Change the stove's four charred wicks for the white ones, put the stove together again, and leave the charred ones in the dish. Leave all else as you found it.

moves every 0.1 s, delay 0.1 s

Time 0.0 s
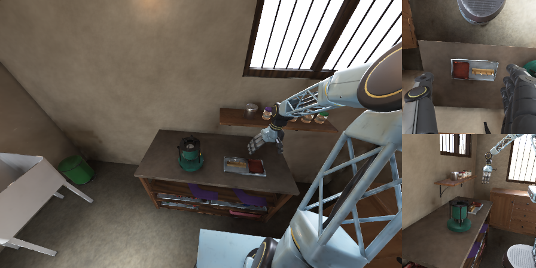C541 R599655391500600500401500511152t500408676i530590678m500590678r470590678e584517299

hold
B505500500
B518500500
B534500500
B545500500
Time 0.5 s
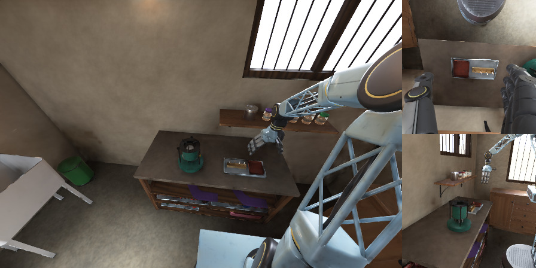C541 R599655391500600501401500511152t500408676i530590678m500590678r470590678e584517298

B548500500
B543500500
B530500500
hold
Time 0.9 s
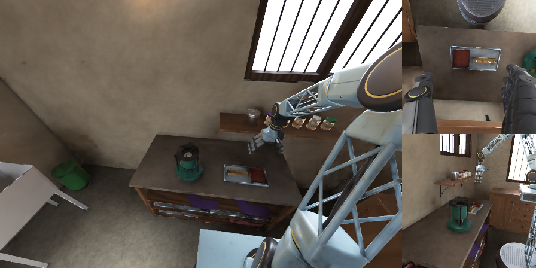C541 R599656391500600500401500511152t500408676i530590678m500590678r470590678e584517297

hold
hold
hold
hold
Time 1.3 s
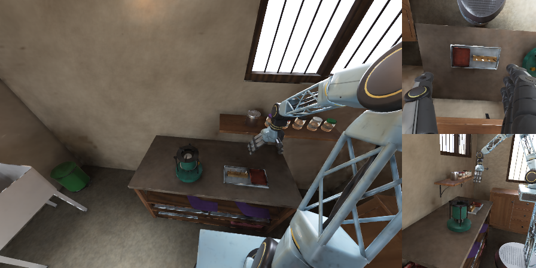C541 R599655391500600500401500511152t500408676i530590678m500590678r470590678e585517299

hold
hold
hold
hold
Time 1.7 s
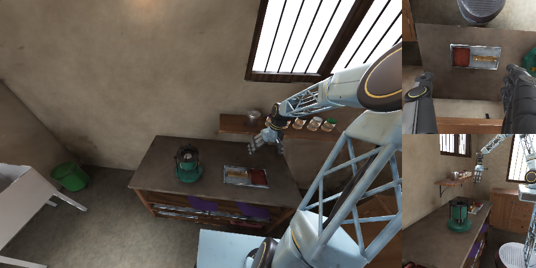C541 R599655391500600500401500511152t500408676i530590678m500590678r470590678e585517299

hold
R491501502500499500500t500502500i500498500m500498500r500498500
R479502504500497500500t500505500i500495500m500495500r500495500
R466504507500496500500t500508500i500492500m500492500r500492500
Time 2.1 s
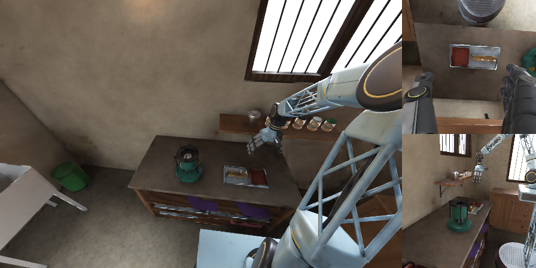C541 R597656392500600500400500510152t500409676i530589678m500589678r470589678e584517300

R457505509500495500500t500510500i500490500m500490500r500490500
R450506510500494500500t500510499i500490499m500490499r500490499
R448506511500493500500t500509499i500489499m500489499r500489499
R447506510500493500500t500507500i500496500m500496500r500496500
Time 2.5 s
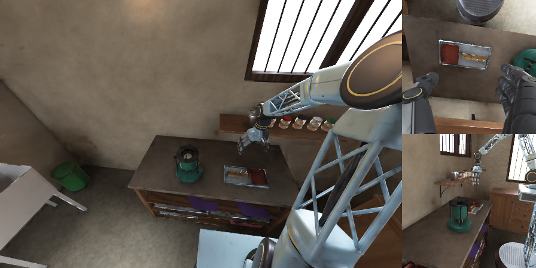C541 R578658395500600500400500502132t500420676i530576678m500576678r470576678e580517303

R448506511500493500500t500506500i500496500m500496500r500496500
R448506511500494501500t500498501
R448506511500494501500t500505502i500493501m500493501r500493501
R448506511500493500500t500499499i500499500m500499500r500499500
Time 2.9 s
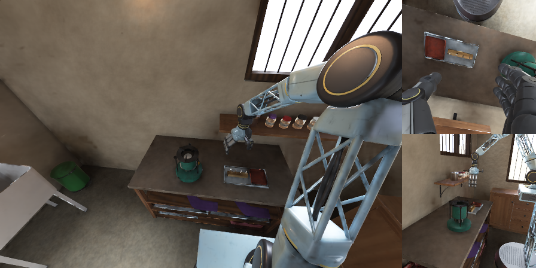C541 R556660400500600500400500493124t500424677i530571678m500571678r470571678e574519310

R448506511500493500500t500503499
R448506510501493501500t500506500i500498500m500498500r500498500
R448506511501493501500t500500499i500501500m500501500r500501500
R448506511500494500500t500500499
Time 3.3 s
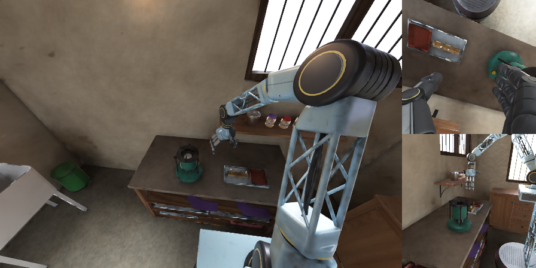C541 R534663404500600500402500482117t500428677i530569678m500569678r470569678e568523318

R447506511500494500500
R448506511500493500500
R449506510501493501500
R448506511501493501500
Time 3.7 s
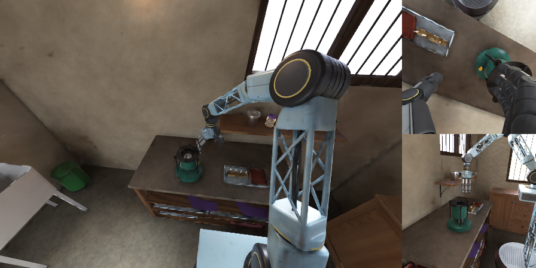C541 R512665409501600500404500473119t500427676i530570678m500570678r470570678e559528327

R448506511500494500500
R450506510500494500500
R454505510500494501500
R465503507501495501500
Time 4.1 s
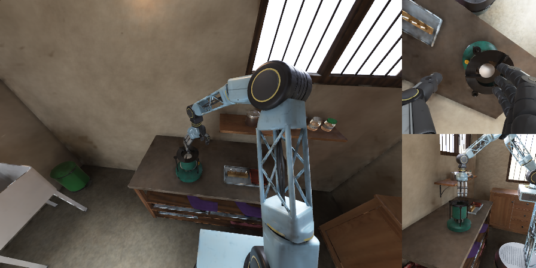C541 R490668413501600499407500464119t500427676i530570678m500570678r470570678e550535335

R476502505
R488502502
R497500501500499500500
hold
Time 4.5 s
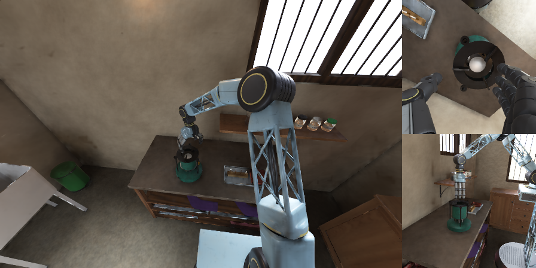C541 R482669415500600500408500461119t500427676i530570678m500570678r470570678e544539339

hold
R500507498
R500515497500501501500
R500522498
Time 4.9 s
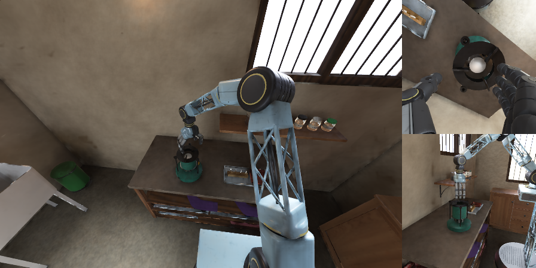C541 R481671415500600500408500460119t500427676i530570678m500570678r470570678e544539340

R500524499
R500522500
R500516500
R500509499
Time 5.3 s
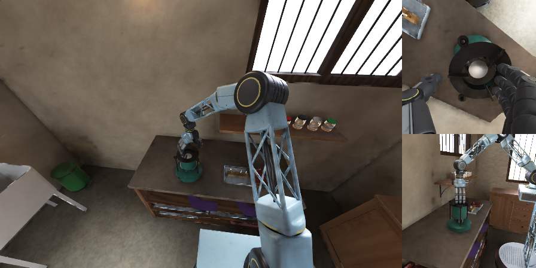C541 R481680415500600500408500461119t500427676i530570678m500570678r470570678e543543343

hold
hold
R501499500
hold
hold
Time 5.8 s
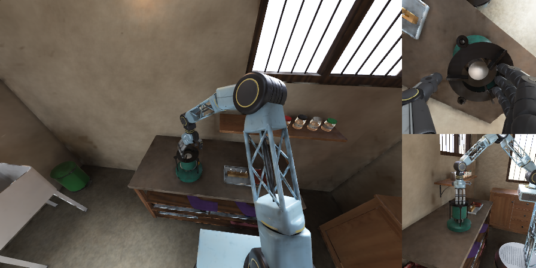C541 R481682414500600500408499461119t500427676i530570678m500570678r470570678e542544344

Rt500504501i500498500m500498500r500498500
Rt500508501i500494500m500494500r500494500
Rt500511501i500491500m500491500r500491500
Rt500510500i500489500m500489500r500489500
Rt500507500i500489500m500489500r500489500
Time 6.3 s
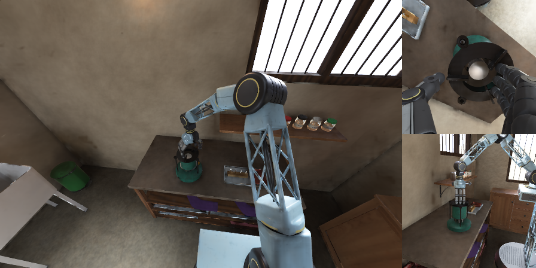C541 R481682414500600500408499461105t500435676i530563678m500563678r470563678e543544344

Rt500505500i500501500m500489500r500489500
Rt500493500m500489500r500502500
Rt500499500i500498500m500500499r500499500
Rt500510500i500492500m500498500r500494500
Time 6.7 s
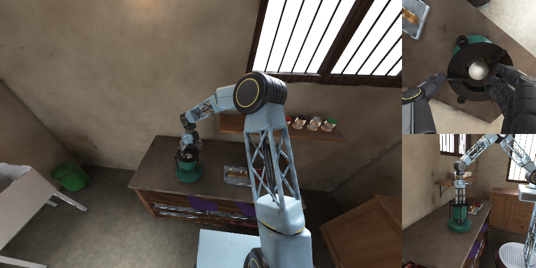C541 R481682414500600500408500461092t500435676i530562678m500551678r470559678e542544344

Rt500521500i500487500m500495500r500488500
Rt500522499i500486500m500492500r500487500
Rt500524498i500482499m500489499r500483499
R500494500t500524498i500481499r500482499
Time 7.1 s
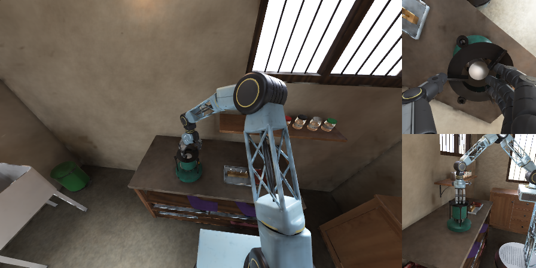C541 R481682414500600500408499461084t500439676i530560678m500546678r470558678e542544344

R500484500m500494499r500481499
R498469500
R495453499
R485450498500500500500
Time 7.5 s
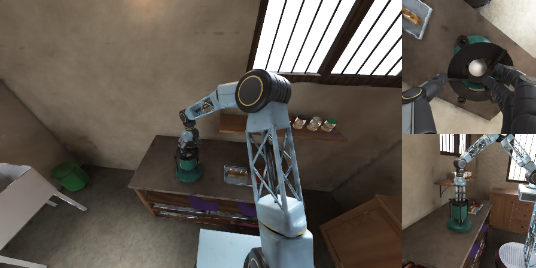C541 R481676414500600500408500461076t500440676i530560678m500539677r470558678e543541341

R470458497
R456476496
R449495496
R447510496
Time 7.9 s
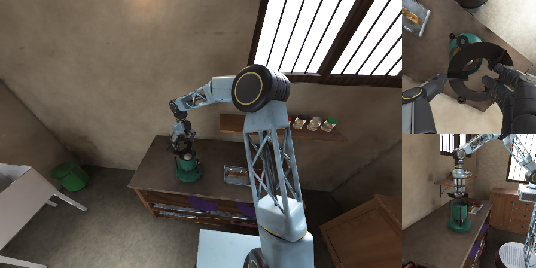C541 R467659413500600500408500461076t500440676i530560678m500539677r470558678e539537337

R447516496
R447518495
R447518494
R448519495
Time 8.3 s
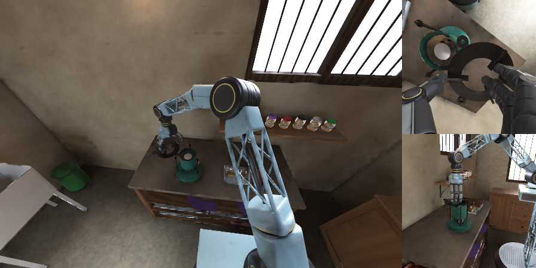C541 R445667411501600499408500461076t500440676i530560678m500539677r470558678e525546342

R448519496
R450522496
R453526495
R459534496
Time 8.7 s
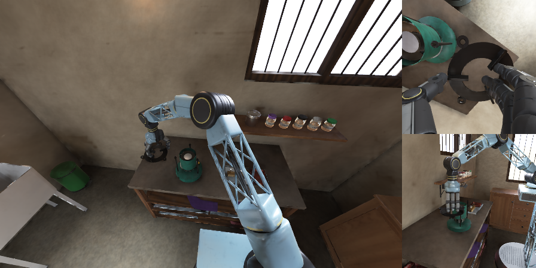C541 R423677409501600499408501461075t500441676i530559678m500539677r470558678e509558346

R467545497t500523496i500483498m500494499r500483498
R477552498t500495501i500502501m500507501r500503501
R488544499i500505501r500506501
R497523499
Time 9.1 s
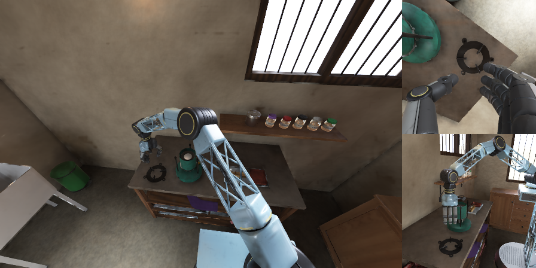C541 R410695408501600499408500461055t500462675i530540678m500540677r470540678e496573349

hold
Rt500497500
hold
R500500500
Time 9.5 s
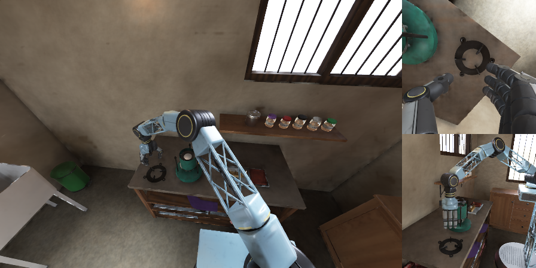C541 R410698408500600500408500461069t500453676i530545678m500545678r470545678e494576350

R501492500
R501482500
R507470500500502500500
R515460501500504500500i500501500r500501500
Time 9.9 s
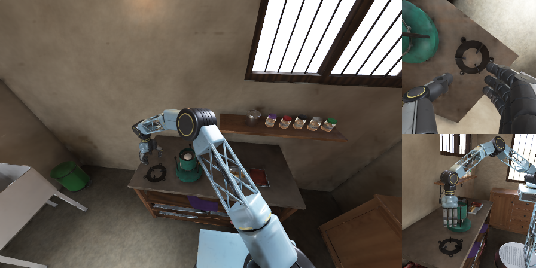C541 R410694408500600500408500461070t500452676i530545678m500546678r470545678e495574349

R528461501500508500500t500496500i500504500m500504500r500504500
R540470502500512500500t500492500i500508500m500507500r500508500
R550484503499515500500t500489500i500510500m500510500r500511500
R554492503499516499500t500488500i500512500m500511500r500512500
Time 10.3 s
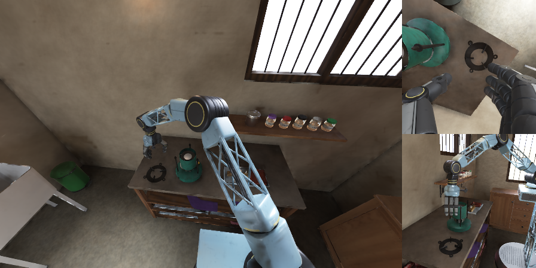C541 R423680409499600501403500474078t500448676i530550678m500550678r470550678e504561346

R555497503499517499500t500488500i500512500m500512500r500512500
R554497503500517500500t500488500i500512500m500512500r500511500
R556497504500516500500t500487500i500512500m500512500r500511500
R555497503499516499500t500486500i500511500m500512500r500511500
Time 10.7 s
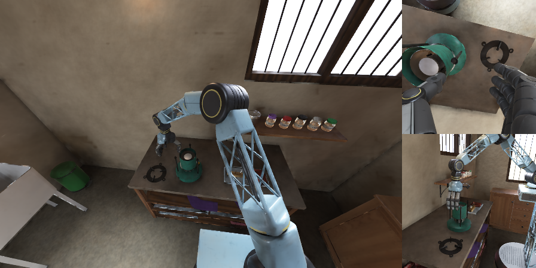C541 R446678410499600501400499499106t500435676i530564678m500564678r470564678e517549343

R553497503499516499500t500488500i500511500m500512500r500512500
R550498503500515499500t500488500i500511500m500512500r500512500
R541498503500512500500t500490500i500510500m500509500r500510500
R530499501500509500500t500494500
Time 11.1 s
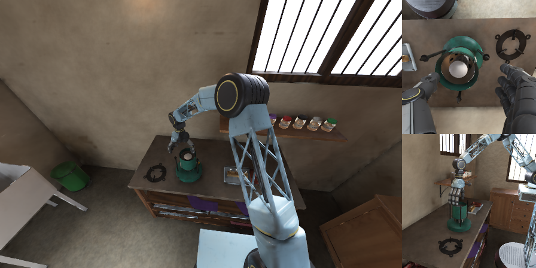C541 R468677412500600500402500521135t500420677i530578679m500579678r470579679e527542339

R516500501t500496500m500502500
R506499500
R501499500499500499500
hold
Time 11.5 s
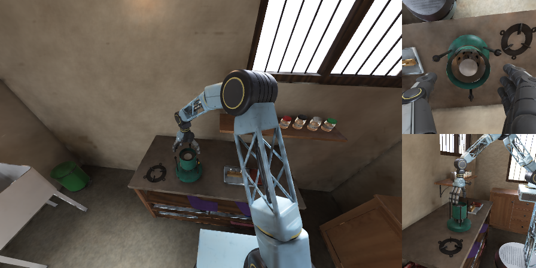C541 R474677412500600500404500527144t500415676i530583678m500582678r470583678e531539338

hold
R500509500
R500519500
R500530500
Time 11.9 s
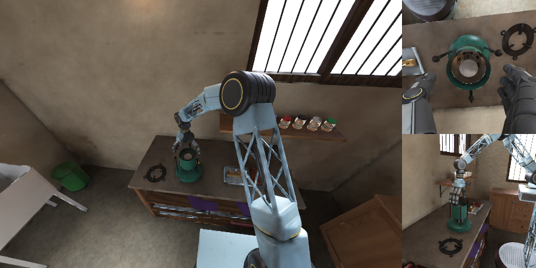C541 R474679412500600500404500527145t500415676i530583678m500582678r470583678e531540339

R500533500
R500528500
R500520499
R500510499
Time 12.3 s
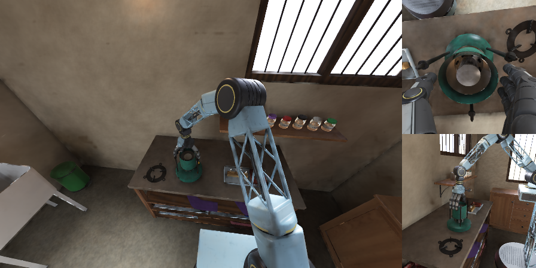C541 R474692412500600499404501527145t500415676i530583678m500582678r470583678e528546343

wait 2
Rt500502500i500499500m500499500r500499500
Rt500505500i500496500m500495500r500496500
Rt500508500i500492500m500492500r500492500
R500500500t500510500i500490500m500490500r500490500
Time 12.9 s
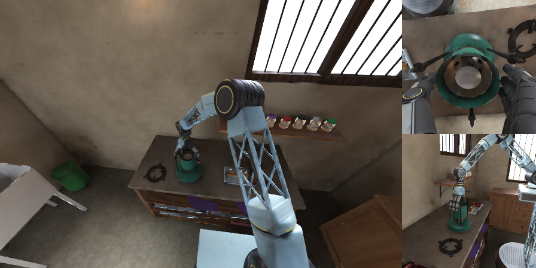C541 R474693412500600500404500527141t500417677i530581679m500581678r470581679e528547344

Rt500509499i500489499m500489499r500489499
Rt500507499i500489499m500489499r500490499
Rt500496500i500489500m500489500r500489500
Rt500493500i500490500m500500501r500490500
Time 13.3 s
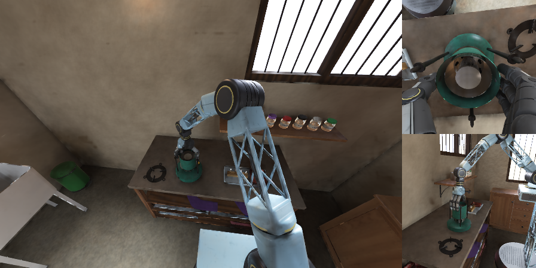C541 R474693412500600500404500527121t500425676i530568678m500569678r470568678e528547344

Ri500494500m500501501r500494500
Rt500497500i500495500r500495500
Rt500509501i500499500m500497500r500499500
Rt500517501i500496500m500493500r500497500
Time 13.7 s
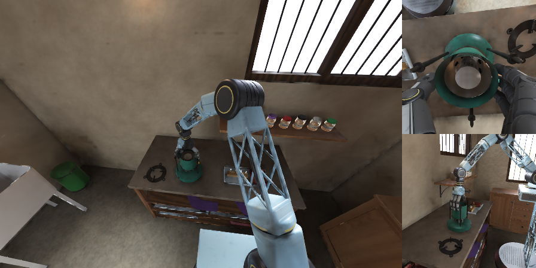C541 R474693412500600500404500527128t500418676i530560678m500569678r470560678e528547344

Rt500523502i500493500m500490500r500494500
Rt500520502i500490501m500490501r500490501
Rt500517502i500488501m500488501r500489501
Rr500488500
R500498500r500488500
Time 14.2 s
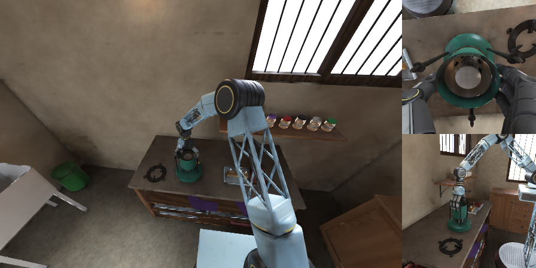C541 R474693412500600500404500527119t500426676i530562678m500568678r470561678e528547344

R500489500
R500477500
R500462499501501500500
R501451499
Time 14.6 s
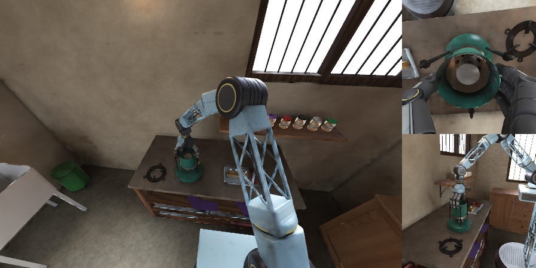C541 R474687412500600500404500527119t500425676i530561678m500568678r470561678e529545343

R501445500500500500500
R501443501
R502444504
R504446509
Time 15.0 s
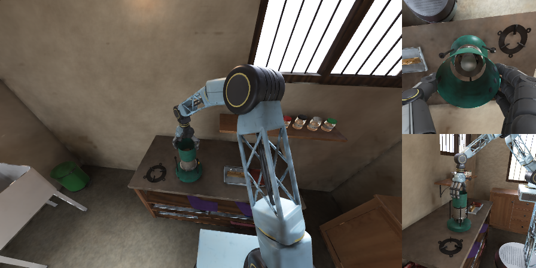C541 R474664412500600501404500527119t500425676i530561678m500568678r470561678e532535333

R510456523
R516469536
R520488546
R522504549
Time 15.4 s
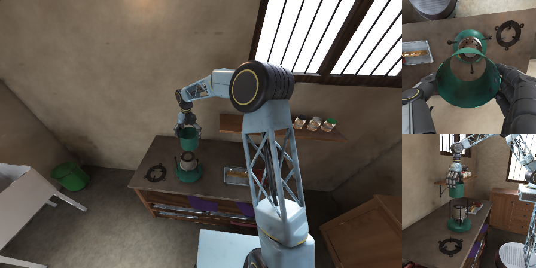C541 R479648423500600500404500527119t500425676i530561678m500568678r470561678e536533332

R522514550
R522517550
R522517549
R521518548
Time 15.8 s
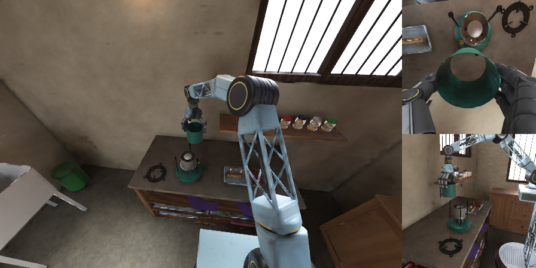C541 R488654444500600499404500527119t500425676i530561678m500568678r470561678e537545345

R520524546
R519530542
R516538535
R512545527
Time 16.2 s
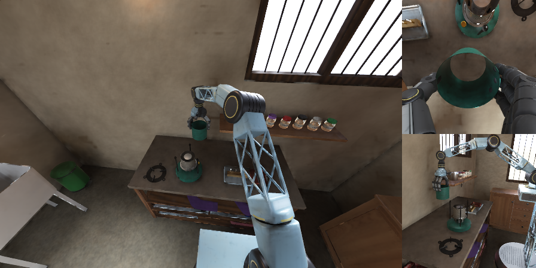C541 R497665463500600499404500527119t500425676i530561678m500568678r470561678e538563358

R507551517
R503554509
R501555503
R500555500
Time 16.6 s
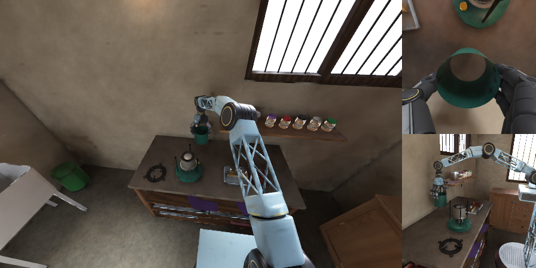C541 R500687470500600499404500527119t500425676i530561678m500568678r470561678e537578366

R499555499
R499553499
R499545500
R500534500
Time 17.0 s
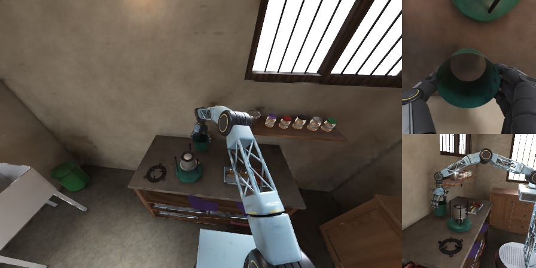C541 R499710470500600500404500527119t500425676i530561678m500568678r470561678e536590371

R500523499
R500515499
R500507500
hold
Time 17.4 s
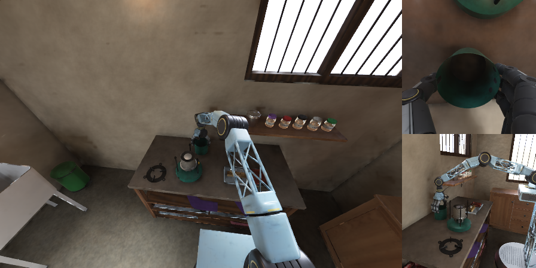C541 R499719470500600500404500527119t500425676i530561678m500568678r470561678e535597373

hold
R501500500t500512502i500491500m500491501r500492500
Rt500504501i500497500m500497500r500497500
Rt500499500i500501500m500501500r500501500
hold
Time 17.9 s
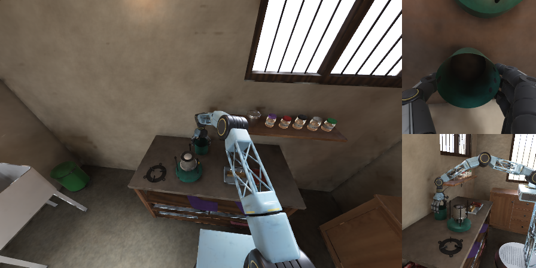C541 R499720470500600500404500527120t500425676i530562678m500568678r470561678e535598373

Ri500501500m500501500r500501500
Rt500500501i500501500m500501500r500501500
Rt500498500i500503500m500503500r500503500
Rt500495500i500510500m500506500r500509500
Rt500494500i500514500m500509500r500515500
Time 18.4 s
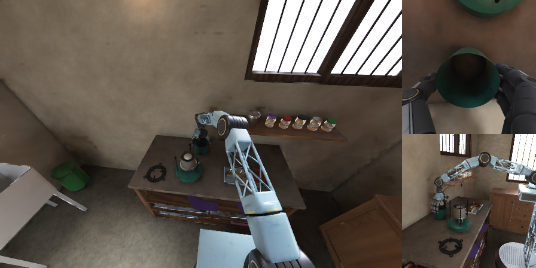C541 R499720470500600500404500527124t500422676i530563678m500570678r470563678e535598373

Rt500492500i500513500m500509500r500514500
Rt500496500m500505500
Rt500500501m500501500
Rt500503500
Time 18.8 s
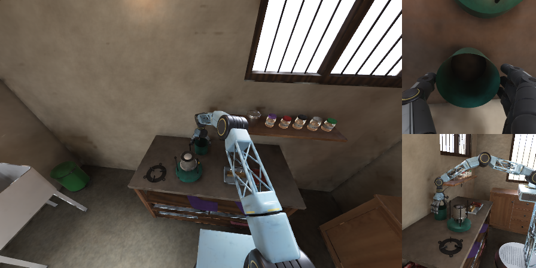C541 R499719470500600500404500527142t500415676i530578678m500580678r470579678e535598373

Rt500503500
R500498500
R500489499
R499477498
R497462492
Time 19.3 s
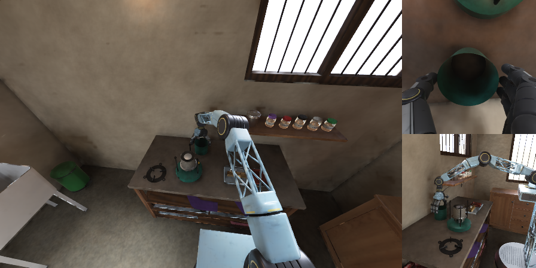C541 R499717469500600500404500527138t500418676i530579678m500580678r470579678e536597372

R493455484t500501500i500499500m500498500r500499500
R488455473t500505500i500496500m500495500r500495500e504452482
R484461463m500495500
R481470456t500504500i500496500m500496500r500496500
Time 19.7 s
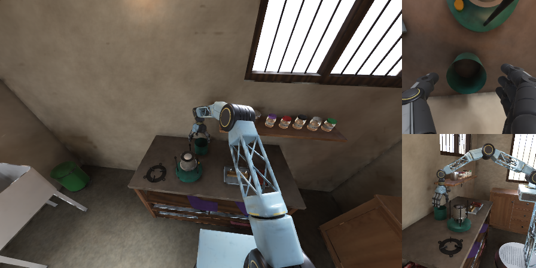C541 R496699461500600501404500527132t500421676i530577678m500576678r470577678e537580367

R479476451t500501500i500501500m500499500r500501500
R478479450t500502501i500499500m500498500r500498500
R479479450t500499500m500499500r500499500
R478479450t500500501i500501500r500499500
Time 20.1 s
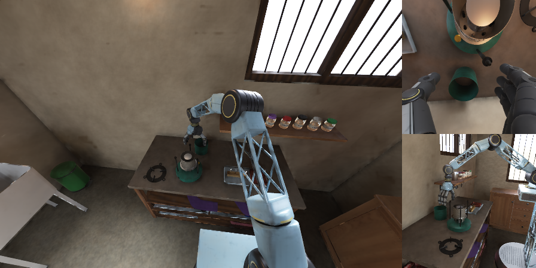C541 R487689441500600501404500527127t500423676i530575678m500574678r470574678e535560356

R478479450t500507501i500497501m500496501r500497501
R479480452t500501500i500499500m500500501r500499500
R481481455t500503500m500498500r500499500
R485485465t500506500i500497500m500497500r500497500
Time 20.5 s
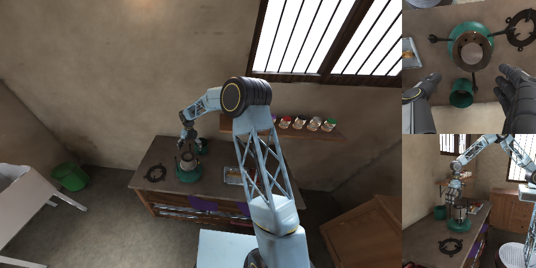C541 R478681421500600501404500527123t500426677i530573679m500572679r470572679e532546344

R489490476t500511501i500495501m500494501r500495501
R495496488t500498499i500500499m500503499r500501499
Rt500494499i500502499m500504499r500503499
Rr500504499
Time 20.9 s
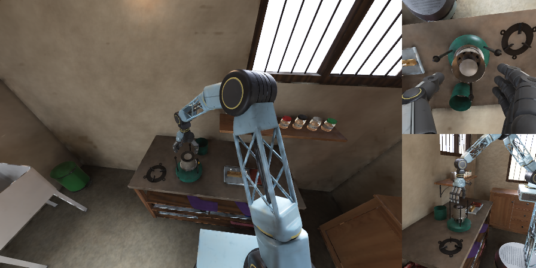C541 R474677412500600501404500527116t500430677i530571679m500570679r470570679e531539337

Rm500502500
R500501501
R500507501
R501516501
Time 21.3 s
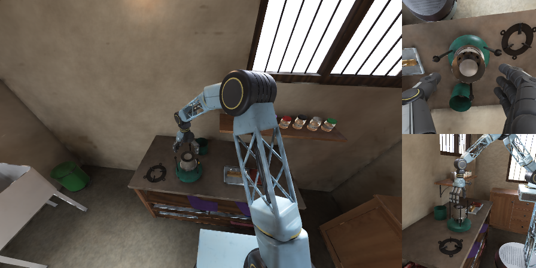C541 R474677412500600500404500527125t500425676i530573678m500574678r470573678e531539338

R501527500
R500535500
R500535500
R500530500
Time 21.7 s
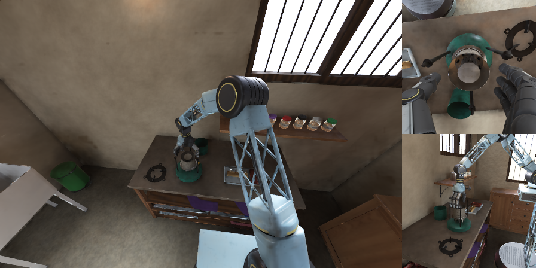C541 R474689412500600500404500527126t500425676i530573678m500573678r470573678e529544342

R500522499
R500517499
R500509500
hold
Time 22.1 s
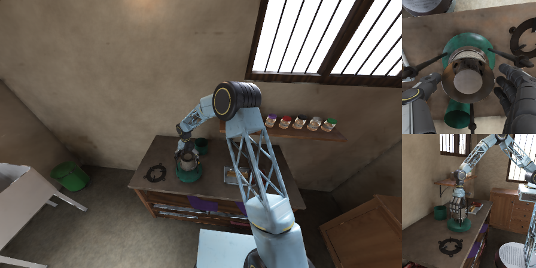C541 R474699412500600500404500527126t500425676i530573678m500573678r470573678e527549346

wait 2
Rt500503500i500498500m500498500r500498500
Rt500507500i500494500m500495500r500494500
Rt500510500i500491500m500492500r500491500
Rt500510500i500489500m500490500r500489500
Rt500508500i500489500m500489500r500489500
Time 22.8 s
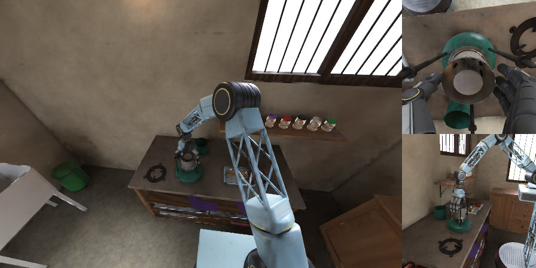C541 R474699412500600500404500527116t500430676i530568678m500569678r470568678e526550346

Rt500506500i500488500m500488500r500489500
Rt500493500i500488500m500488500r500489500
Ri500488500m500501500r500488500
Rt500501500i500500501m500500501r500500501
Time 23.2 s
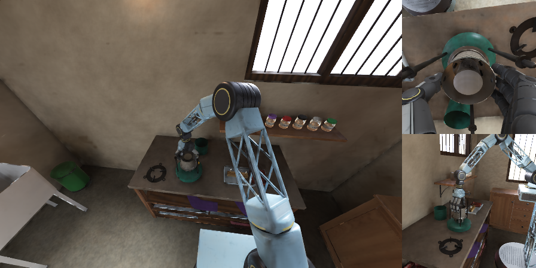C541 R474699412500600500404500527102t500434676i530554678m500560678r470555678e526550346

Rt500509500i500501500m500499500r500501500
Rt500515501i500499500m500494500r500499500
Rt500513501i500496500
Rt500515500i500490499m500488499r500492499
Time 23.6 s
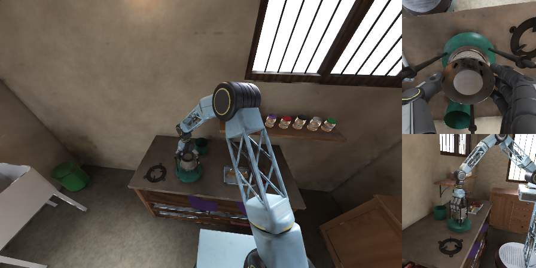C541 R474699412500600500404500527102t500434676i530553678m500560678r470553678e526550346

Rm500488500
R501498500
R501489500r500493500
R500477500
R500462500
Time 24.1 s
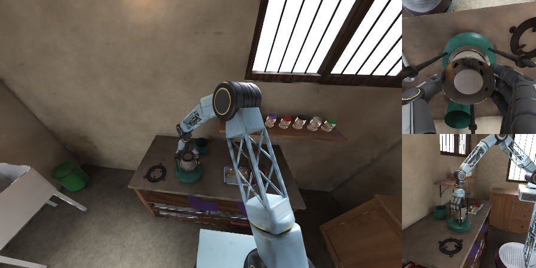C541 R475697412500600500404500527101t500435676i530552678m500559678r470551678e527549345

R500451500
R499445500
R496445502
R486454511
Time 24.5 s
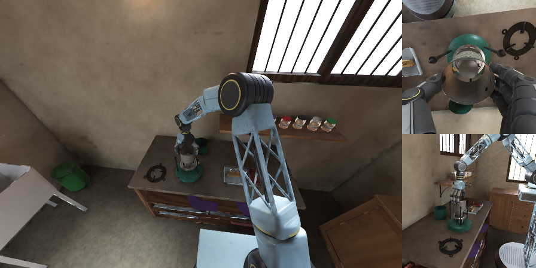C541 R474679412500600501404500527101t500435676i530552678m500559678r470551678e530540338

R474468520
R465494526
R461517528
R462531529
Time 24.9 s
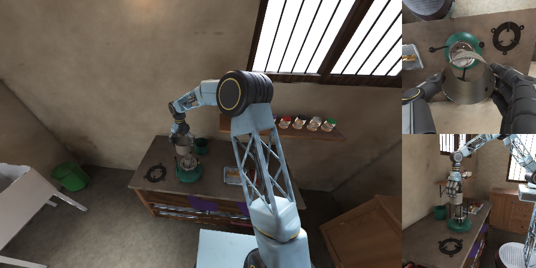C541 R465665419500600500404500527101t500435676i530552678m500559678r470551678e527541338

R462534528
R463535527
R464535526501500501500
R466537526
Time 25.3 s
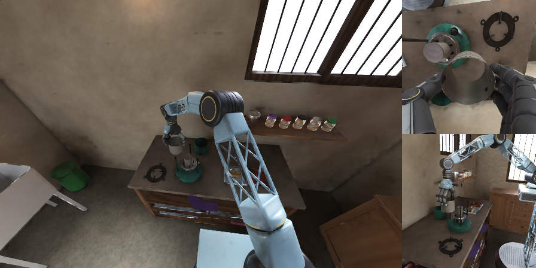C541 R449679431501600499404501527101t500435676i530552678m500559678r470551678e514560350

R468539524
R473545520
R480550514
R489554508
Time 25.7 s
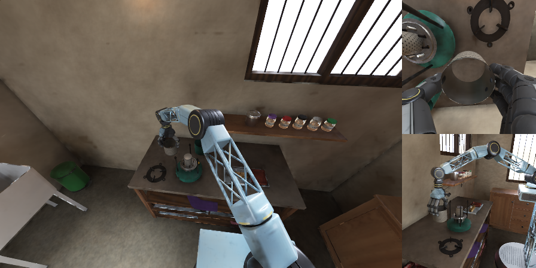C541 R435695440500600499404501527101t500435676i530552678m500559678r470551678e503583358

R496553504
R500546501
R501536501
R500525500
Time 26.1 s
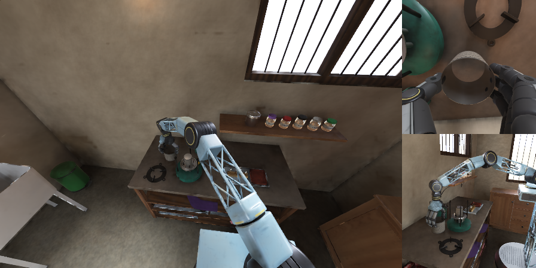C541 R432715443500600499404500527101t500435676i530552678m500559678r470551678e498599361

R500517499
R500508499
hold
R500499500
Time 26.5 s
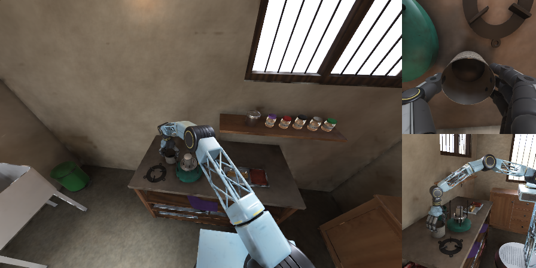C541 R432725443500600500404500527101t500435676i530552678m500559678r470551678e497604362

hold
R501500500t500511501i500493500m500492500r500495500
Rt500504500i500498500m500497500r500498500
Rt500499500i500501500m500501500r500501500
hold
Rt500499500i500501500m500501500r500501500
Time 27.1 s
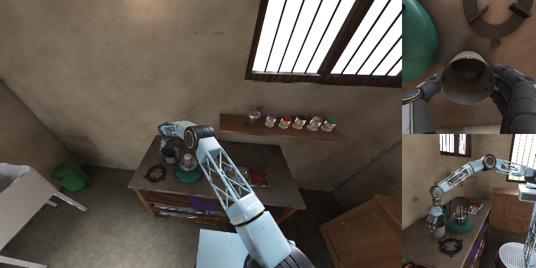C541 R432725443500600500404500527103t500433675i530553678m500560678r470552678e497604362

Ri500501500m500501500r500501500
Rt500497500i500503500m500503500r500503500
Rt500494500i500509500m500507500r500509500
Rt500492500i500514500m500509500r500515500
Rt500491500i500515500m500511500r500516500
Rt500495500m500507500
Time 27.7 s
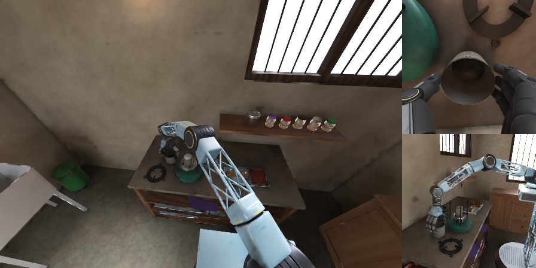C541 R432725443500600500404500527118t500427676i530564678m500568678r470564678e497604362

Rt500499500m500503500
Rt500502500m500499500
hold
R500498500
R500489500
R500477499
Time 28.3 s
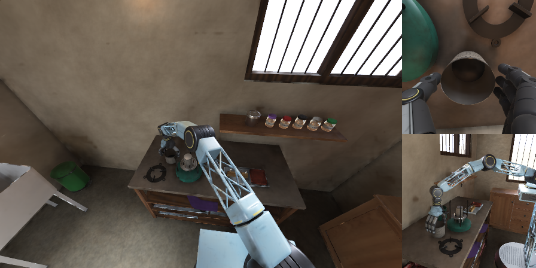C541 R432725443500600500404500527122t500426676i530571678m500572678r470571678e497604362

R502462498
R505452497
R511447493
R519449487t500502500i500498500m500499500r500499500
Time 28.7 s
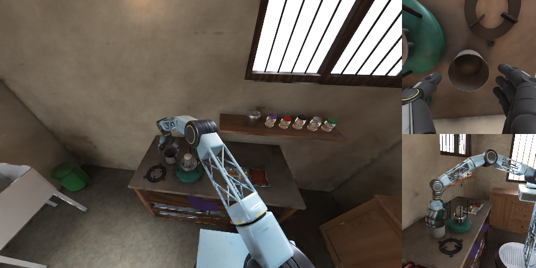C541 R433711442500600500404499527122t500426676i530571678m500572678r470571678e500593360

R527455481t500506500i500495500m500495500r500495500
R533461476t500509500i500491500m500492500r500492500
R539470471t500511500i500489500m500489500r500489500
R543476469i500489500m500489500r500489500
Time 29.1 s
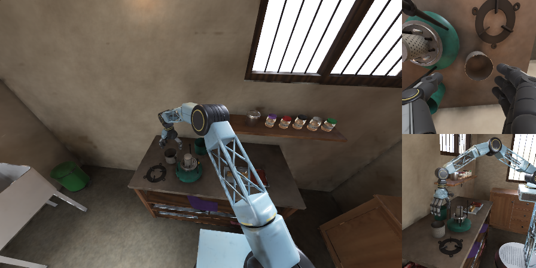C541 R443692435499600501404499527114t500431676i530567678m500568678r470567678e509570354

R544480468t500506500i500489500m500489500r500488500e533457481
R544481468t500505500i500490500m500489500r500489500
R542482469t500506500i500495500m500495500r500495500
R540483471t500508500i500496500m500495500r500496500
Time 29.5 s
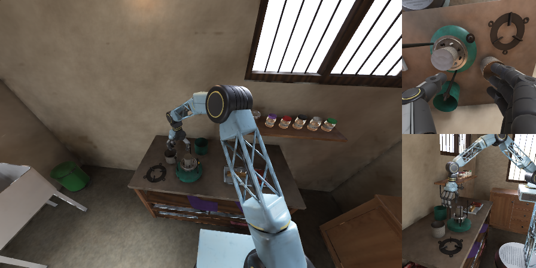C541 R461682422499600501404499527093t500438676i530554678m500555678r470554678e523550345

R531487477t500499500i500499500m500499500r500499500
R522491485t500501500i500497500m500497500r500497500
R511496492t500501500i500499500m500499500r500499500
Rt500505500i500499500m500498500
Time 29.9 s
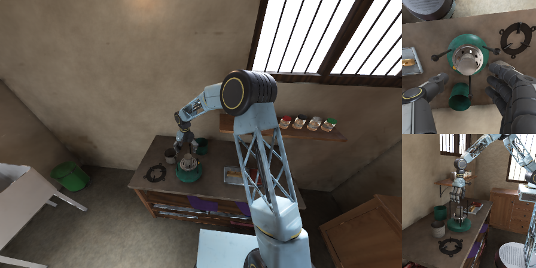C541 R474677412499600501404499527086t500442676i530551678m500551678r470551678e531539337

Rt500505500m500499500
Rt500501500
R500501500t500504500i500497500m500497500r500497500
R500508500t500503500i500499500m500499500r500499500
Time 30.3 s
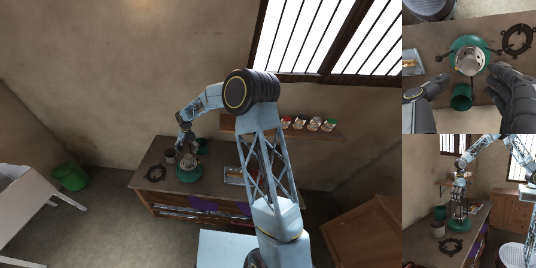C541 R476676411500600500404500527081t500446676i530550678m500550678r470550678e532538337

R500517500t500505500i500498500m500498500r500498500
R500528500t500501500i500501500m500501500r500501500
R500535500
R500536500
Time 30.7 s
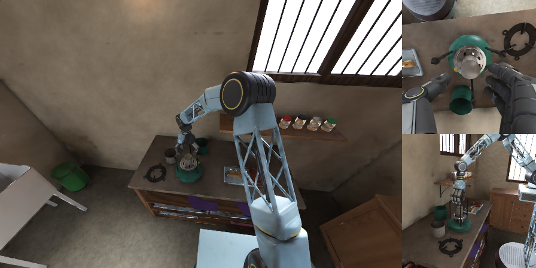C541 R475683411500600500404500527076t500449676i530548678m500548678r470548678e531542340

R500531501
R500523500
R500517499
R500508500
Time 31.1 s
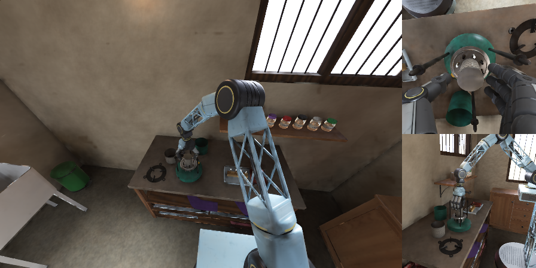C541 R475696411500600500404500527077t500449676i530549678m500549678r470549678e528548345

hold
hold
hold
Rt500502500i500498500m500498500r500498500
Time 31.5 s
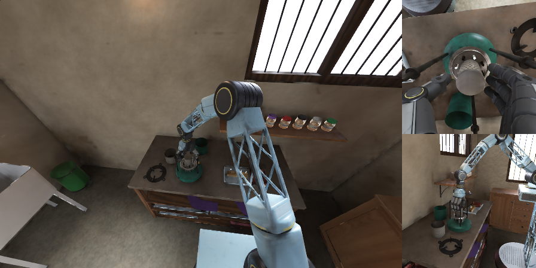C541 R475699411500600500404500527077t500449676i530549678m500549678r470549678e528549346

Rt500505500i500495500m500495500r500495500
Rt500509500i500491500m500491500r500491500
Rt500511500i500489500m500489500r500489500
Rt500512500i500488500m500488500r500488500
Rt500512500i500488500m500500499r500488500
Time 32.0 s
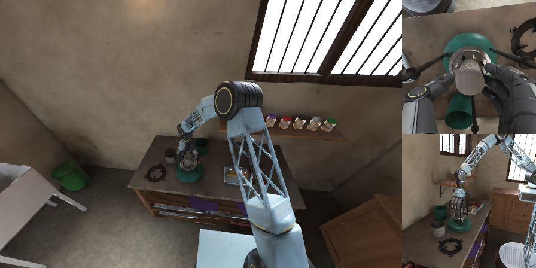C541 R475699411500600500404500527060t500457676i530540678m500540678r470540678e528549346

Rt500512500i500488500m500502500r500488500
Rt500499500i500488500r500488500
Rt500501500i500501500m500498500r500500499
Rt500504498i500501499m500494499r500501499
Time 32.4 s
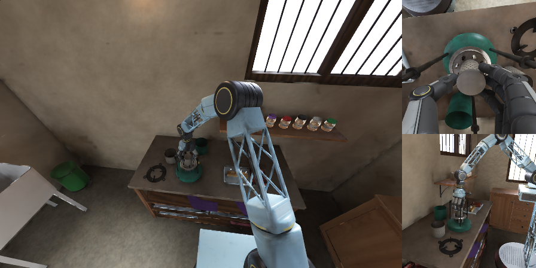C541 R475698412500600500404500527057t500463676i530528678m500543678r470527679e528549346

Rt500511497i500501499r500501499
Rt500512497i500497499m500494499r500497499
Rt500510498
Ri500496499m500492499r500496499
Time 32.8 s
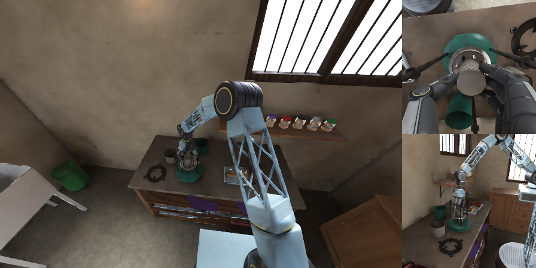C541 R475699411500600500404500527054t500466675i530529678m500543678r470529678e528549346

R500499500
R500490500
R500477500
R500462500
R500451499
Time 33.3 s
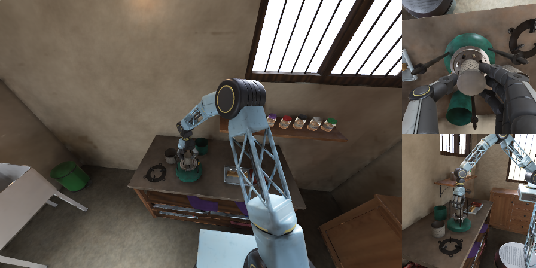C541 R475692411500600500404500527054t500465675i530529678m500543678r470529678e529547344

R498445498
R495445496
R486449489
R476456481
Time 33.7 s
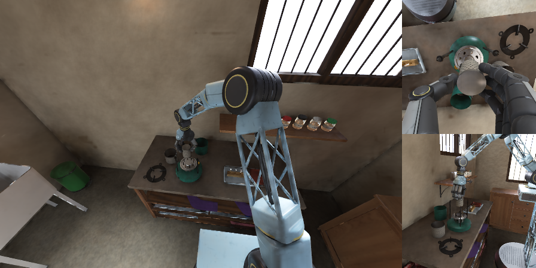C541 R474670410499600501404499527054t500465675i530529678m500543678r470529677e532537335

R467468473
R461481469
R457494466499500499500
R457505465
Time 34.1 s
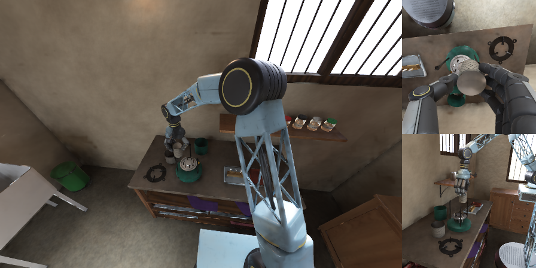C541 R459658399500600500404500527054t500465675i530529678m500543678r470529677e528530326

R462520469
R469533474
R480545483
R489552491
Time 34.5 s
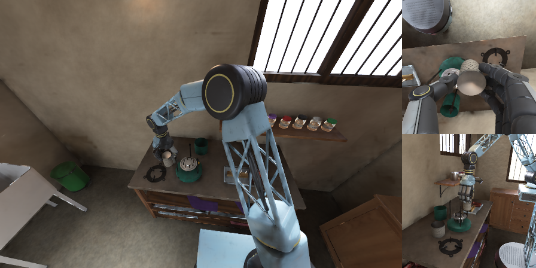C541 R444668386501600500404501527054t500465675i530529678m500543678r470529678e518533325

R497555497
R500556499
R500556499
R501556500
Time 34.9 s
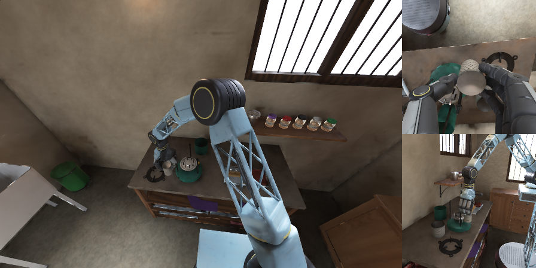C541 R442692385501600499404501527054t500465675i530529678m500543678r470529678e510543333

R501555500
R501553500
R501545500
R500535500
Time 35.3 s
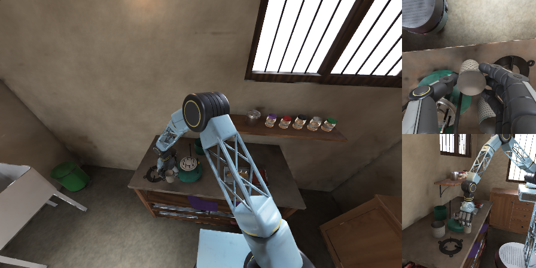C541 R443715385501600499404501527054t500465675i530529678m500543678r470529677e503555341

R500523500
R501516500
R501508500
hold
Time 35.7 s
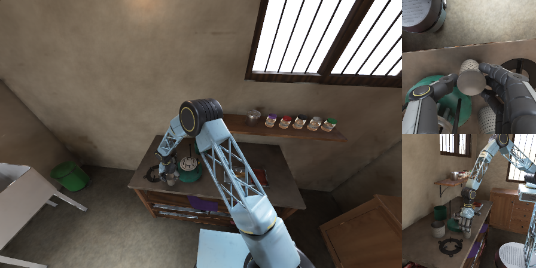C541 R443725385501600499404501527054t500465675i530529677m500543678r470528677e499563344

hold
Rt500505500i500502501m500495500r500502501
Rt500492505i500519506m500506503r500519506
Rt500466506i500555502m500528504r500555502
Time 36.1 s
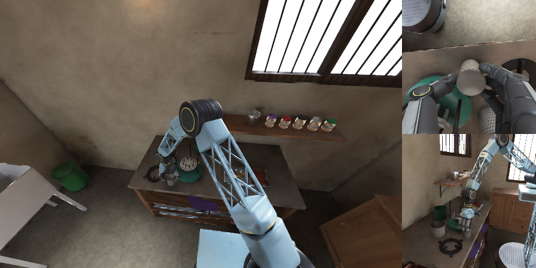C541 R443725385500600500404500527055t500465676i530530678m500543678r470529678e499563345

Rt500449501i500582485m500537501r500582485
Rt500454497i500567481m500539497r500567481
Rt500470495
Rt500485496i500516489m500513497r500517489
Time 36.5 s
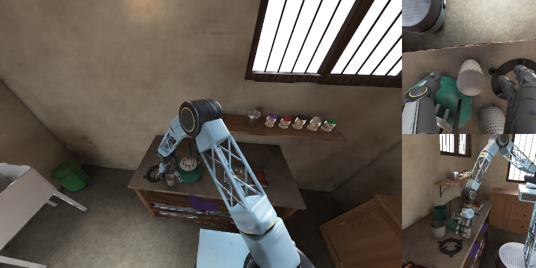C541 R443725385500600500404500527140t500419680i530609669m500583680r470609669e499563345

Rt500492498i500512490r500512491
Rt500494498r500510492
R500494500
R500484500i500503498
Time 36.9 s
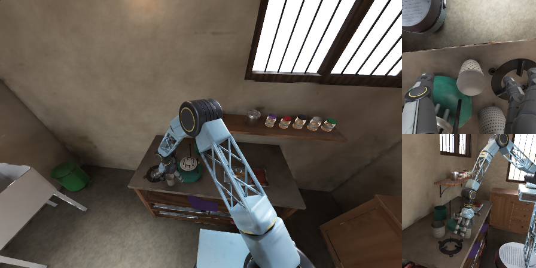C541 R443725385500600500404500527152t500409677i530622659m500590678r470622659e499563345

R500470500
R500457500
R503448502
R506444504
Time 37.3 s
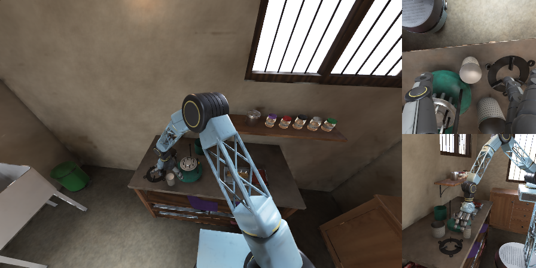C541 R443711385500600500404500527152t500407676i530625657m500590678r470625657e503556341

R512446508499499501500t500504500m500497500
R520450514499498501500t500508500m500493500
R529457521498497501500t500510500m500490500
R535464526498497502500t500510499m500490499
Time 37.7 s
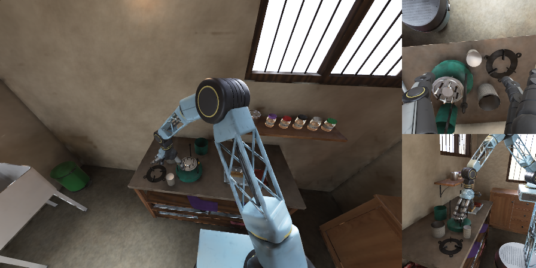C541 R449689389499600500403499525149t500413676i530625657m500585679r470625657e514543335

R540471529498497502500t500510499m500490499
R543477530498497502500t500508500m500490500
R544480531498497502500t500507500m500490500
R544481532498497502500t500506500m500489500
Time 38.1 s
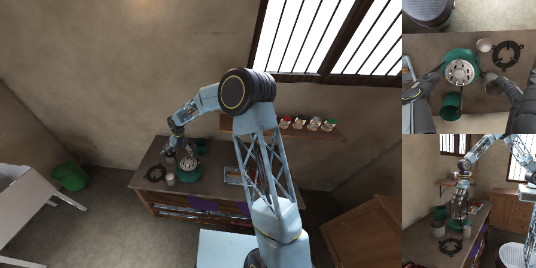C541 R466677401496600497402496520125t500423676i530625657m500572678r470625657e529538335

R541485530498497502500t500507500m500488500
R537494526498497502500t500507499m500488500
R527505519t500508499m500488500
R513513510t500508500m500489500
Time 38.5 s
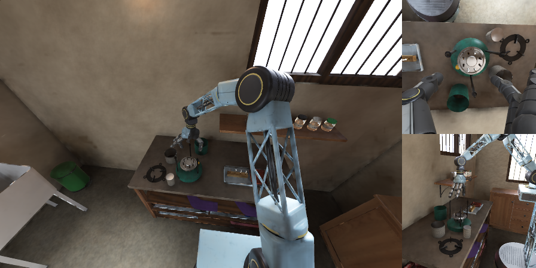C541 R482672413493600494401494516104t500431676i530625657m500558678r470625657e542538339

R503512503t500509500m500489500
Rt500509500m500488500
Rt500510500m500488500
R501500499500499500500t500510500m500488500
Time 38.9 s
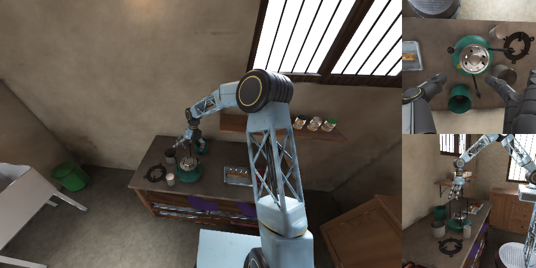C541 R484676415493600494401494516081t500440676i530625657m500545678r470625657e544541341

R500500499t500509500m500488500
R500500500500500500500t500509500m500488500
Rt500510500m500488500
Rt500511500m500488500
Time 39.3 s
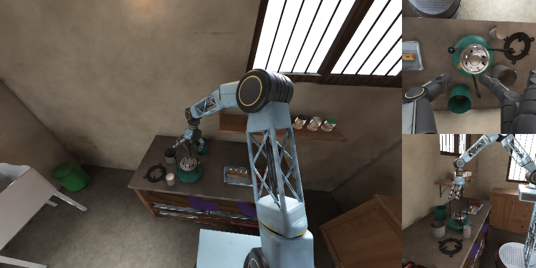C541 R484676415493600494401494516057t500450676i530625657m500531678r470625657e544541341

Rt500512500m500494500
Rt500512500m500495500
Rt500512500m500496500
Rt500512500
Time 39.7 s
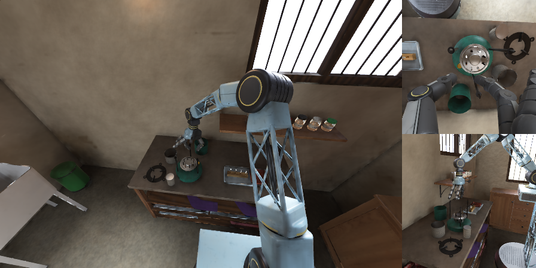C541 R484676415493600494401494516035t500463676i530625657m500522678r470625657e544541341

Rt500512500
Rt500501500m500498500
Rt500503499i500497502m500494498r500497503
Rt500501500i500499500m500501500r500501500
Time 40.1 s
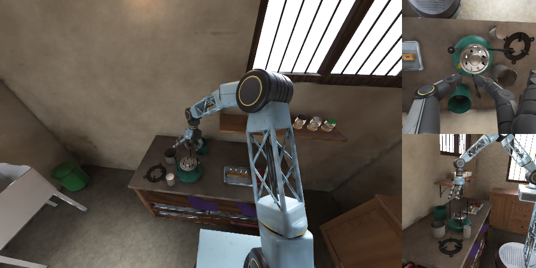C541 R484676415493600494401494516023t500473676i530625657m500518678r470625657e544541341

Rt500505500i500501499m500501500
Rm500503501r500501499
R500507500t500505500
R500517500t500503499i500498502m500495499r500499500
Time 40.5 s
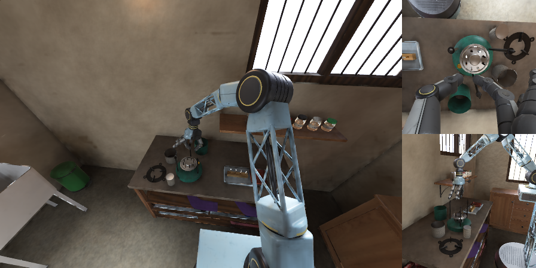C541 R484676415493600494401494516019t500476676i530625656m500518678r470624658e544541341

R501531500t500501500i500499501m500501500r500501499
R501542500t500501500m500501500r500503497
R501548500
R500548500
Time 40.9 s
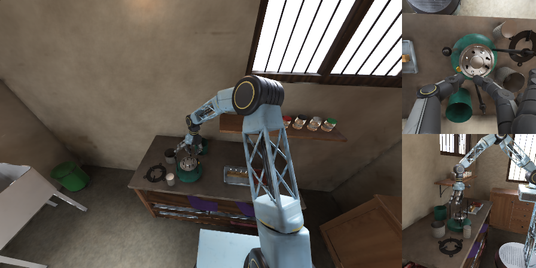C541 R484691415493600494401494516017t500478676i530624657m500518678r470622659e542546346

R499540500
R500529500
R501521500
R500517499
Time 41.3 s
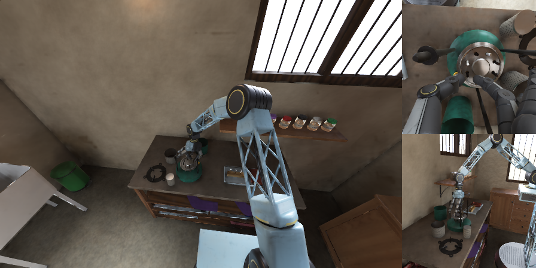C541 R484706415493600494401494516017t500479676i530624657m500519678r470622659e539555353

R500511499
hold
R500500500
hold
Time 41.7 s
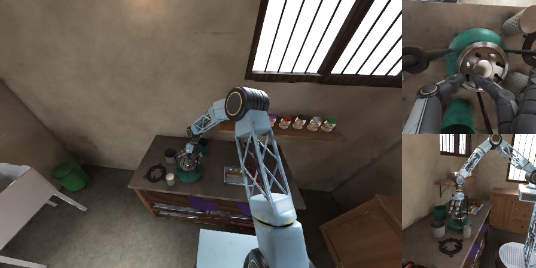C541 R484710415493600494401494516017t500479676i530624657m500519678r470622659e539558355

R500500500r500502498
Rt500504500m500496500
hold
Rt500505500m500495500
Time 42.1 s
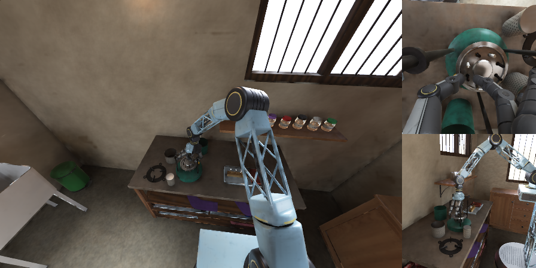C541 R484710415493600494401494516014t500480676i530624657m500517678r470622660e539558355

Rt500505500m500495500
Rt500505500m500495500
Rt500505500m500495500
Rt500501500m500499500
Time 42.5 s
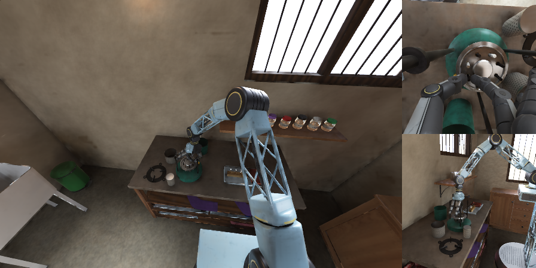C541 R484710415493600494401494516005t500484676i530624657m500513678r470621660e539558355

Rt500503499i500499501m500495498r500502498
Rt500505497i500493506m500491495r500499501
Rt500507496m500488494r500495504
R500493500i500492506m500489495r500492506
R500482500t500508497i500492506r500491506
R500468500i500492506r500492506
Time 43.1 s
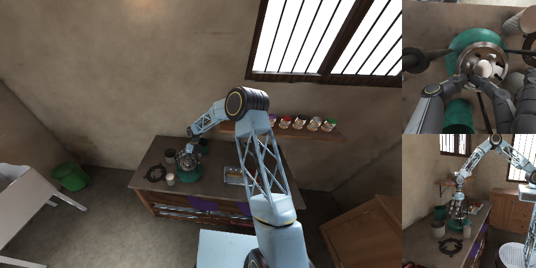C541 R484709415493600494401494516002t500485675i530618663m500511677r470616664e539557355

R501457500i500492505r500492505
R505450499500499500500i500492505m500489496r500492505
R511448498501498500500i500492505r500496502
R522455495502496500500i500492505r500495503
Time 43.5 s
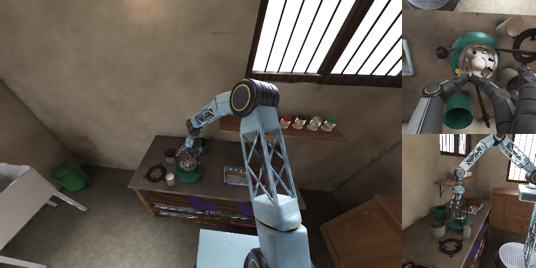C541 R485693415493600495401494515002t500486675i530608670m500511677r470606671e542548348

R535465493503494499500i500492504r500495503
R546479491504492499500
R551492491505491500500
R553502490505491500500i500496502r500499500
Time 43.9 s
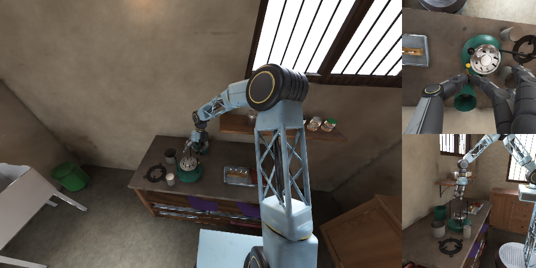C541 R498677412494600499400494506002t500486675i530598675m500511678r470601674e551536337

R554507490505491500500
R554508490506491500500
R554508490506491500500i500499500r500497501
R553507489506491500500
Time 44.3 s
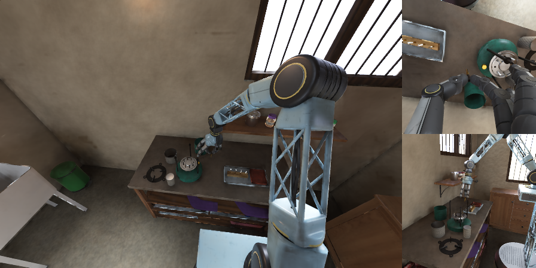C541 R521679408493600507401493492002t500486675i530595676m500511678r470599674e563530329

R553508489506490501500
R553508490506491501500r500497501
R552508490506491501500
R549507491505491501500
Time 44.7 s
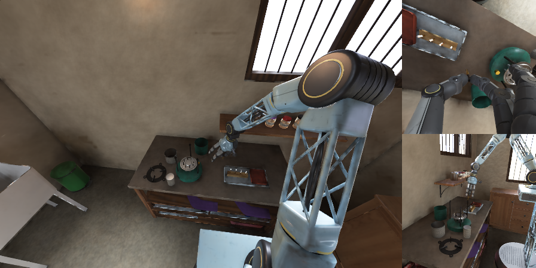C541 R543683404490598515403494478002t500486675i530595676m500511678r470596676e577528323

R547507491505492501500
R546507492504493502500
R543507492504493502500
R542506492504493502500
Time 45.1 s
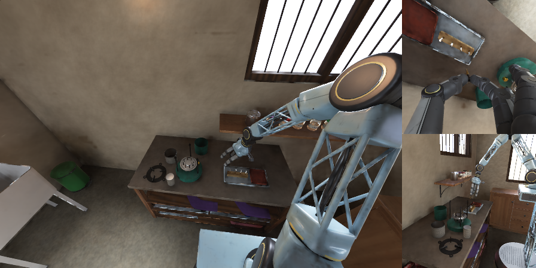C541 R563686401486597520406494466002t500486675i530595676m500511678r470594676e594529316

R544507491505492502500e539509482
R549507491506491502500e539510480
R550509491505492503500e544514478
R548511492505492503500
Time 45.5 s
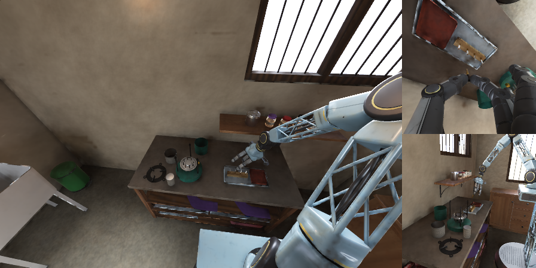C541 R582689397481595525411494454002t500486675i530595676m500511678r470594676e611533309

R544516492504492502500
R540525492504493502500
R535535494504494502500
R525543496503496502500
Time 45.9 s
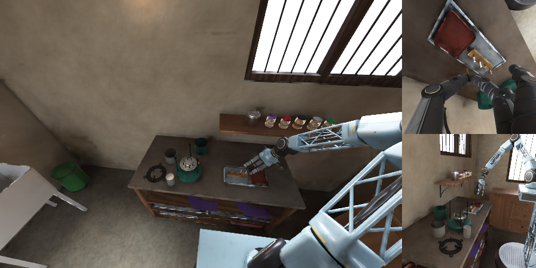C541 R601696394475592528417494444002t500486675i530595676m500511678r470594676e632544300

R515543497502498501500
R505534499501499500500
R501523499
R500510500
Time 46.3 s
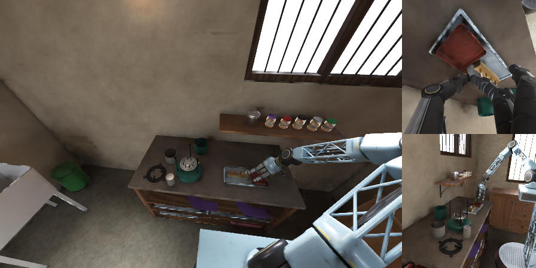C541 R608712392471591530420494440002t500486675i530595676m500511678r470594676e645559302

R500503500
hold
hold
R500507499t500506498m500490496
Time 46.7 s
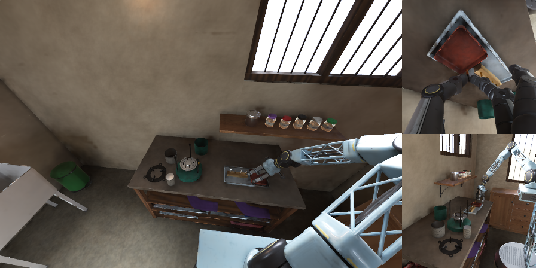C541 R609715392471591530420494440002t500486675i530595676m500511678r470594676e645560304

R501515498t500505499m500492497
R502519497t500504499i500502499m500493498r500502499
R503518495t500504499i500504498m500494498r500504498
R504516493t500503499i500507497m500495498r500507497
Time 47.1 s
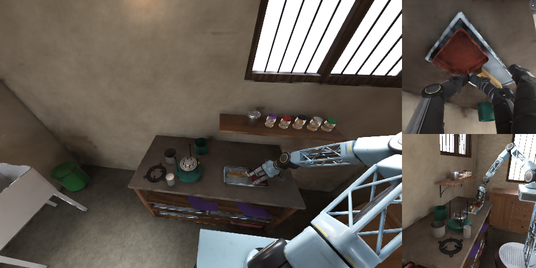C541 R609720392471591530420494440003t500486676i530595676m500511678r470595676e646564305

R505513492i500508496r500508496
R506512491i500508496r500508496
R506512491i500507496m500495498r500507496
R505512492i500506497r500506496
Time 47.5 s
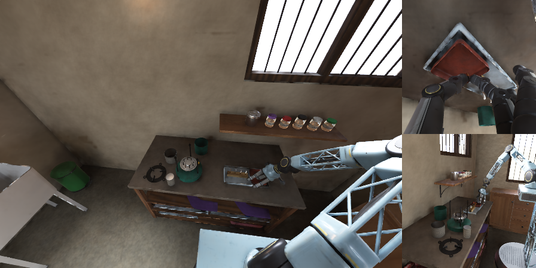C541 R611726388471591530420495440003t500485676i530603672m500512678r470603672e649568306

R505511494t500502499i500505497m500496499r500505497
R503507496t500503499i500504498r500504498
Ri500503498r500503498
Rt500499500i500505497m500502500r500505497
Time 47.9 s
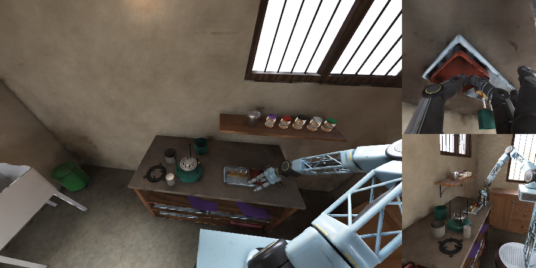C541 R613731386471591530420495440000t500487675i530610668m500509677r470610668e651571305

Rt500495500i500510493m500507500r500510493
Rt500492501i500512490m500510501r500513490
Ri500508493
hold
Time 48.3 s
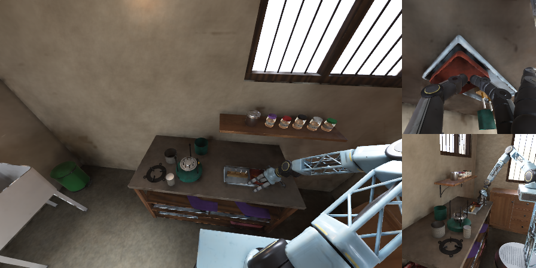C541 R613731386472591530420495440007t500484676i530619662m500514677r470619662e651571305

Rt500497500i500503497
Rr500501499
hold
Ri500503497
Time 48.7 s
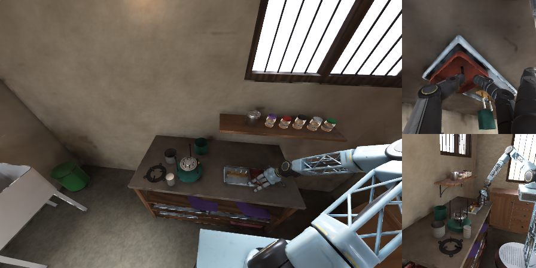C541 R613731386472591530420495440016t500479676i530619662m500518678r470624657e651571305

Ri500503497
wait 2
R500491500
R498482501499500499500i500506495
R491473504495500497500
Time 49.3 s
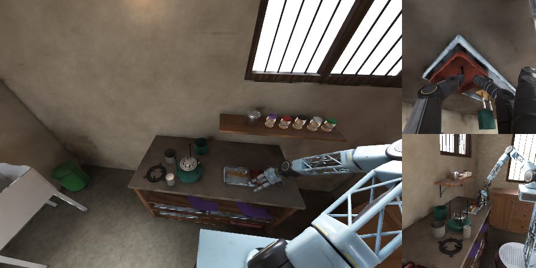C541 R613730386472591530420494440016t500479676i530615665m500518678r470624657e651570304

R481470509492500495500
R476477513490500493500i500505496
R475486512489500492500i500505496e448474540
R476491513488499492500i500505496e454484537
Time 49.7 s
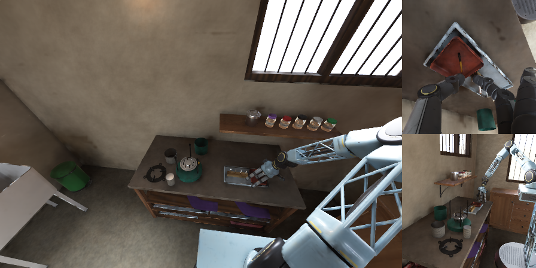C541 R607719389478595521419494441017t500479676i530619662m500518678r470624657e636556313

R475491514487500491500i500504496e458490534
R470490516486500490500i500503497e458496535
R467489517486500489500e461501534
R473491514488500491500
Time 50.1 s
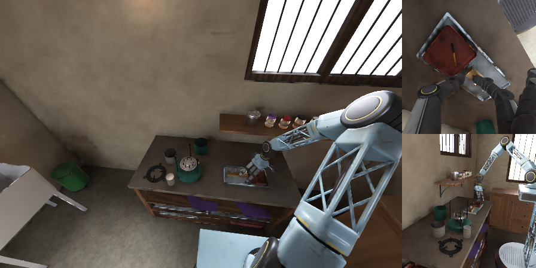C541 R598716393488599506419494442017t500479676i530623659m500518678r470624657e618551327

R482494509491500494500
R492497504
hold
R500500500
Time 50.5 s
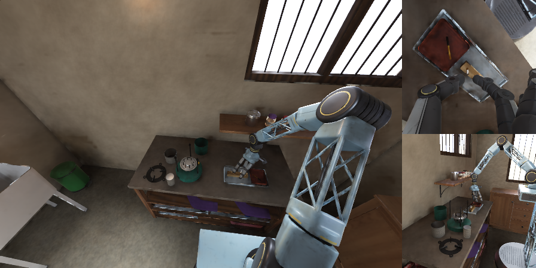C541 R588712398499600491418494443017t500479676i530624657m500519678r470624657e609552335

hold
R499503500
R499510500
R498516500
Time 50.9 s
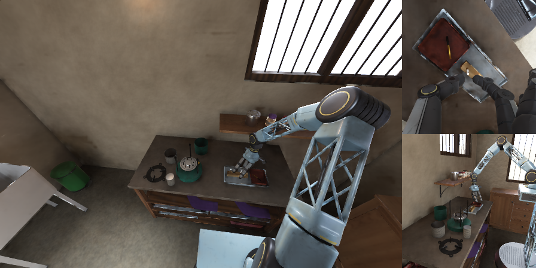C541 R588712398499600491418494443017t500479676i530624657m500519678r470624657e608553336

R499518501500500499500
R499517500
R499515500
R500513500
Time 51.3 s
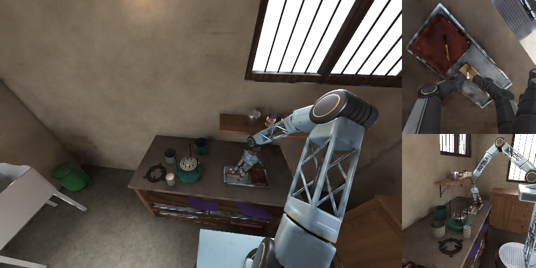C541 R588719398499600490418494443017t500479676i530624657m500518678r470624657e608557340

hold
R500502500
hold
hold
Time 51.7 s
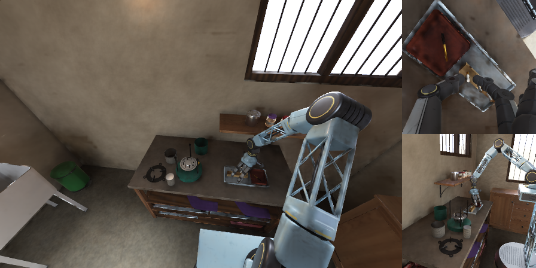C541 R587723398499600491418494443017t500479676i530624657m500519678r470624657e608559342

hold
R500500500t500502500m500498500
Rt500505500m500495500
Rt500505500
Rt500505500m500495500
R500500500t500505500m500495500
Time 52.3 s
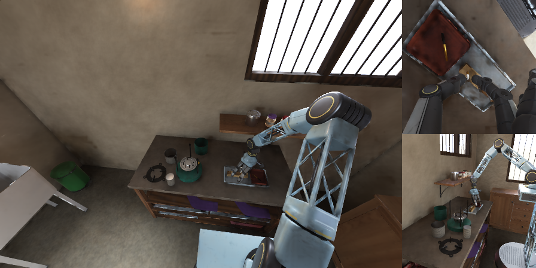C541 R587723398499600491418494443010t500482676i530624657m500515678r470624657e608559342

Rt500505500m500495500
Rt500501500m500499500
Rt500503498i500499501m500495497r500499501
Rt500505497i500493506m500490495r500493506
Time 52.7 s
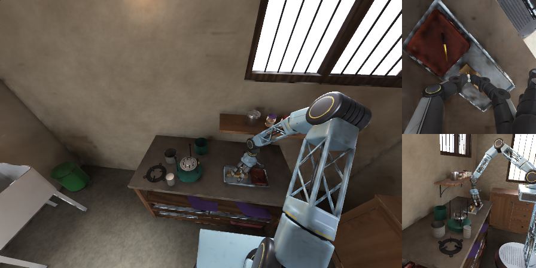C541 R587723398499600491418494443004t500485676i530624657m500513679r470624657e608559342

Rt500507496m500487494
R500498500t500507497i500492506m500489495r500492506
R500490500i500492506r500492506
R500479500i500492506r500492506
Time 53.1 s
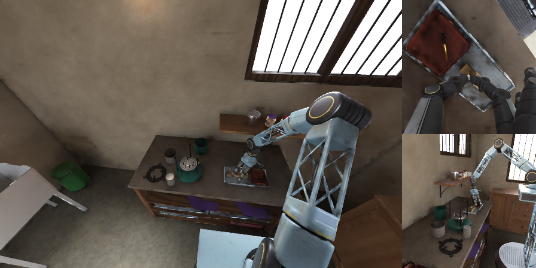C541 R587723398499600491418494443002t500486675i530618663m500511678r470618663e608559342

R498464500i500492505r500492505
R496454501500501500500i500492505r500492505
R488450502500502500500i500492505r500492505
R480452503499504500500i500492505r500492505
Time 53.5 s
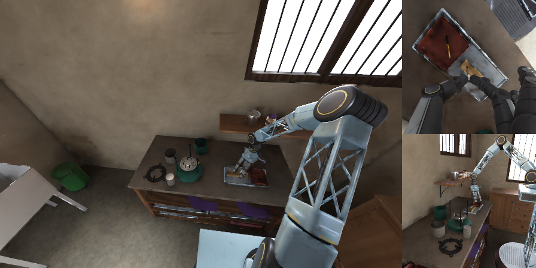C541 R586709399500600491418495443002t500486675i530608669m500511677r470608669e606550335

R469457505499507501500i500492505r500492505
R460465506500509501500
R454474507500510500500
R449481508499510500500
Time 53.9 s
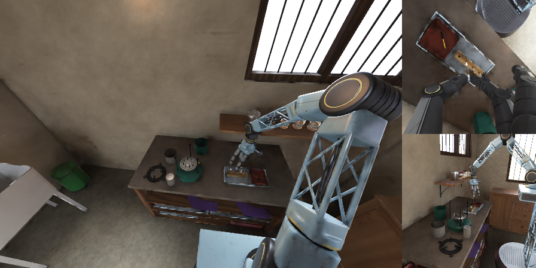C541 R575691400498600491413494451002t500486675i530599675m500511677r470599675e599540328

R447485509499511500500
R447487509500511500500
R447487508500511500500
R447487508500511501500
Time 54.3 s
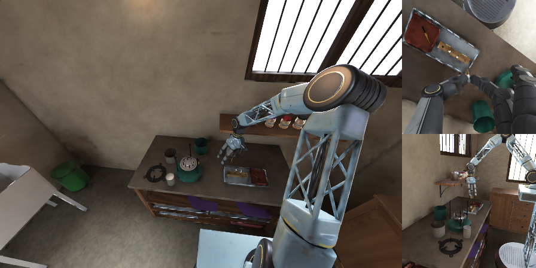C541 R553684404497600491406494465002t500486675i530598675m500511677r470598676e586536331

R448487508500511501500
R448487509500511500500
R447487509500511500500
R447487508500511500500
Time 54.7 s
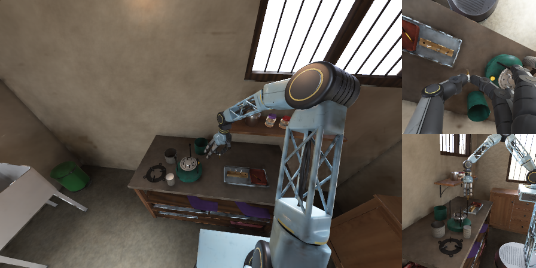C541 R530678407496600492402494481002t500486675i530598675m500511677r470598676e573536334

R448487508500512501500
R447486508501511501500
R447487508501511500500
R448490508500511500500
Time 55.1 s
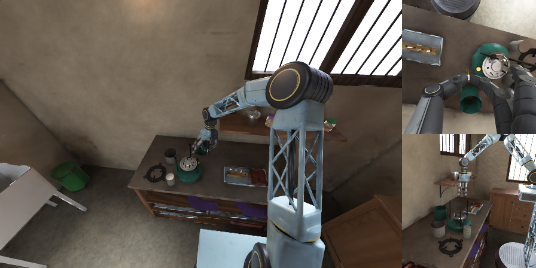C541 R508673411494600493400494498002t500486675i530598675m500511677r470598676e561536336

R451503508500510500500
R457518507500509501500
R472536504500506501500
R489547502
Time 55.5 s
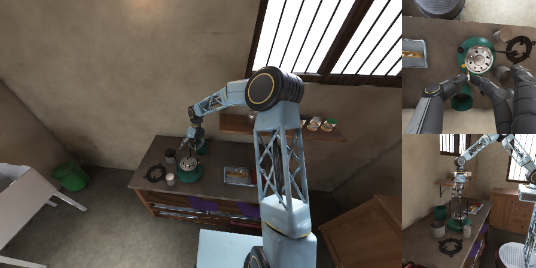C541 R487674414493600493401494513002t500486675i530598675m500511677r470598676e549540341

R499546501
R501537500501500500500
R501527499
R501519499
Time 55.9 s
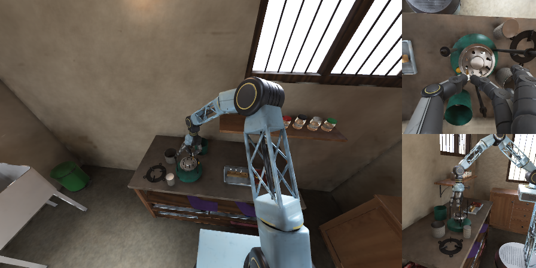C541 R484692415493600493401494516002t500486675i530598675m500511677r470598676e544549349

R501510500
hold
hold
hold
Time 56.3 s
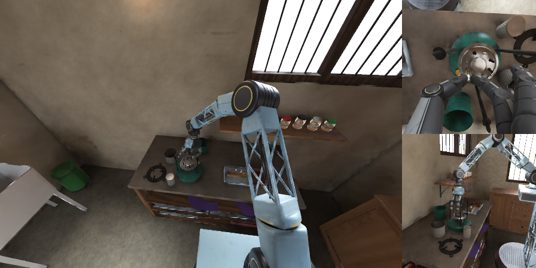C541 R484697414493600494401494515002t500486675i530598675m500511677r470598676e543552351

R501501500
R500503500
R500504500
R500505500
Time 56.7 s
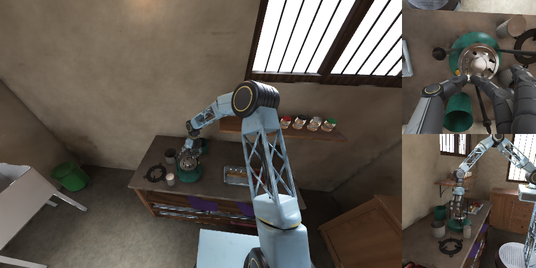C541 R484698415493600494401494515002t500486675i530598675m500511677r470598676e543552351

R500506500
R500509500
R501515500
R501520500
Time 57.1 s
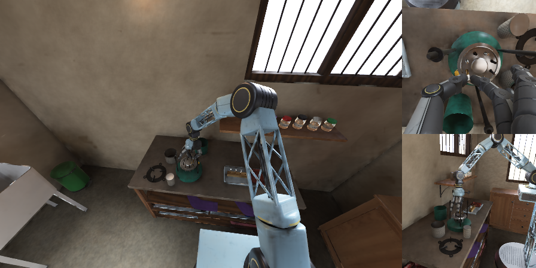C541 R484701415493600494401494515002t500486675i530598675m500511677r470598676e543554353

R501521499e502512509
R501518499e502511508
R502510500e501506504
Rt500505498m500492497e500501501
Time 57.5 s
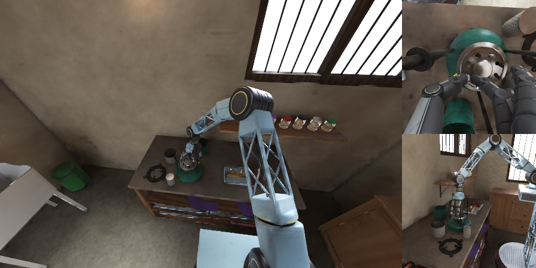C541 R484709414493600494401494515002t500486675i530598675m500511677r470598676e543559356

R500500500t500502499m500497499
Rt500499500m500501500
hold
Rt500499500m500501500
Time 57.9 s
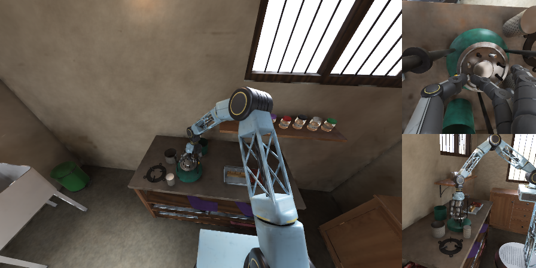C541 R485710414493600494401494515004t500485675i530598675m500513678r470598676e543559357

Rt500499500
Rt500497500m500503500
Rt500495500i500509495m500505500r500509495
Rt500495500i500515491m500505500r500515491
Ri500519487r500519487
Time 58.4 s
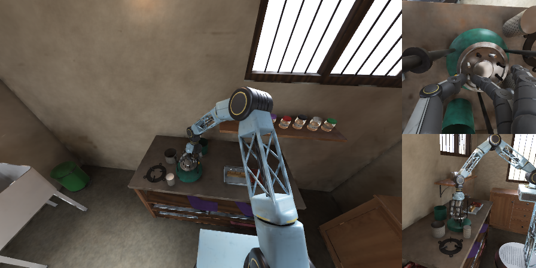C541 R485710414493600494401494515010t500482675i530599675m500515678r470599675e543559357

Ri500517488m500502500r500517488
Ri500512491r500512491
Ri500508494r500508494
hold
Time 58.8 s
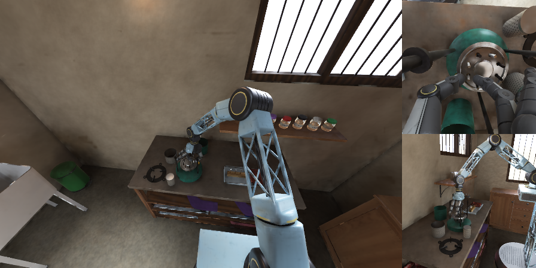C541 R485710414493600494401494515016t500479675i530621661m500519678r470621661e543559357

Ri500502498r500502498
hold
hold
R500490499
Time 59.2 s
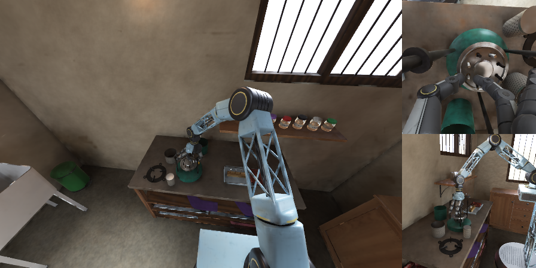C541 R485710414493600494401494515017t500479675i530624658m500519678r470624658e543559357

R500478499
R500463500
R499457500
R490463498496501501500
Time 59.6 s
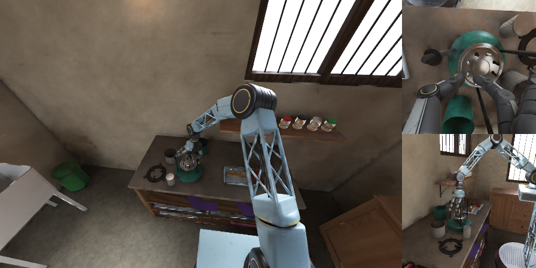C541 R484701414493600494401494515017t500479675i530624657m500519678r470624657e544554353

R478477495491502502500
R465498494485503502500
R458515493482503503500
R463529493485502503500
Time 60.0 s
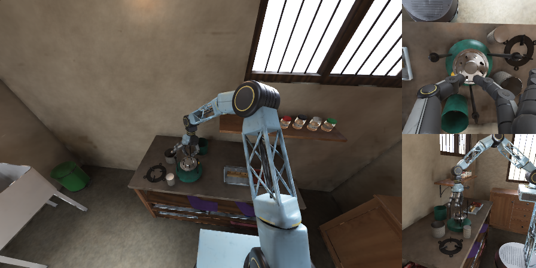C541 R476691413491598483402494519017t500479675i530624657m500519678r470624657e543555354

R475534495490502502500
R487531496
R496525499498501501500
R500520500
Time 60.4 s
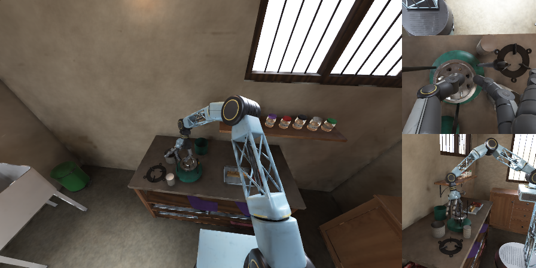C541 R465703410488594468403495522017t500479675i530624657m500519678r470624657e537571363

R502516500
R500509500
hold
hold
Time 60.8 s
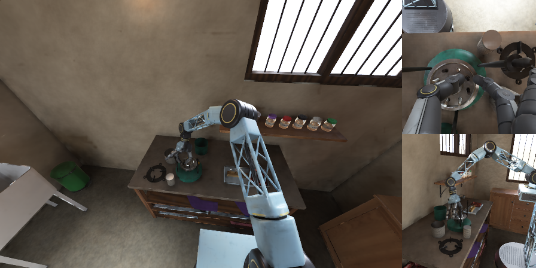C541 R465710410487594467403494522017t500479675i530624657m500519678r470624657e537576365

hold
Rt500503500m500497500
Rt500504500m500495500
hold
Rt500504500m500495500
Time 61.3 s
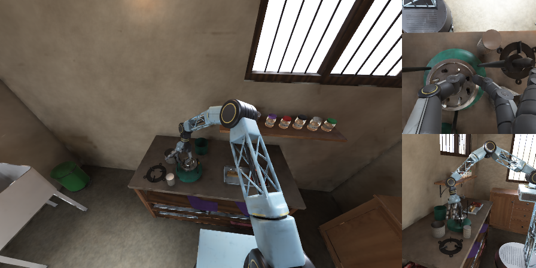C541 R464710410487594468403494522011t500481675i530624657m500516678r470624657e537576365

Rt500504500m500495500
Rt500504500m500495500
Rt500501500m500495500
Rt500501499m500497498
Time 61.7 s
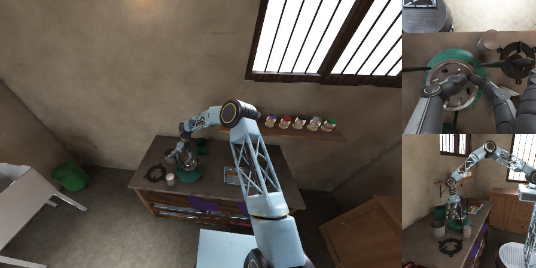C541 R464710410487594468403494522004t500484676i530624657m500512679r470624657e537576365

Rt500504498i500495504m500493496r500495504
Rt500507497i500493506m500489495r500493506
R501494500i500493506r500493506
R501484500i500492506r500492506
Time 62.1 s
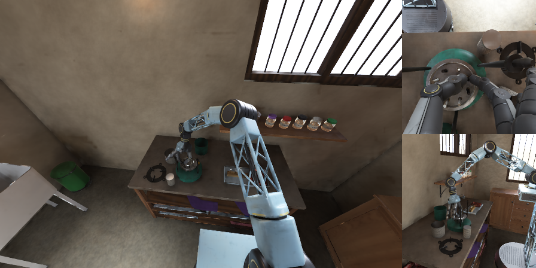C541 R464710410487594467403494522002t500485675i530620661m500510677r470620661e537576365

R500470500t500507498i500492506r500492506
R500458500i500492506r500492506
R504450499i500492505r500492505
R510447498501499500500i500492505r500492505
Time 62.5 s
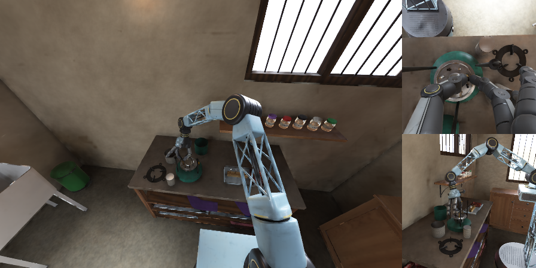C541 R465696410487594468403494522002t500485675i530611668m500510678r470611668e538569362

R522452498502498500500i500492505r500493504
R535461497503497499500i500492504r500492504
R546476496503497499500
R552490495504497499500r500494503
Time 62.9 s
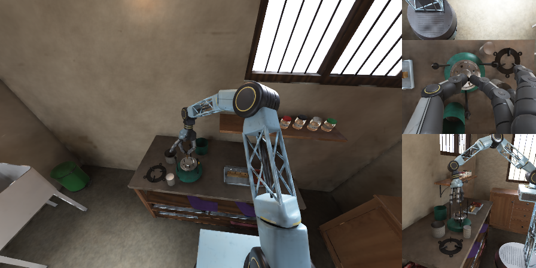C541 R476678409488595472402494519002t500485676i530601674m500510678r470601673e545554353

R555500495504497499500i500496502r500495502
R556505495504496499500
R556506494505496499500
R555507494505496499500
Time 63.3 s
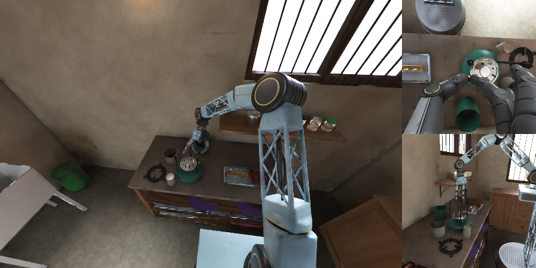C541 R499678407490597477401493514002t500485676i530596676m500510678r470595676e557545346

R555506494505496499500
R556506495505496499500
R556506495505497499500
R555506494505497499500
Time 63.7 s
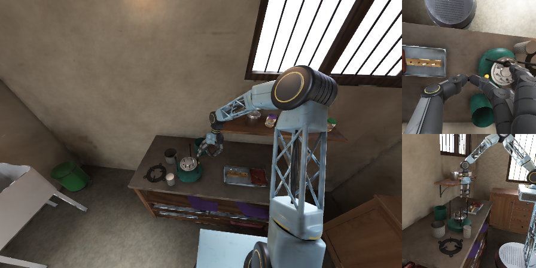C541 R522681405492598484401493508002t500485676i530596676m500510678r470595676e569539338

R555506494504497499500
R555506495504496499500
R555506495505496500500
R555507494505496500500e529496484
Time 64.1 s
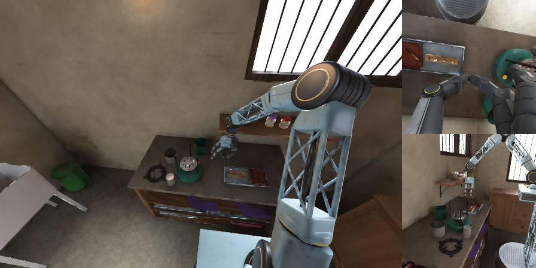C541 R543683403493599490400494503002t500485676i530596676m500510678r470595676e579535332

R555507494505497499500e529497484
R555507495505497499500e527498484
R555506494505496500500e526498483
R556506494505496500500e527500483
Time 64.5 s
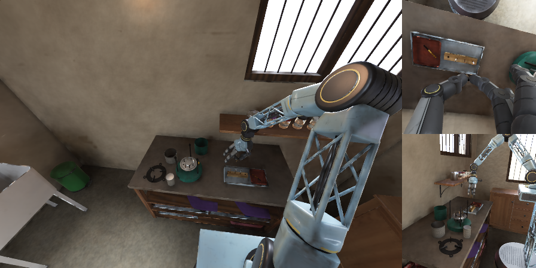C541 R569687401494600498400494497002t500485676i530596676m500510678r470595676e591534325

R556506494505497500500
R555507495505497500500
R555508495506497500500
R555510495505496500500
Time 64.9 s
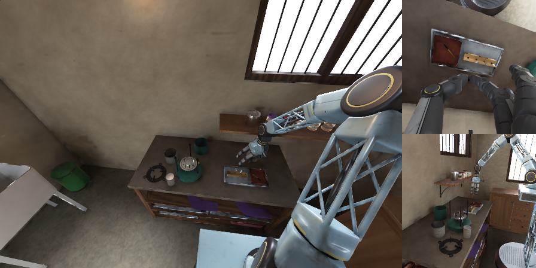C541 R593689399493600505401494491002t500485676i530596676m500510678r470595676e604535318

R551517495505497500500
R546527496505497500500
R535537496503498500500
R524544497502498500500
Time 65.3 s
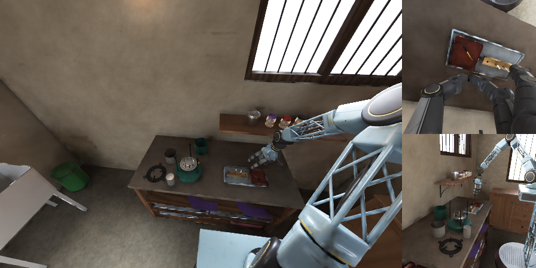C541 R613698397492599511401494486002t500485676i530596676m500510678r470595676e617540314

R512542499
R504532500501500500500
R500519500
hold
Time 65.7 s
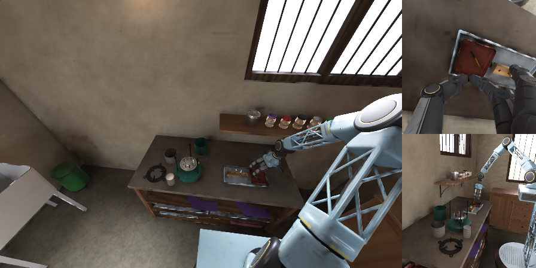C541 R618714396491599512401493485002t500485676i530596676m500510678r470595676e625551319

R500502500
hold
hold
R499507500t500505498i500499500m500492497r500499500
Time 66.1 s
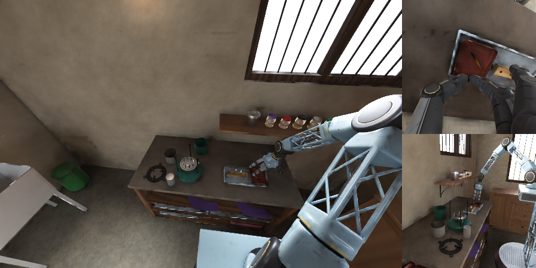C541 R618715396492599513401494485002t500485676i530596676m500510678r470595676e625552321

R498515500t500504498m500494497r500500501
R498520500i500502499m500495498r500503499
R499519498t500503499i500506497m500496498r500505498
R501516493i500508496r500507496
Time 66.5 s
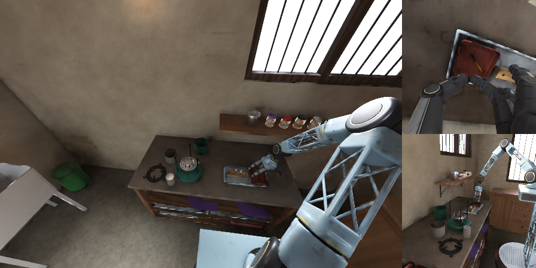C541 R618721396491599513401493485003t500485675i530596676m500511678r470596676e626555324

R501513490t500502499i500508496r500508496
R501512489i500508496m500496499r500508496
R501512489i500507496m500497499r500507496
R501512491i500505497r500505497
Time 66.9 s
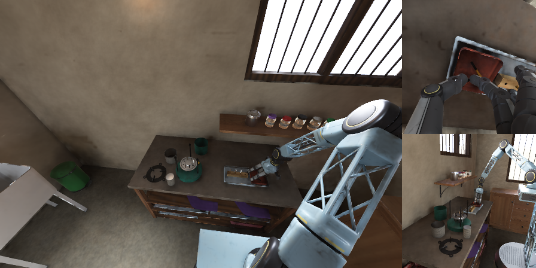C541 R618726393492599513401494485003t500485675i530604672m500511678r470605672e627558326

R501511493i500504497r500504497
R500507495i500503498r500503498
R500502498t500501500m500498499
Ri500499501m500499500r500499500
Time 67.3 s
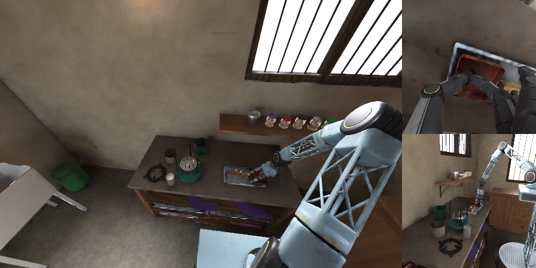C541 R618731390492599513401494485003t500485675i530610668m500511678r470610668e627560327

Rt500499500m500501500r500498501
hold
Rt500499500m500501500
Rt500498500m500501500
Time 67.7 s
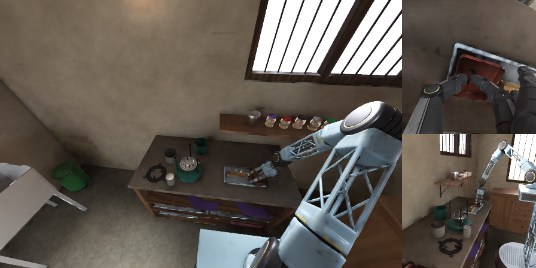C541 R619731390492599513401494485005t500484675i530609669m500513678r470609669e627560327

Rt500496500m500503500
Rt500495500i500505497m500506500r500505497
Ri500510493r500510493
Rt500498500i500512491r500512492
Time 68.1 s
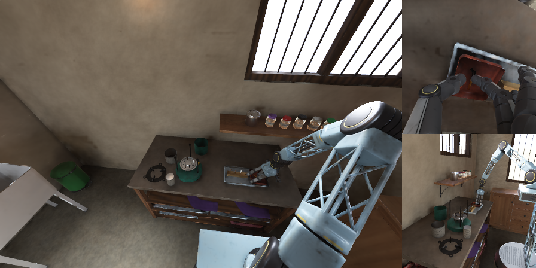C541 R619731390492599513401494485013t500480675i530612667m500516678r470611667e627560327

Ri500510492r500510492
Ri500507494r500507494
hold
Ri500502498
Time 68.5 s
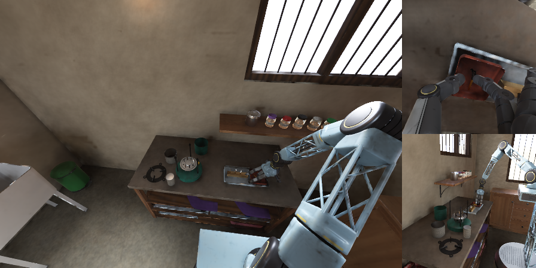C541 R619731390492599513401494485016t500479675i530623659m500519678r470622659e627560327

hold
R500499500r500501499
R500491500
R498482500500501500500
R490474503497509499500
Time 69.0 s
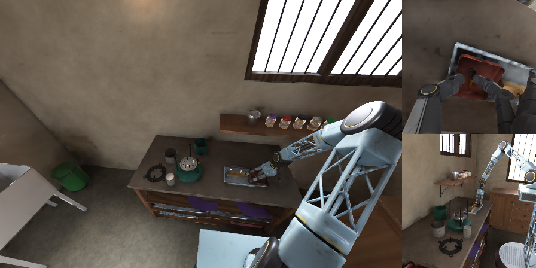C541 R618729390492599513401494485016t500479675i530624657m500519678r470624657e627559326

R479473506493517499500
R469479510489524500500
R465488511487529501500
R464492511487531503500
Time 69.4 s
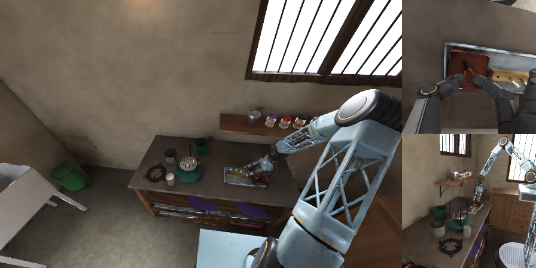C541 R613720391494600508400494502016t500479675i530624657m500519678r470624657e616551329

R463493511488531504500
R464493510488531506500
R464493510489531507500
R465493510490530508500
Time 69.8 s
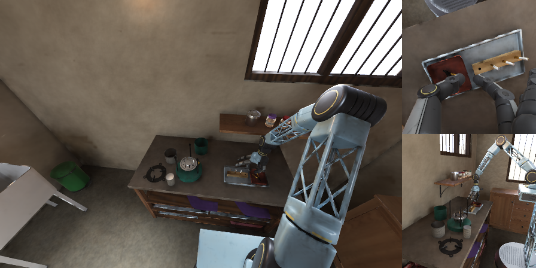C541 R596716396488599492415494552016t500479675i530624657m500519678r470625657e604551337

R466493509491529509500
R472494508493524509500
R481496505495518507500
R491498503498510504500
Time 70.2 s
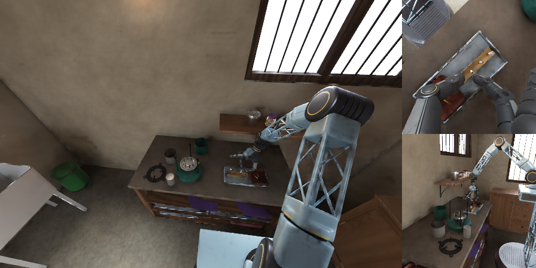C541 R581713399472595487444495583016t500479675i530624657m500519678r470625657e603554340

hold
R500500500
hold
R500501499
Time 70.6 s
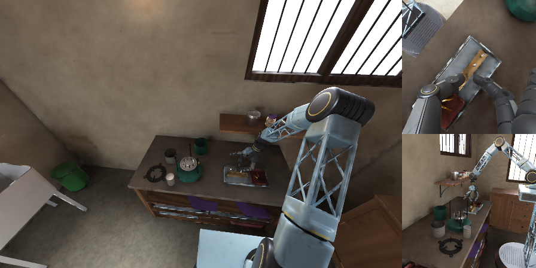C541 R578713400468594488452494587016t500479675i530624657m500519678r470625657e604554340

R500508500
R500515500
R499518500
R499517499
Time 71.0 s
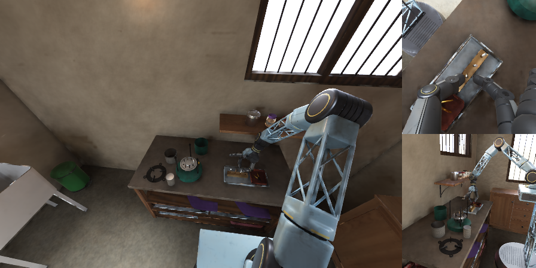C541 R578716400468594488452494587016t500479675i530624657m500519678r470625657e605557341

R500516499
R500514500
R500508500
R500502500
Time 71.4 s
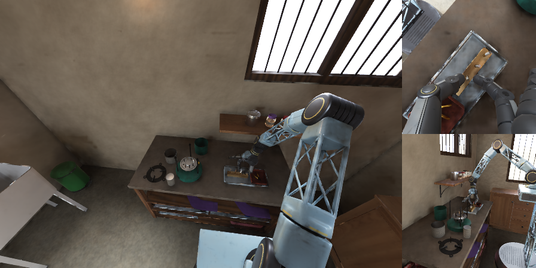C541 R578723400467594488451494587016t500479675i530624657m500519678r470625657e606561344

hold
hold
Rt500501501m500497500
Rt500504501m500494500
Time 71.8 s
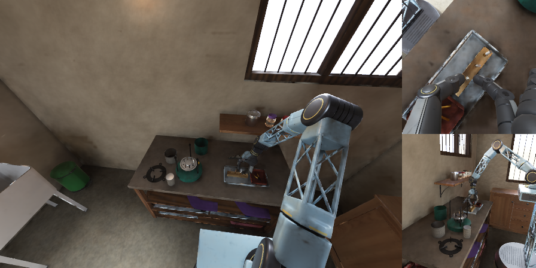C541 R578723400468594488451494587016t500479675i530624657m500519678r470625657e606562345

Rt500504500
Rt500506500m500494500
Rt500506500m500494500
Rt500505500m500494500
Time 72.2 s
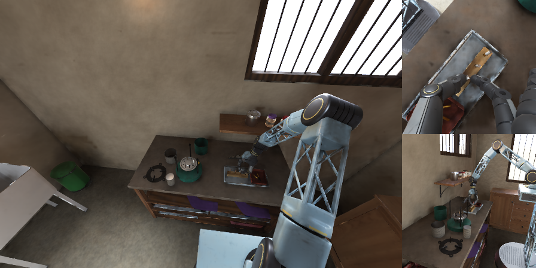C541 R578723400468594488451494587006t500484676i530624657m500513679r470625657e606562345

Rt500501499m500497498
Rt500503498i500498502m500493496r500497503
Rt500506497i500493506m500488494r500494505
Rt500508497m500488495r500493506
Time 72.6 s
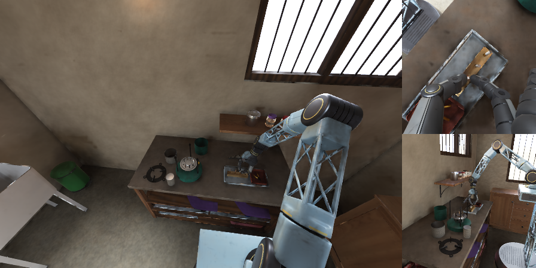C541 R578723400468594488451494587003t500485676i530624658m500511678r470623658e606562345

R500499500t500508497i500492506r500492506
R500490500i500492506r500492506
R500478500i500492506r500492506
R500462500i500492505r500492505
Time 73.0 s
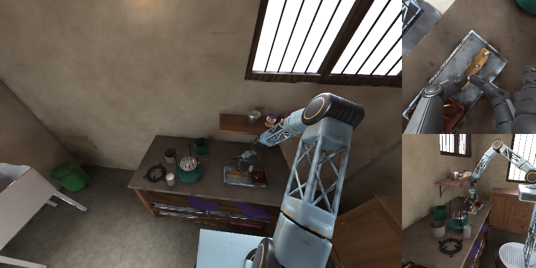C541 R578721400468594488451494587002t500485676i530614666m500510678r470614665e605561344

R499452500i500492505r500492505
R494447500500498500500i500492505r500492505
R486448501500497500500i500492505r500492505
R471459503499494501500i500493504r500492504
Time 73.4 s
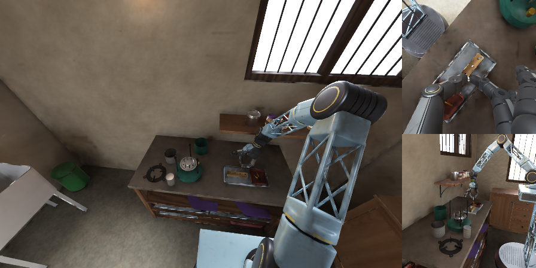C541 R577701400468594489450494586002t500485676i530605672m500510678r470605671e602548336

R456472504499491501500i500496502r500493504
R447484505499489500500i500498501r500494503
R444489505499488500500i500498501
R443491505500488500500
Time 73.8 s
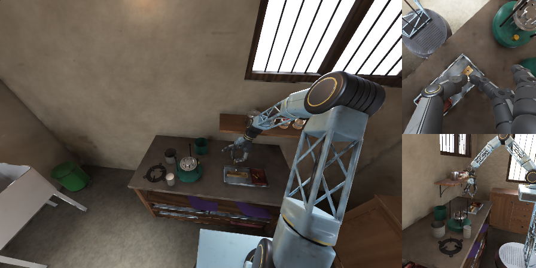C541 R558689402470594484439494579002t500485676i530599675m500510678r470597676e592541333

R444492505500488501500
R444491505500488501500
R444491505500488500500
R444491505500488500500
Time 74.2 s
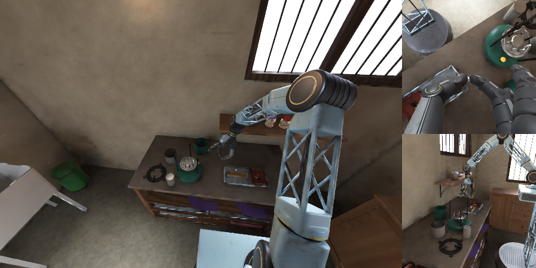C541 R534686404473594478426494567002t500486676i530598675m500510678r470595676e581541338

R443491505500488500500
R444491505500489501500
R444491505500489501500
R444491505500488500500
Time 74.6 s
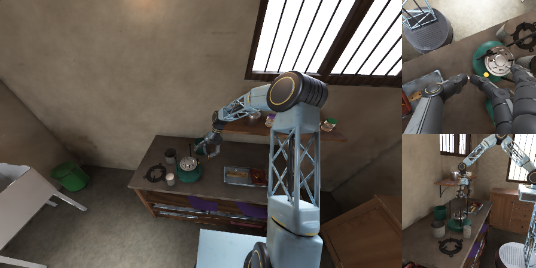C541 R511682406477594474416494554002t500486676i530598675m500510678r470595676e569543343

R443491505500488500500
R444491505501488500500
R445492505501489501500
R444492505500489501500
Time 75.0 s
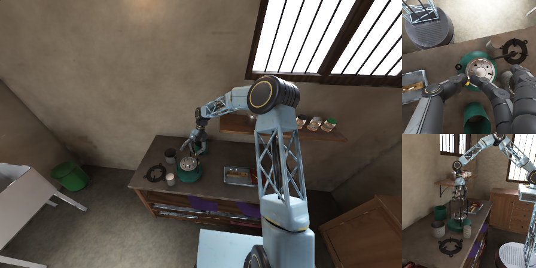C541 R487678408482594471408494538002t500486676i530598675m500511678r470595676e555548348

R445497504500489500500
R457515504500491500500
R472534502501494500500
R487542502500497501500
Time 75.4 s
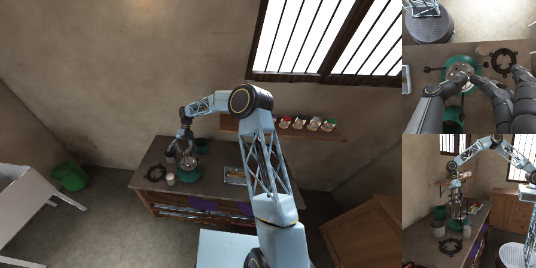C541 R467681409487594468403495524002t500486676i530598675m500511678r470595676e542556354

R496538501
R501529500501500500500
R501520499
R500510499
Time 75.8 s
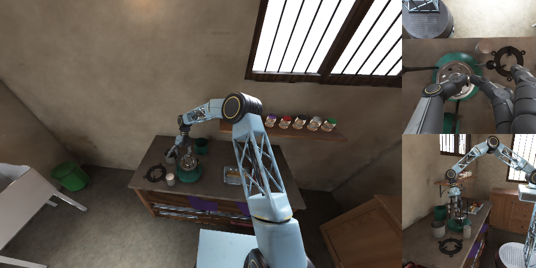C541 R464696410487594468403495522002t500486676i530598675m500511678r470595676e537566360

hold
hold
hold
hold
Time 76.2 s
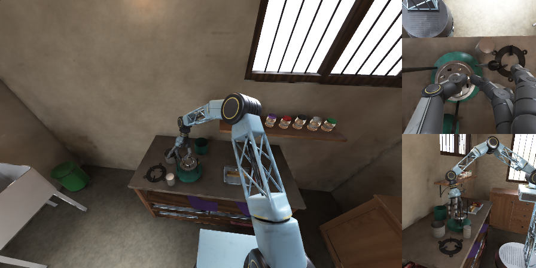C541 R464697410487594468403494522002t500486676i530598675m500511678r470595676e537567361

hold
R500501500
R500502500
R500503500
R500504500
R500507500
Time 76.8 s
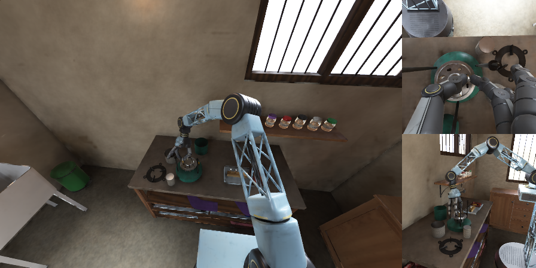C541 R464698410487594468403494522002t500486676i530598675m500511678r470595676e537567361

R500510500
R501515501
R501520502
R500521503
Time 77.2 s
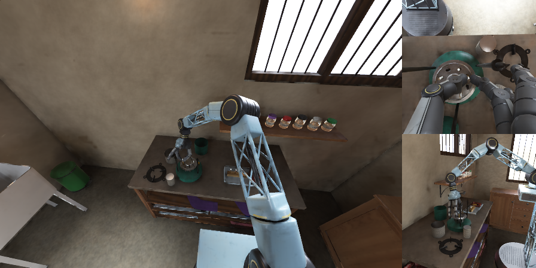C541 R465702410487594468403494522002t500486676i530598675m500511678r470595676e536570362

R500519502
R500511501
Rt500505498i500499500m500491497
R500500502t500502499m500497499
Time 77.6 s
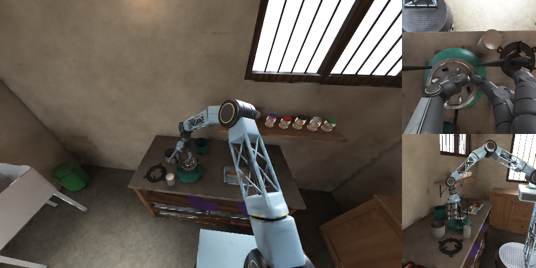C541 R465710410487594468403495522002t500486676i530598675m500510678r470595676e535575365

Rt500499500i500501500m500501500
Ri500501500
Rt500499500m500501500
hold
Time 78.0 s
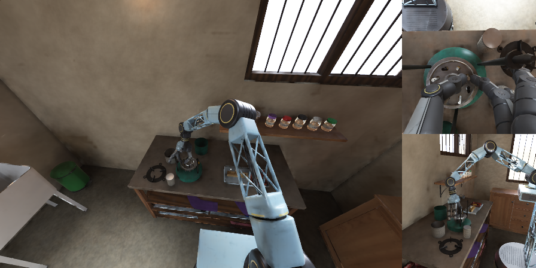C541 R465710411487594468403494522005t500484676i530598675m500512678r470595676e535575364

Rt500497500m500503500
Rt500493500i500509495m500507500r500510495
Ri500514491r500517491
Rt500497500i500515491r500520487
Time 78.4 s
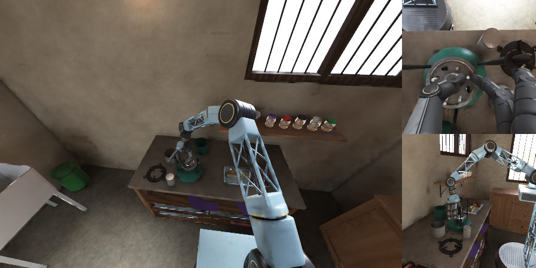C541 R465710411487594468403494522013t500480676i530602673m500516678r470600674e535575364

Ri500514490r500518487
Ri500513490
Ri500506495r500509493
Rr500505496
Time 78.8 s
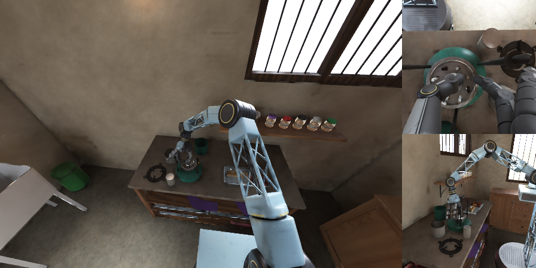C541 R465710411487594468403494522018t500478676i530616664m500519679r470619661e535575364

Ri500505496
Ri500505496
Ri500505496r500501499
R500498500i500503497
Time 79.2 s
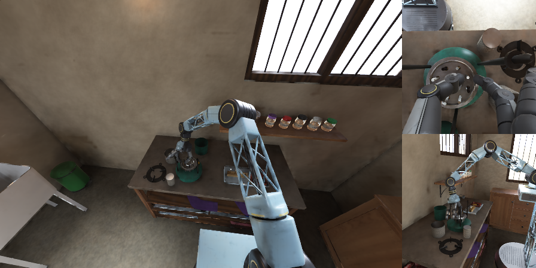C541 R465710411487594468403494522018t500478676i530622660m500519679r470624658e535575364

R500489500
R500479500500501500500
R501474501502507500500
R502476503504514499500
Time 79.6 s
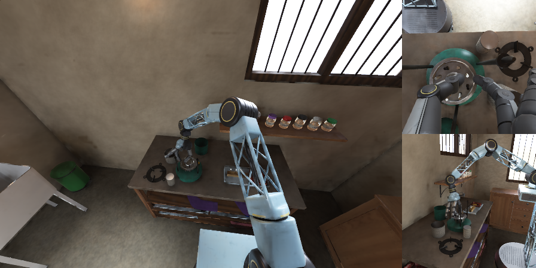C541 R465704411487594469403494524018t500478676i530624657m500519679r470625657e536572363

R502485507507523497500
R502496509509531495500
R502505510510534494500
R502509510509531494500
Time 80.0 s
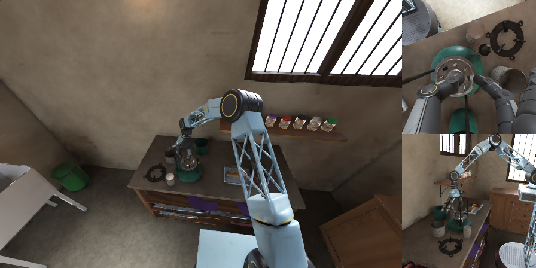C541 R465700415483597485418495557018t500478676i530624657m500519679r470625657e535561356

R501515506506520496500
R500520502
R501521500
R501517500
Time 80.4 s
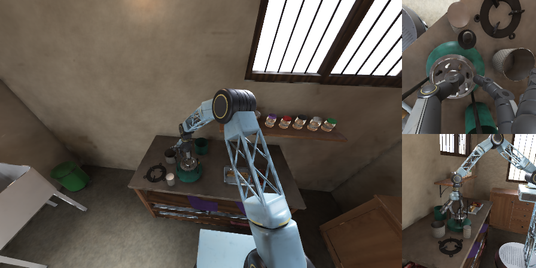C541 R466706417485599495434494574018t500478676i530624657m500519679r470625657e527558353

R500510500500500500500
hold
R500500500
hold
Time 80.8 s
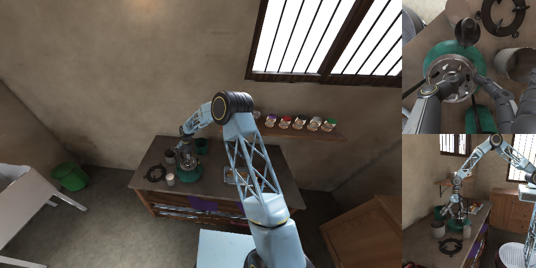C541 R466710417485599495434494574018t500478676i530624657m500519679r470625657e526561354

Rt500502500m500497500
Rt500505500m500494500
Rt500505500
Rt500505500m500494500
Rt500505500m500494500
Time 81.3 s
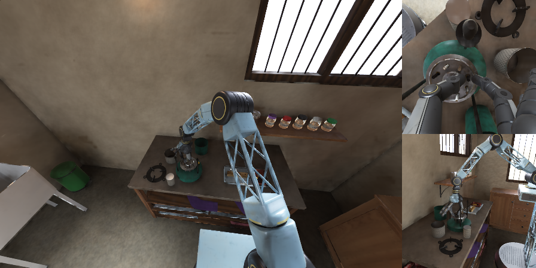C541 R466710417485599495433494574010t500482676i530624657m500515679r470625657e526561354

Rt500505500m500494499
Rt500501500m500497499
Rt500503498i500498502m500493496r500498502
Rt500506497i500493506m500489495r500493506
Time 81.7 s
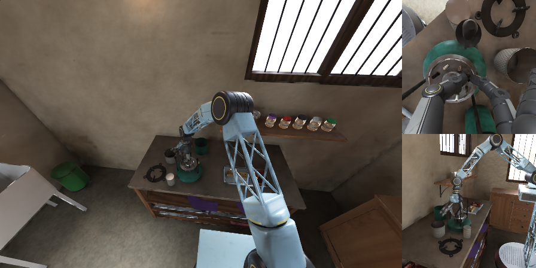C541 R466710417485599495433494574003t500485677i530624657m500512679r470625657e526561354

Rt500508496m500488494
R500498500i500492506r500492506
R500489500i500492506m500488495r500492506
R500477500i500492506r500492506
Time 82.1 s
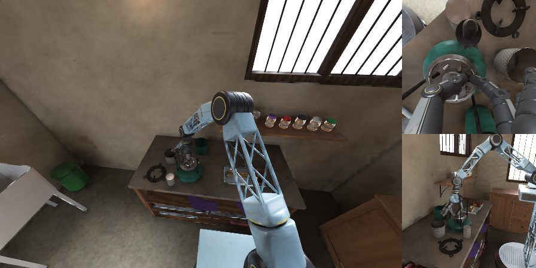C541 R466710417485599495433494574002t500485675i530618663m500510678r470618663e526561354

R501462500i500492505r500492505
R502452499i500492505r500492505
R504446500500499499500i500492505r500492505
R510446499500497499500i500492505r500492505
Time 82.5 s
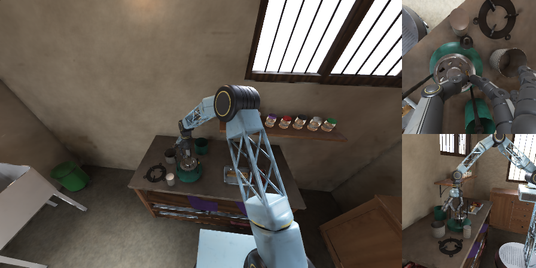C541 R466695417485599495433493574001t500486675i530608670m500510678r470608669e529552349

R523454497501494498500i500492504r500492505
R538466495502491497500
R549484493503489497500
R553500493503488497500i500496502r500499500
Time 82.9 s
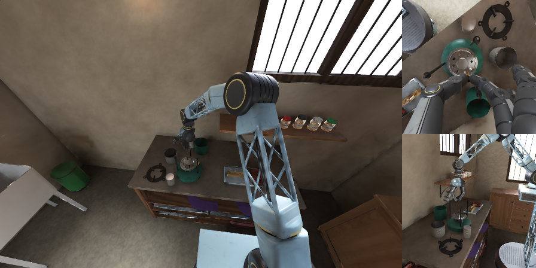C541 R475676416488599497427494568001t500486675i530598675m500510678r470599675e535540340

R555510493503487497500
R554513492504487497500
R554514491504487497500r500498501
R554515492504487497500
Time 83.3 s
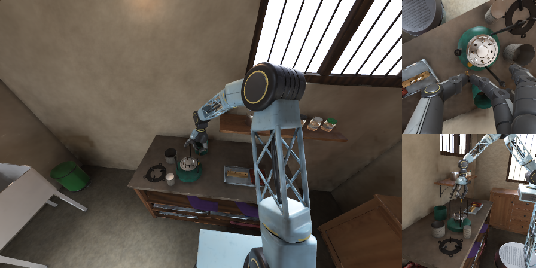C541 R498679413492600501416493554001t500486675i530595676m500510678r470598675e546535335

R554515493504487497500
R555515492505487497500
R555515492505487498500
R554515492505487498500
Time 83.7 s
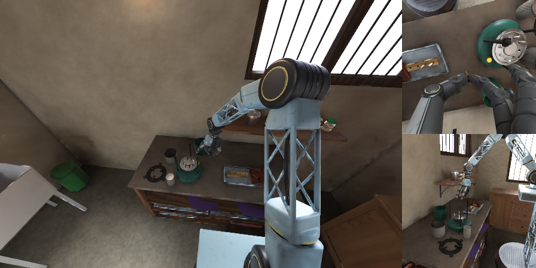C541 R521685409495600506407493536001t500486675i530594677m500510678r470596676e557532332

R554515492505487498500
R554514492505487498500
R555514492505487499500
R555515492505487499500
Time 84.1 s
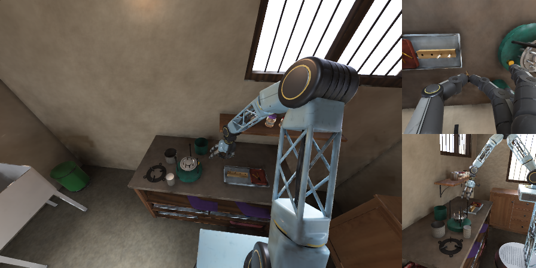C541 R544691406496599512402494516001t500486675i530594677m500510678r470596676e570532330

R555515492505487500500
R554514492505487500500
R555515492505488500500e541508492
R555515492506488500500e538509491
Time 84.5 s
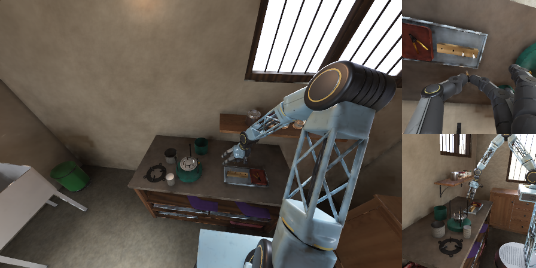C541 R567698403493598518400494497001t500486675i530594677m500510678r470596676e588534327

R554515492506487500500e542511489
R555515492505487501500e548515486
R555514493505487501500e552518483
R553515493505488501500e553521480
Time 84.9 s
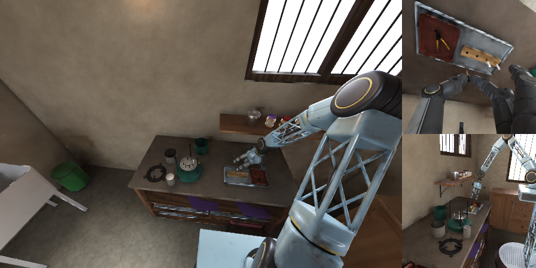C541 R587703400489597524402494480001t500486675i530594677m500510678r470596676e606539323

R549514493505489501500e552523478
R545513494504489502500e551525476
R533514495503492501500e540524482
R518517497502496501500e525520493
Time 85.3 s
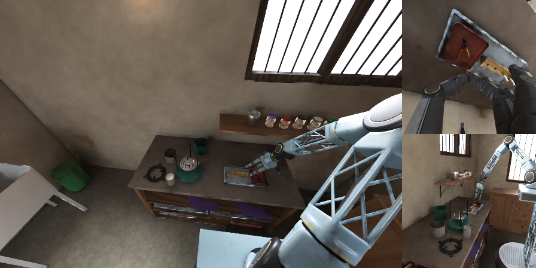C541 R611710397482594528408494461001t500486675i530594677m500510678r470596676e628549314

R506513500
hold
R500500499500499499500
hold
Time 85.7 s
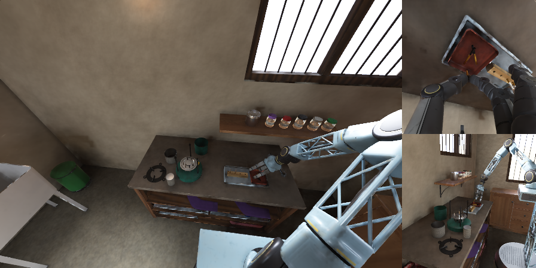C541 R616715397480594529410494457001t500486675i530594677m500510678r470596676e635554312

R499500500500500500500m500489496r500499500
R500506500t500505498m500492497
R500513500t500504499i500501499
R500519499t500503499i500504498m500494498r500503498
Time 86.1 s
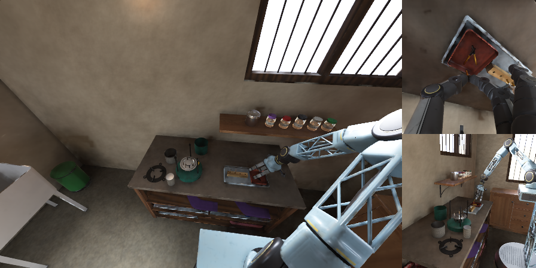C541 R616716397480594529410494457002t500486675i530594677m500511678r470595676e635555313

R500520497i500506497r500506497
R502517494t500503499i500508496m500495498r500508496
R504514491i500508496r500508496
R505512490i500508496r500508496
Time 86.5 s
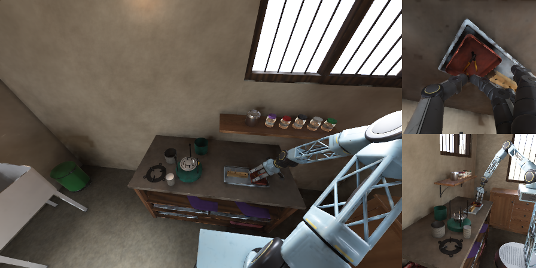C541 R616724395480594529410494457003t500485676i530600674m500511678r470600674e637560316

R504512490i500506496m500495498r500507496
R503512492i500505497r500505497
R503512493t500502499i500504497m500496498r500504497
R502508495
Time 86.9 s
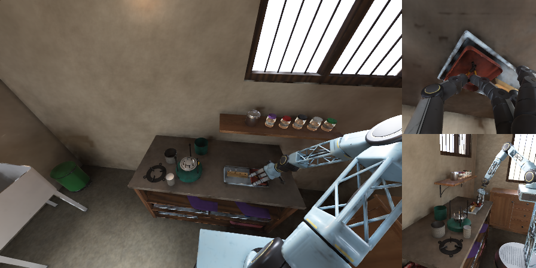C541 R618729391480594529410494457002t500485676i530608670m500511678r470608669e640563315

R501503497i500502498m500498499r500502498
Rt500499500i500504498m500500499r500504498
Rt500496501i500509494m500505501r500509494
Rt500493501i500511491m500510501r500511492
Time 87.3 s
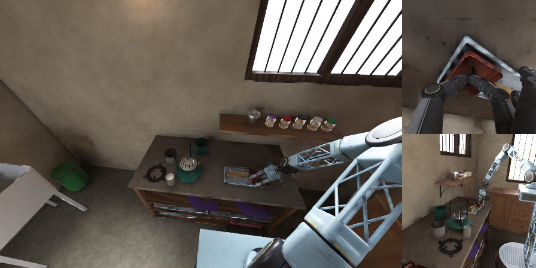C541 R618731390480594529410494457000t500486675i530611667m500508677r470612667e641565315

Rt500493501i500510492m500510502r500510492
R500500500i500507494m500507501
hold
hold
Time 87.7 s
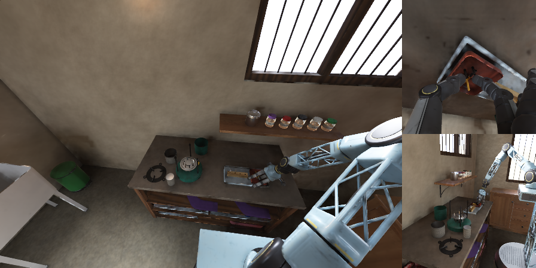C541 R618731390480594529410494457014t500480676i530624657m500517678r470624658e641564315

Ri500502498
hold
hold
R495493501499504499500
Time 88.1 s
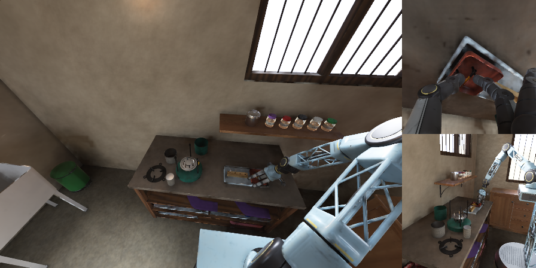C541 R618731390480594529410494457016t500479676i530622659m500519678r470625657e641565315

R488486503497508499500
R480485505495512498500
R476489504493516498500
R475490506493517498500e447478531
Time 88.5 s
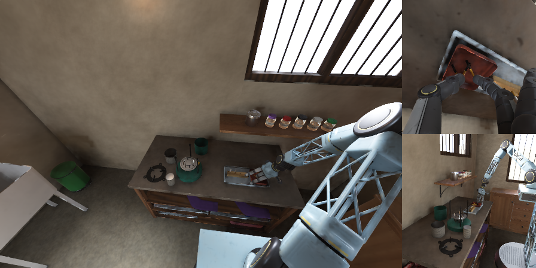C541 R613726391486595526405494470016t500479676i530623659m500519678r470625657e631558321

R474489507493518498500e448481527
R472489506492520499500e447483524
R470489506492521500500e448485521
R467487508491522500500e451487518
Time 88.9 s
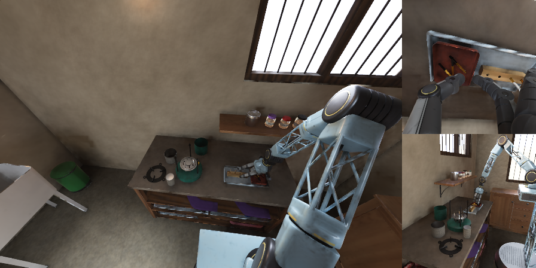C541 R602722394493598519400493498017t500479676i530623659m500519678r470625657e609549332

R464485509489525501500e452489516
R460484510488528502500e453492514
R457483511488530504500e458494511
R456483510489531505500e466496509
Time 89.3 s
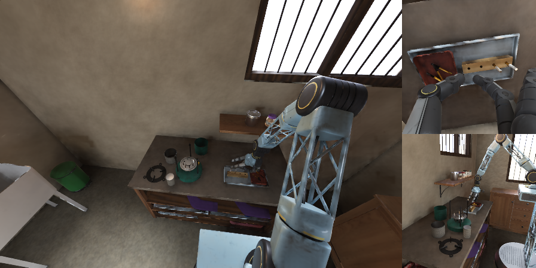C541 R586716397495600506407494536017t500479676i530623659m500519678r470625657e590545338

R458484510489531506500e475498507
R464488509491527506500e484501506
R477500506495517505500e494506507
R489508502498508503500
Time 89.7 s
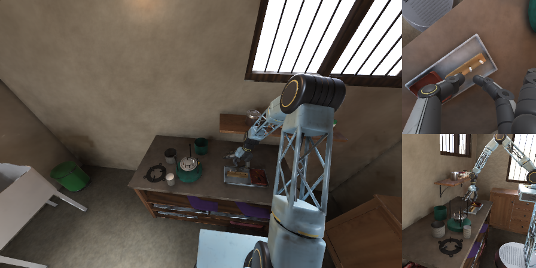C541 R569710401488599496430494572017t500479676i530623659m500519678r470625657e578543341

R497508500
hold
hold
hold
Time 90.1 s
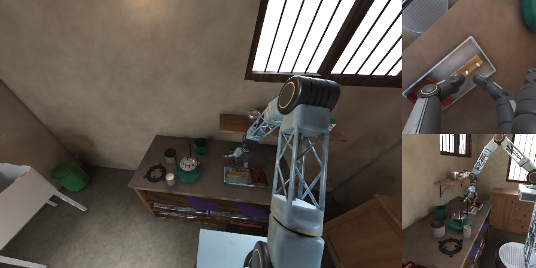C541 R568712401486599495433494574017t500479676i530623659m500519678r470625657e577546343

R501508500
R500516500
R500519500
R500517500
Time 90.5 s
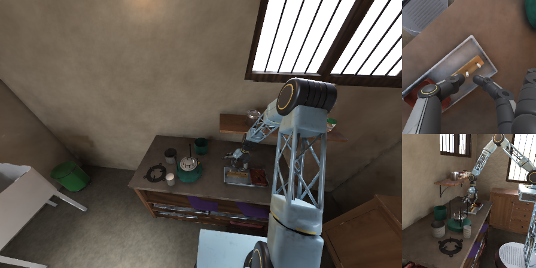C541 R568717401486599495433494574017t500479676i530623659m500519678r470625657e578548345

R500515500500500500500
R500514500
R500509500
hold
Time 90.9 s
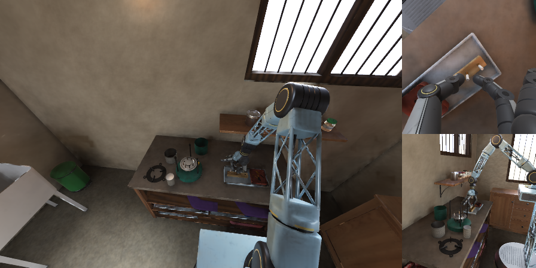C541 R568723401486599495433494574017t500479676i530623659m500519678r470625657e579553349

hold
hold
Rt500503500i500502498m500498500
Rt500506500m500494500
hold
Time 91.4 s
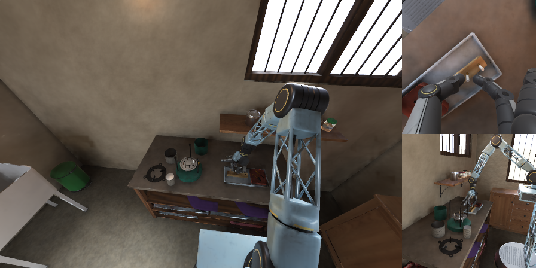C541 R568723401486599495433494574015t500480676i530622659m500518678r470625657e579553349

Rt500506500m500494500
Rt500506500m500494500
Rt500506500m500494500
Rt500502499m500495498
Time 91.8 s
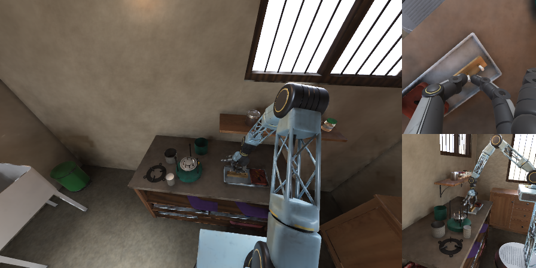C541 R568723401486599495433494574004t500486677i530622660m500513679r470625657e579553349

Rt500504497i500500499m500491495r500497503
Rt500507496i500495504m500487493r500492506
Ri500492506r500491508
R500498500t500509497i500493505m500488495r500492506
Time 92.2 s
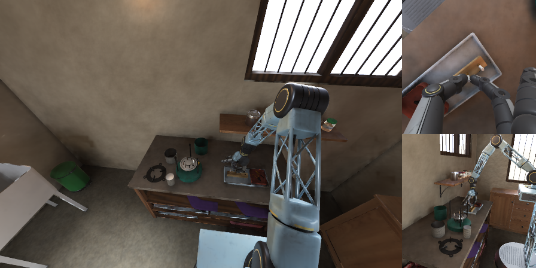C541 R568723401486599495433494574002t500486676i530616664m500511678r470619661e579553349

R500489500i500496503r500492506
R500478500t500508497i500499501r500492506
R500463500r500492505
R499453500r500492505
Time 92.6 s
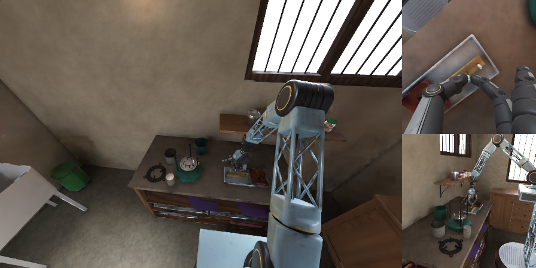C541 R568717401486599495433494574002t500486676i530608670m500511678r470611668e578550347

R490449502
R478453504i500499500r500494503
R463465506
R452477507r500496502
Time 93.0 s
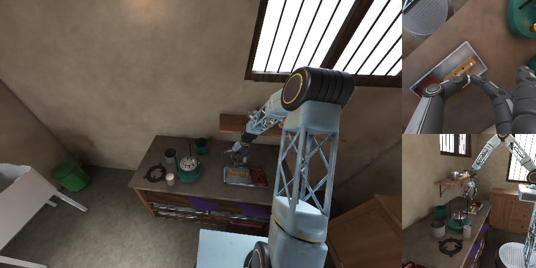C541 R562697402486599496433494574002t500486676i530607671m500511678r470602673e574537336

R446485508i500495503r500495502
R445488509i500493504
R446488509
R446488509r500497501
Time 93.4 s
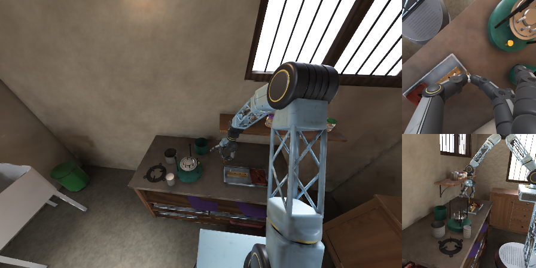C541 R539690406486599495433494574002t500486676i530602673m500511678r470597675e562534334

R446488509
R446489509500500501500i500498501
R446489508
R446489509e470503501
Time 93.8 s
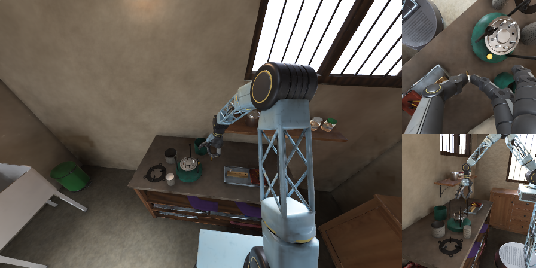C541 R516685409486599495433494574002t500486676i530600674m500511678r470594676e550534335

R445488509e469504501
R445488508e472505502
R446488508
R447489509
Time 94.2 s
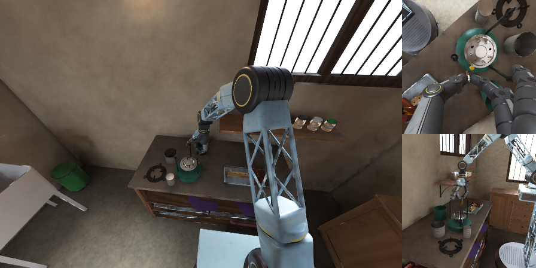C541 R493680413486599495433494574002t500486676i530599675m500511678r470594676e538536335

R446490509
R447495508
R459513506
R472532505
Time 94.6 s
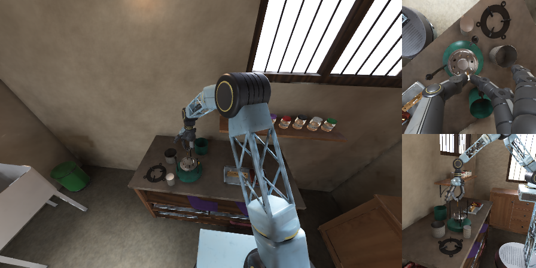C541 R471678416486599495433494574002t500486676i530599675m500511678r470594676e527540337

R487541502
R497538500
R501528499
R501520500
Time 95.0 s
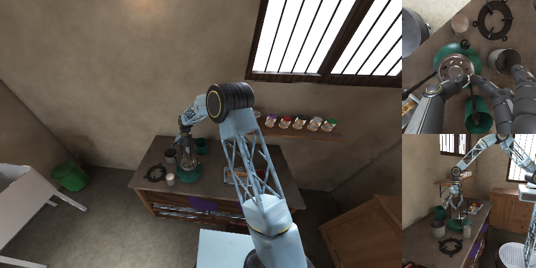C541 R465693417486599495433494574002t500486676i530599675m500511678r470594676e521549344

R501511500
hold
hold
hold
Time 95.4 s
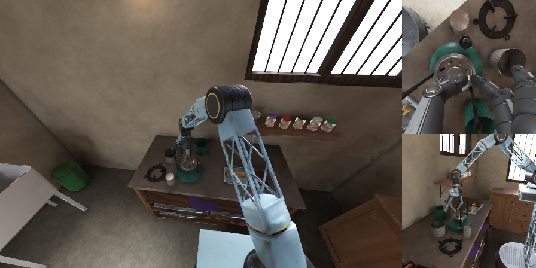C541 R466697417485599495433494574002t500486676i530599675m500511678r470594676e520552346

R500501500
hold
R500503500
R500504500
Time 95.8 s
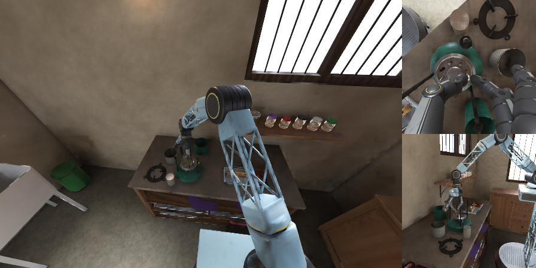C541 R466697417485599495433494574002t500486676i530599675m500511678r470594676e520552346

R500507500
R501510499
R501516499
R500520499
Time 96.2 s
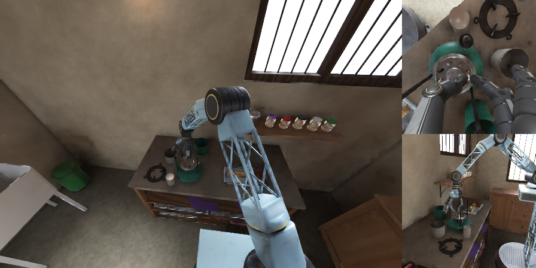C541 R466701417485599495433494574002t500486676i530599675m500511678r470594676e520554347

R500521499
R500518498
R501511499
Rt500506497i500499500m500491496
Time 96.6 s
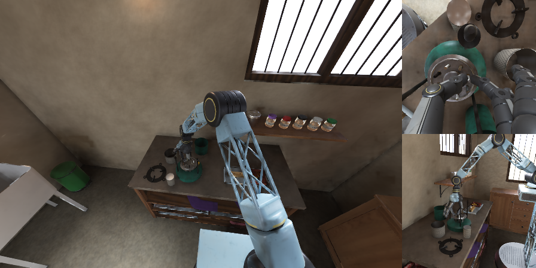C541 R466709417485599495433494574002t500486676i530599675m500511678r470594676e519558350

Rt500502499m500497499
Rt500499500i500501500m500501500
Ri500501500
Rt500499500
Rt500499500m500501500
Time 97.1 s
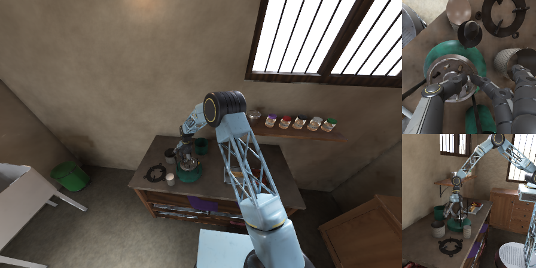C541 R466710417485599495433494574005t500485676i530599675m500513679r470594676e519559351

Rt500497500m500503500
Rt500493500i500508495m500507500r500510495
Rt500494500i500514491m500505500r500517491
Rt500496500i500519487r500517491
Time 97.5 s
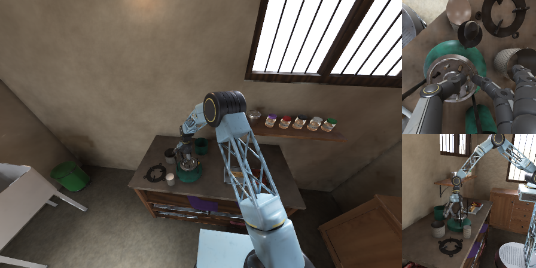C541 R466710417485599495433494574013t500481676i530603673m500517678r470599674e519559351

Ri500515489r500516489
Ri500512491r500514490
Ri500508494r500512491
hold
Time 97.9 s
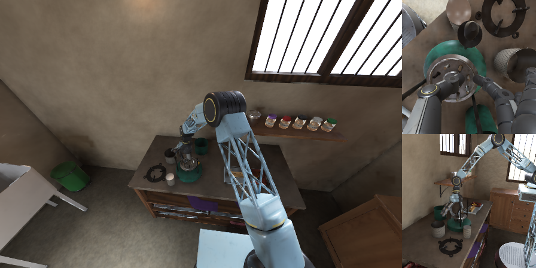C541 R466710417485599495433494574017t500479676i530620661m500519679r470617663e519559351

hold
R500491499r500501499
R500480499i500501499
R501467499501501499500
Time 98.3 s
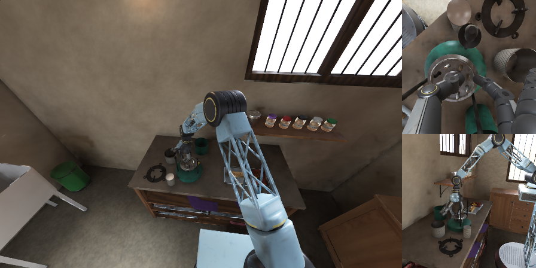C541 R466707416485599495433494574017t500479676i530624658m500519679r470624658e519558350

R504460496501502498500
R511462484505506493500
R519472472509511488500i500502498r500502498e484461456
R521491466510513486500e481471461
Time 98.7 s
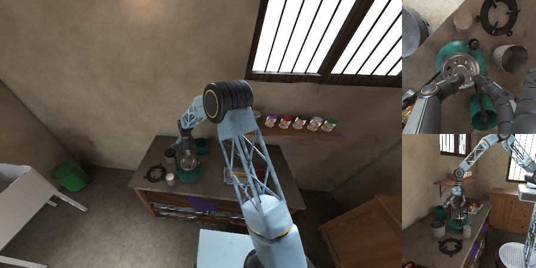C541 R469693412491600501438494578017t500479676i530623658m500519679r470623658e518547340

R522511469509512486500e477487474
R515528480506508489500e476504491
R505536491e479516506
R502534498
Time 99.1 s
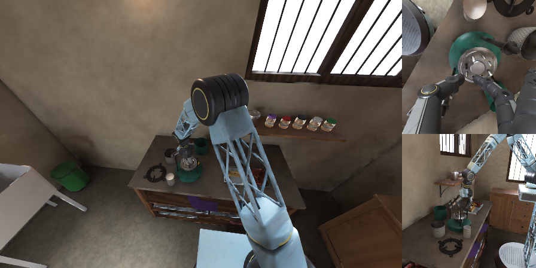C541 R476698402508599512449494586017t500479676i530623659m500519679r470623659e511540330

R501526500
R500518499
R500514499
R501509500
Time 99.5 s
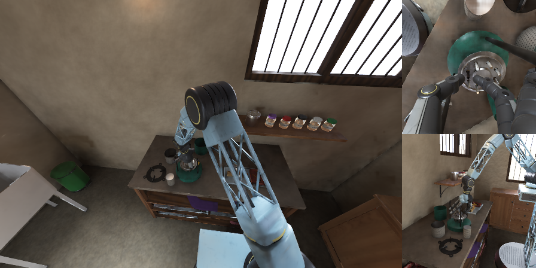C541 R477708402509599512449494586017t500479676i530623659m500519679r470623659e506546334

hold
hold
hold
R500500500t500502500i500502498m500497500r500502498
Rt500506500m500494500
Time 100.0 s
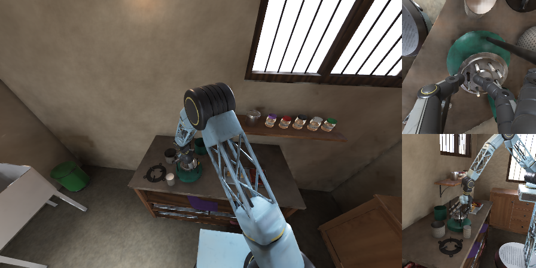C541 R477710402509599512449494586017t500479676i530623659m500519679r470623659e505548335

hold
Rt500506500m500494500
Rt500506500m500494500
Rt500506500m500494500
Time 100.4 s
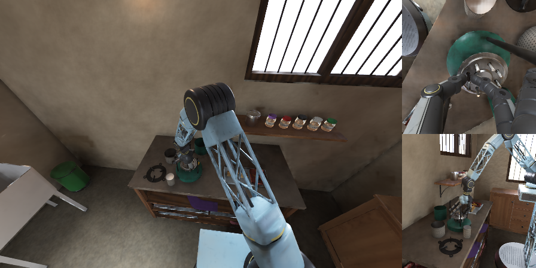C541 R477710402509599512449494586005t500484676i530622659m500513679r470622659e505548335

Rt500502499m500496498
Rt500504497i500501499m500492495r500501499
Rt500507496i500496503m500487493r500496503
Rt500508496i500492506r500492506
R500499500i500492506m500488495r500492506
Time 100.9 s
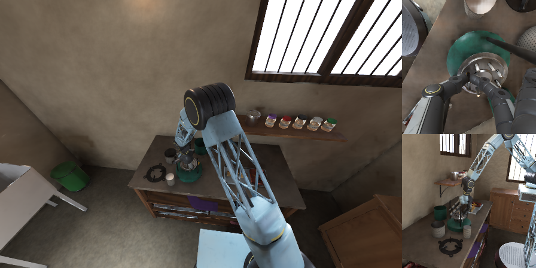C541 R477710402509599512449494586002t500486676i530620661m500511678r470620661e505548335

R500490500i500495504r500495504
R500479500i500498501r500498501
R500464500
R500453500
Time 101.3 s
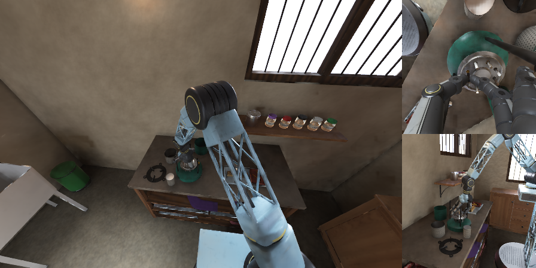C541 R477706402509599512449494586002t500486675i530609670m500511678r470608670e506545333

R500446500i500496502r500502498
R500444500i500494504
R501444500
R502444500i500495503
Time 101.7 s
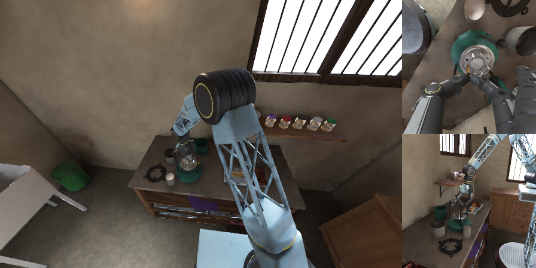C541 R477684402509599512449494586002t500486675i530605671m500511678r470602674e513534324

R509446499499501501500i500499500
R519451498499502502500
R536469498498503503500i500499500
R549488496497504504500i500497501
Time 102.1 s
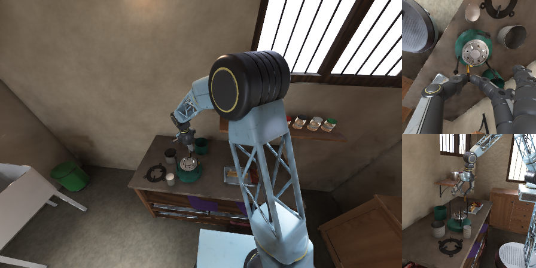C541 R480662401507599512450493586002t500486675i530602673m500511678r470602674e523524313

R554507496496504504500i500496502
R553517496497504504500i500496502
R552522496497504505500i500496502
R553523495497504505500
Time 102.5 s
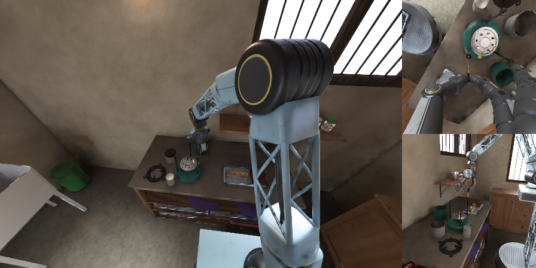C541 R501662400502600508455494589002t500486675i530598675m500511678r470602674e534520311

R553523495498504505500
R552522495498504505500
R552522496498504505500
R553522496498504505500
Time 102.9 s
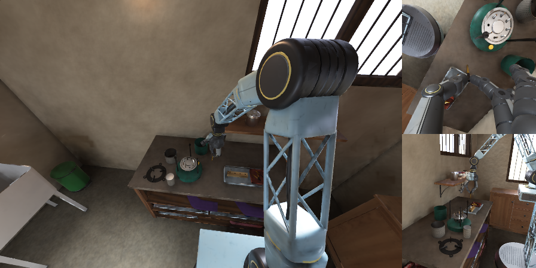C541 R523671398495600505460494592002t500486675i530596676m500511678r470602674e546520315

R553522496498504504500
R552523495498504504500
R551523495498504505500
R552522495498504505500
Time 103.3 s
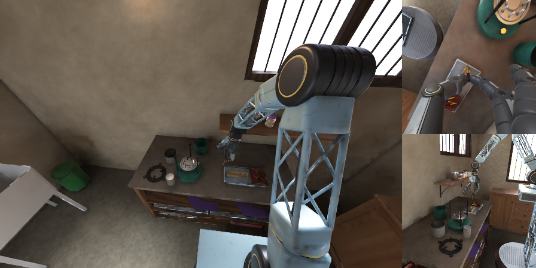C541 R545681396488599502466494594002t500486675i530596676m500511678r470602674e560524320

R553522495498504505500
R552522496499504505500
R552523496499504505500
R552523495499504505500
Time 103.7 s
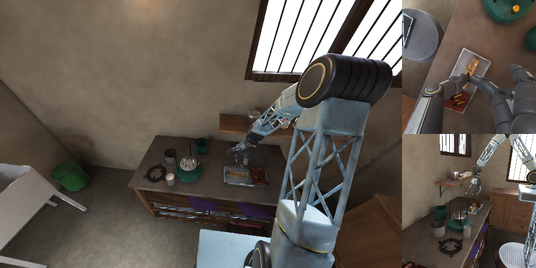C541 R567691394481598500472494596001t500486675i530596676m500511678r470602674e577529325

R551523495499504505500
R552522496499504505500
R552522495498504505500
R552522495499504505500
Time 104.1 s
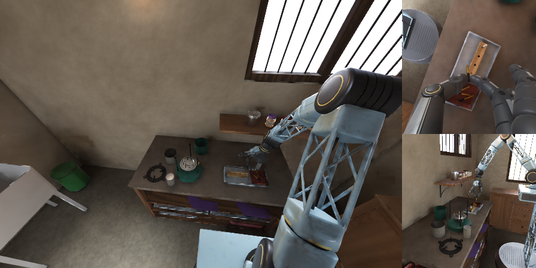C541 R589700392473596500478494597001t500486675i530596676m500511678r470602674e596538328

R549522495499504505500
R545522496499503504500
R530521497500502503500
R515519499
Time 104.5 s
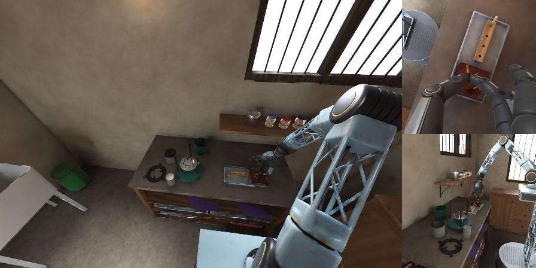C541 R609710390466594499483495598001t500486675i530596676m500511678r470602674e613549329

R504511499
hold
hold
hold
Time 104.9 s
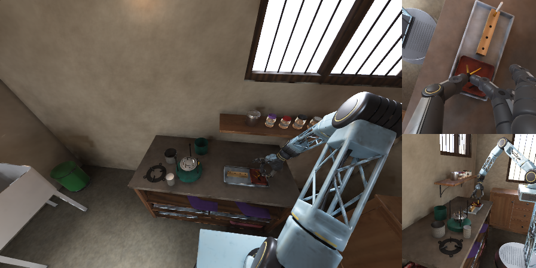C541 R614715390465594500484494599001t500486675i530596676m500511678r470602674e618553329

R500508500
R500516501t500506498i500499500m500490496
R502520501t500505498m500492497
R504518501t500504499i500502499m500493498r500508495
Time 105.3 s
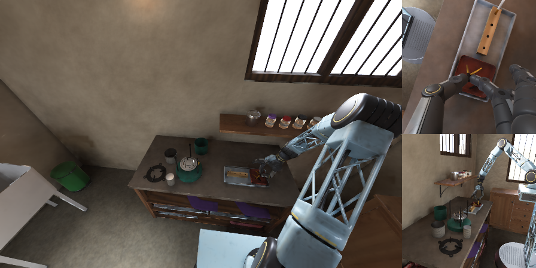C541 R614718390465594500484494599002t500486675i530595676m500511678r470602674e619556331

R507515501t500503499i500506497m500494498r500509494
R510513502i500508496m500494498r500510493
R511512501i500508496m500495498r500508494
R510512502t500503499i500508496r500509494
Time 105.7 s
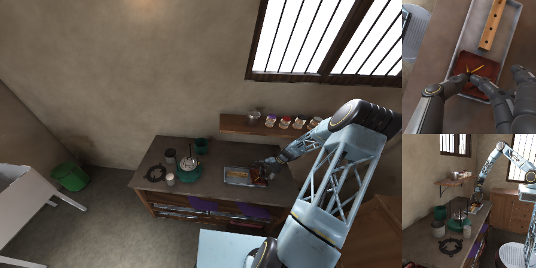C541 R616724390465594500484494599002t500486676i530598675m500511678r470606672e622561333

R509512501i500507496
R507512501i500505497r500508494
R505507501i500504497r500506496
Rt500502499m500497499r500503498
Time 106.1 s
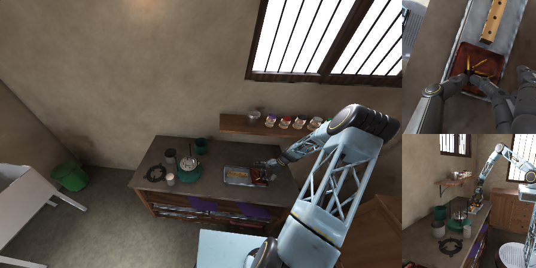C541 R620730391465594500484494599003t500486676i530608670m500512678r470612667e625566334

Rt500501500i500499500m500499500r500501500
Rt500499500i500498502m500501500r500497502
Rr500497502
Rt500499500
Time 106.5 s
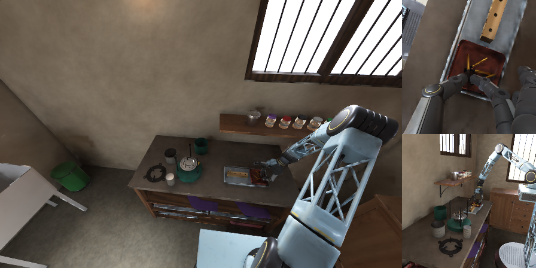C541 R621731391465594500484494599004t500485676i530609669m500513679r470614666e625567335

Rt500499500m500501500
Rt500496500m500503500
Rt500494500i500505496m500507500r500508494
Ri500511492m500506500r500506496
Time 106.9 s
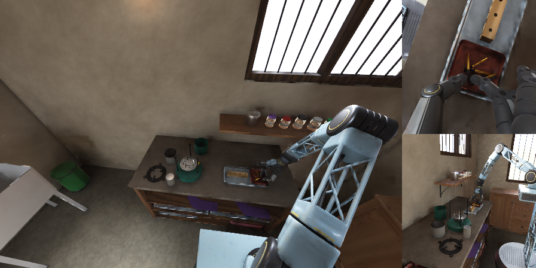C541 R621731391465594500484494599007t500483676i530608670m500514679r470608670e625567335

Rt500497500i500512491r500512491
Ri500511491m500501500r500508494
Ri500507494m500500499r500506495
Ri500505496r500505495
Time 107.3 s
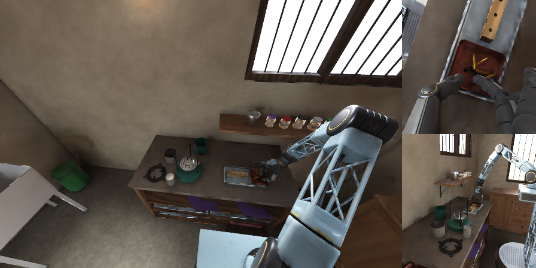C541 R621731391465594500484494599017t500479676i530619662m500520679r470618663e625567335

Rr500505496
Ri500501499
Rr500506494
Ri500501499
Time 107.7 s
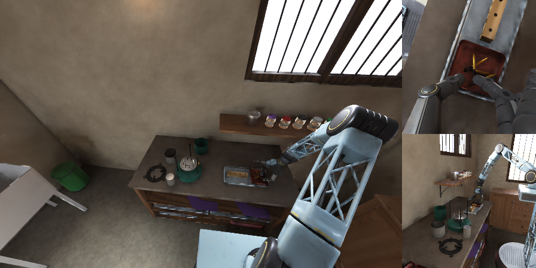C541 R621731391465594500484494599017t500479676i530624658m500519678r470620661e625567335

R499499500i500501499r500505496
R493493501500500499500
R484487503500500497500
R469485505501500493500
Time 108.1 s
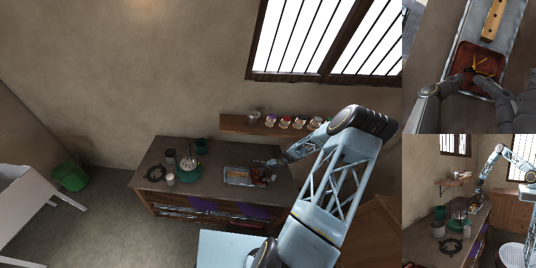C541 R619730391466594500484494599017t500479676i530624657m500519678r470622660e624565334

R455486507502500490500
R447486508502500488500e446471513
R446486509502500488500e447474511
R448486509502500488500e448478509
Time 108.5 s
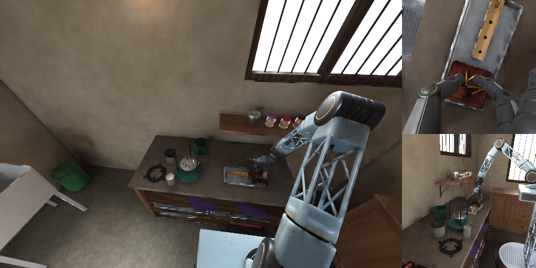C541 R603724394478597503484494599017t500479676i530624657m500519678r470624658e607555338

R451487508501500489500e446481509
R454488507501500490500e446484508
R458490507502500491500e447487506
R461491506502499491500e447490505
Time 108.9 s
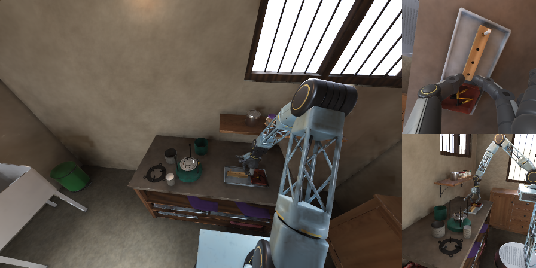C541 R583719398493600505483494598017t500479676i530625657m500519678r470624658e585546342

R461490507501499491500e446491503
R460490506501500491500e446492502
R463491506501500492500e450494500
R471492505501500494500
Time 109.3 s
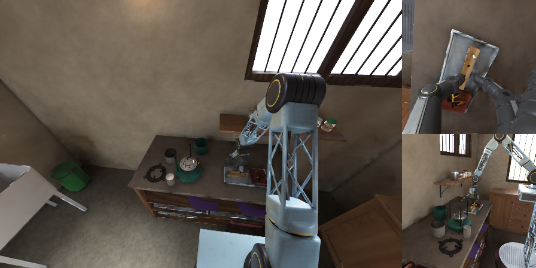C541 R566715400506600507482494598017t500479676i530625657m500519678r470624658e563542343

R481495503501500495500
R491498501
hold
hold
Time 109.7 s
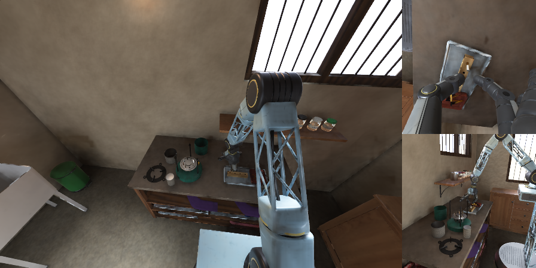C541 R557712402513599509482494598017t500479676i530625657m500519678r470624658e550541342

hold
R499508500
R499516500
R500520500
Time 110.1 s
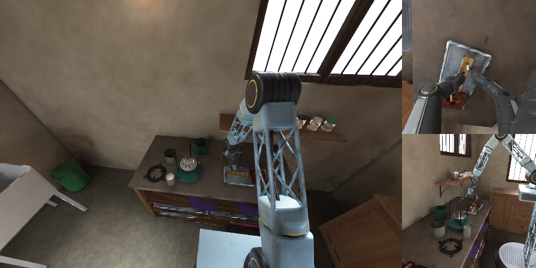C541 R557713402513599509482494598017t500479676i530625657m500519678r470624658e549542343

R500517500
R500515500
R500513500
R501509500
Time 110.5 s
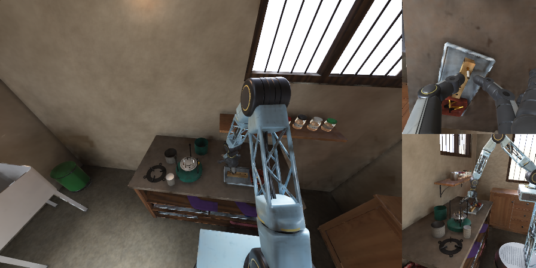C541 R557721402513599509481494598017t500479676i530625657m500519678r470624658e547547348

hold
hold
hold
Rt500503500m500499500r500501499
Rt500506500m500495500
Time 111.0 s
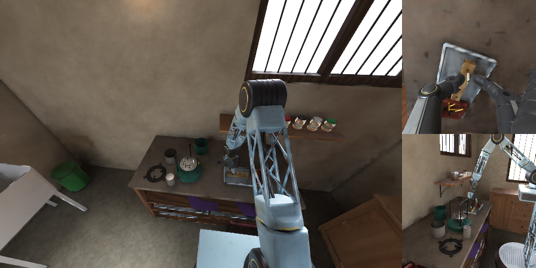C541 R557723402513599509482494598017t500479676i530625657m500519678r470624658e547549349

hold
Rt500506500m500495500
Rt500506500m500495500
Rt500506500m500495500
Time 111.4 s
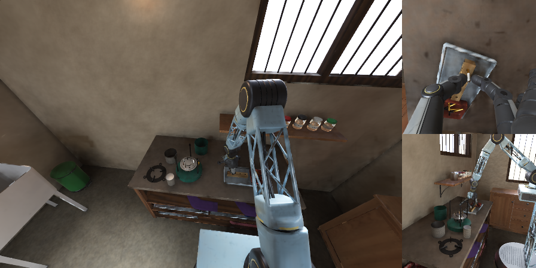C541 R557723402513599509482494598006t500485676i530625657m500514678r470623659e547549349

Rt500501499m500499499
Rt500503498i500498502m500494497r500501499
Rt500506497i500493506m500490495r500497503
Rt500508496m500488495r500493506
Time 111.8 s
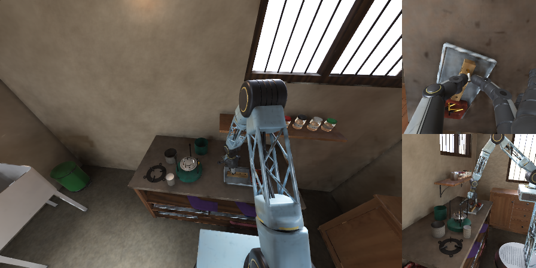C541 R557723402513599509482494598003t500487676i530624658m500513678r470622659e547549349

R500498500t500507497i500492506r500490507
R500489500t500507497i500492506r500491507
R500477500i500492506r500492505
R500462500i500492505r500492505
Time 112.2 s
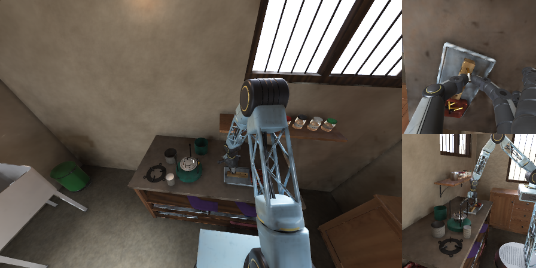C541 R557720402513599509481494598002t500487676i530614665m500513677r470613667e547548348

R500452499i500492505r500494504
R496446499i500492505r500493504
R490445500499499500500i500492505r500494503
R480448501499498500500i500492505r500496502
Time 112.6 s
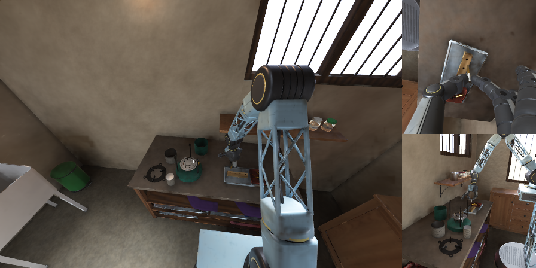C541 R556700402513599509481493598002t500487676i530605671m500513677r470604672e550535336

R471452501499496500500i500494503r500496502
R461460500499495500500r500496502
R454468500500494500500
R449475500500494500500i500498501r500497501
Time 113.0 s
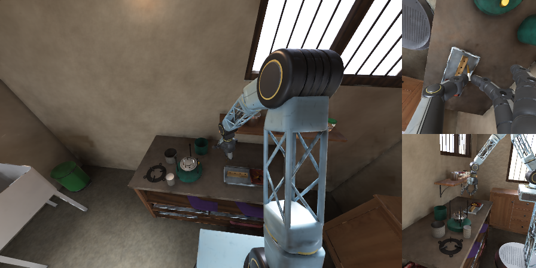C541 R545682402512599509476494597002t500487676i530598675m500513677r470599674e548525323

R447478500500494500500
R447480500499493500500i500497501r500497501
R446481500499493500500
R446481501500493500500
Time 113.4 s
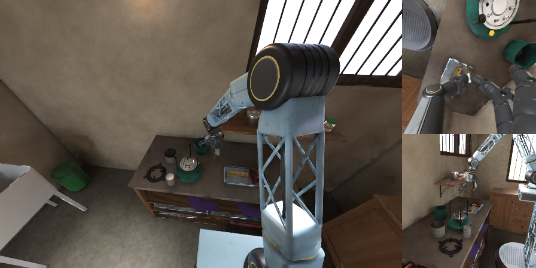C541 R520672402512599510466494594002t500487676i530595676m500513677r470596676e541522317

R446481500500494501500
R447481500500494501500
R447483500500493500500e487503501
R446491500500493500500
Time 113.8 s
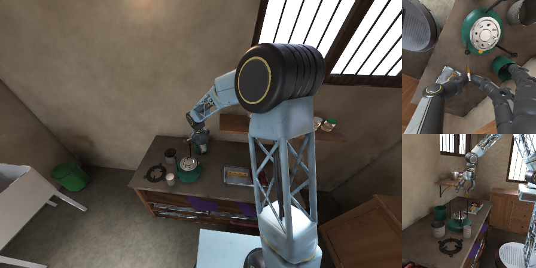C541 R498663402510599511458494590002t500487676i530594677m500513677r470595676e534522315

R448502500500494500500
R460523500500495501500
R474543500500496501500
R489554501
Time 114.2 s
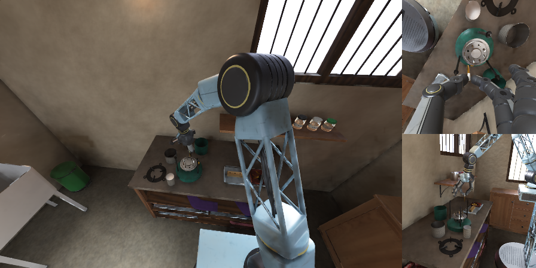C541 R478668402510599512450494586002t500487676i530594676m500513677r470595676e527526320

R497555500
R501549499
R502540499
R502529500
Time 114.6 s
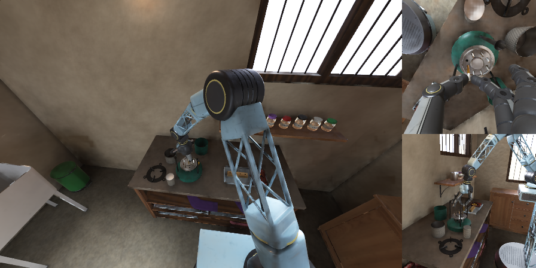C541 R476690402509599512449494586002t500487676i530594676m500513677r470595676e519536330

R501520500
R500511500
R500503500
hold
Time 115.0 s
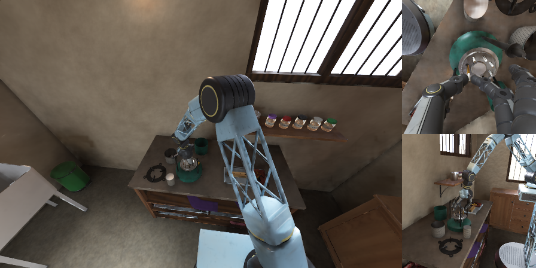C541 R476697402509599512449494586002t500487676i530594676m500513677r470595676e516541334

hold
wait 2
R501501499
R502503499
R501504499
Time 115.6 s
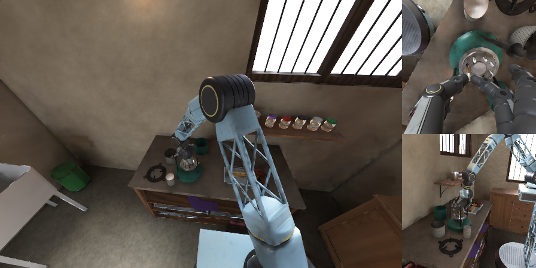C541 R477697402509599512449494586002t500487676i530594676m500513677r470595676e516541334

R500505500
R500507500
R500510500
R500514499
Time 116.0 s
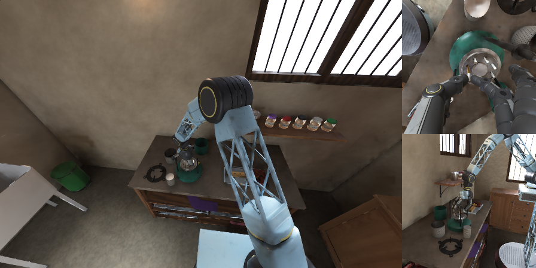C541 R477700402509599512449494586002t500487676i530594676m500513677r470595676e515542334

R501519499
R501521499
R501519499
R500510499
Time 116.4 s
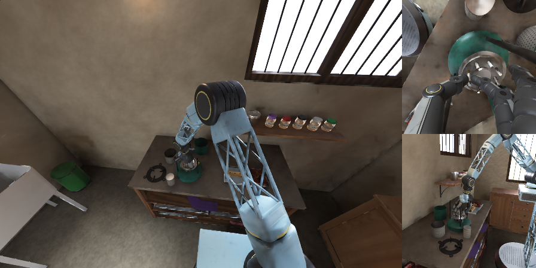C541 R477708401509599512449494586002t500487676i530594676m500513677r470595676e512546337

Rt500505498m500491497
Rt500502499m500497499
Rt500499500m500501500
hold
Rt500499500m500501500
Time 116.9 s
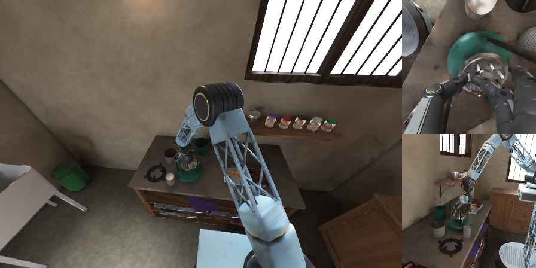C541 R477710401509599512449494586004t500487676i530594676m500514678r470595676e511547338

Rt500499500
Rt500497500m500503500
Rt500493500i500510495m500505500r500510495
Rt500494500i500517491r500517491
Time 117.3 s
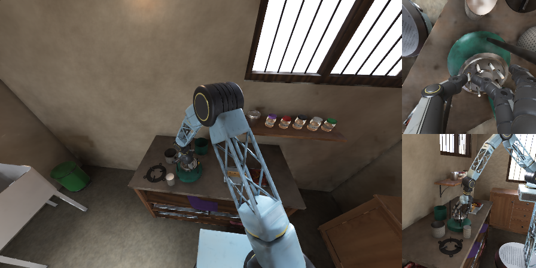C541 R477710401509599512449494586007t500485676i530594676m500515678r470595676e511547338

Ri500517491m500502500r500517490
Ri500516489r500516489
Ri500514489r500514489
Ri500512491r500511492
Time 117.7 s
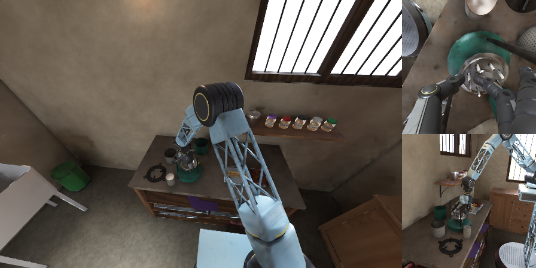C541 R477710401509599512449494586016t500479676i530612667m500519678r470612666e511547338

Rr500507495
Ri500504497r500503497
R501499500r500501499
R501491500r500501499
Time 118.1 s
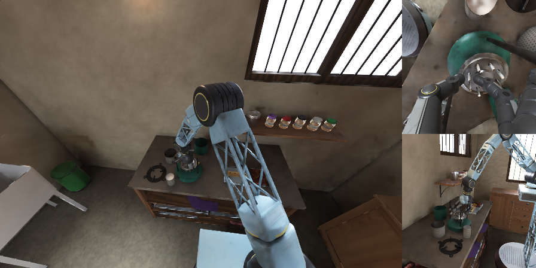C541 R477710401509599512449494586017t500479676i530624657m500519678r470624658e511547338

R500480500r500504496
R500467500
R500457499r500503497
R496452498499498500500r500504496
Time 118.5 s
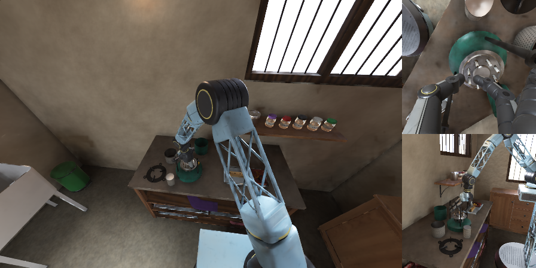C541 R477702401509599512449494586017t500479676i530625657m500519678r470622659e514543335

R491451495499494500500t500498500m500502500
R481456491498487501500t500494500m500505500
R471464487496481502500t500491500m500509500
R461477483495476502500t500489500m500511500
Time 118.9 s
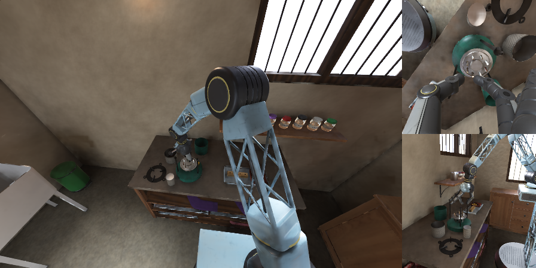C541 R473682399507599512441494581020t500478676i530625657m500521678r470622659e521533326

R456490481494472501500t500488500m500512500
R454502479494471501500t500488500m500512500
R456512480494472501500t500488500m500512500e494519521
R464526483495477501500t500487500m500512500r500504496
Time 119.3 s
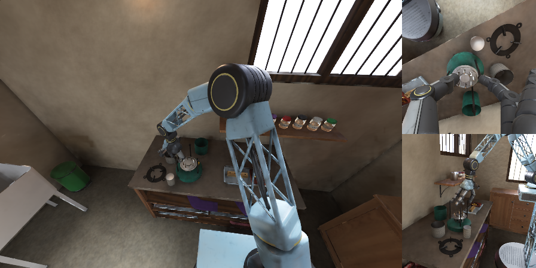C541 R455676391502600506415498553046t500465676i530625657m500534678r470622659e522534328

R473538488496483501500t500487500m500512500
R484547493497490501500t500490500
R493550496
R499550499500499500500
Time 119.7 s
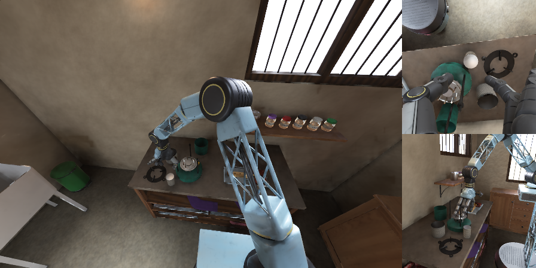C541 R443691385500600500404500528073t500451676i530625657m500547678r470622659e516545338

R500545499
R501535500
R501523500
R501511500
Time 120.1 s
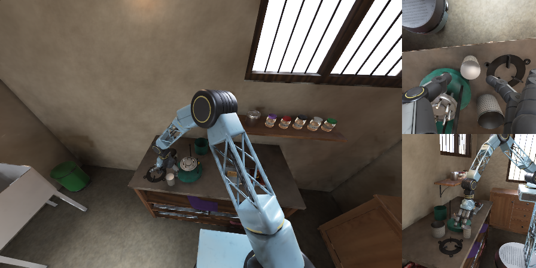C541 R443710385501600500404501527077t500449676i530625657m500549678r470622659e509555344

hold
hold
hold
hold
Rt500499500m500501500r500502498
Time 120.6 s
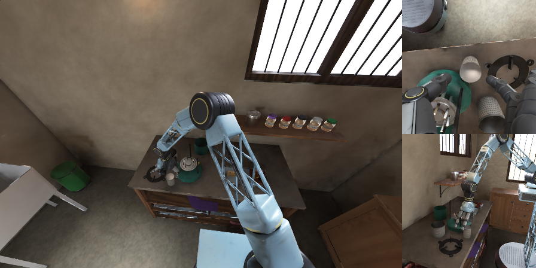C541 R443713385500600500404500527077t500449676i530625657m500549678r470622659e508557345

Rt500493502i500495504m500507502r500499501
Rt500483504i500487510m500520503r500492506
Rt500467502i500475517m500527502r500482512
Rt500465498i500475515m500533498r500474515
Ri500478511r500479511
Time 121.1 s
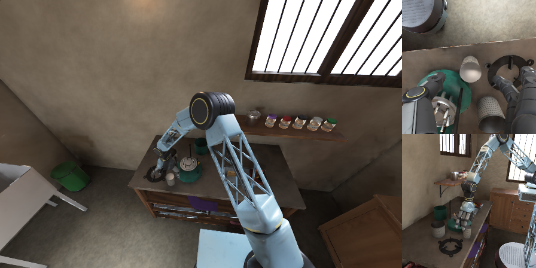C541 R443713385500600500404500527121t500427680i530608670m500571681r470610668e508557345

Rt500488497i500487506m500514497r500485507
Rt500494498r500493503
hold
R500501500t500500499i500497500m500498500r500497500
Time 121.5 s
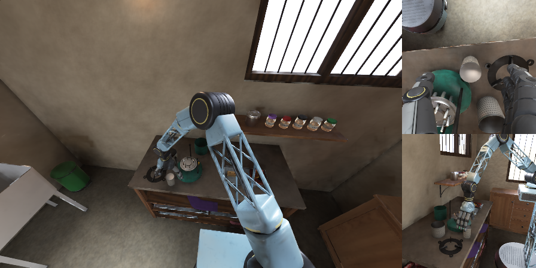C541 R443713385500600500404500527152t500410677i530591678m500590678r470592677e508557345

R500507500t500505500i500494500m500494500r500494500
R500515500t500508500i500492500m500491500r500491500
R500521500t500510500i500490500m500490500r500490500
R500524500t500510500i500490500m500490500r500490500
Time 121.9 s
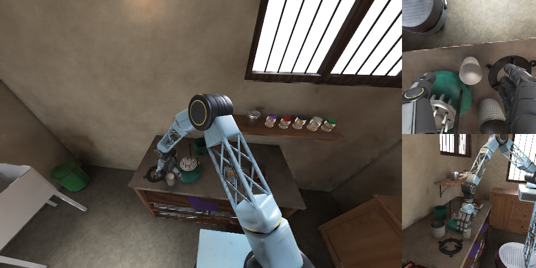C541 R443717385501600500404501527144t500414676i530583678m500582678r470583678e507559346

R500521500t500509500i500489500m500490500r500490500
R500516500t500507500i500490500m500489500r500489500
R500508500t500506500i500489500m500489500r500489500
R501502499t500506499i500489500m500488500r500489500
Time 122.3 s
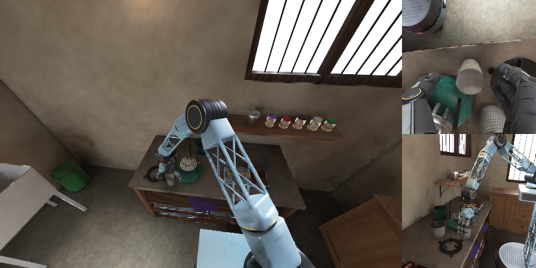C541 R442725385501600500404501527121t500424677i530570678m500569678r470570678e504565348

R501500499t500507499i500489500m500489500r500489500
Rt500508499i500489500m500488500r500488500
Rt500509500i500489500m500489500r500488500
Rt500509500i500496500m500495500r500495500
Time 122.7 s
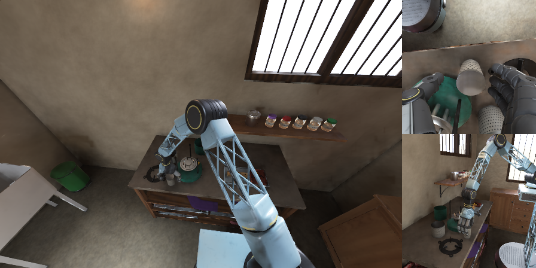C541 R442725385500600500404500527100t500432676i530557678m500555678r470556678e504565348

Rt500510500i500495500m500496500r500495500
Rt500510500i500496500
Rt500501500i500499500m500499500r500499500
Rt500502500i500498500m500497500r500497500
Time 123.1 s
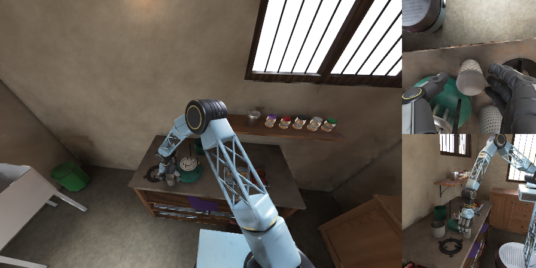C541 R442725385500600500404500527085t500442676i530551678m500550678r470551678e504565348

Rm500499500r500499500
Rt500504500
Rt500505500
Rt500505500
Rt500507500i500496500m500497500r500497500
Rt500509500i500493500m500493500r500493500
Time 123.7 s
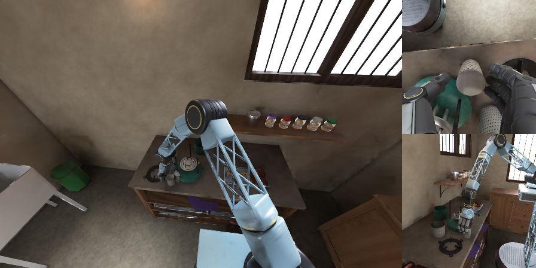C541 R442725385500600500404500527080t500446676i530550678m500549678r470549678e504565348

Rt500511500i500490500m500490500r500490500
Rt500512500i500489500m500488500r500488500
Rt500512500i500488500m500488500r500488500
Rt500512500i500488500m500502500r500488500
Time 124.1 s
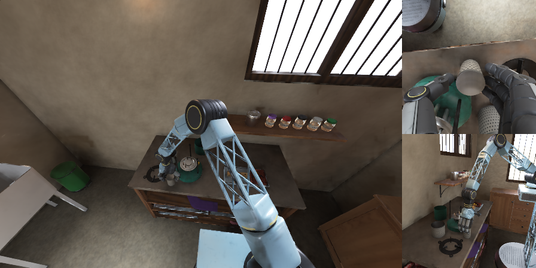C541 R442725385500600500404500527062t500456676i530541678m500541678r470541678e504565348

Rt500500499i500488500r500488500
Rt500498499i500488499r500488500
Rt500502499i500500499m500495499r500501499
Rt500508499i500501499m500493499r500502499
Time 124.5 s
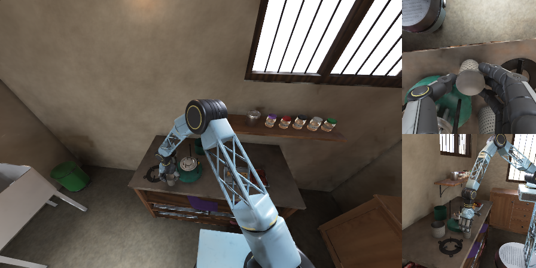C541 R442725385500600500404500527059t500461676i530527678m500543678r470527678e504565348

Rt500514498i500502499m500492499r500502499
Ri500498499r500499499
Rm500492499r500498500
Ri500497500m500490499r500497500
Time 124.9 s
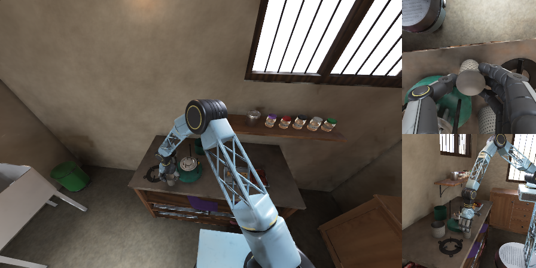C541 R442725385500600500404500527054t500464676i530528677m500541678r470528677e504565348

R500494500
R500485500i500497499
R500471500
R501457500
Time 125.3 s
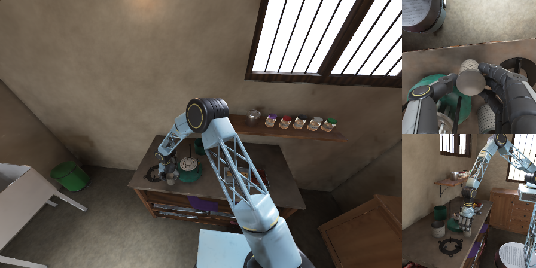C541 R443721385500600500404500527054t500464676i530528678m500541679r470528678e505563348

R501449500
R500445500
R500445500
R500444500e521474485
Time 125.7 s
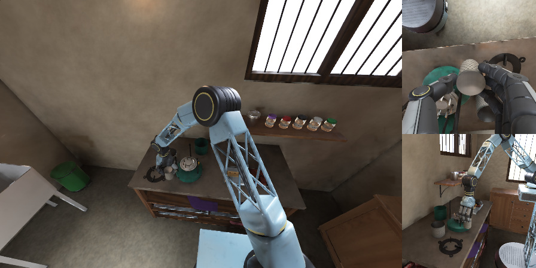C541 R442700385500600501404500527054t500464676i530528677m500541679r470528678e511551341

R501445500e520475484
R501445501
R504446503
R510447508
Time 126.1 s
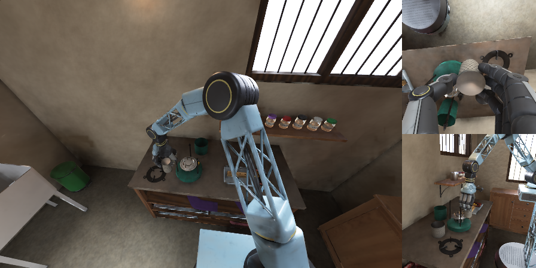C541 R443676385500600501404500527054t500464676i530528677m500541679r470528678e519540334

R520456517
R530469525
R538484531
R542496534
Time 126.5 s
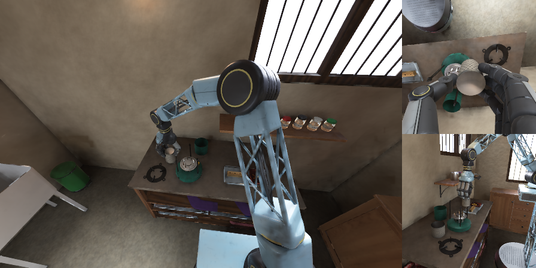C541 R452660393500600500404500527054t500464676i530528677m500541679r470528678e528532329

R543507534
R542514533
R535523528500500500500
R526533521
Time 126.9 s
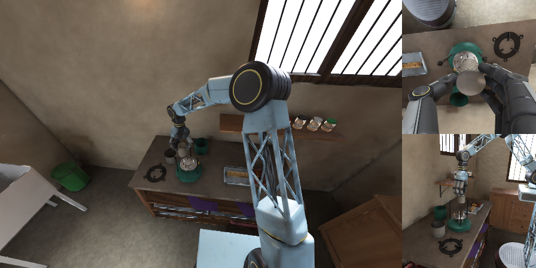C541 R470663407500600500404500527054t500464676i530528677m500541679r470528678e536534333

R515536512
R506529505
R501517501
R500507499
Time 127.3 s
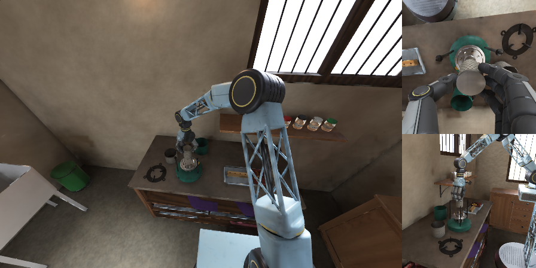C541 R475677411500600500404500527054t500464676i530528677m500541679r470528678e538541340

hold
hold
hold
hold
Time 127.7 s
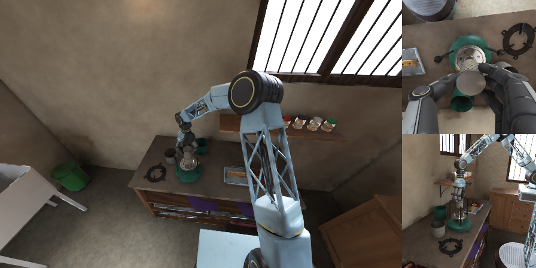C541 R475678411500600500404500527054t500464676i530528677m500541679r470528678e538541341

R500502500
R499504500
R499506500
R499509500
R500519500
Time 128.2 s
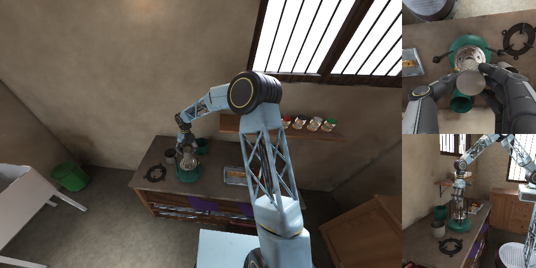C541 R475680411500600500404500527054t500464676i530528677m500541679r470528678e537542342

R500529500
R501533500
R500529499
R500521499
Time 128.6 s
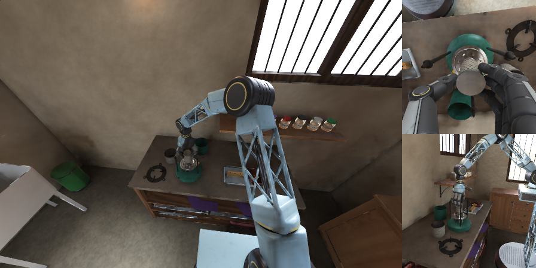C541 R475690412500600500404500527054t500464676i530528677m500541679r470528678e535547346

R500513500
R501510500
R501508500
R500505500
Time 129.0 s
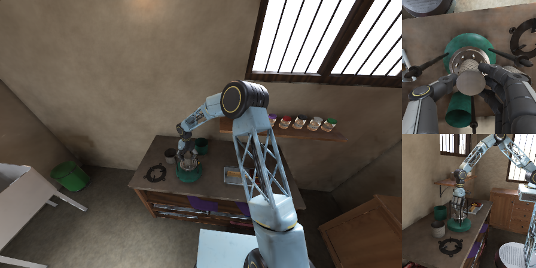C541 R475698411500600500404500527054t500464676i530528677m500541679r470528678e533551349

Rt500509498i500498500m500489498r500497499
hold
hold
Rt500504499i500499500m500495499r500499499
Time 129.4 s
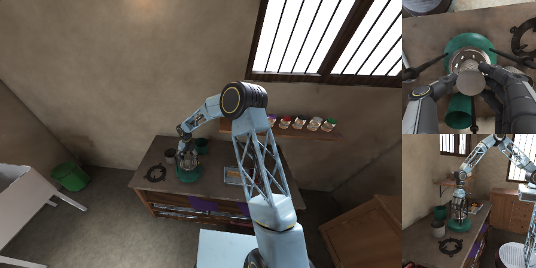C541 R475699412500600500404500527053t500464676i530528677m500541678r470527678e533551349

Rt500501500i500500499m500500501r500501500
Rt500499500i500501500m500501500
Rm500501500
Rt500499500i500502500m500501500r500502500
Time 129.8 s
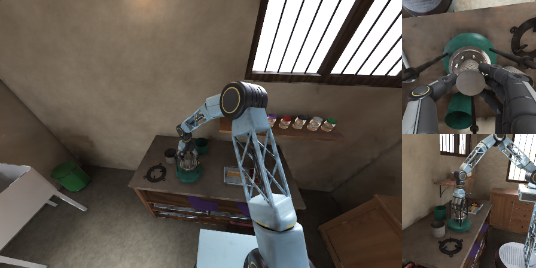C541 R475699412500600500404500527056t500463676i530528677m500542679r470528678e533551349

Rt500499500m500501500
Rt500495500i500506500m500505500r500506500
Rt500491500i500513501m500508500r500512501
Rt500488500i500515501m500510500r500516501
Ri500514500m500508499r500514500
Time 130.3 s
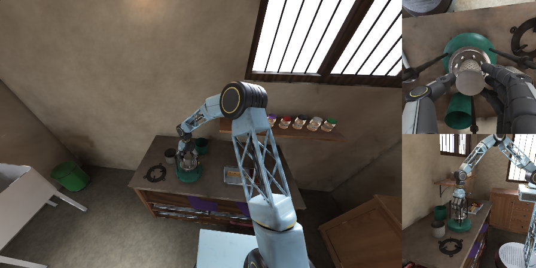C541 R475699412500600500404500527064t500459676i530534678m500546679r470534678e533551349

Ri500508500m500504499
Rt500498500
R501495500m500499500
R501485500i500501500m500498500
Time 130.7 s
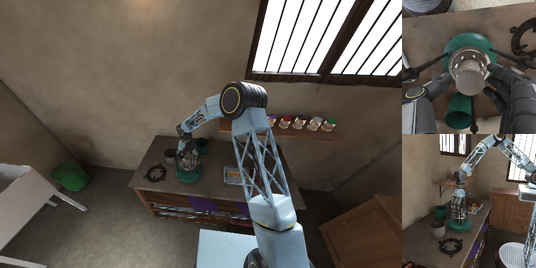C541 R475699412500600500404500527080t500450676i530547678m500553678r470547678e533551349

R500472500m500497500
R498459501m500497500
R491457507m500497500e506487490
R479463516m500497500
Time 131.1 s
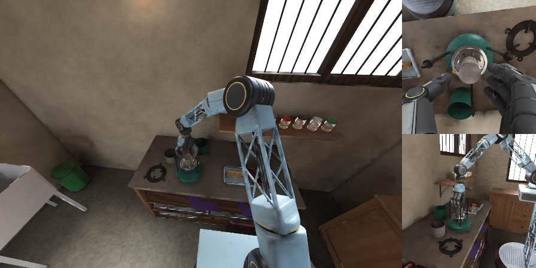C541 R474685412500600501404500527077t500450676i530548678m500551678r470548678e535546345

R469482524t500496500i500504500m500501500r500504500
R462505527t500492500i500508500m500506500r500508500
R461522527t500489500i500510500m500510500r500510500
R462530527t500488500i500511500m500511500r500511500
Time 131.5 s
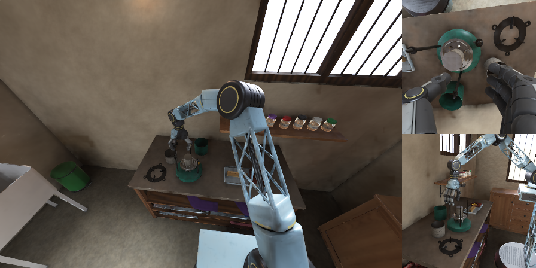C541 R461681422500600500404500527083t500446676i530552678m500552678r470553678e530550348

R463532527t500488500i500512500m500512500r500512500
R463532527t500488500i500512500m500512500r500512500
R464532527t500486500i500512500m500512500r500512500
R463532527t500489500i500509500r500509500
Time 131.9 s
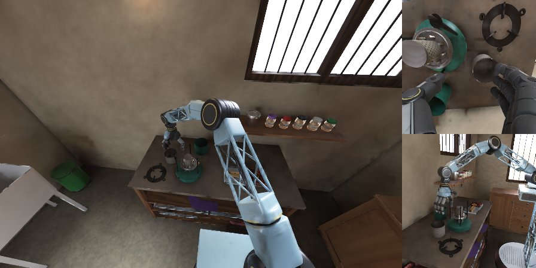C541 R446694433501600499404501527111t500432676i530566678m500567678r470567678e517569357

R467534523
R475536518
R485532512t500499500
R494524506m500501500
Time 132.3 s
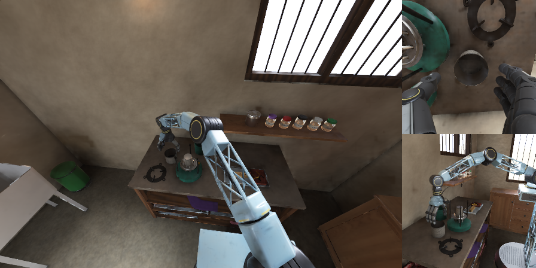C541 R434707442501600499404501527125t500424676i530573678m500573678r470573678e505592362

R498514501
R500505500501500501500
hold
hold
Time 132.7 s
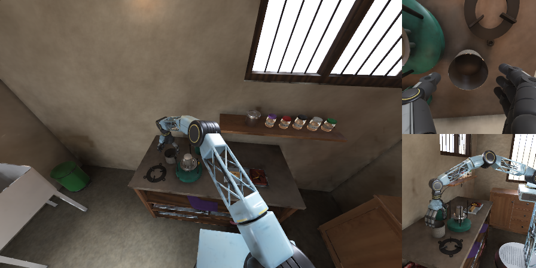C541 R432713443500600500404500527126t500424676i530573678m500573678r470573678e503598363

hold
R500508500
R500516500
R500522500
R500523500
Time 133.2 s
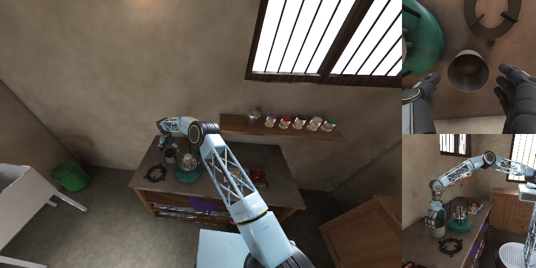C541 R432716443500600500404500527126t500424676i530573678m500573678r470573678e502600364

R501520499
R501517499
R500508500
hold
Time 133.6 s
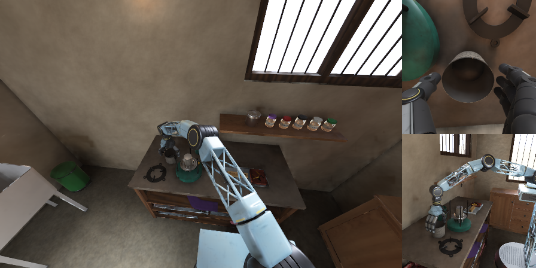C541 R432724443500600500404500527126t500424676i530573678m500573678r470573678e501605364

hold
R501500500
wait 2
Rt500504500i500497500m500497500r500497500
Rt500507500i500494500m500494500r500493500
Rt500510500i500491500m500491500r500490500
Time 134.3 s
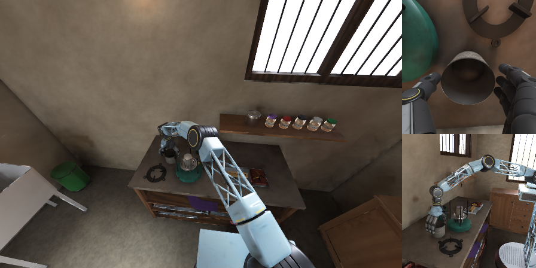C541 R432725443500600500404500527123t500425676i530572678m500572678r470572678e501605364

Rt500510500i500489500m500489500r500489500
Ri500489500m500489500r500489500
Rt500506500i500489500m500489500r500489500
Rt500493500i500489500m500501500r500488500
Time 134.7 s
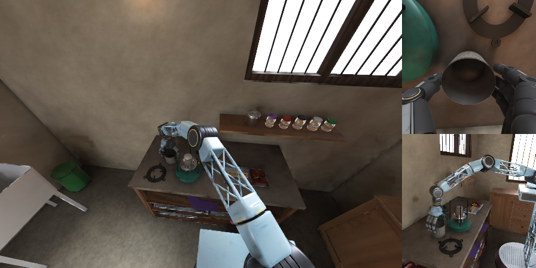C541 R432725443500600500404500527103t500434676i530560678m500561678r470559678e501605364

Ri500488500m500501500r500488500
Rt500501500i500501500m500499500r500501500
Rt500509500i500501500m500496500r500501500
Rt500515500i500501500m500493500r500501500
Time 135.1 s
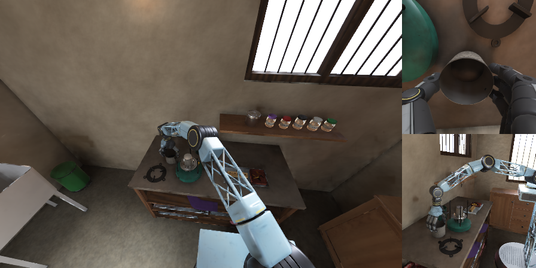C541 R432725443500600500404500527107t500430676i530552678m500561678r470551678e501605364

Rt500513500i500497500m500493500r500497500
Rt500514500i500492500m500488500r500491500
Ri500491499m500487500r500490499
R500494500t500513500
R500484500r500492499
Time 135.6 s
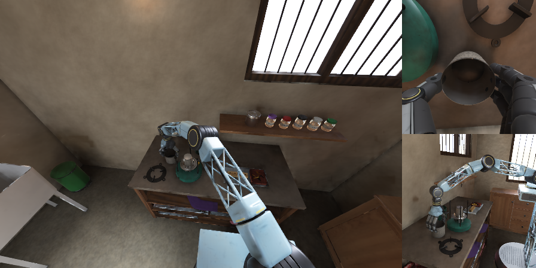C541 R432725443500600500404500527101t500436676i530553678m500560678r470552678e501605364

R500469500t500514500
R500455500
R502446499
R505443497e512465494
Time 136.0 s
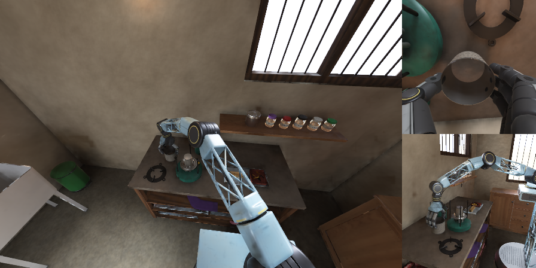C541 R432714443500600500404500527101t500435676i530552678m500559678r470551678e503598363

R510445493
R516448488
R523451483
R529457477
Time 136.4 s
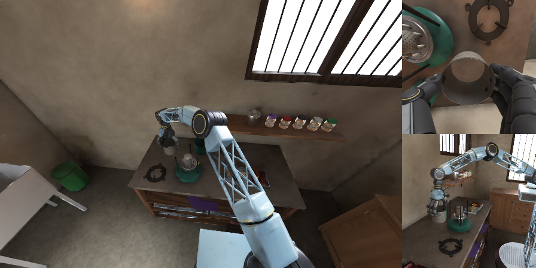C541 R436691440500600501404499527101t500435676i530552678m500559678r470551678e509580359

R536464474
R539470471
R541472470
R542474470
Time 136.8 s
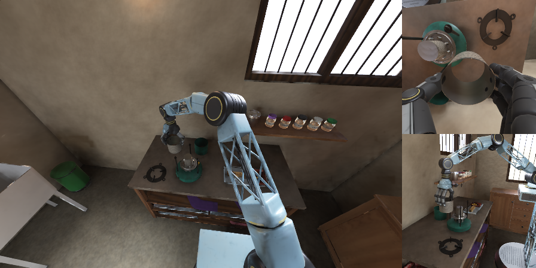C541 R450675430499600501404499527101t500435676i530552678m500559678r470551678e522558351

R541475470
R539476471
R533479475
R525485482
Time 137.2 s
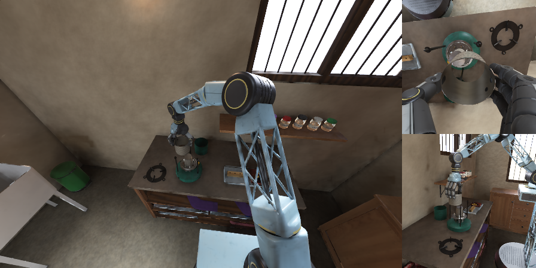C541 R467665417499600501404499527101t500435676i530552678m500559678r470551678e535541340

R515491489
hold
R501499499
hold
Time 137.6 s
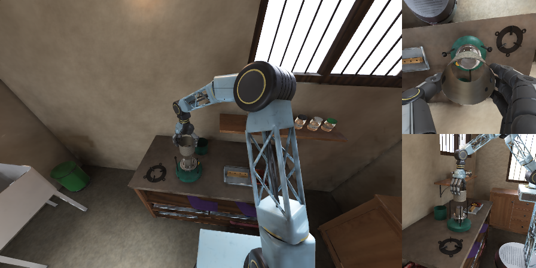C541 R474660412499600501404499527101t500435676i530552678m500559678r470551678e539535334

hold
R500501500
R500504500
R500506500
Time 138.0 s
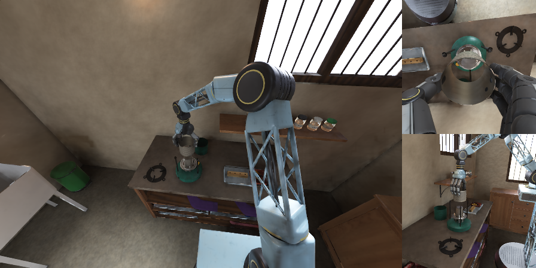C541 R474661412500600500404500527101t500435676i530552678m500559678r470551678e539535334

R500508500
R500516500
R500527500e499511512
R500539500
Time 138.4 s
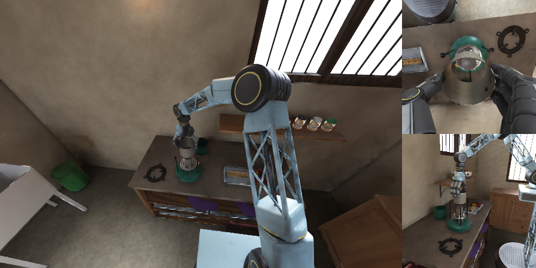C541 R474667412500600500404500527101t500435676i530552678m500559678r470551678e539537336

R500547500
R500548499
R500545499
R501535499
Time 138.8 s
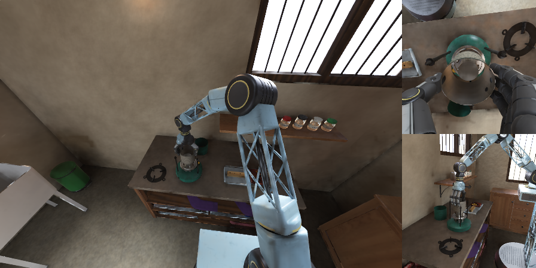C541 R474686412500600500404500528101t500435676i530552678m500559678r470551678e536545344

R501524499
R500511500
hold
hold
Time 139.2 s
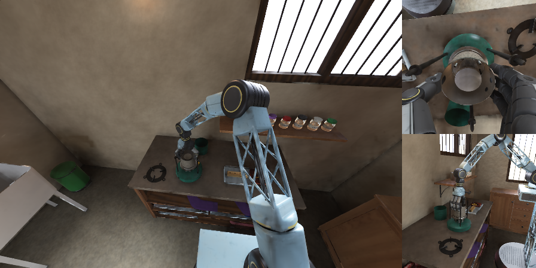C541 R474695412500600500404500527101t500435676i530552678m500559678r470551678e534550348

hold
hold
R500502500
R500506501
R500509501
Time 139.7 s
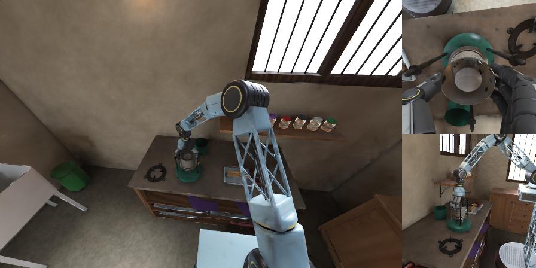C541 R474696412500600500404500527101t500435676i530552678m500559678r470551678e534550348

R501509500
R501505500
hold
R500500500
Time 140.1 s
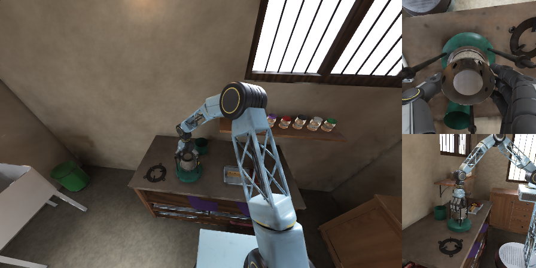C541 R474699412500600500404500527101t500435676i530552678m500559678r470551678e533552350

hold
Rt500511501i500495500m500492500r500495500
Rt500504500i500498500m500497500r500498500
Rt500499500i500501500m500501500r500501500
hold
Rt500499500i500501500m500501500r500501500
Ri500501500m500501500r500501500
Rt500498500i500504500m500503500r500504500
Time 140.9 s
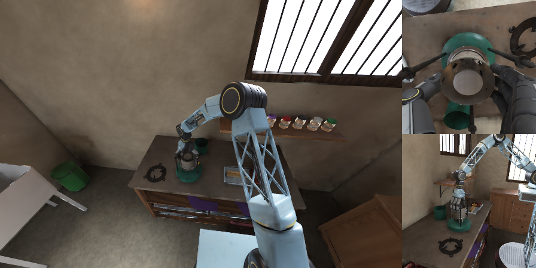C541 R474699412500600500404500527104t500432675i530553678m500560678r470552678e533552350

Rt500495500i500509500m500507500r500509500
Rt500490500i500514500m500509500r500515500
Rt500490500i500515500m500511500r500515500
Rt500495501m500507500r500511500
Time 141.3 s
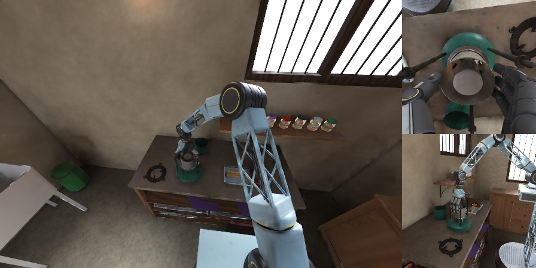C541 R474699412500600500404500527118t500426675i530564678m500568678r470563678e533552350

Rt500500501m500503500
Rt500503501
Rt500503500m500499500
R500499500
R500490500
R501478502
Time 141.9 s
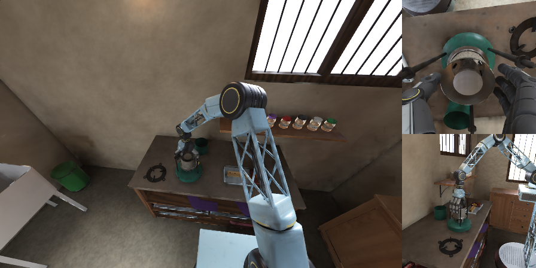C541 R474699412500600500404500527122t500426676i530571678m500572678r470571678e533552350

R506467511
R511465523t500498500i500503500m500502500r500503500
R516480536t500494500i500506500m500506500r500506500
R519500545t500491500i500509500m500509500r500509500
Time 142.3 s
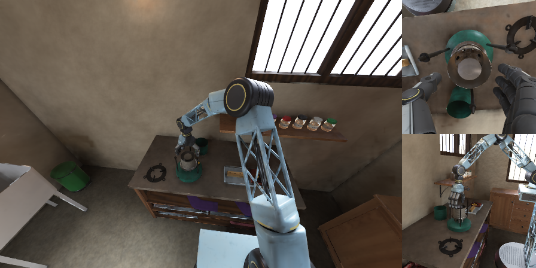C541 R476687417500600500404500527122t500426676i530572678m500572678r470572678e536548347

R522514550t500492500i500509500m500509500r500509500
R522519550t500494500
R522519549
R521520548
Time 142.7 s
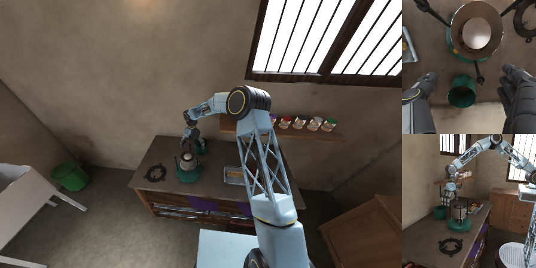C541 R485690436500600499404500527142t500417676i530582678m500582678r470582678e540559356

R521521549
R522521548
R521520546
R519519541
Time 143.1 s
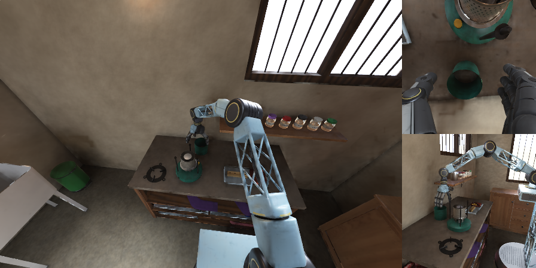C541 R494698457500600499404500527144t500415676i530583678m500583678r470583678e542577366

R512519527
R506517513
R501510504
R500503501
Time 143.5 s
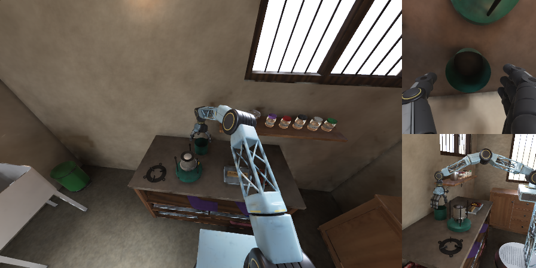C541 R499706469500600499404500527144t500415676i530583678m500583678r470583678e541591372

hold
hold
hold
R500507500e501505502
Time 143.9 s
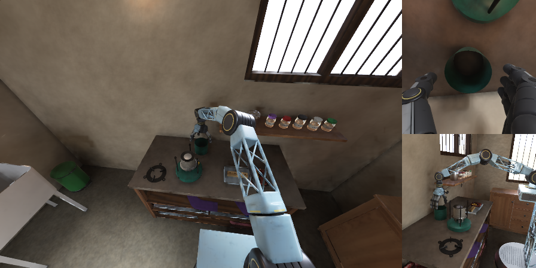C541 R499707469500600500404500527144t500415676i530583678m500583678r470583678e541592372

R501515501e502512504
R501522501
R501524500
R500521499
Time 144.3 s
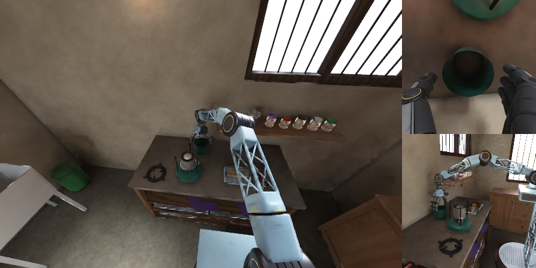C541 R499711470500600500404500527144t500415676i530583678m500583678r470583678e542595373

R500516500
R500509500
hold
hold
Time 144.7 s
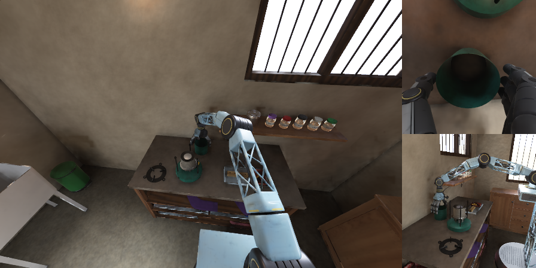C541 R499720470500600500404500527144t500415676i530583678m500583678r470583678e541600374

hold
hold
Rt500504500i500497500m500497500r500497500
Rt500507500i500493500m500494500r500494500
Rt500510500i500490500m500491500r500491500
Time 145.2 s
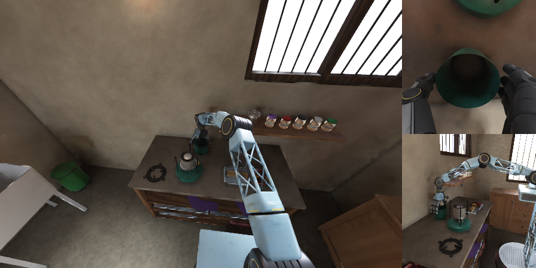C541 R499719470500600500404500527141t500417676i530581678m500581678r470581678e541600374

Rt500509500i500490500m500490500r500490500
Rt500507500i500490500m500489500r500489500
Rt500499500i500489500m500489500r500489500
Rt500492500i500489500m500501500r500489500
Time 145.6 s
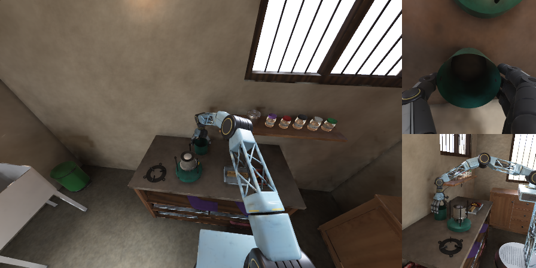C541 R499719470500600500404500527121t500426676i530569678m500570678r470569678e541600374

Ri500489500r500489500
Rt500504500i500501500m500499500r500501500
Rt500514501i500501500m500493500r500501500
Rt500521502i500498500m500490500r500498500
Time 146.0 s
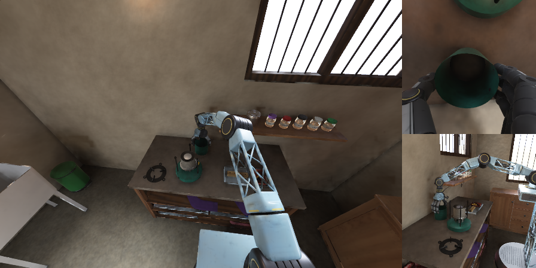C541 R499719470500600500404500527125t500421676i530562678m500570678r470562678e541600374

Ri500493501m500491501r500493501
Rt500517501i500487500m500485501r500487500
hold
R500495500
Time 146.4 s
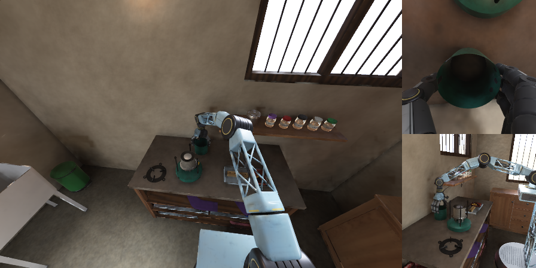C541 R499719470500600500404500527119t500427676i530562678m500569678r470562678e541600374

R500485500r500489500
R500471500
R501458499
R501450500
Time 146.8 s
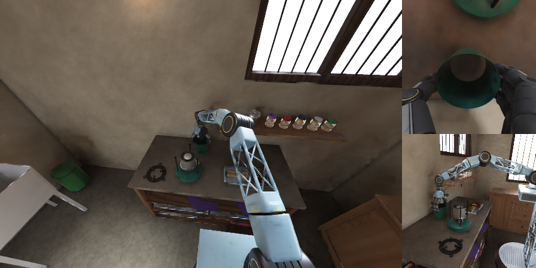C541 R499712470500600500404500527119t500426676i530562678m500568678r470562678e541596373

R500446500
R500446500
R500445500
R500445498
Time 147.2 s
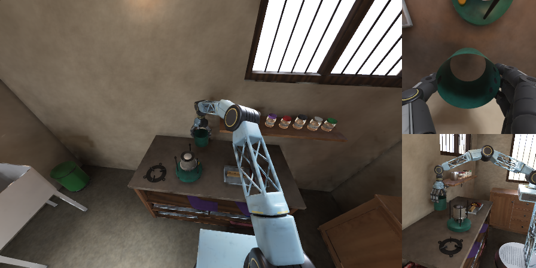C541 R500690470500600500404500527119t500426675i530562678m500568678r470562678e543584369

R498446496
R495449489
R491452480e504467484
R487459470
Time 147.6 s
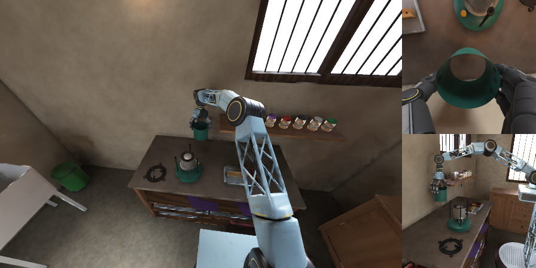C541 R498668466500600500404500527119t500426675i530562678m500568678r470562678e543572364

R484469462
R480479456
R479487452
R479491451
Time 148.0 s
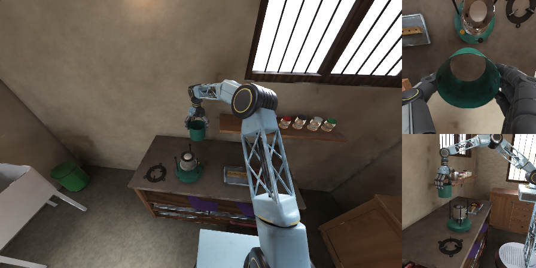C541 R491656450500600501404500527119t500426675i530562678m500568678r470562678e544555354

R479493451
R479493451499499499500
R479493451
R479493453499500500500
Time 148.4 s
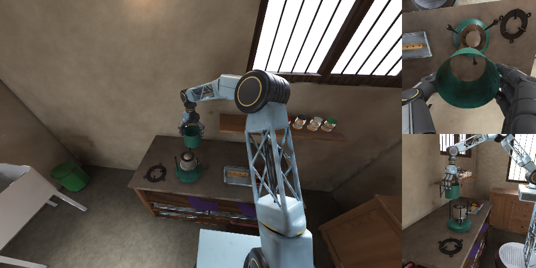C541 R482654429501600501404500527119t500426675i530562678m500568678r470562678e543542342

R481494455
R486499465
R492507480
R497510493
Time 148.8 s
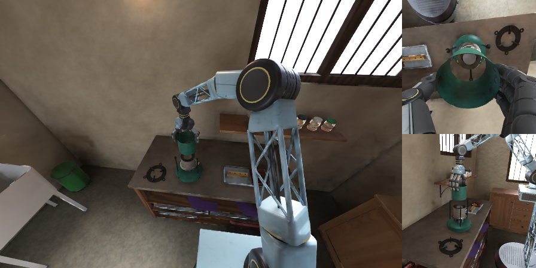C541 R475653413500600501404500527119t500426675i530562678m500568678r470562678e541533333

R500506499
hold
hold
hold
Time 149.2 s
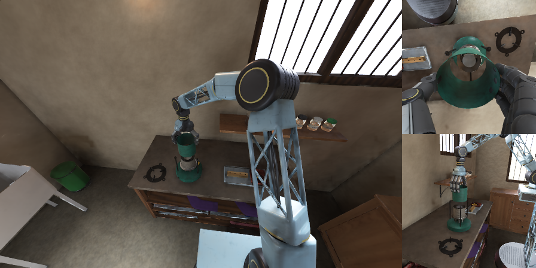C541 R474655412500600500404500527119t500426675i530562678m500568678r470562678e540533333

R500502500500500501500
R500503500
R500505500501500502500
R500507500
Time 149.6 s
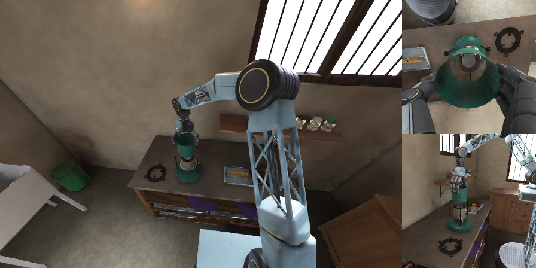C541 R474656412499600500404499527119t500426675i530562678m500568678r470562678e540534333

R501515499
R501524499
R500537500
R500545500
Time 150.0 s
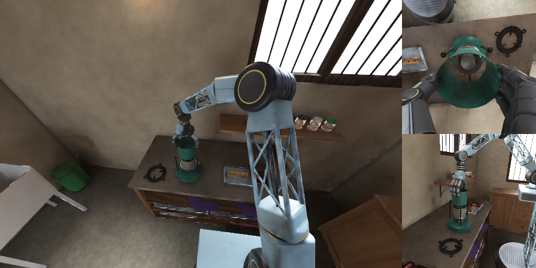C541 R474664412498600501404498527119t500426675i530562678m500568678r470562678e540535335

R500548500e497521521
R500545499e497520520
R501537499e495516515
R500527499e495512510
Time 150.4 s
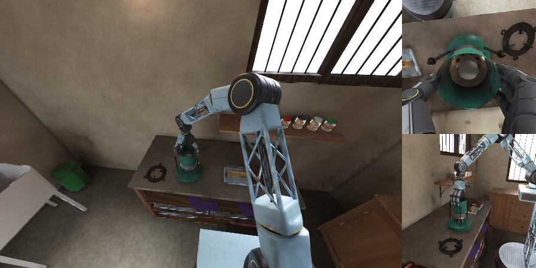C541 R474685412498600500404498527119t500426675i530562678m500568678r470562678e538544343

R500517499e497508506
R500511500t500518502i500489500e498505504
R501507500e498503503
R500507500e498503503
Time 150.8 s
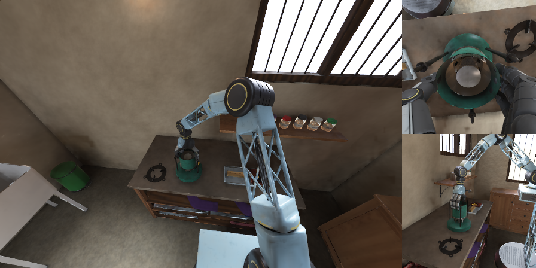C541 R474692412498600501404498527119t500426676i530562678m500568678r470562678e536548347

Re499502502
hold
hold
hold
R501500500t500509501i500495500m500493500r500495500
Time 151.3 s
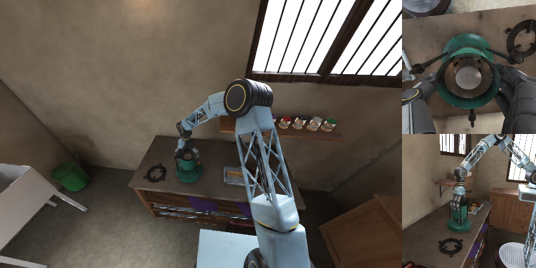C541 R474694412498600501404498527119t500426676i530562678m500568678r470562678e536549348

Rt500501500i500500501m500500501r500500501
Rt500499500i500501500m500501500r500501500
hold
Rt500499500i500501500m500501500r500501500
Rt500499500
Rt500496500i500505500m500505500r500505500
Rt500494500i500512500m500507500r500512500
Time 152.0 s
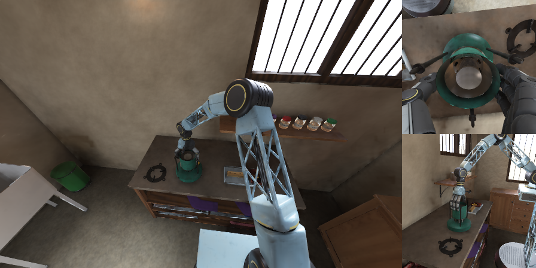C541 R474694412498600501404498527124t500424675i530564678m500571678r470564678e536549348

Rt500493501i500514500m500510500r500514500
Ri500511500r500511500
Rt500499501m500503500
Rm500499500
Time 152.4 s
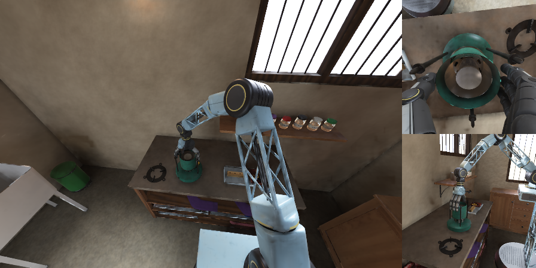C541 R474694412498600501404498527141t500417676i530579679m500581678r470579679e536549348

Rt500502500
Rt500501500
R500494500
R500484500
R499471500500499500500
R497458500
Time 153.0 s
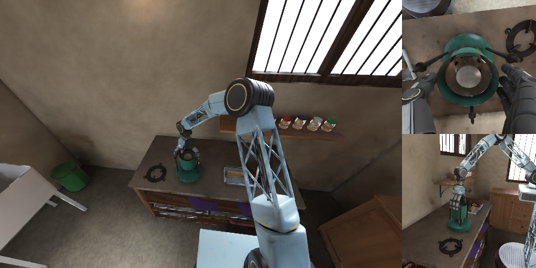C541 R474691412498600501404498527138t500418676i530579679m500580678r470579679e537548347

R487453499500496500500
R474457498500492500500
R460474497499487500500t500503500i500498500m500497500r500498500
R451493498499485499500t500505500i500496500m500495500r500494500
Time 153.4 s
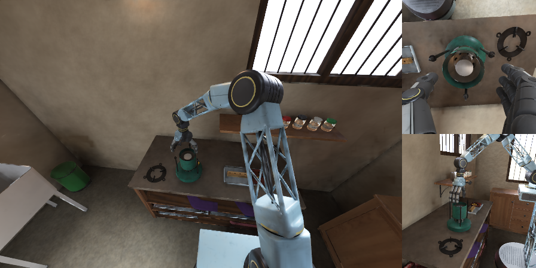C541 R468673411498600501402498521138t500418676i530579679m500580678r470579679e537541341

R447510497500484499500r500496500
R446518497500484499500t500503500i500496500m500496500r500497500
R447520497500483500500t500502500i500496500m500496500r500497500
R448521497500483500500t500502500m500496500
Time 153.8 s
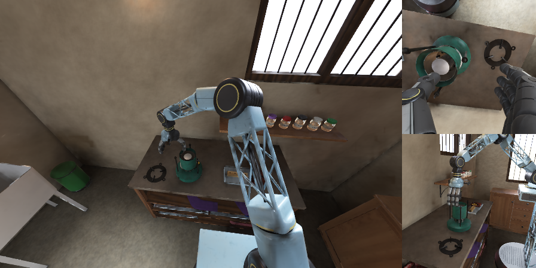C541 R450673410499600500400499501129t500423676i530575679m500575678r470575679e526549345

R450524497501484500500t500503500i500497500r500497500
R452528496501486500500t500503500
R458535497501487500500m500498500r500499500
R466542498500489500500t500499500m500499500
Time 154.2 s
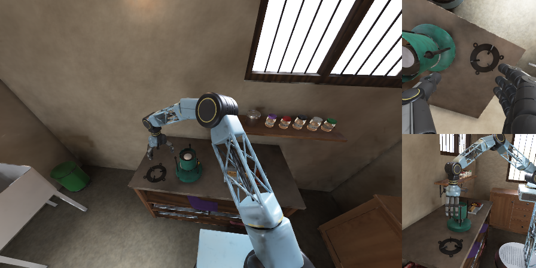C541 R426685409500600499403500475122t500426676i530571678m500571678r470572679e511563351

R475548499500492501500t500501500
R484552499501495501500t500507500i500496500m500496500r500497500
R493553499t500501500i500500499m500501500r500500499
R498552499t500502500i500499500m500499500r500499500e492532510
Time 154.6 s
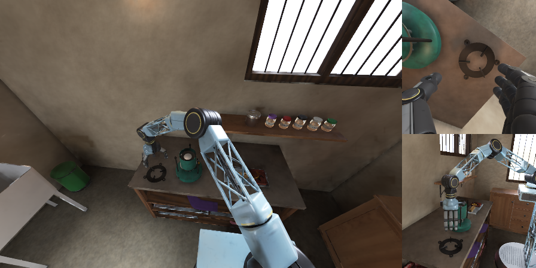C541 R414704408501600499407500463119t500428676i530570678m500570678r470571679e500579355

R501545501t500498500i500501500m500502500r500501500e495528509
R501534501i500501500
R501519500
R501508499
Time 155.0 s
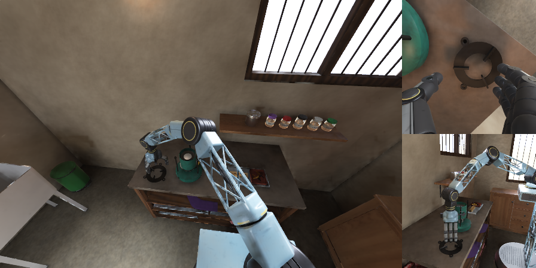C541 R414723408500600500407500462118t500428676i530570678m500570678r470571678e497591358

hold
hold
hold
hold
R500507499t500503500i500497500m500497500r500497500
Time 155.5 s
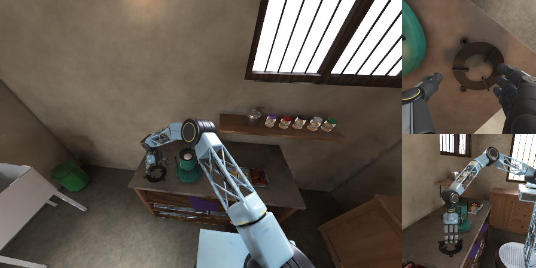C541 R414725408500600500407500463119t500428676i530570678m500570678r470571678e497592358

R500516499t500505500i500495500m500495500r500494500
R500524499i500495500r500491500
R500525500i500495500m500495500r500496500
R500522500i500495500m500495500r500495500
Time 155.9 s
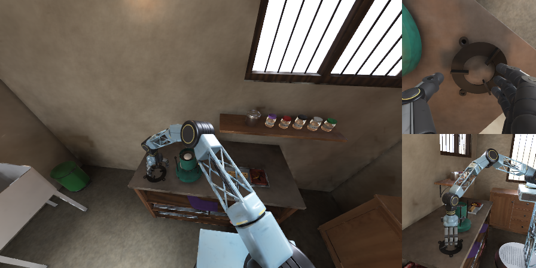C541 R414731408500600500407500463111t500432676i530567678m500566678r470566678e495596359

R501517500
R501509500t500502499i500497500
Rt500503499
Rt500504499
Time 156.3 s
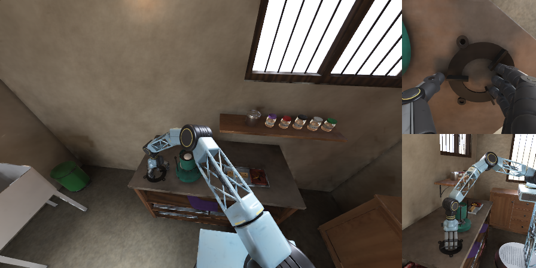C541 R414738408500600500407500462106t500433676i530562678m500562678r470562678e494601359

Rt500502500i500498500m500498500r500498500
Rt500506501i500495500m500495500r500495500
Rt500513501i500491500m500492500r500491500
Rt500521500i500487500m500489500r500487500
Rm500491500
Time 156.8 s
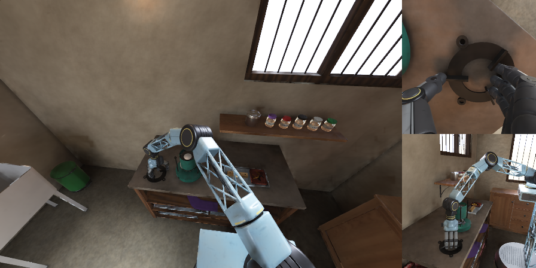C541 R414738408500600500407500463098t500437676i530561678m500559678r470561678e494601360

Rt500523498i500483500m500490500r500483500
Ri500482500m500492500r500482500
R500499500t500523498i500481500
R500493500
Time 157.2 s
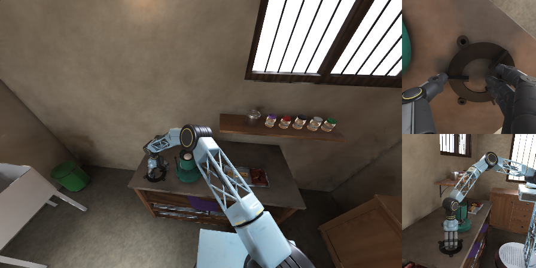C541 R414738408500600500407500463082t500440676i530561678m500546678r470560678e494601360

R500486500
R500480500
R500479500
R500485500
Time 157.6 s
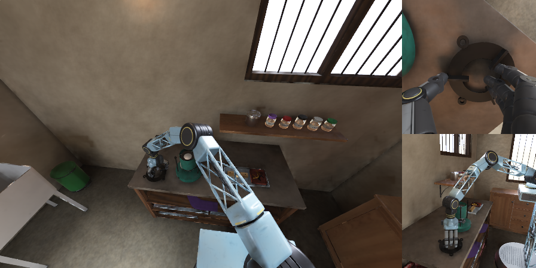C541 R414734408500600500407500462080t500441676i530561678m500544678r470560678e494598359

hold
hold
hold
R500487500
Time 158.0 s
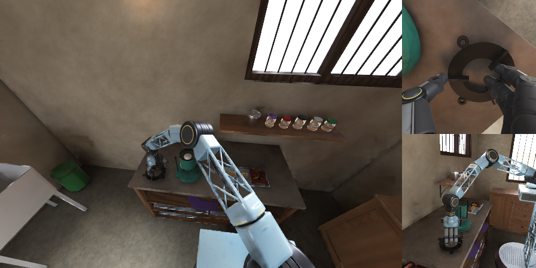C541 R414731408501600500407501463080t500441676i530561678m500544678r470560678e495596358

R500475500
R500463500
R501459499
R500456500
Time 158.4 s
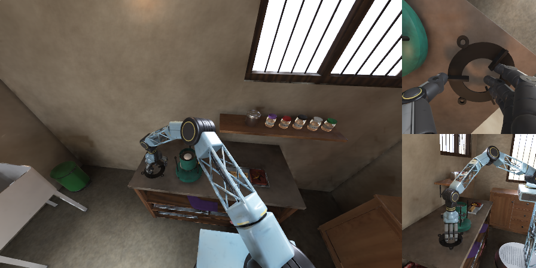C541 R414721408500600500407500462080t500441676i530561678m500543678r470560678e496590357

R501455500
R501456500
R501456500e511480496
R502456500e511480496
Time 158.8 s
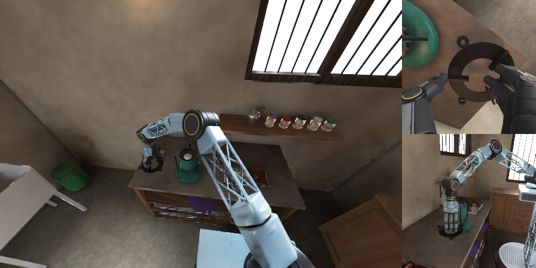C541 R414703408500600500407500462080t500441676i530561678m500543678r470560678e500579354

R504456501
R509457501
R515460501
R524465502
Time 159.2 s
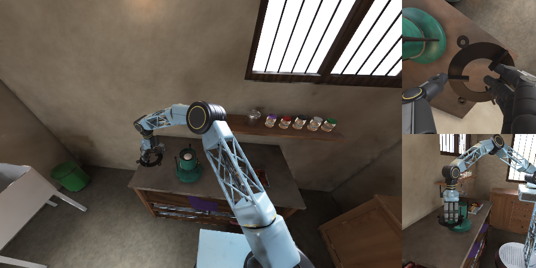C541 R417685408500600500407500462080t500441676i530561678m500543678r470560678e505570352

R531471502
R536479503
R539485503
R542491504499499501500
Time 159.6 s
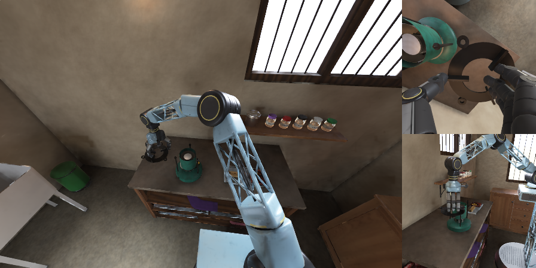C541 R427675409500600501407500462080t500441676i530561678m500543678r470560678e515559349

R543495504
R543496504
R542496503
R541496503
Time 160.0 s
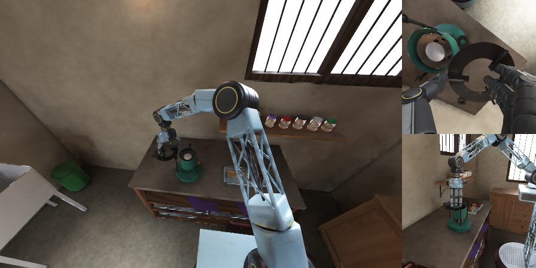C541 R447673411499600500408500462080t500441676i530561678m500543678r470560678e527552348

R542497503
R542497503e528490497
R541496503e527492497
R535496503
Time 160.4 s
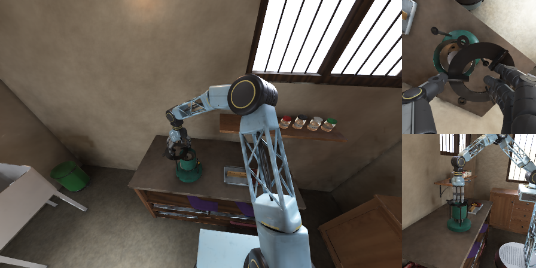C541 R465673412499600500408499462079t500441676i530561678m500543678r470560678e539546346

R526497502
R514498500
hold
R500498500
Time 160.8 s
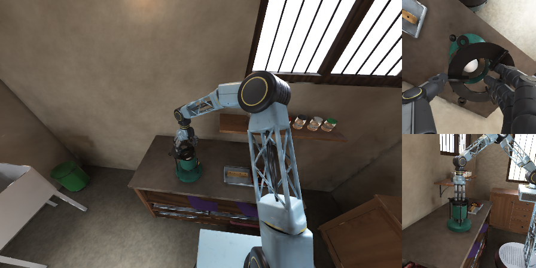C541 R474672413499600500408499461079t500441676i530561678m500543678r470560678e546544344

hold
R501498500
R508499501500499500500
R515500502
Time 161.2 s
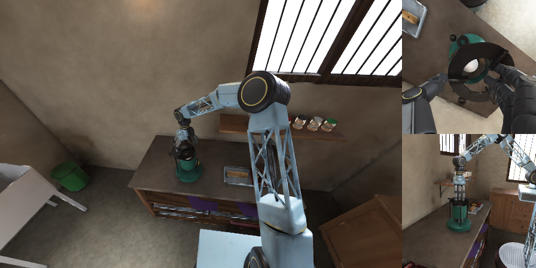C541 R474672413500600500408500461079t500441676i530561678m500543678r470560678e546544344

R518501502
R517502502
R510505501
R504508500
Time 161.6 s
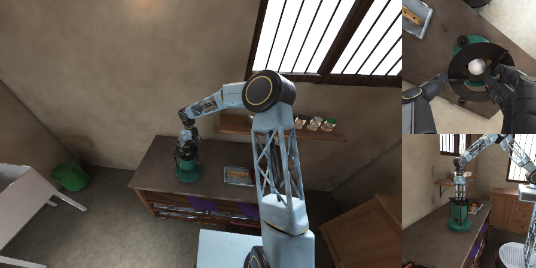C541 R481674414500600500408500461079t500441676i530561678m500543678r470560678e549543344

R501510500
R500509500
R500508499
R500507499
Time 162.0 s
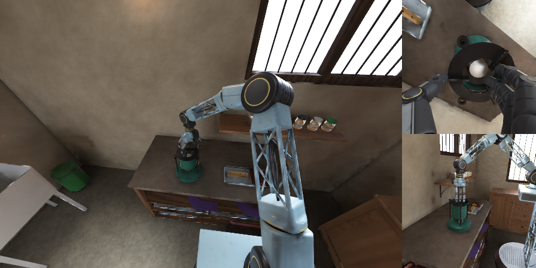C541 R482678415500600500408500461079t500441676i530561678m500543678r470560678e549545346

R500508499
R500507499
R500504499
hold
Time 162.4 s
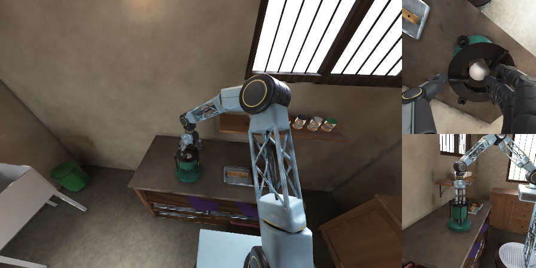C541 R481682414500600500408500461080t500441676i530561678m500543678r470560678e548547347

hold
R500500500t500511500i500490500r500491500
Rt500499500i500500501r500499500
Ri500501500m500501500r500501500
hold
Rt500499500i500501500m500502500r500501500
Rm500502500r500501500
Rt500495500i500505500m500506500r500505500
Rt500491500i500508500m500512500r500509500
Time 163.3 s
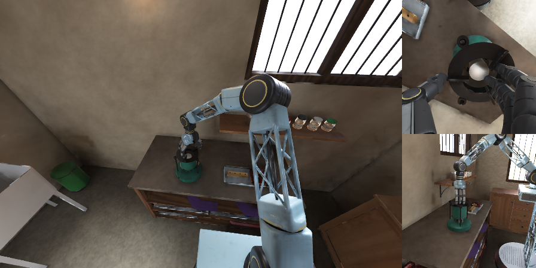C541 R481682414500600500408500461084t500438676i530563678m500545678r470562678e549547347

Rt500491500i500509500m500517500r500510500
Rt500495500i500505500m500517500r500505500
Ri500501500m500513500r500501500
Ri500498500r500498500
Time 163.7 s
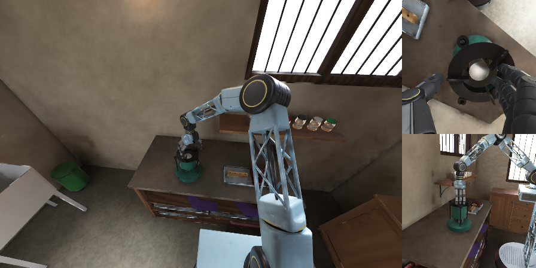C541 R481682414500600500408500461107t500430676i530571678m500561678r470571678e549547347

Ri500497500r500497500
Ri500497500r500497500
R500495500
R500487500
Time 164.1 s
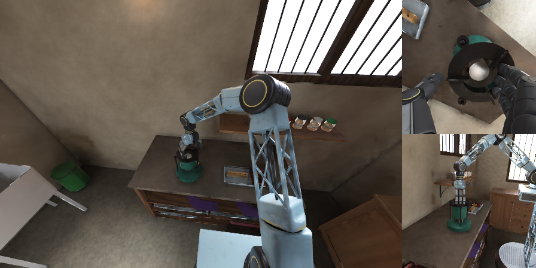C541 R481682414500600500408500461114t500430676i530569678m500568678r470569678e549547347

R500475500
R500463500
R501455500
R501451500
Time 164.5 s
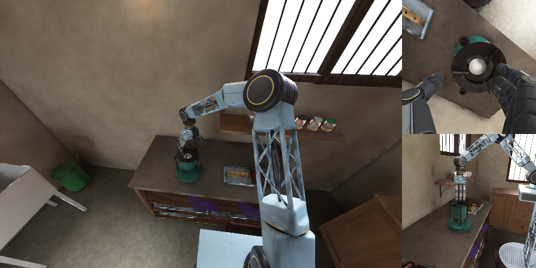C541 R481670414500600500408500461114t500430676i530568678m500568678r470568678e550542343

R500452500
R500455500
R500465501t500495500i500504500m500505500r500504500
R500480501t500492500i500507500m500508500r500508500
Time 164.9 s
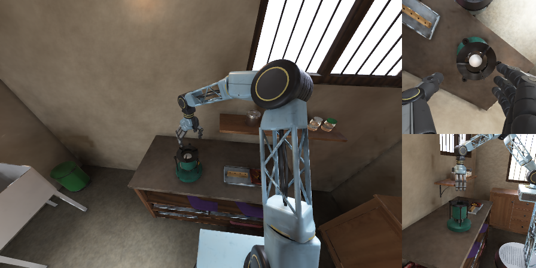C541 R481651414499600500408500461114t500430676i530568678m500568678r470568678e552535336

R500494500t500489500i500510500m500511500r500511500
R500499500t500487500i500511500m500511500r500511500
Ri500510500m500510500r500510500
Rt500489500m500511500r500506501
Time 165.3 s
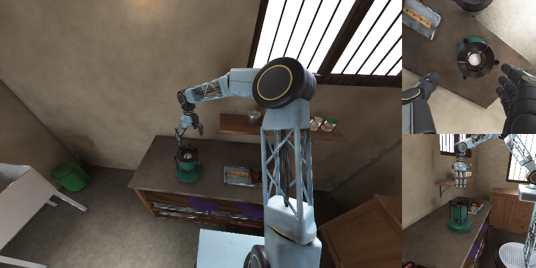C541 R481647414500600500408500461140t500418676i530580678m500581678r470581678e552533334

Rt500495501i500509500m500508500r500506501
Rr500506500
Rt500497500
Rt500497499
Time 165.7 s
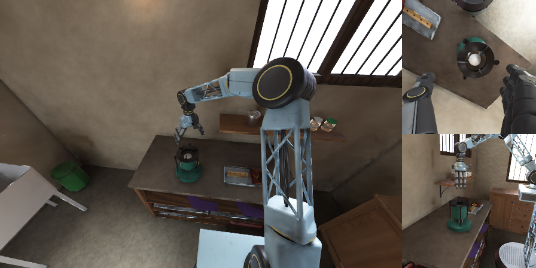C541 R481647414500600500408500461152t500411677i530591678m500590678r470590679e552533334

hold
hold
hold
hold
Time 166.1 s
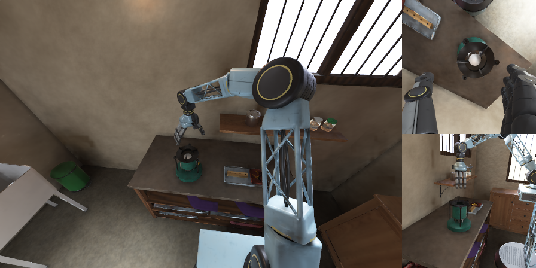C541 R481647414500600500408500461152t500408676i530591678m500590678r470591678e552533334

hold
hold
hold
hold
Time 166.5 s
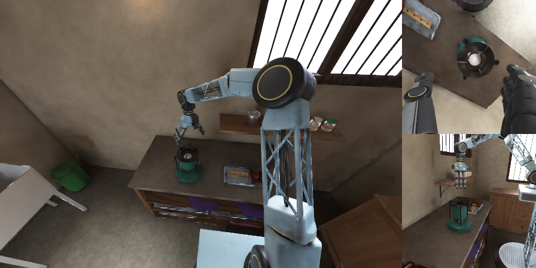C541 R481647414500600500408500461152t500408676i530591678m500590678r470591678e552533334

done
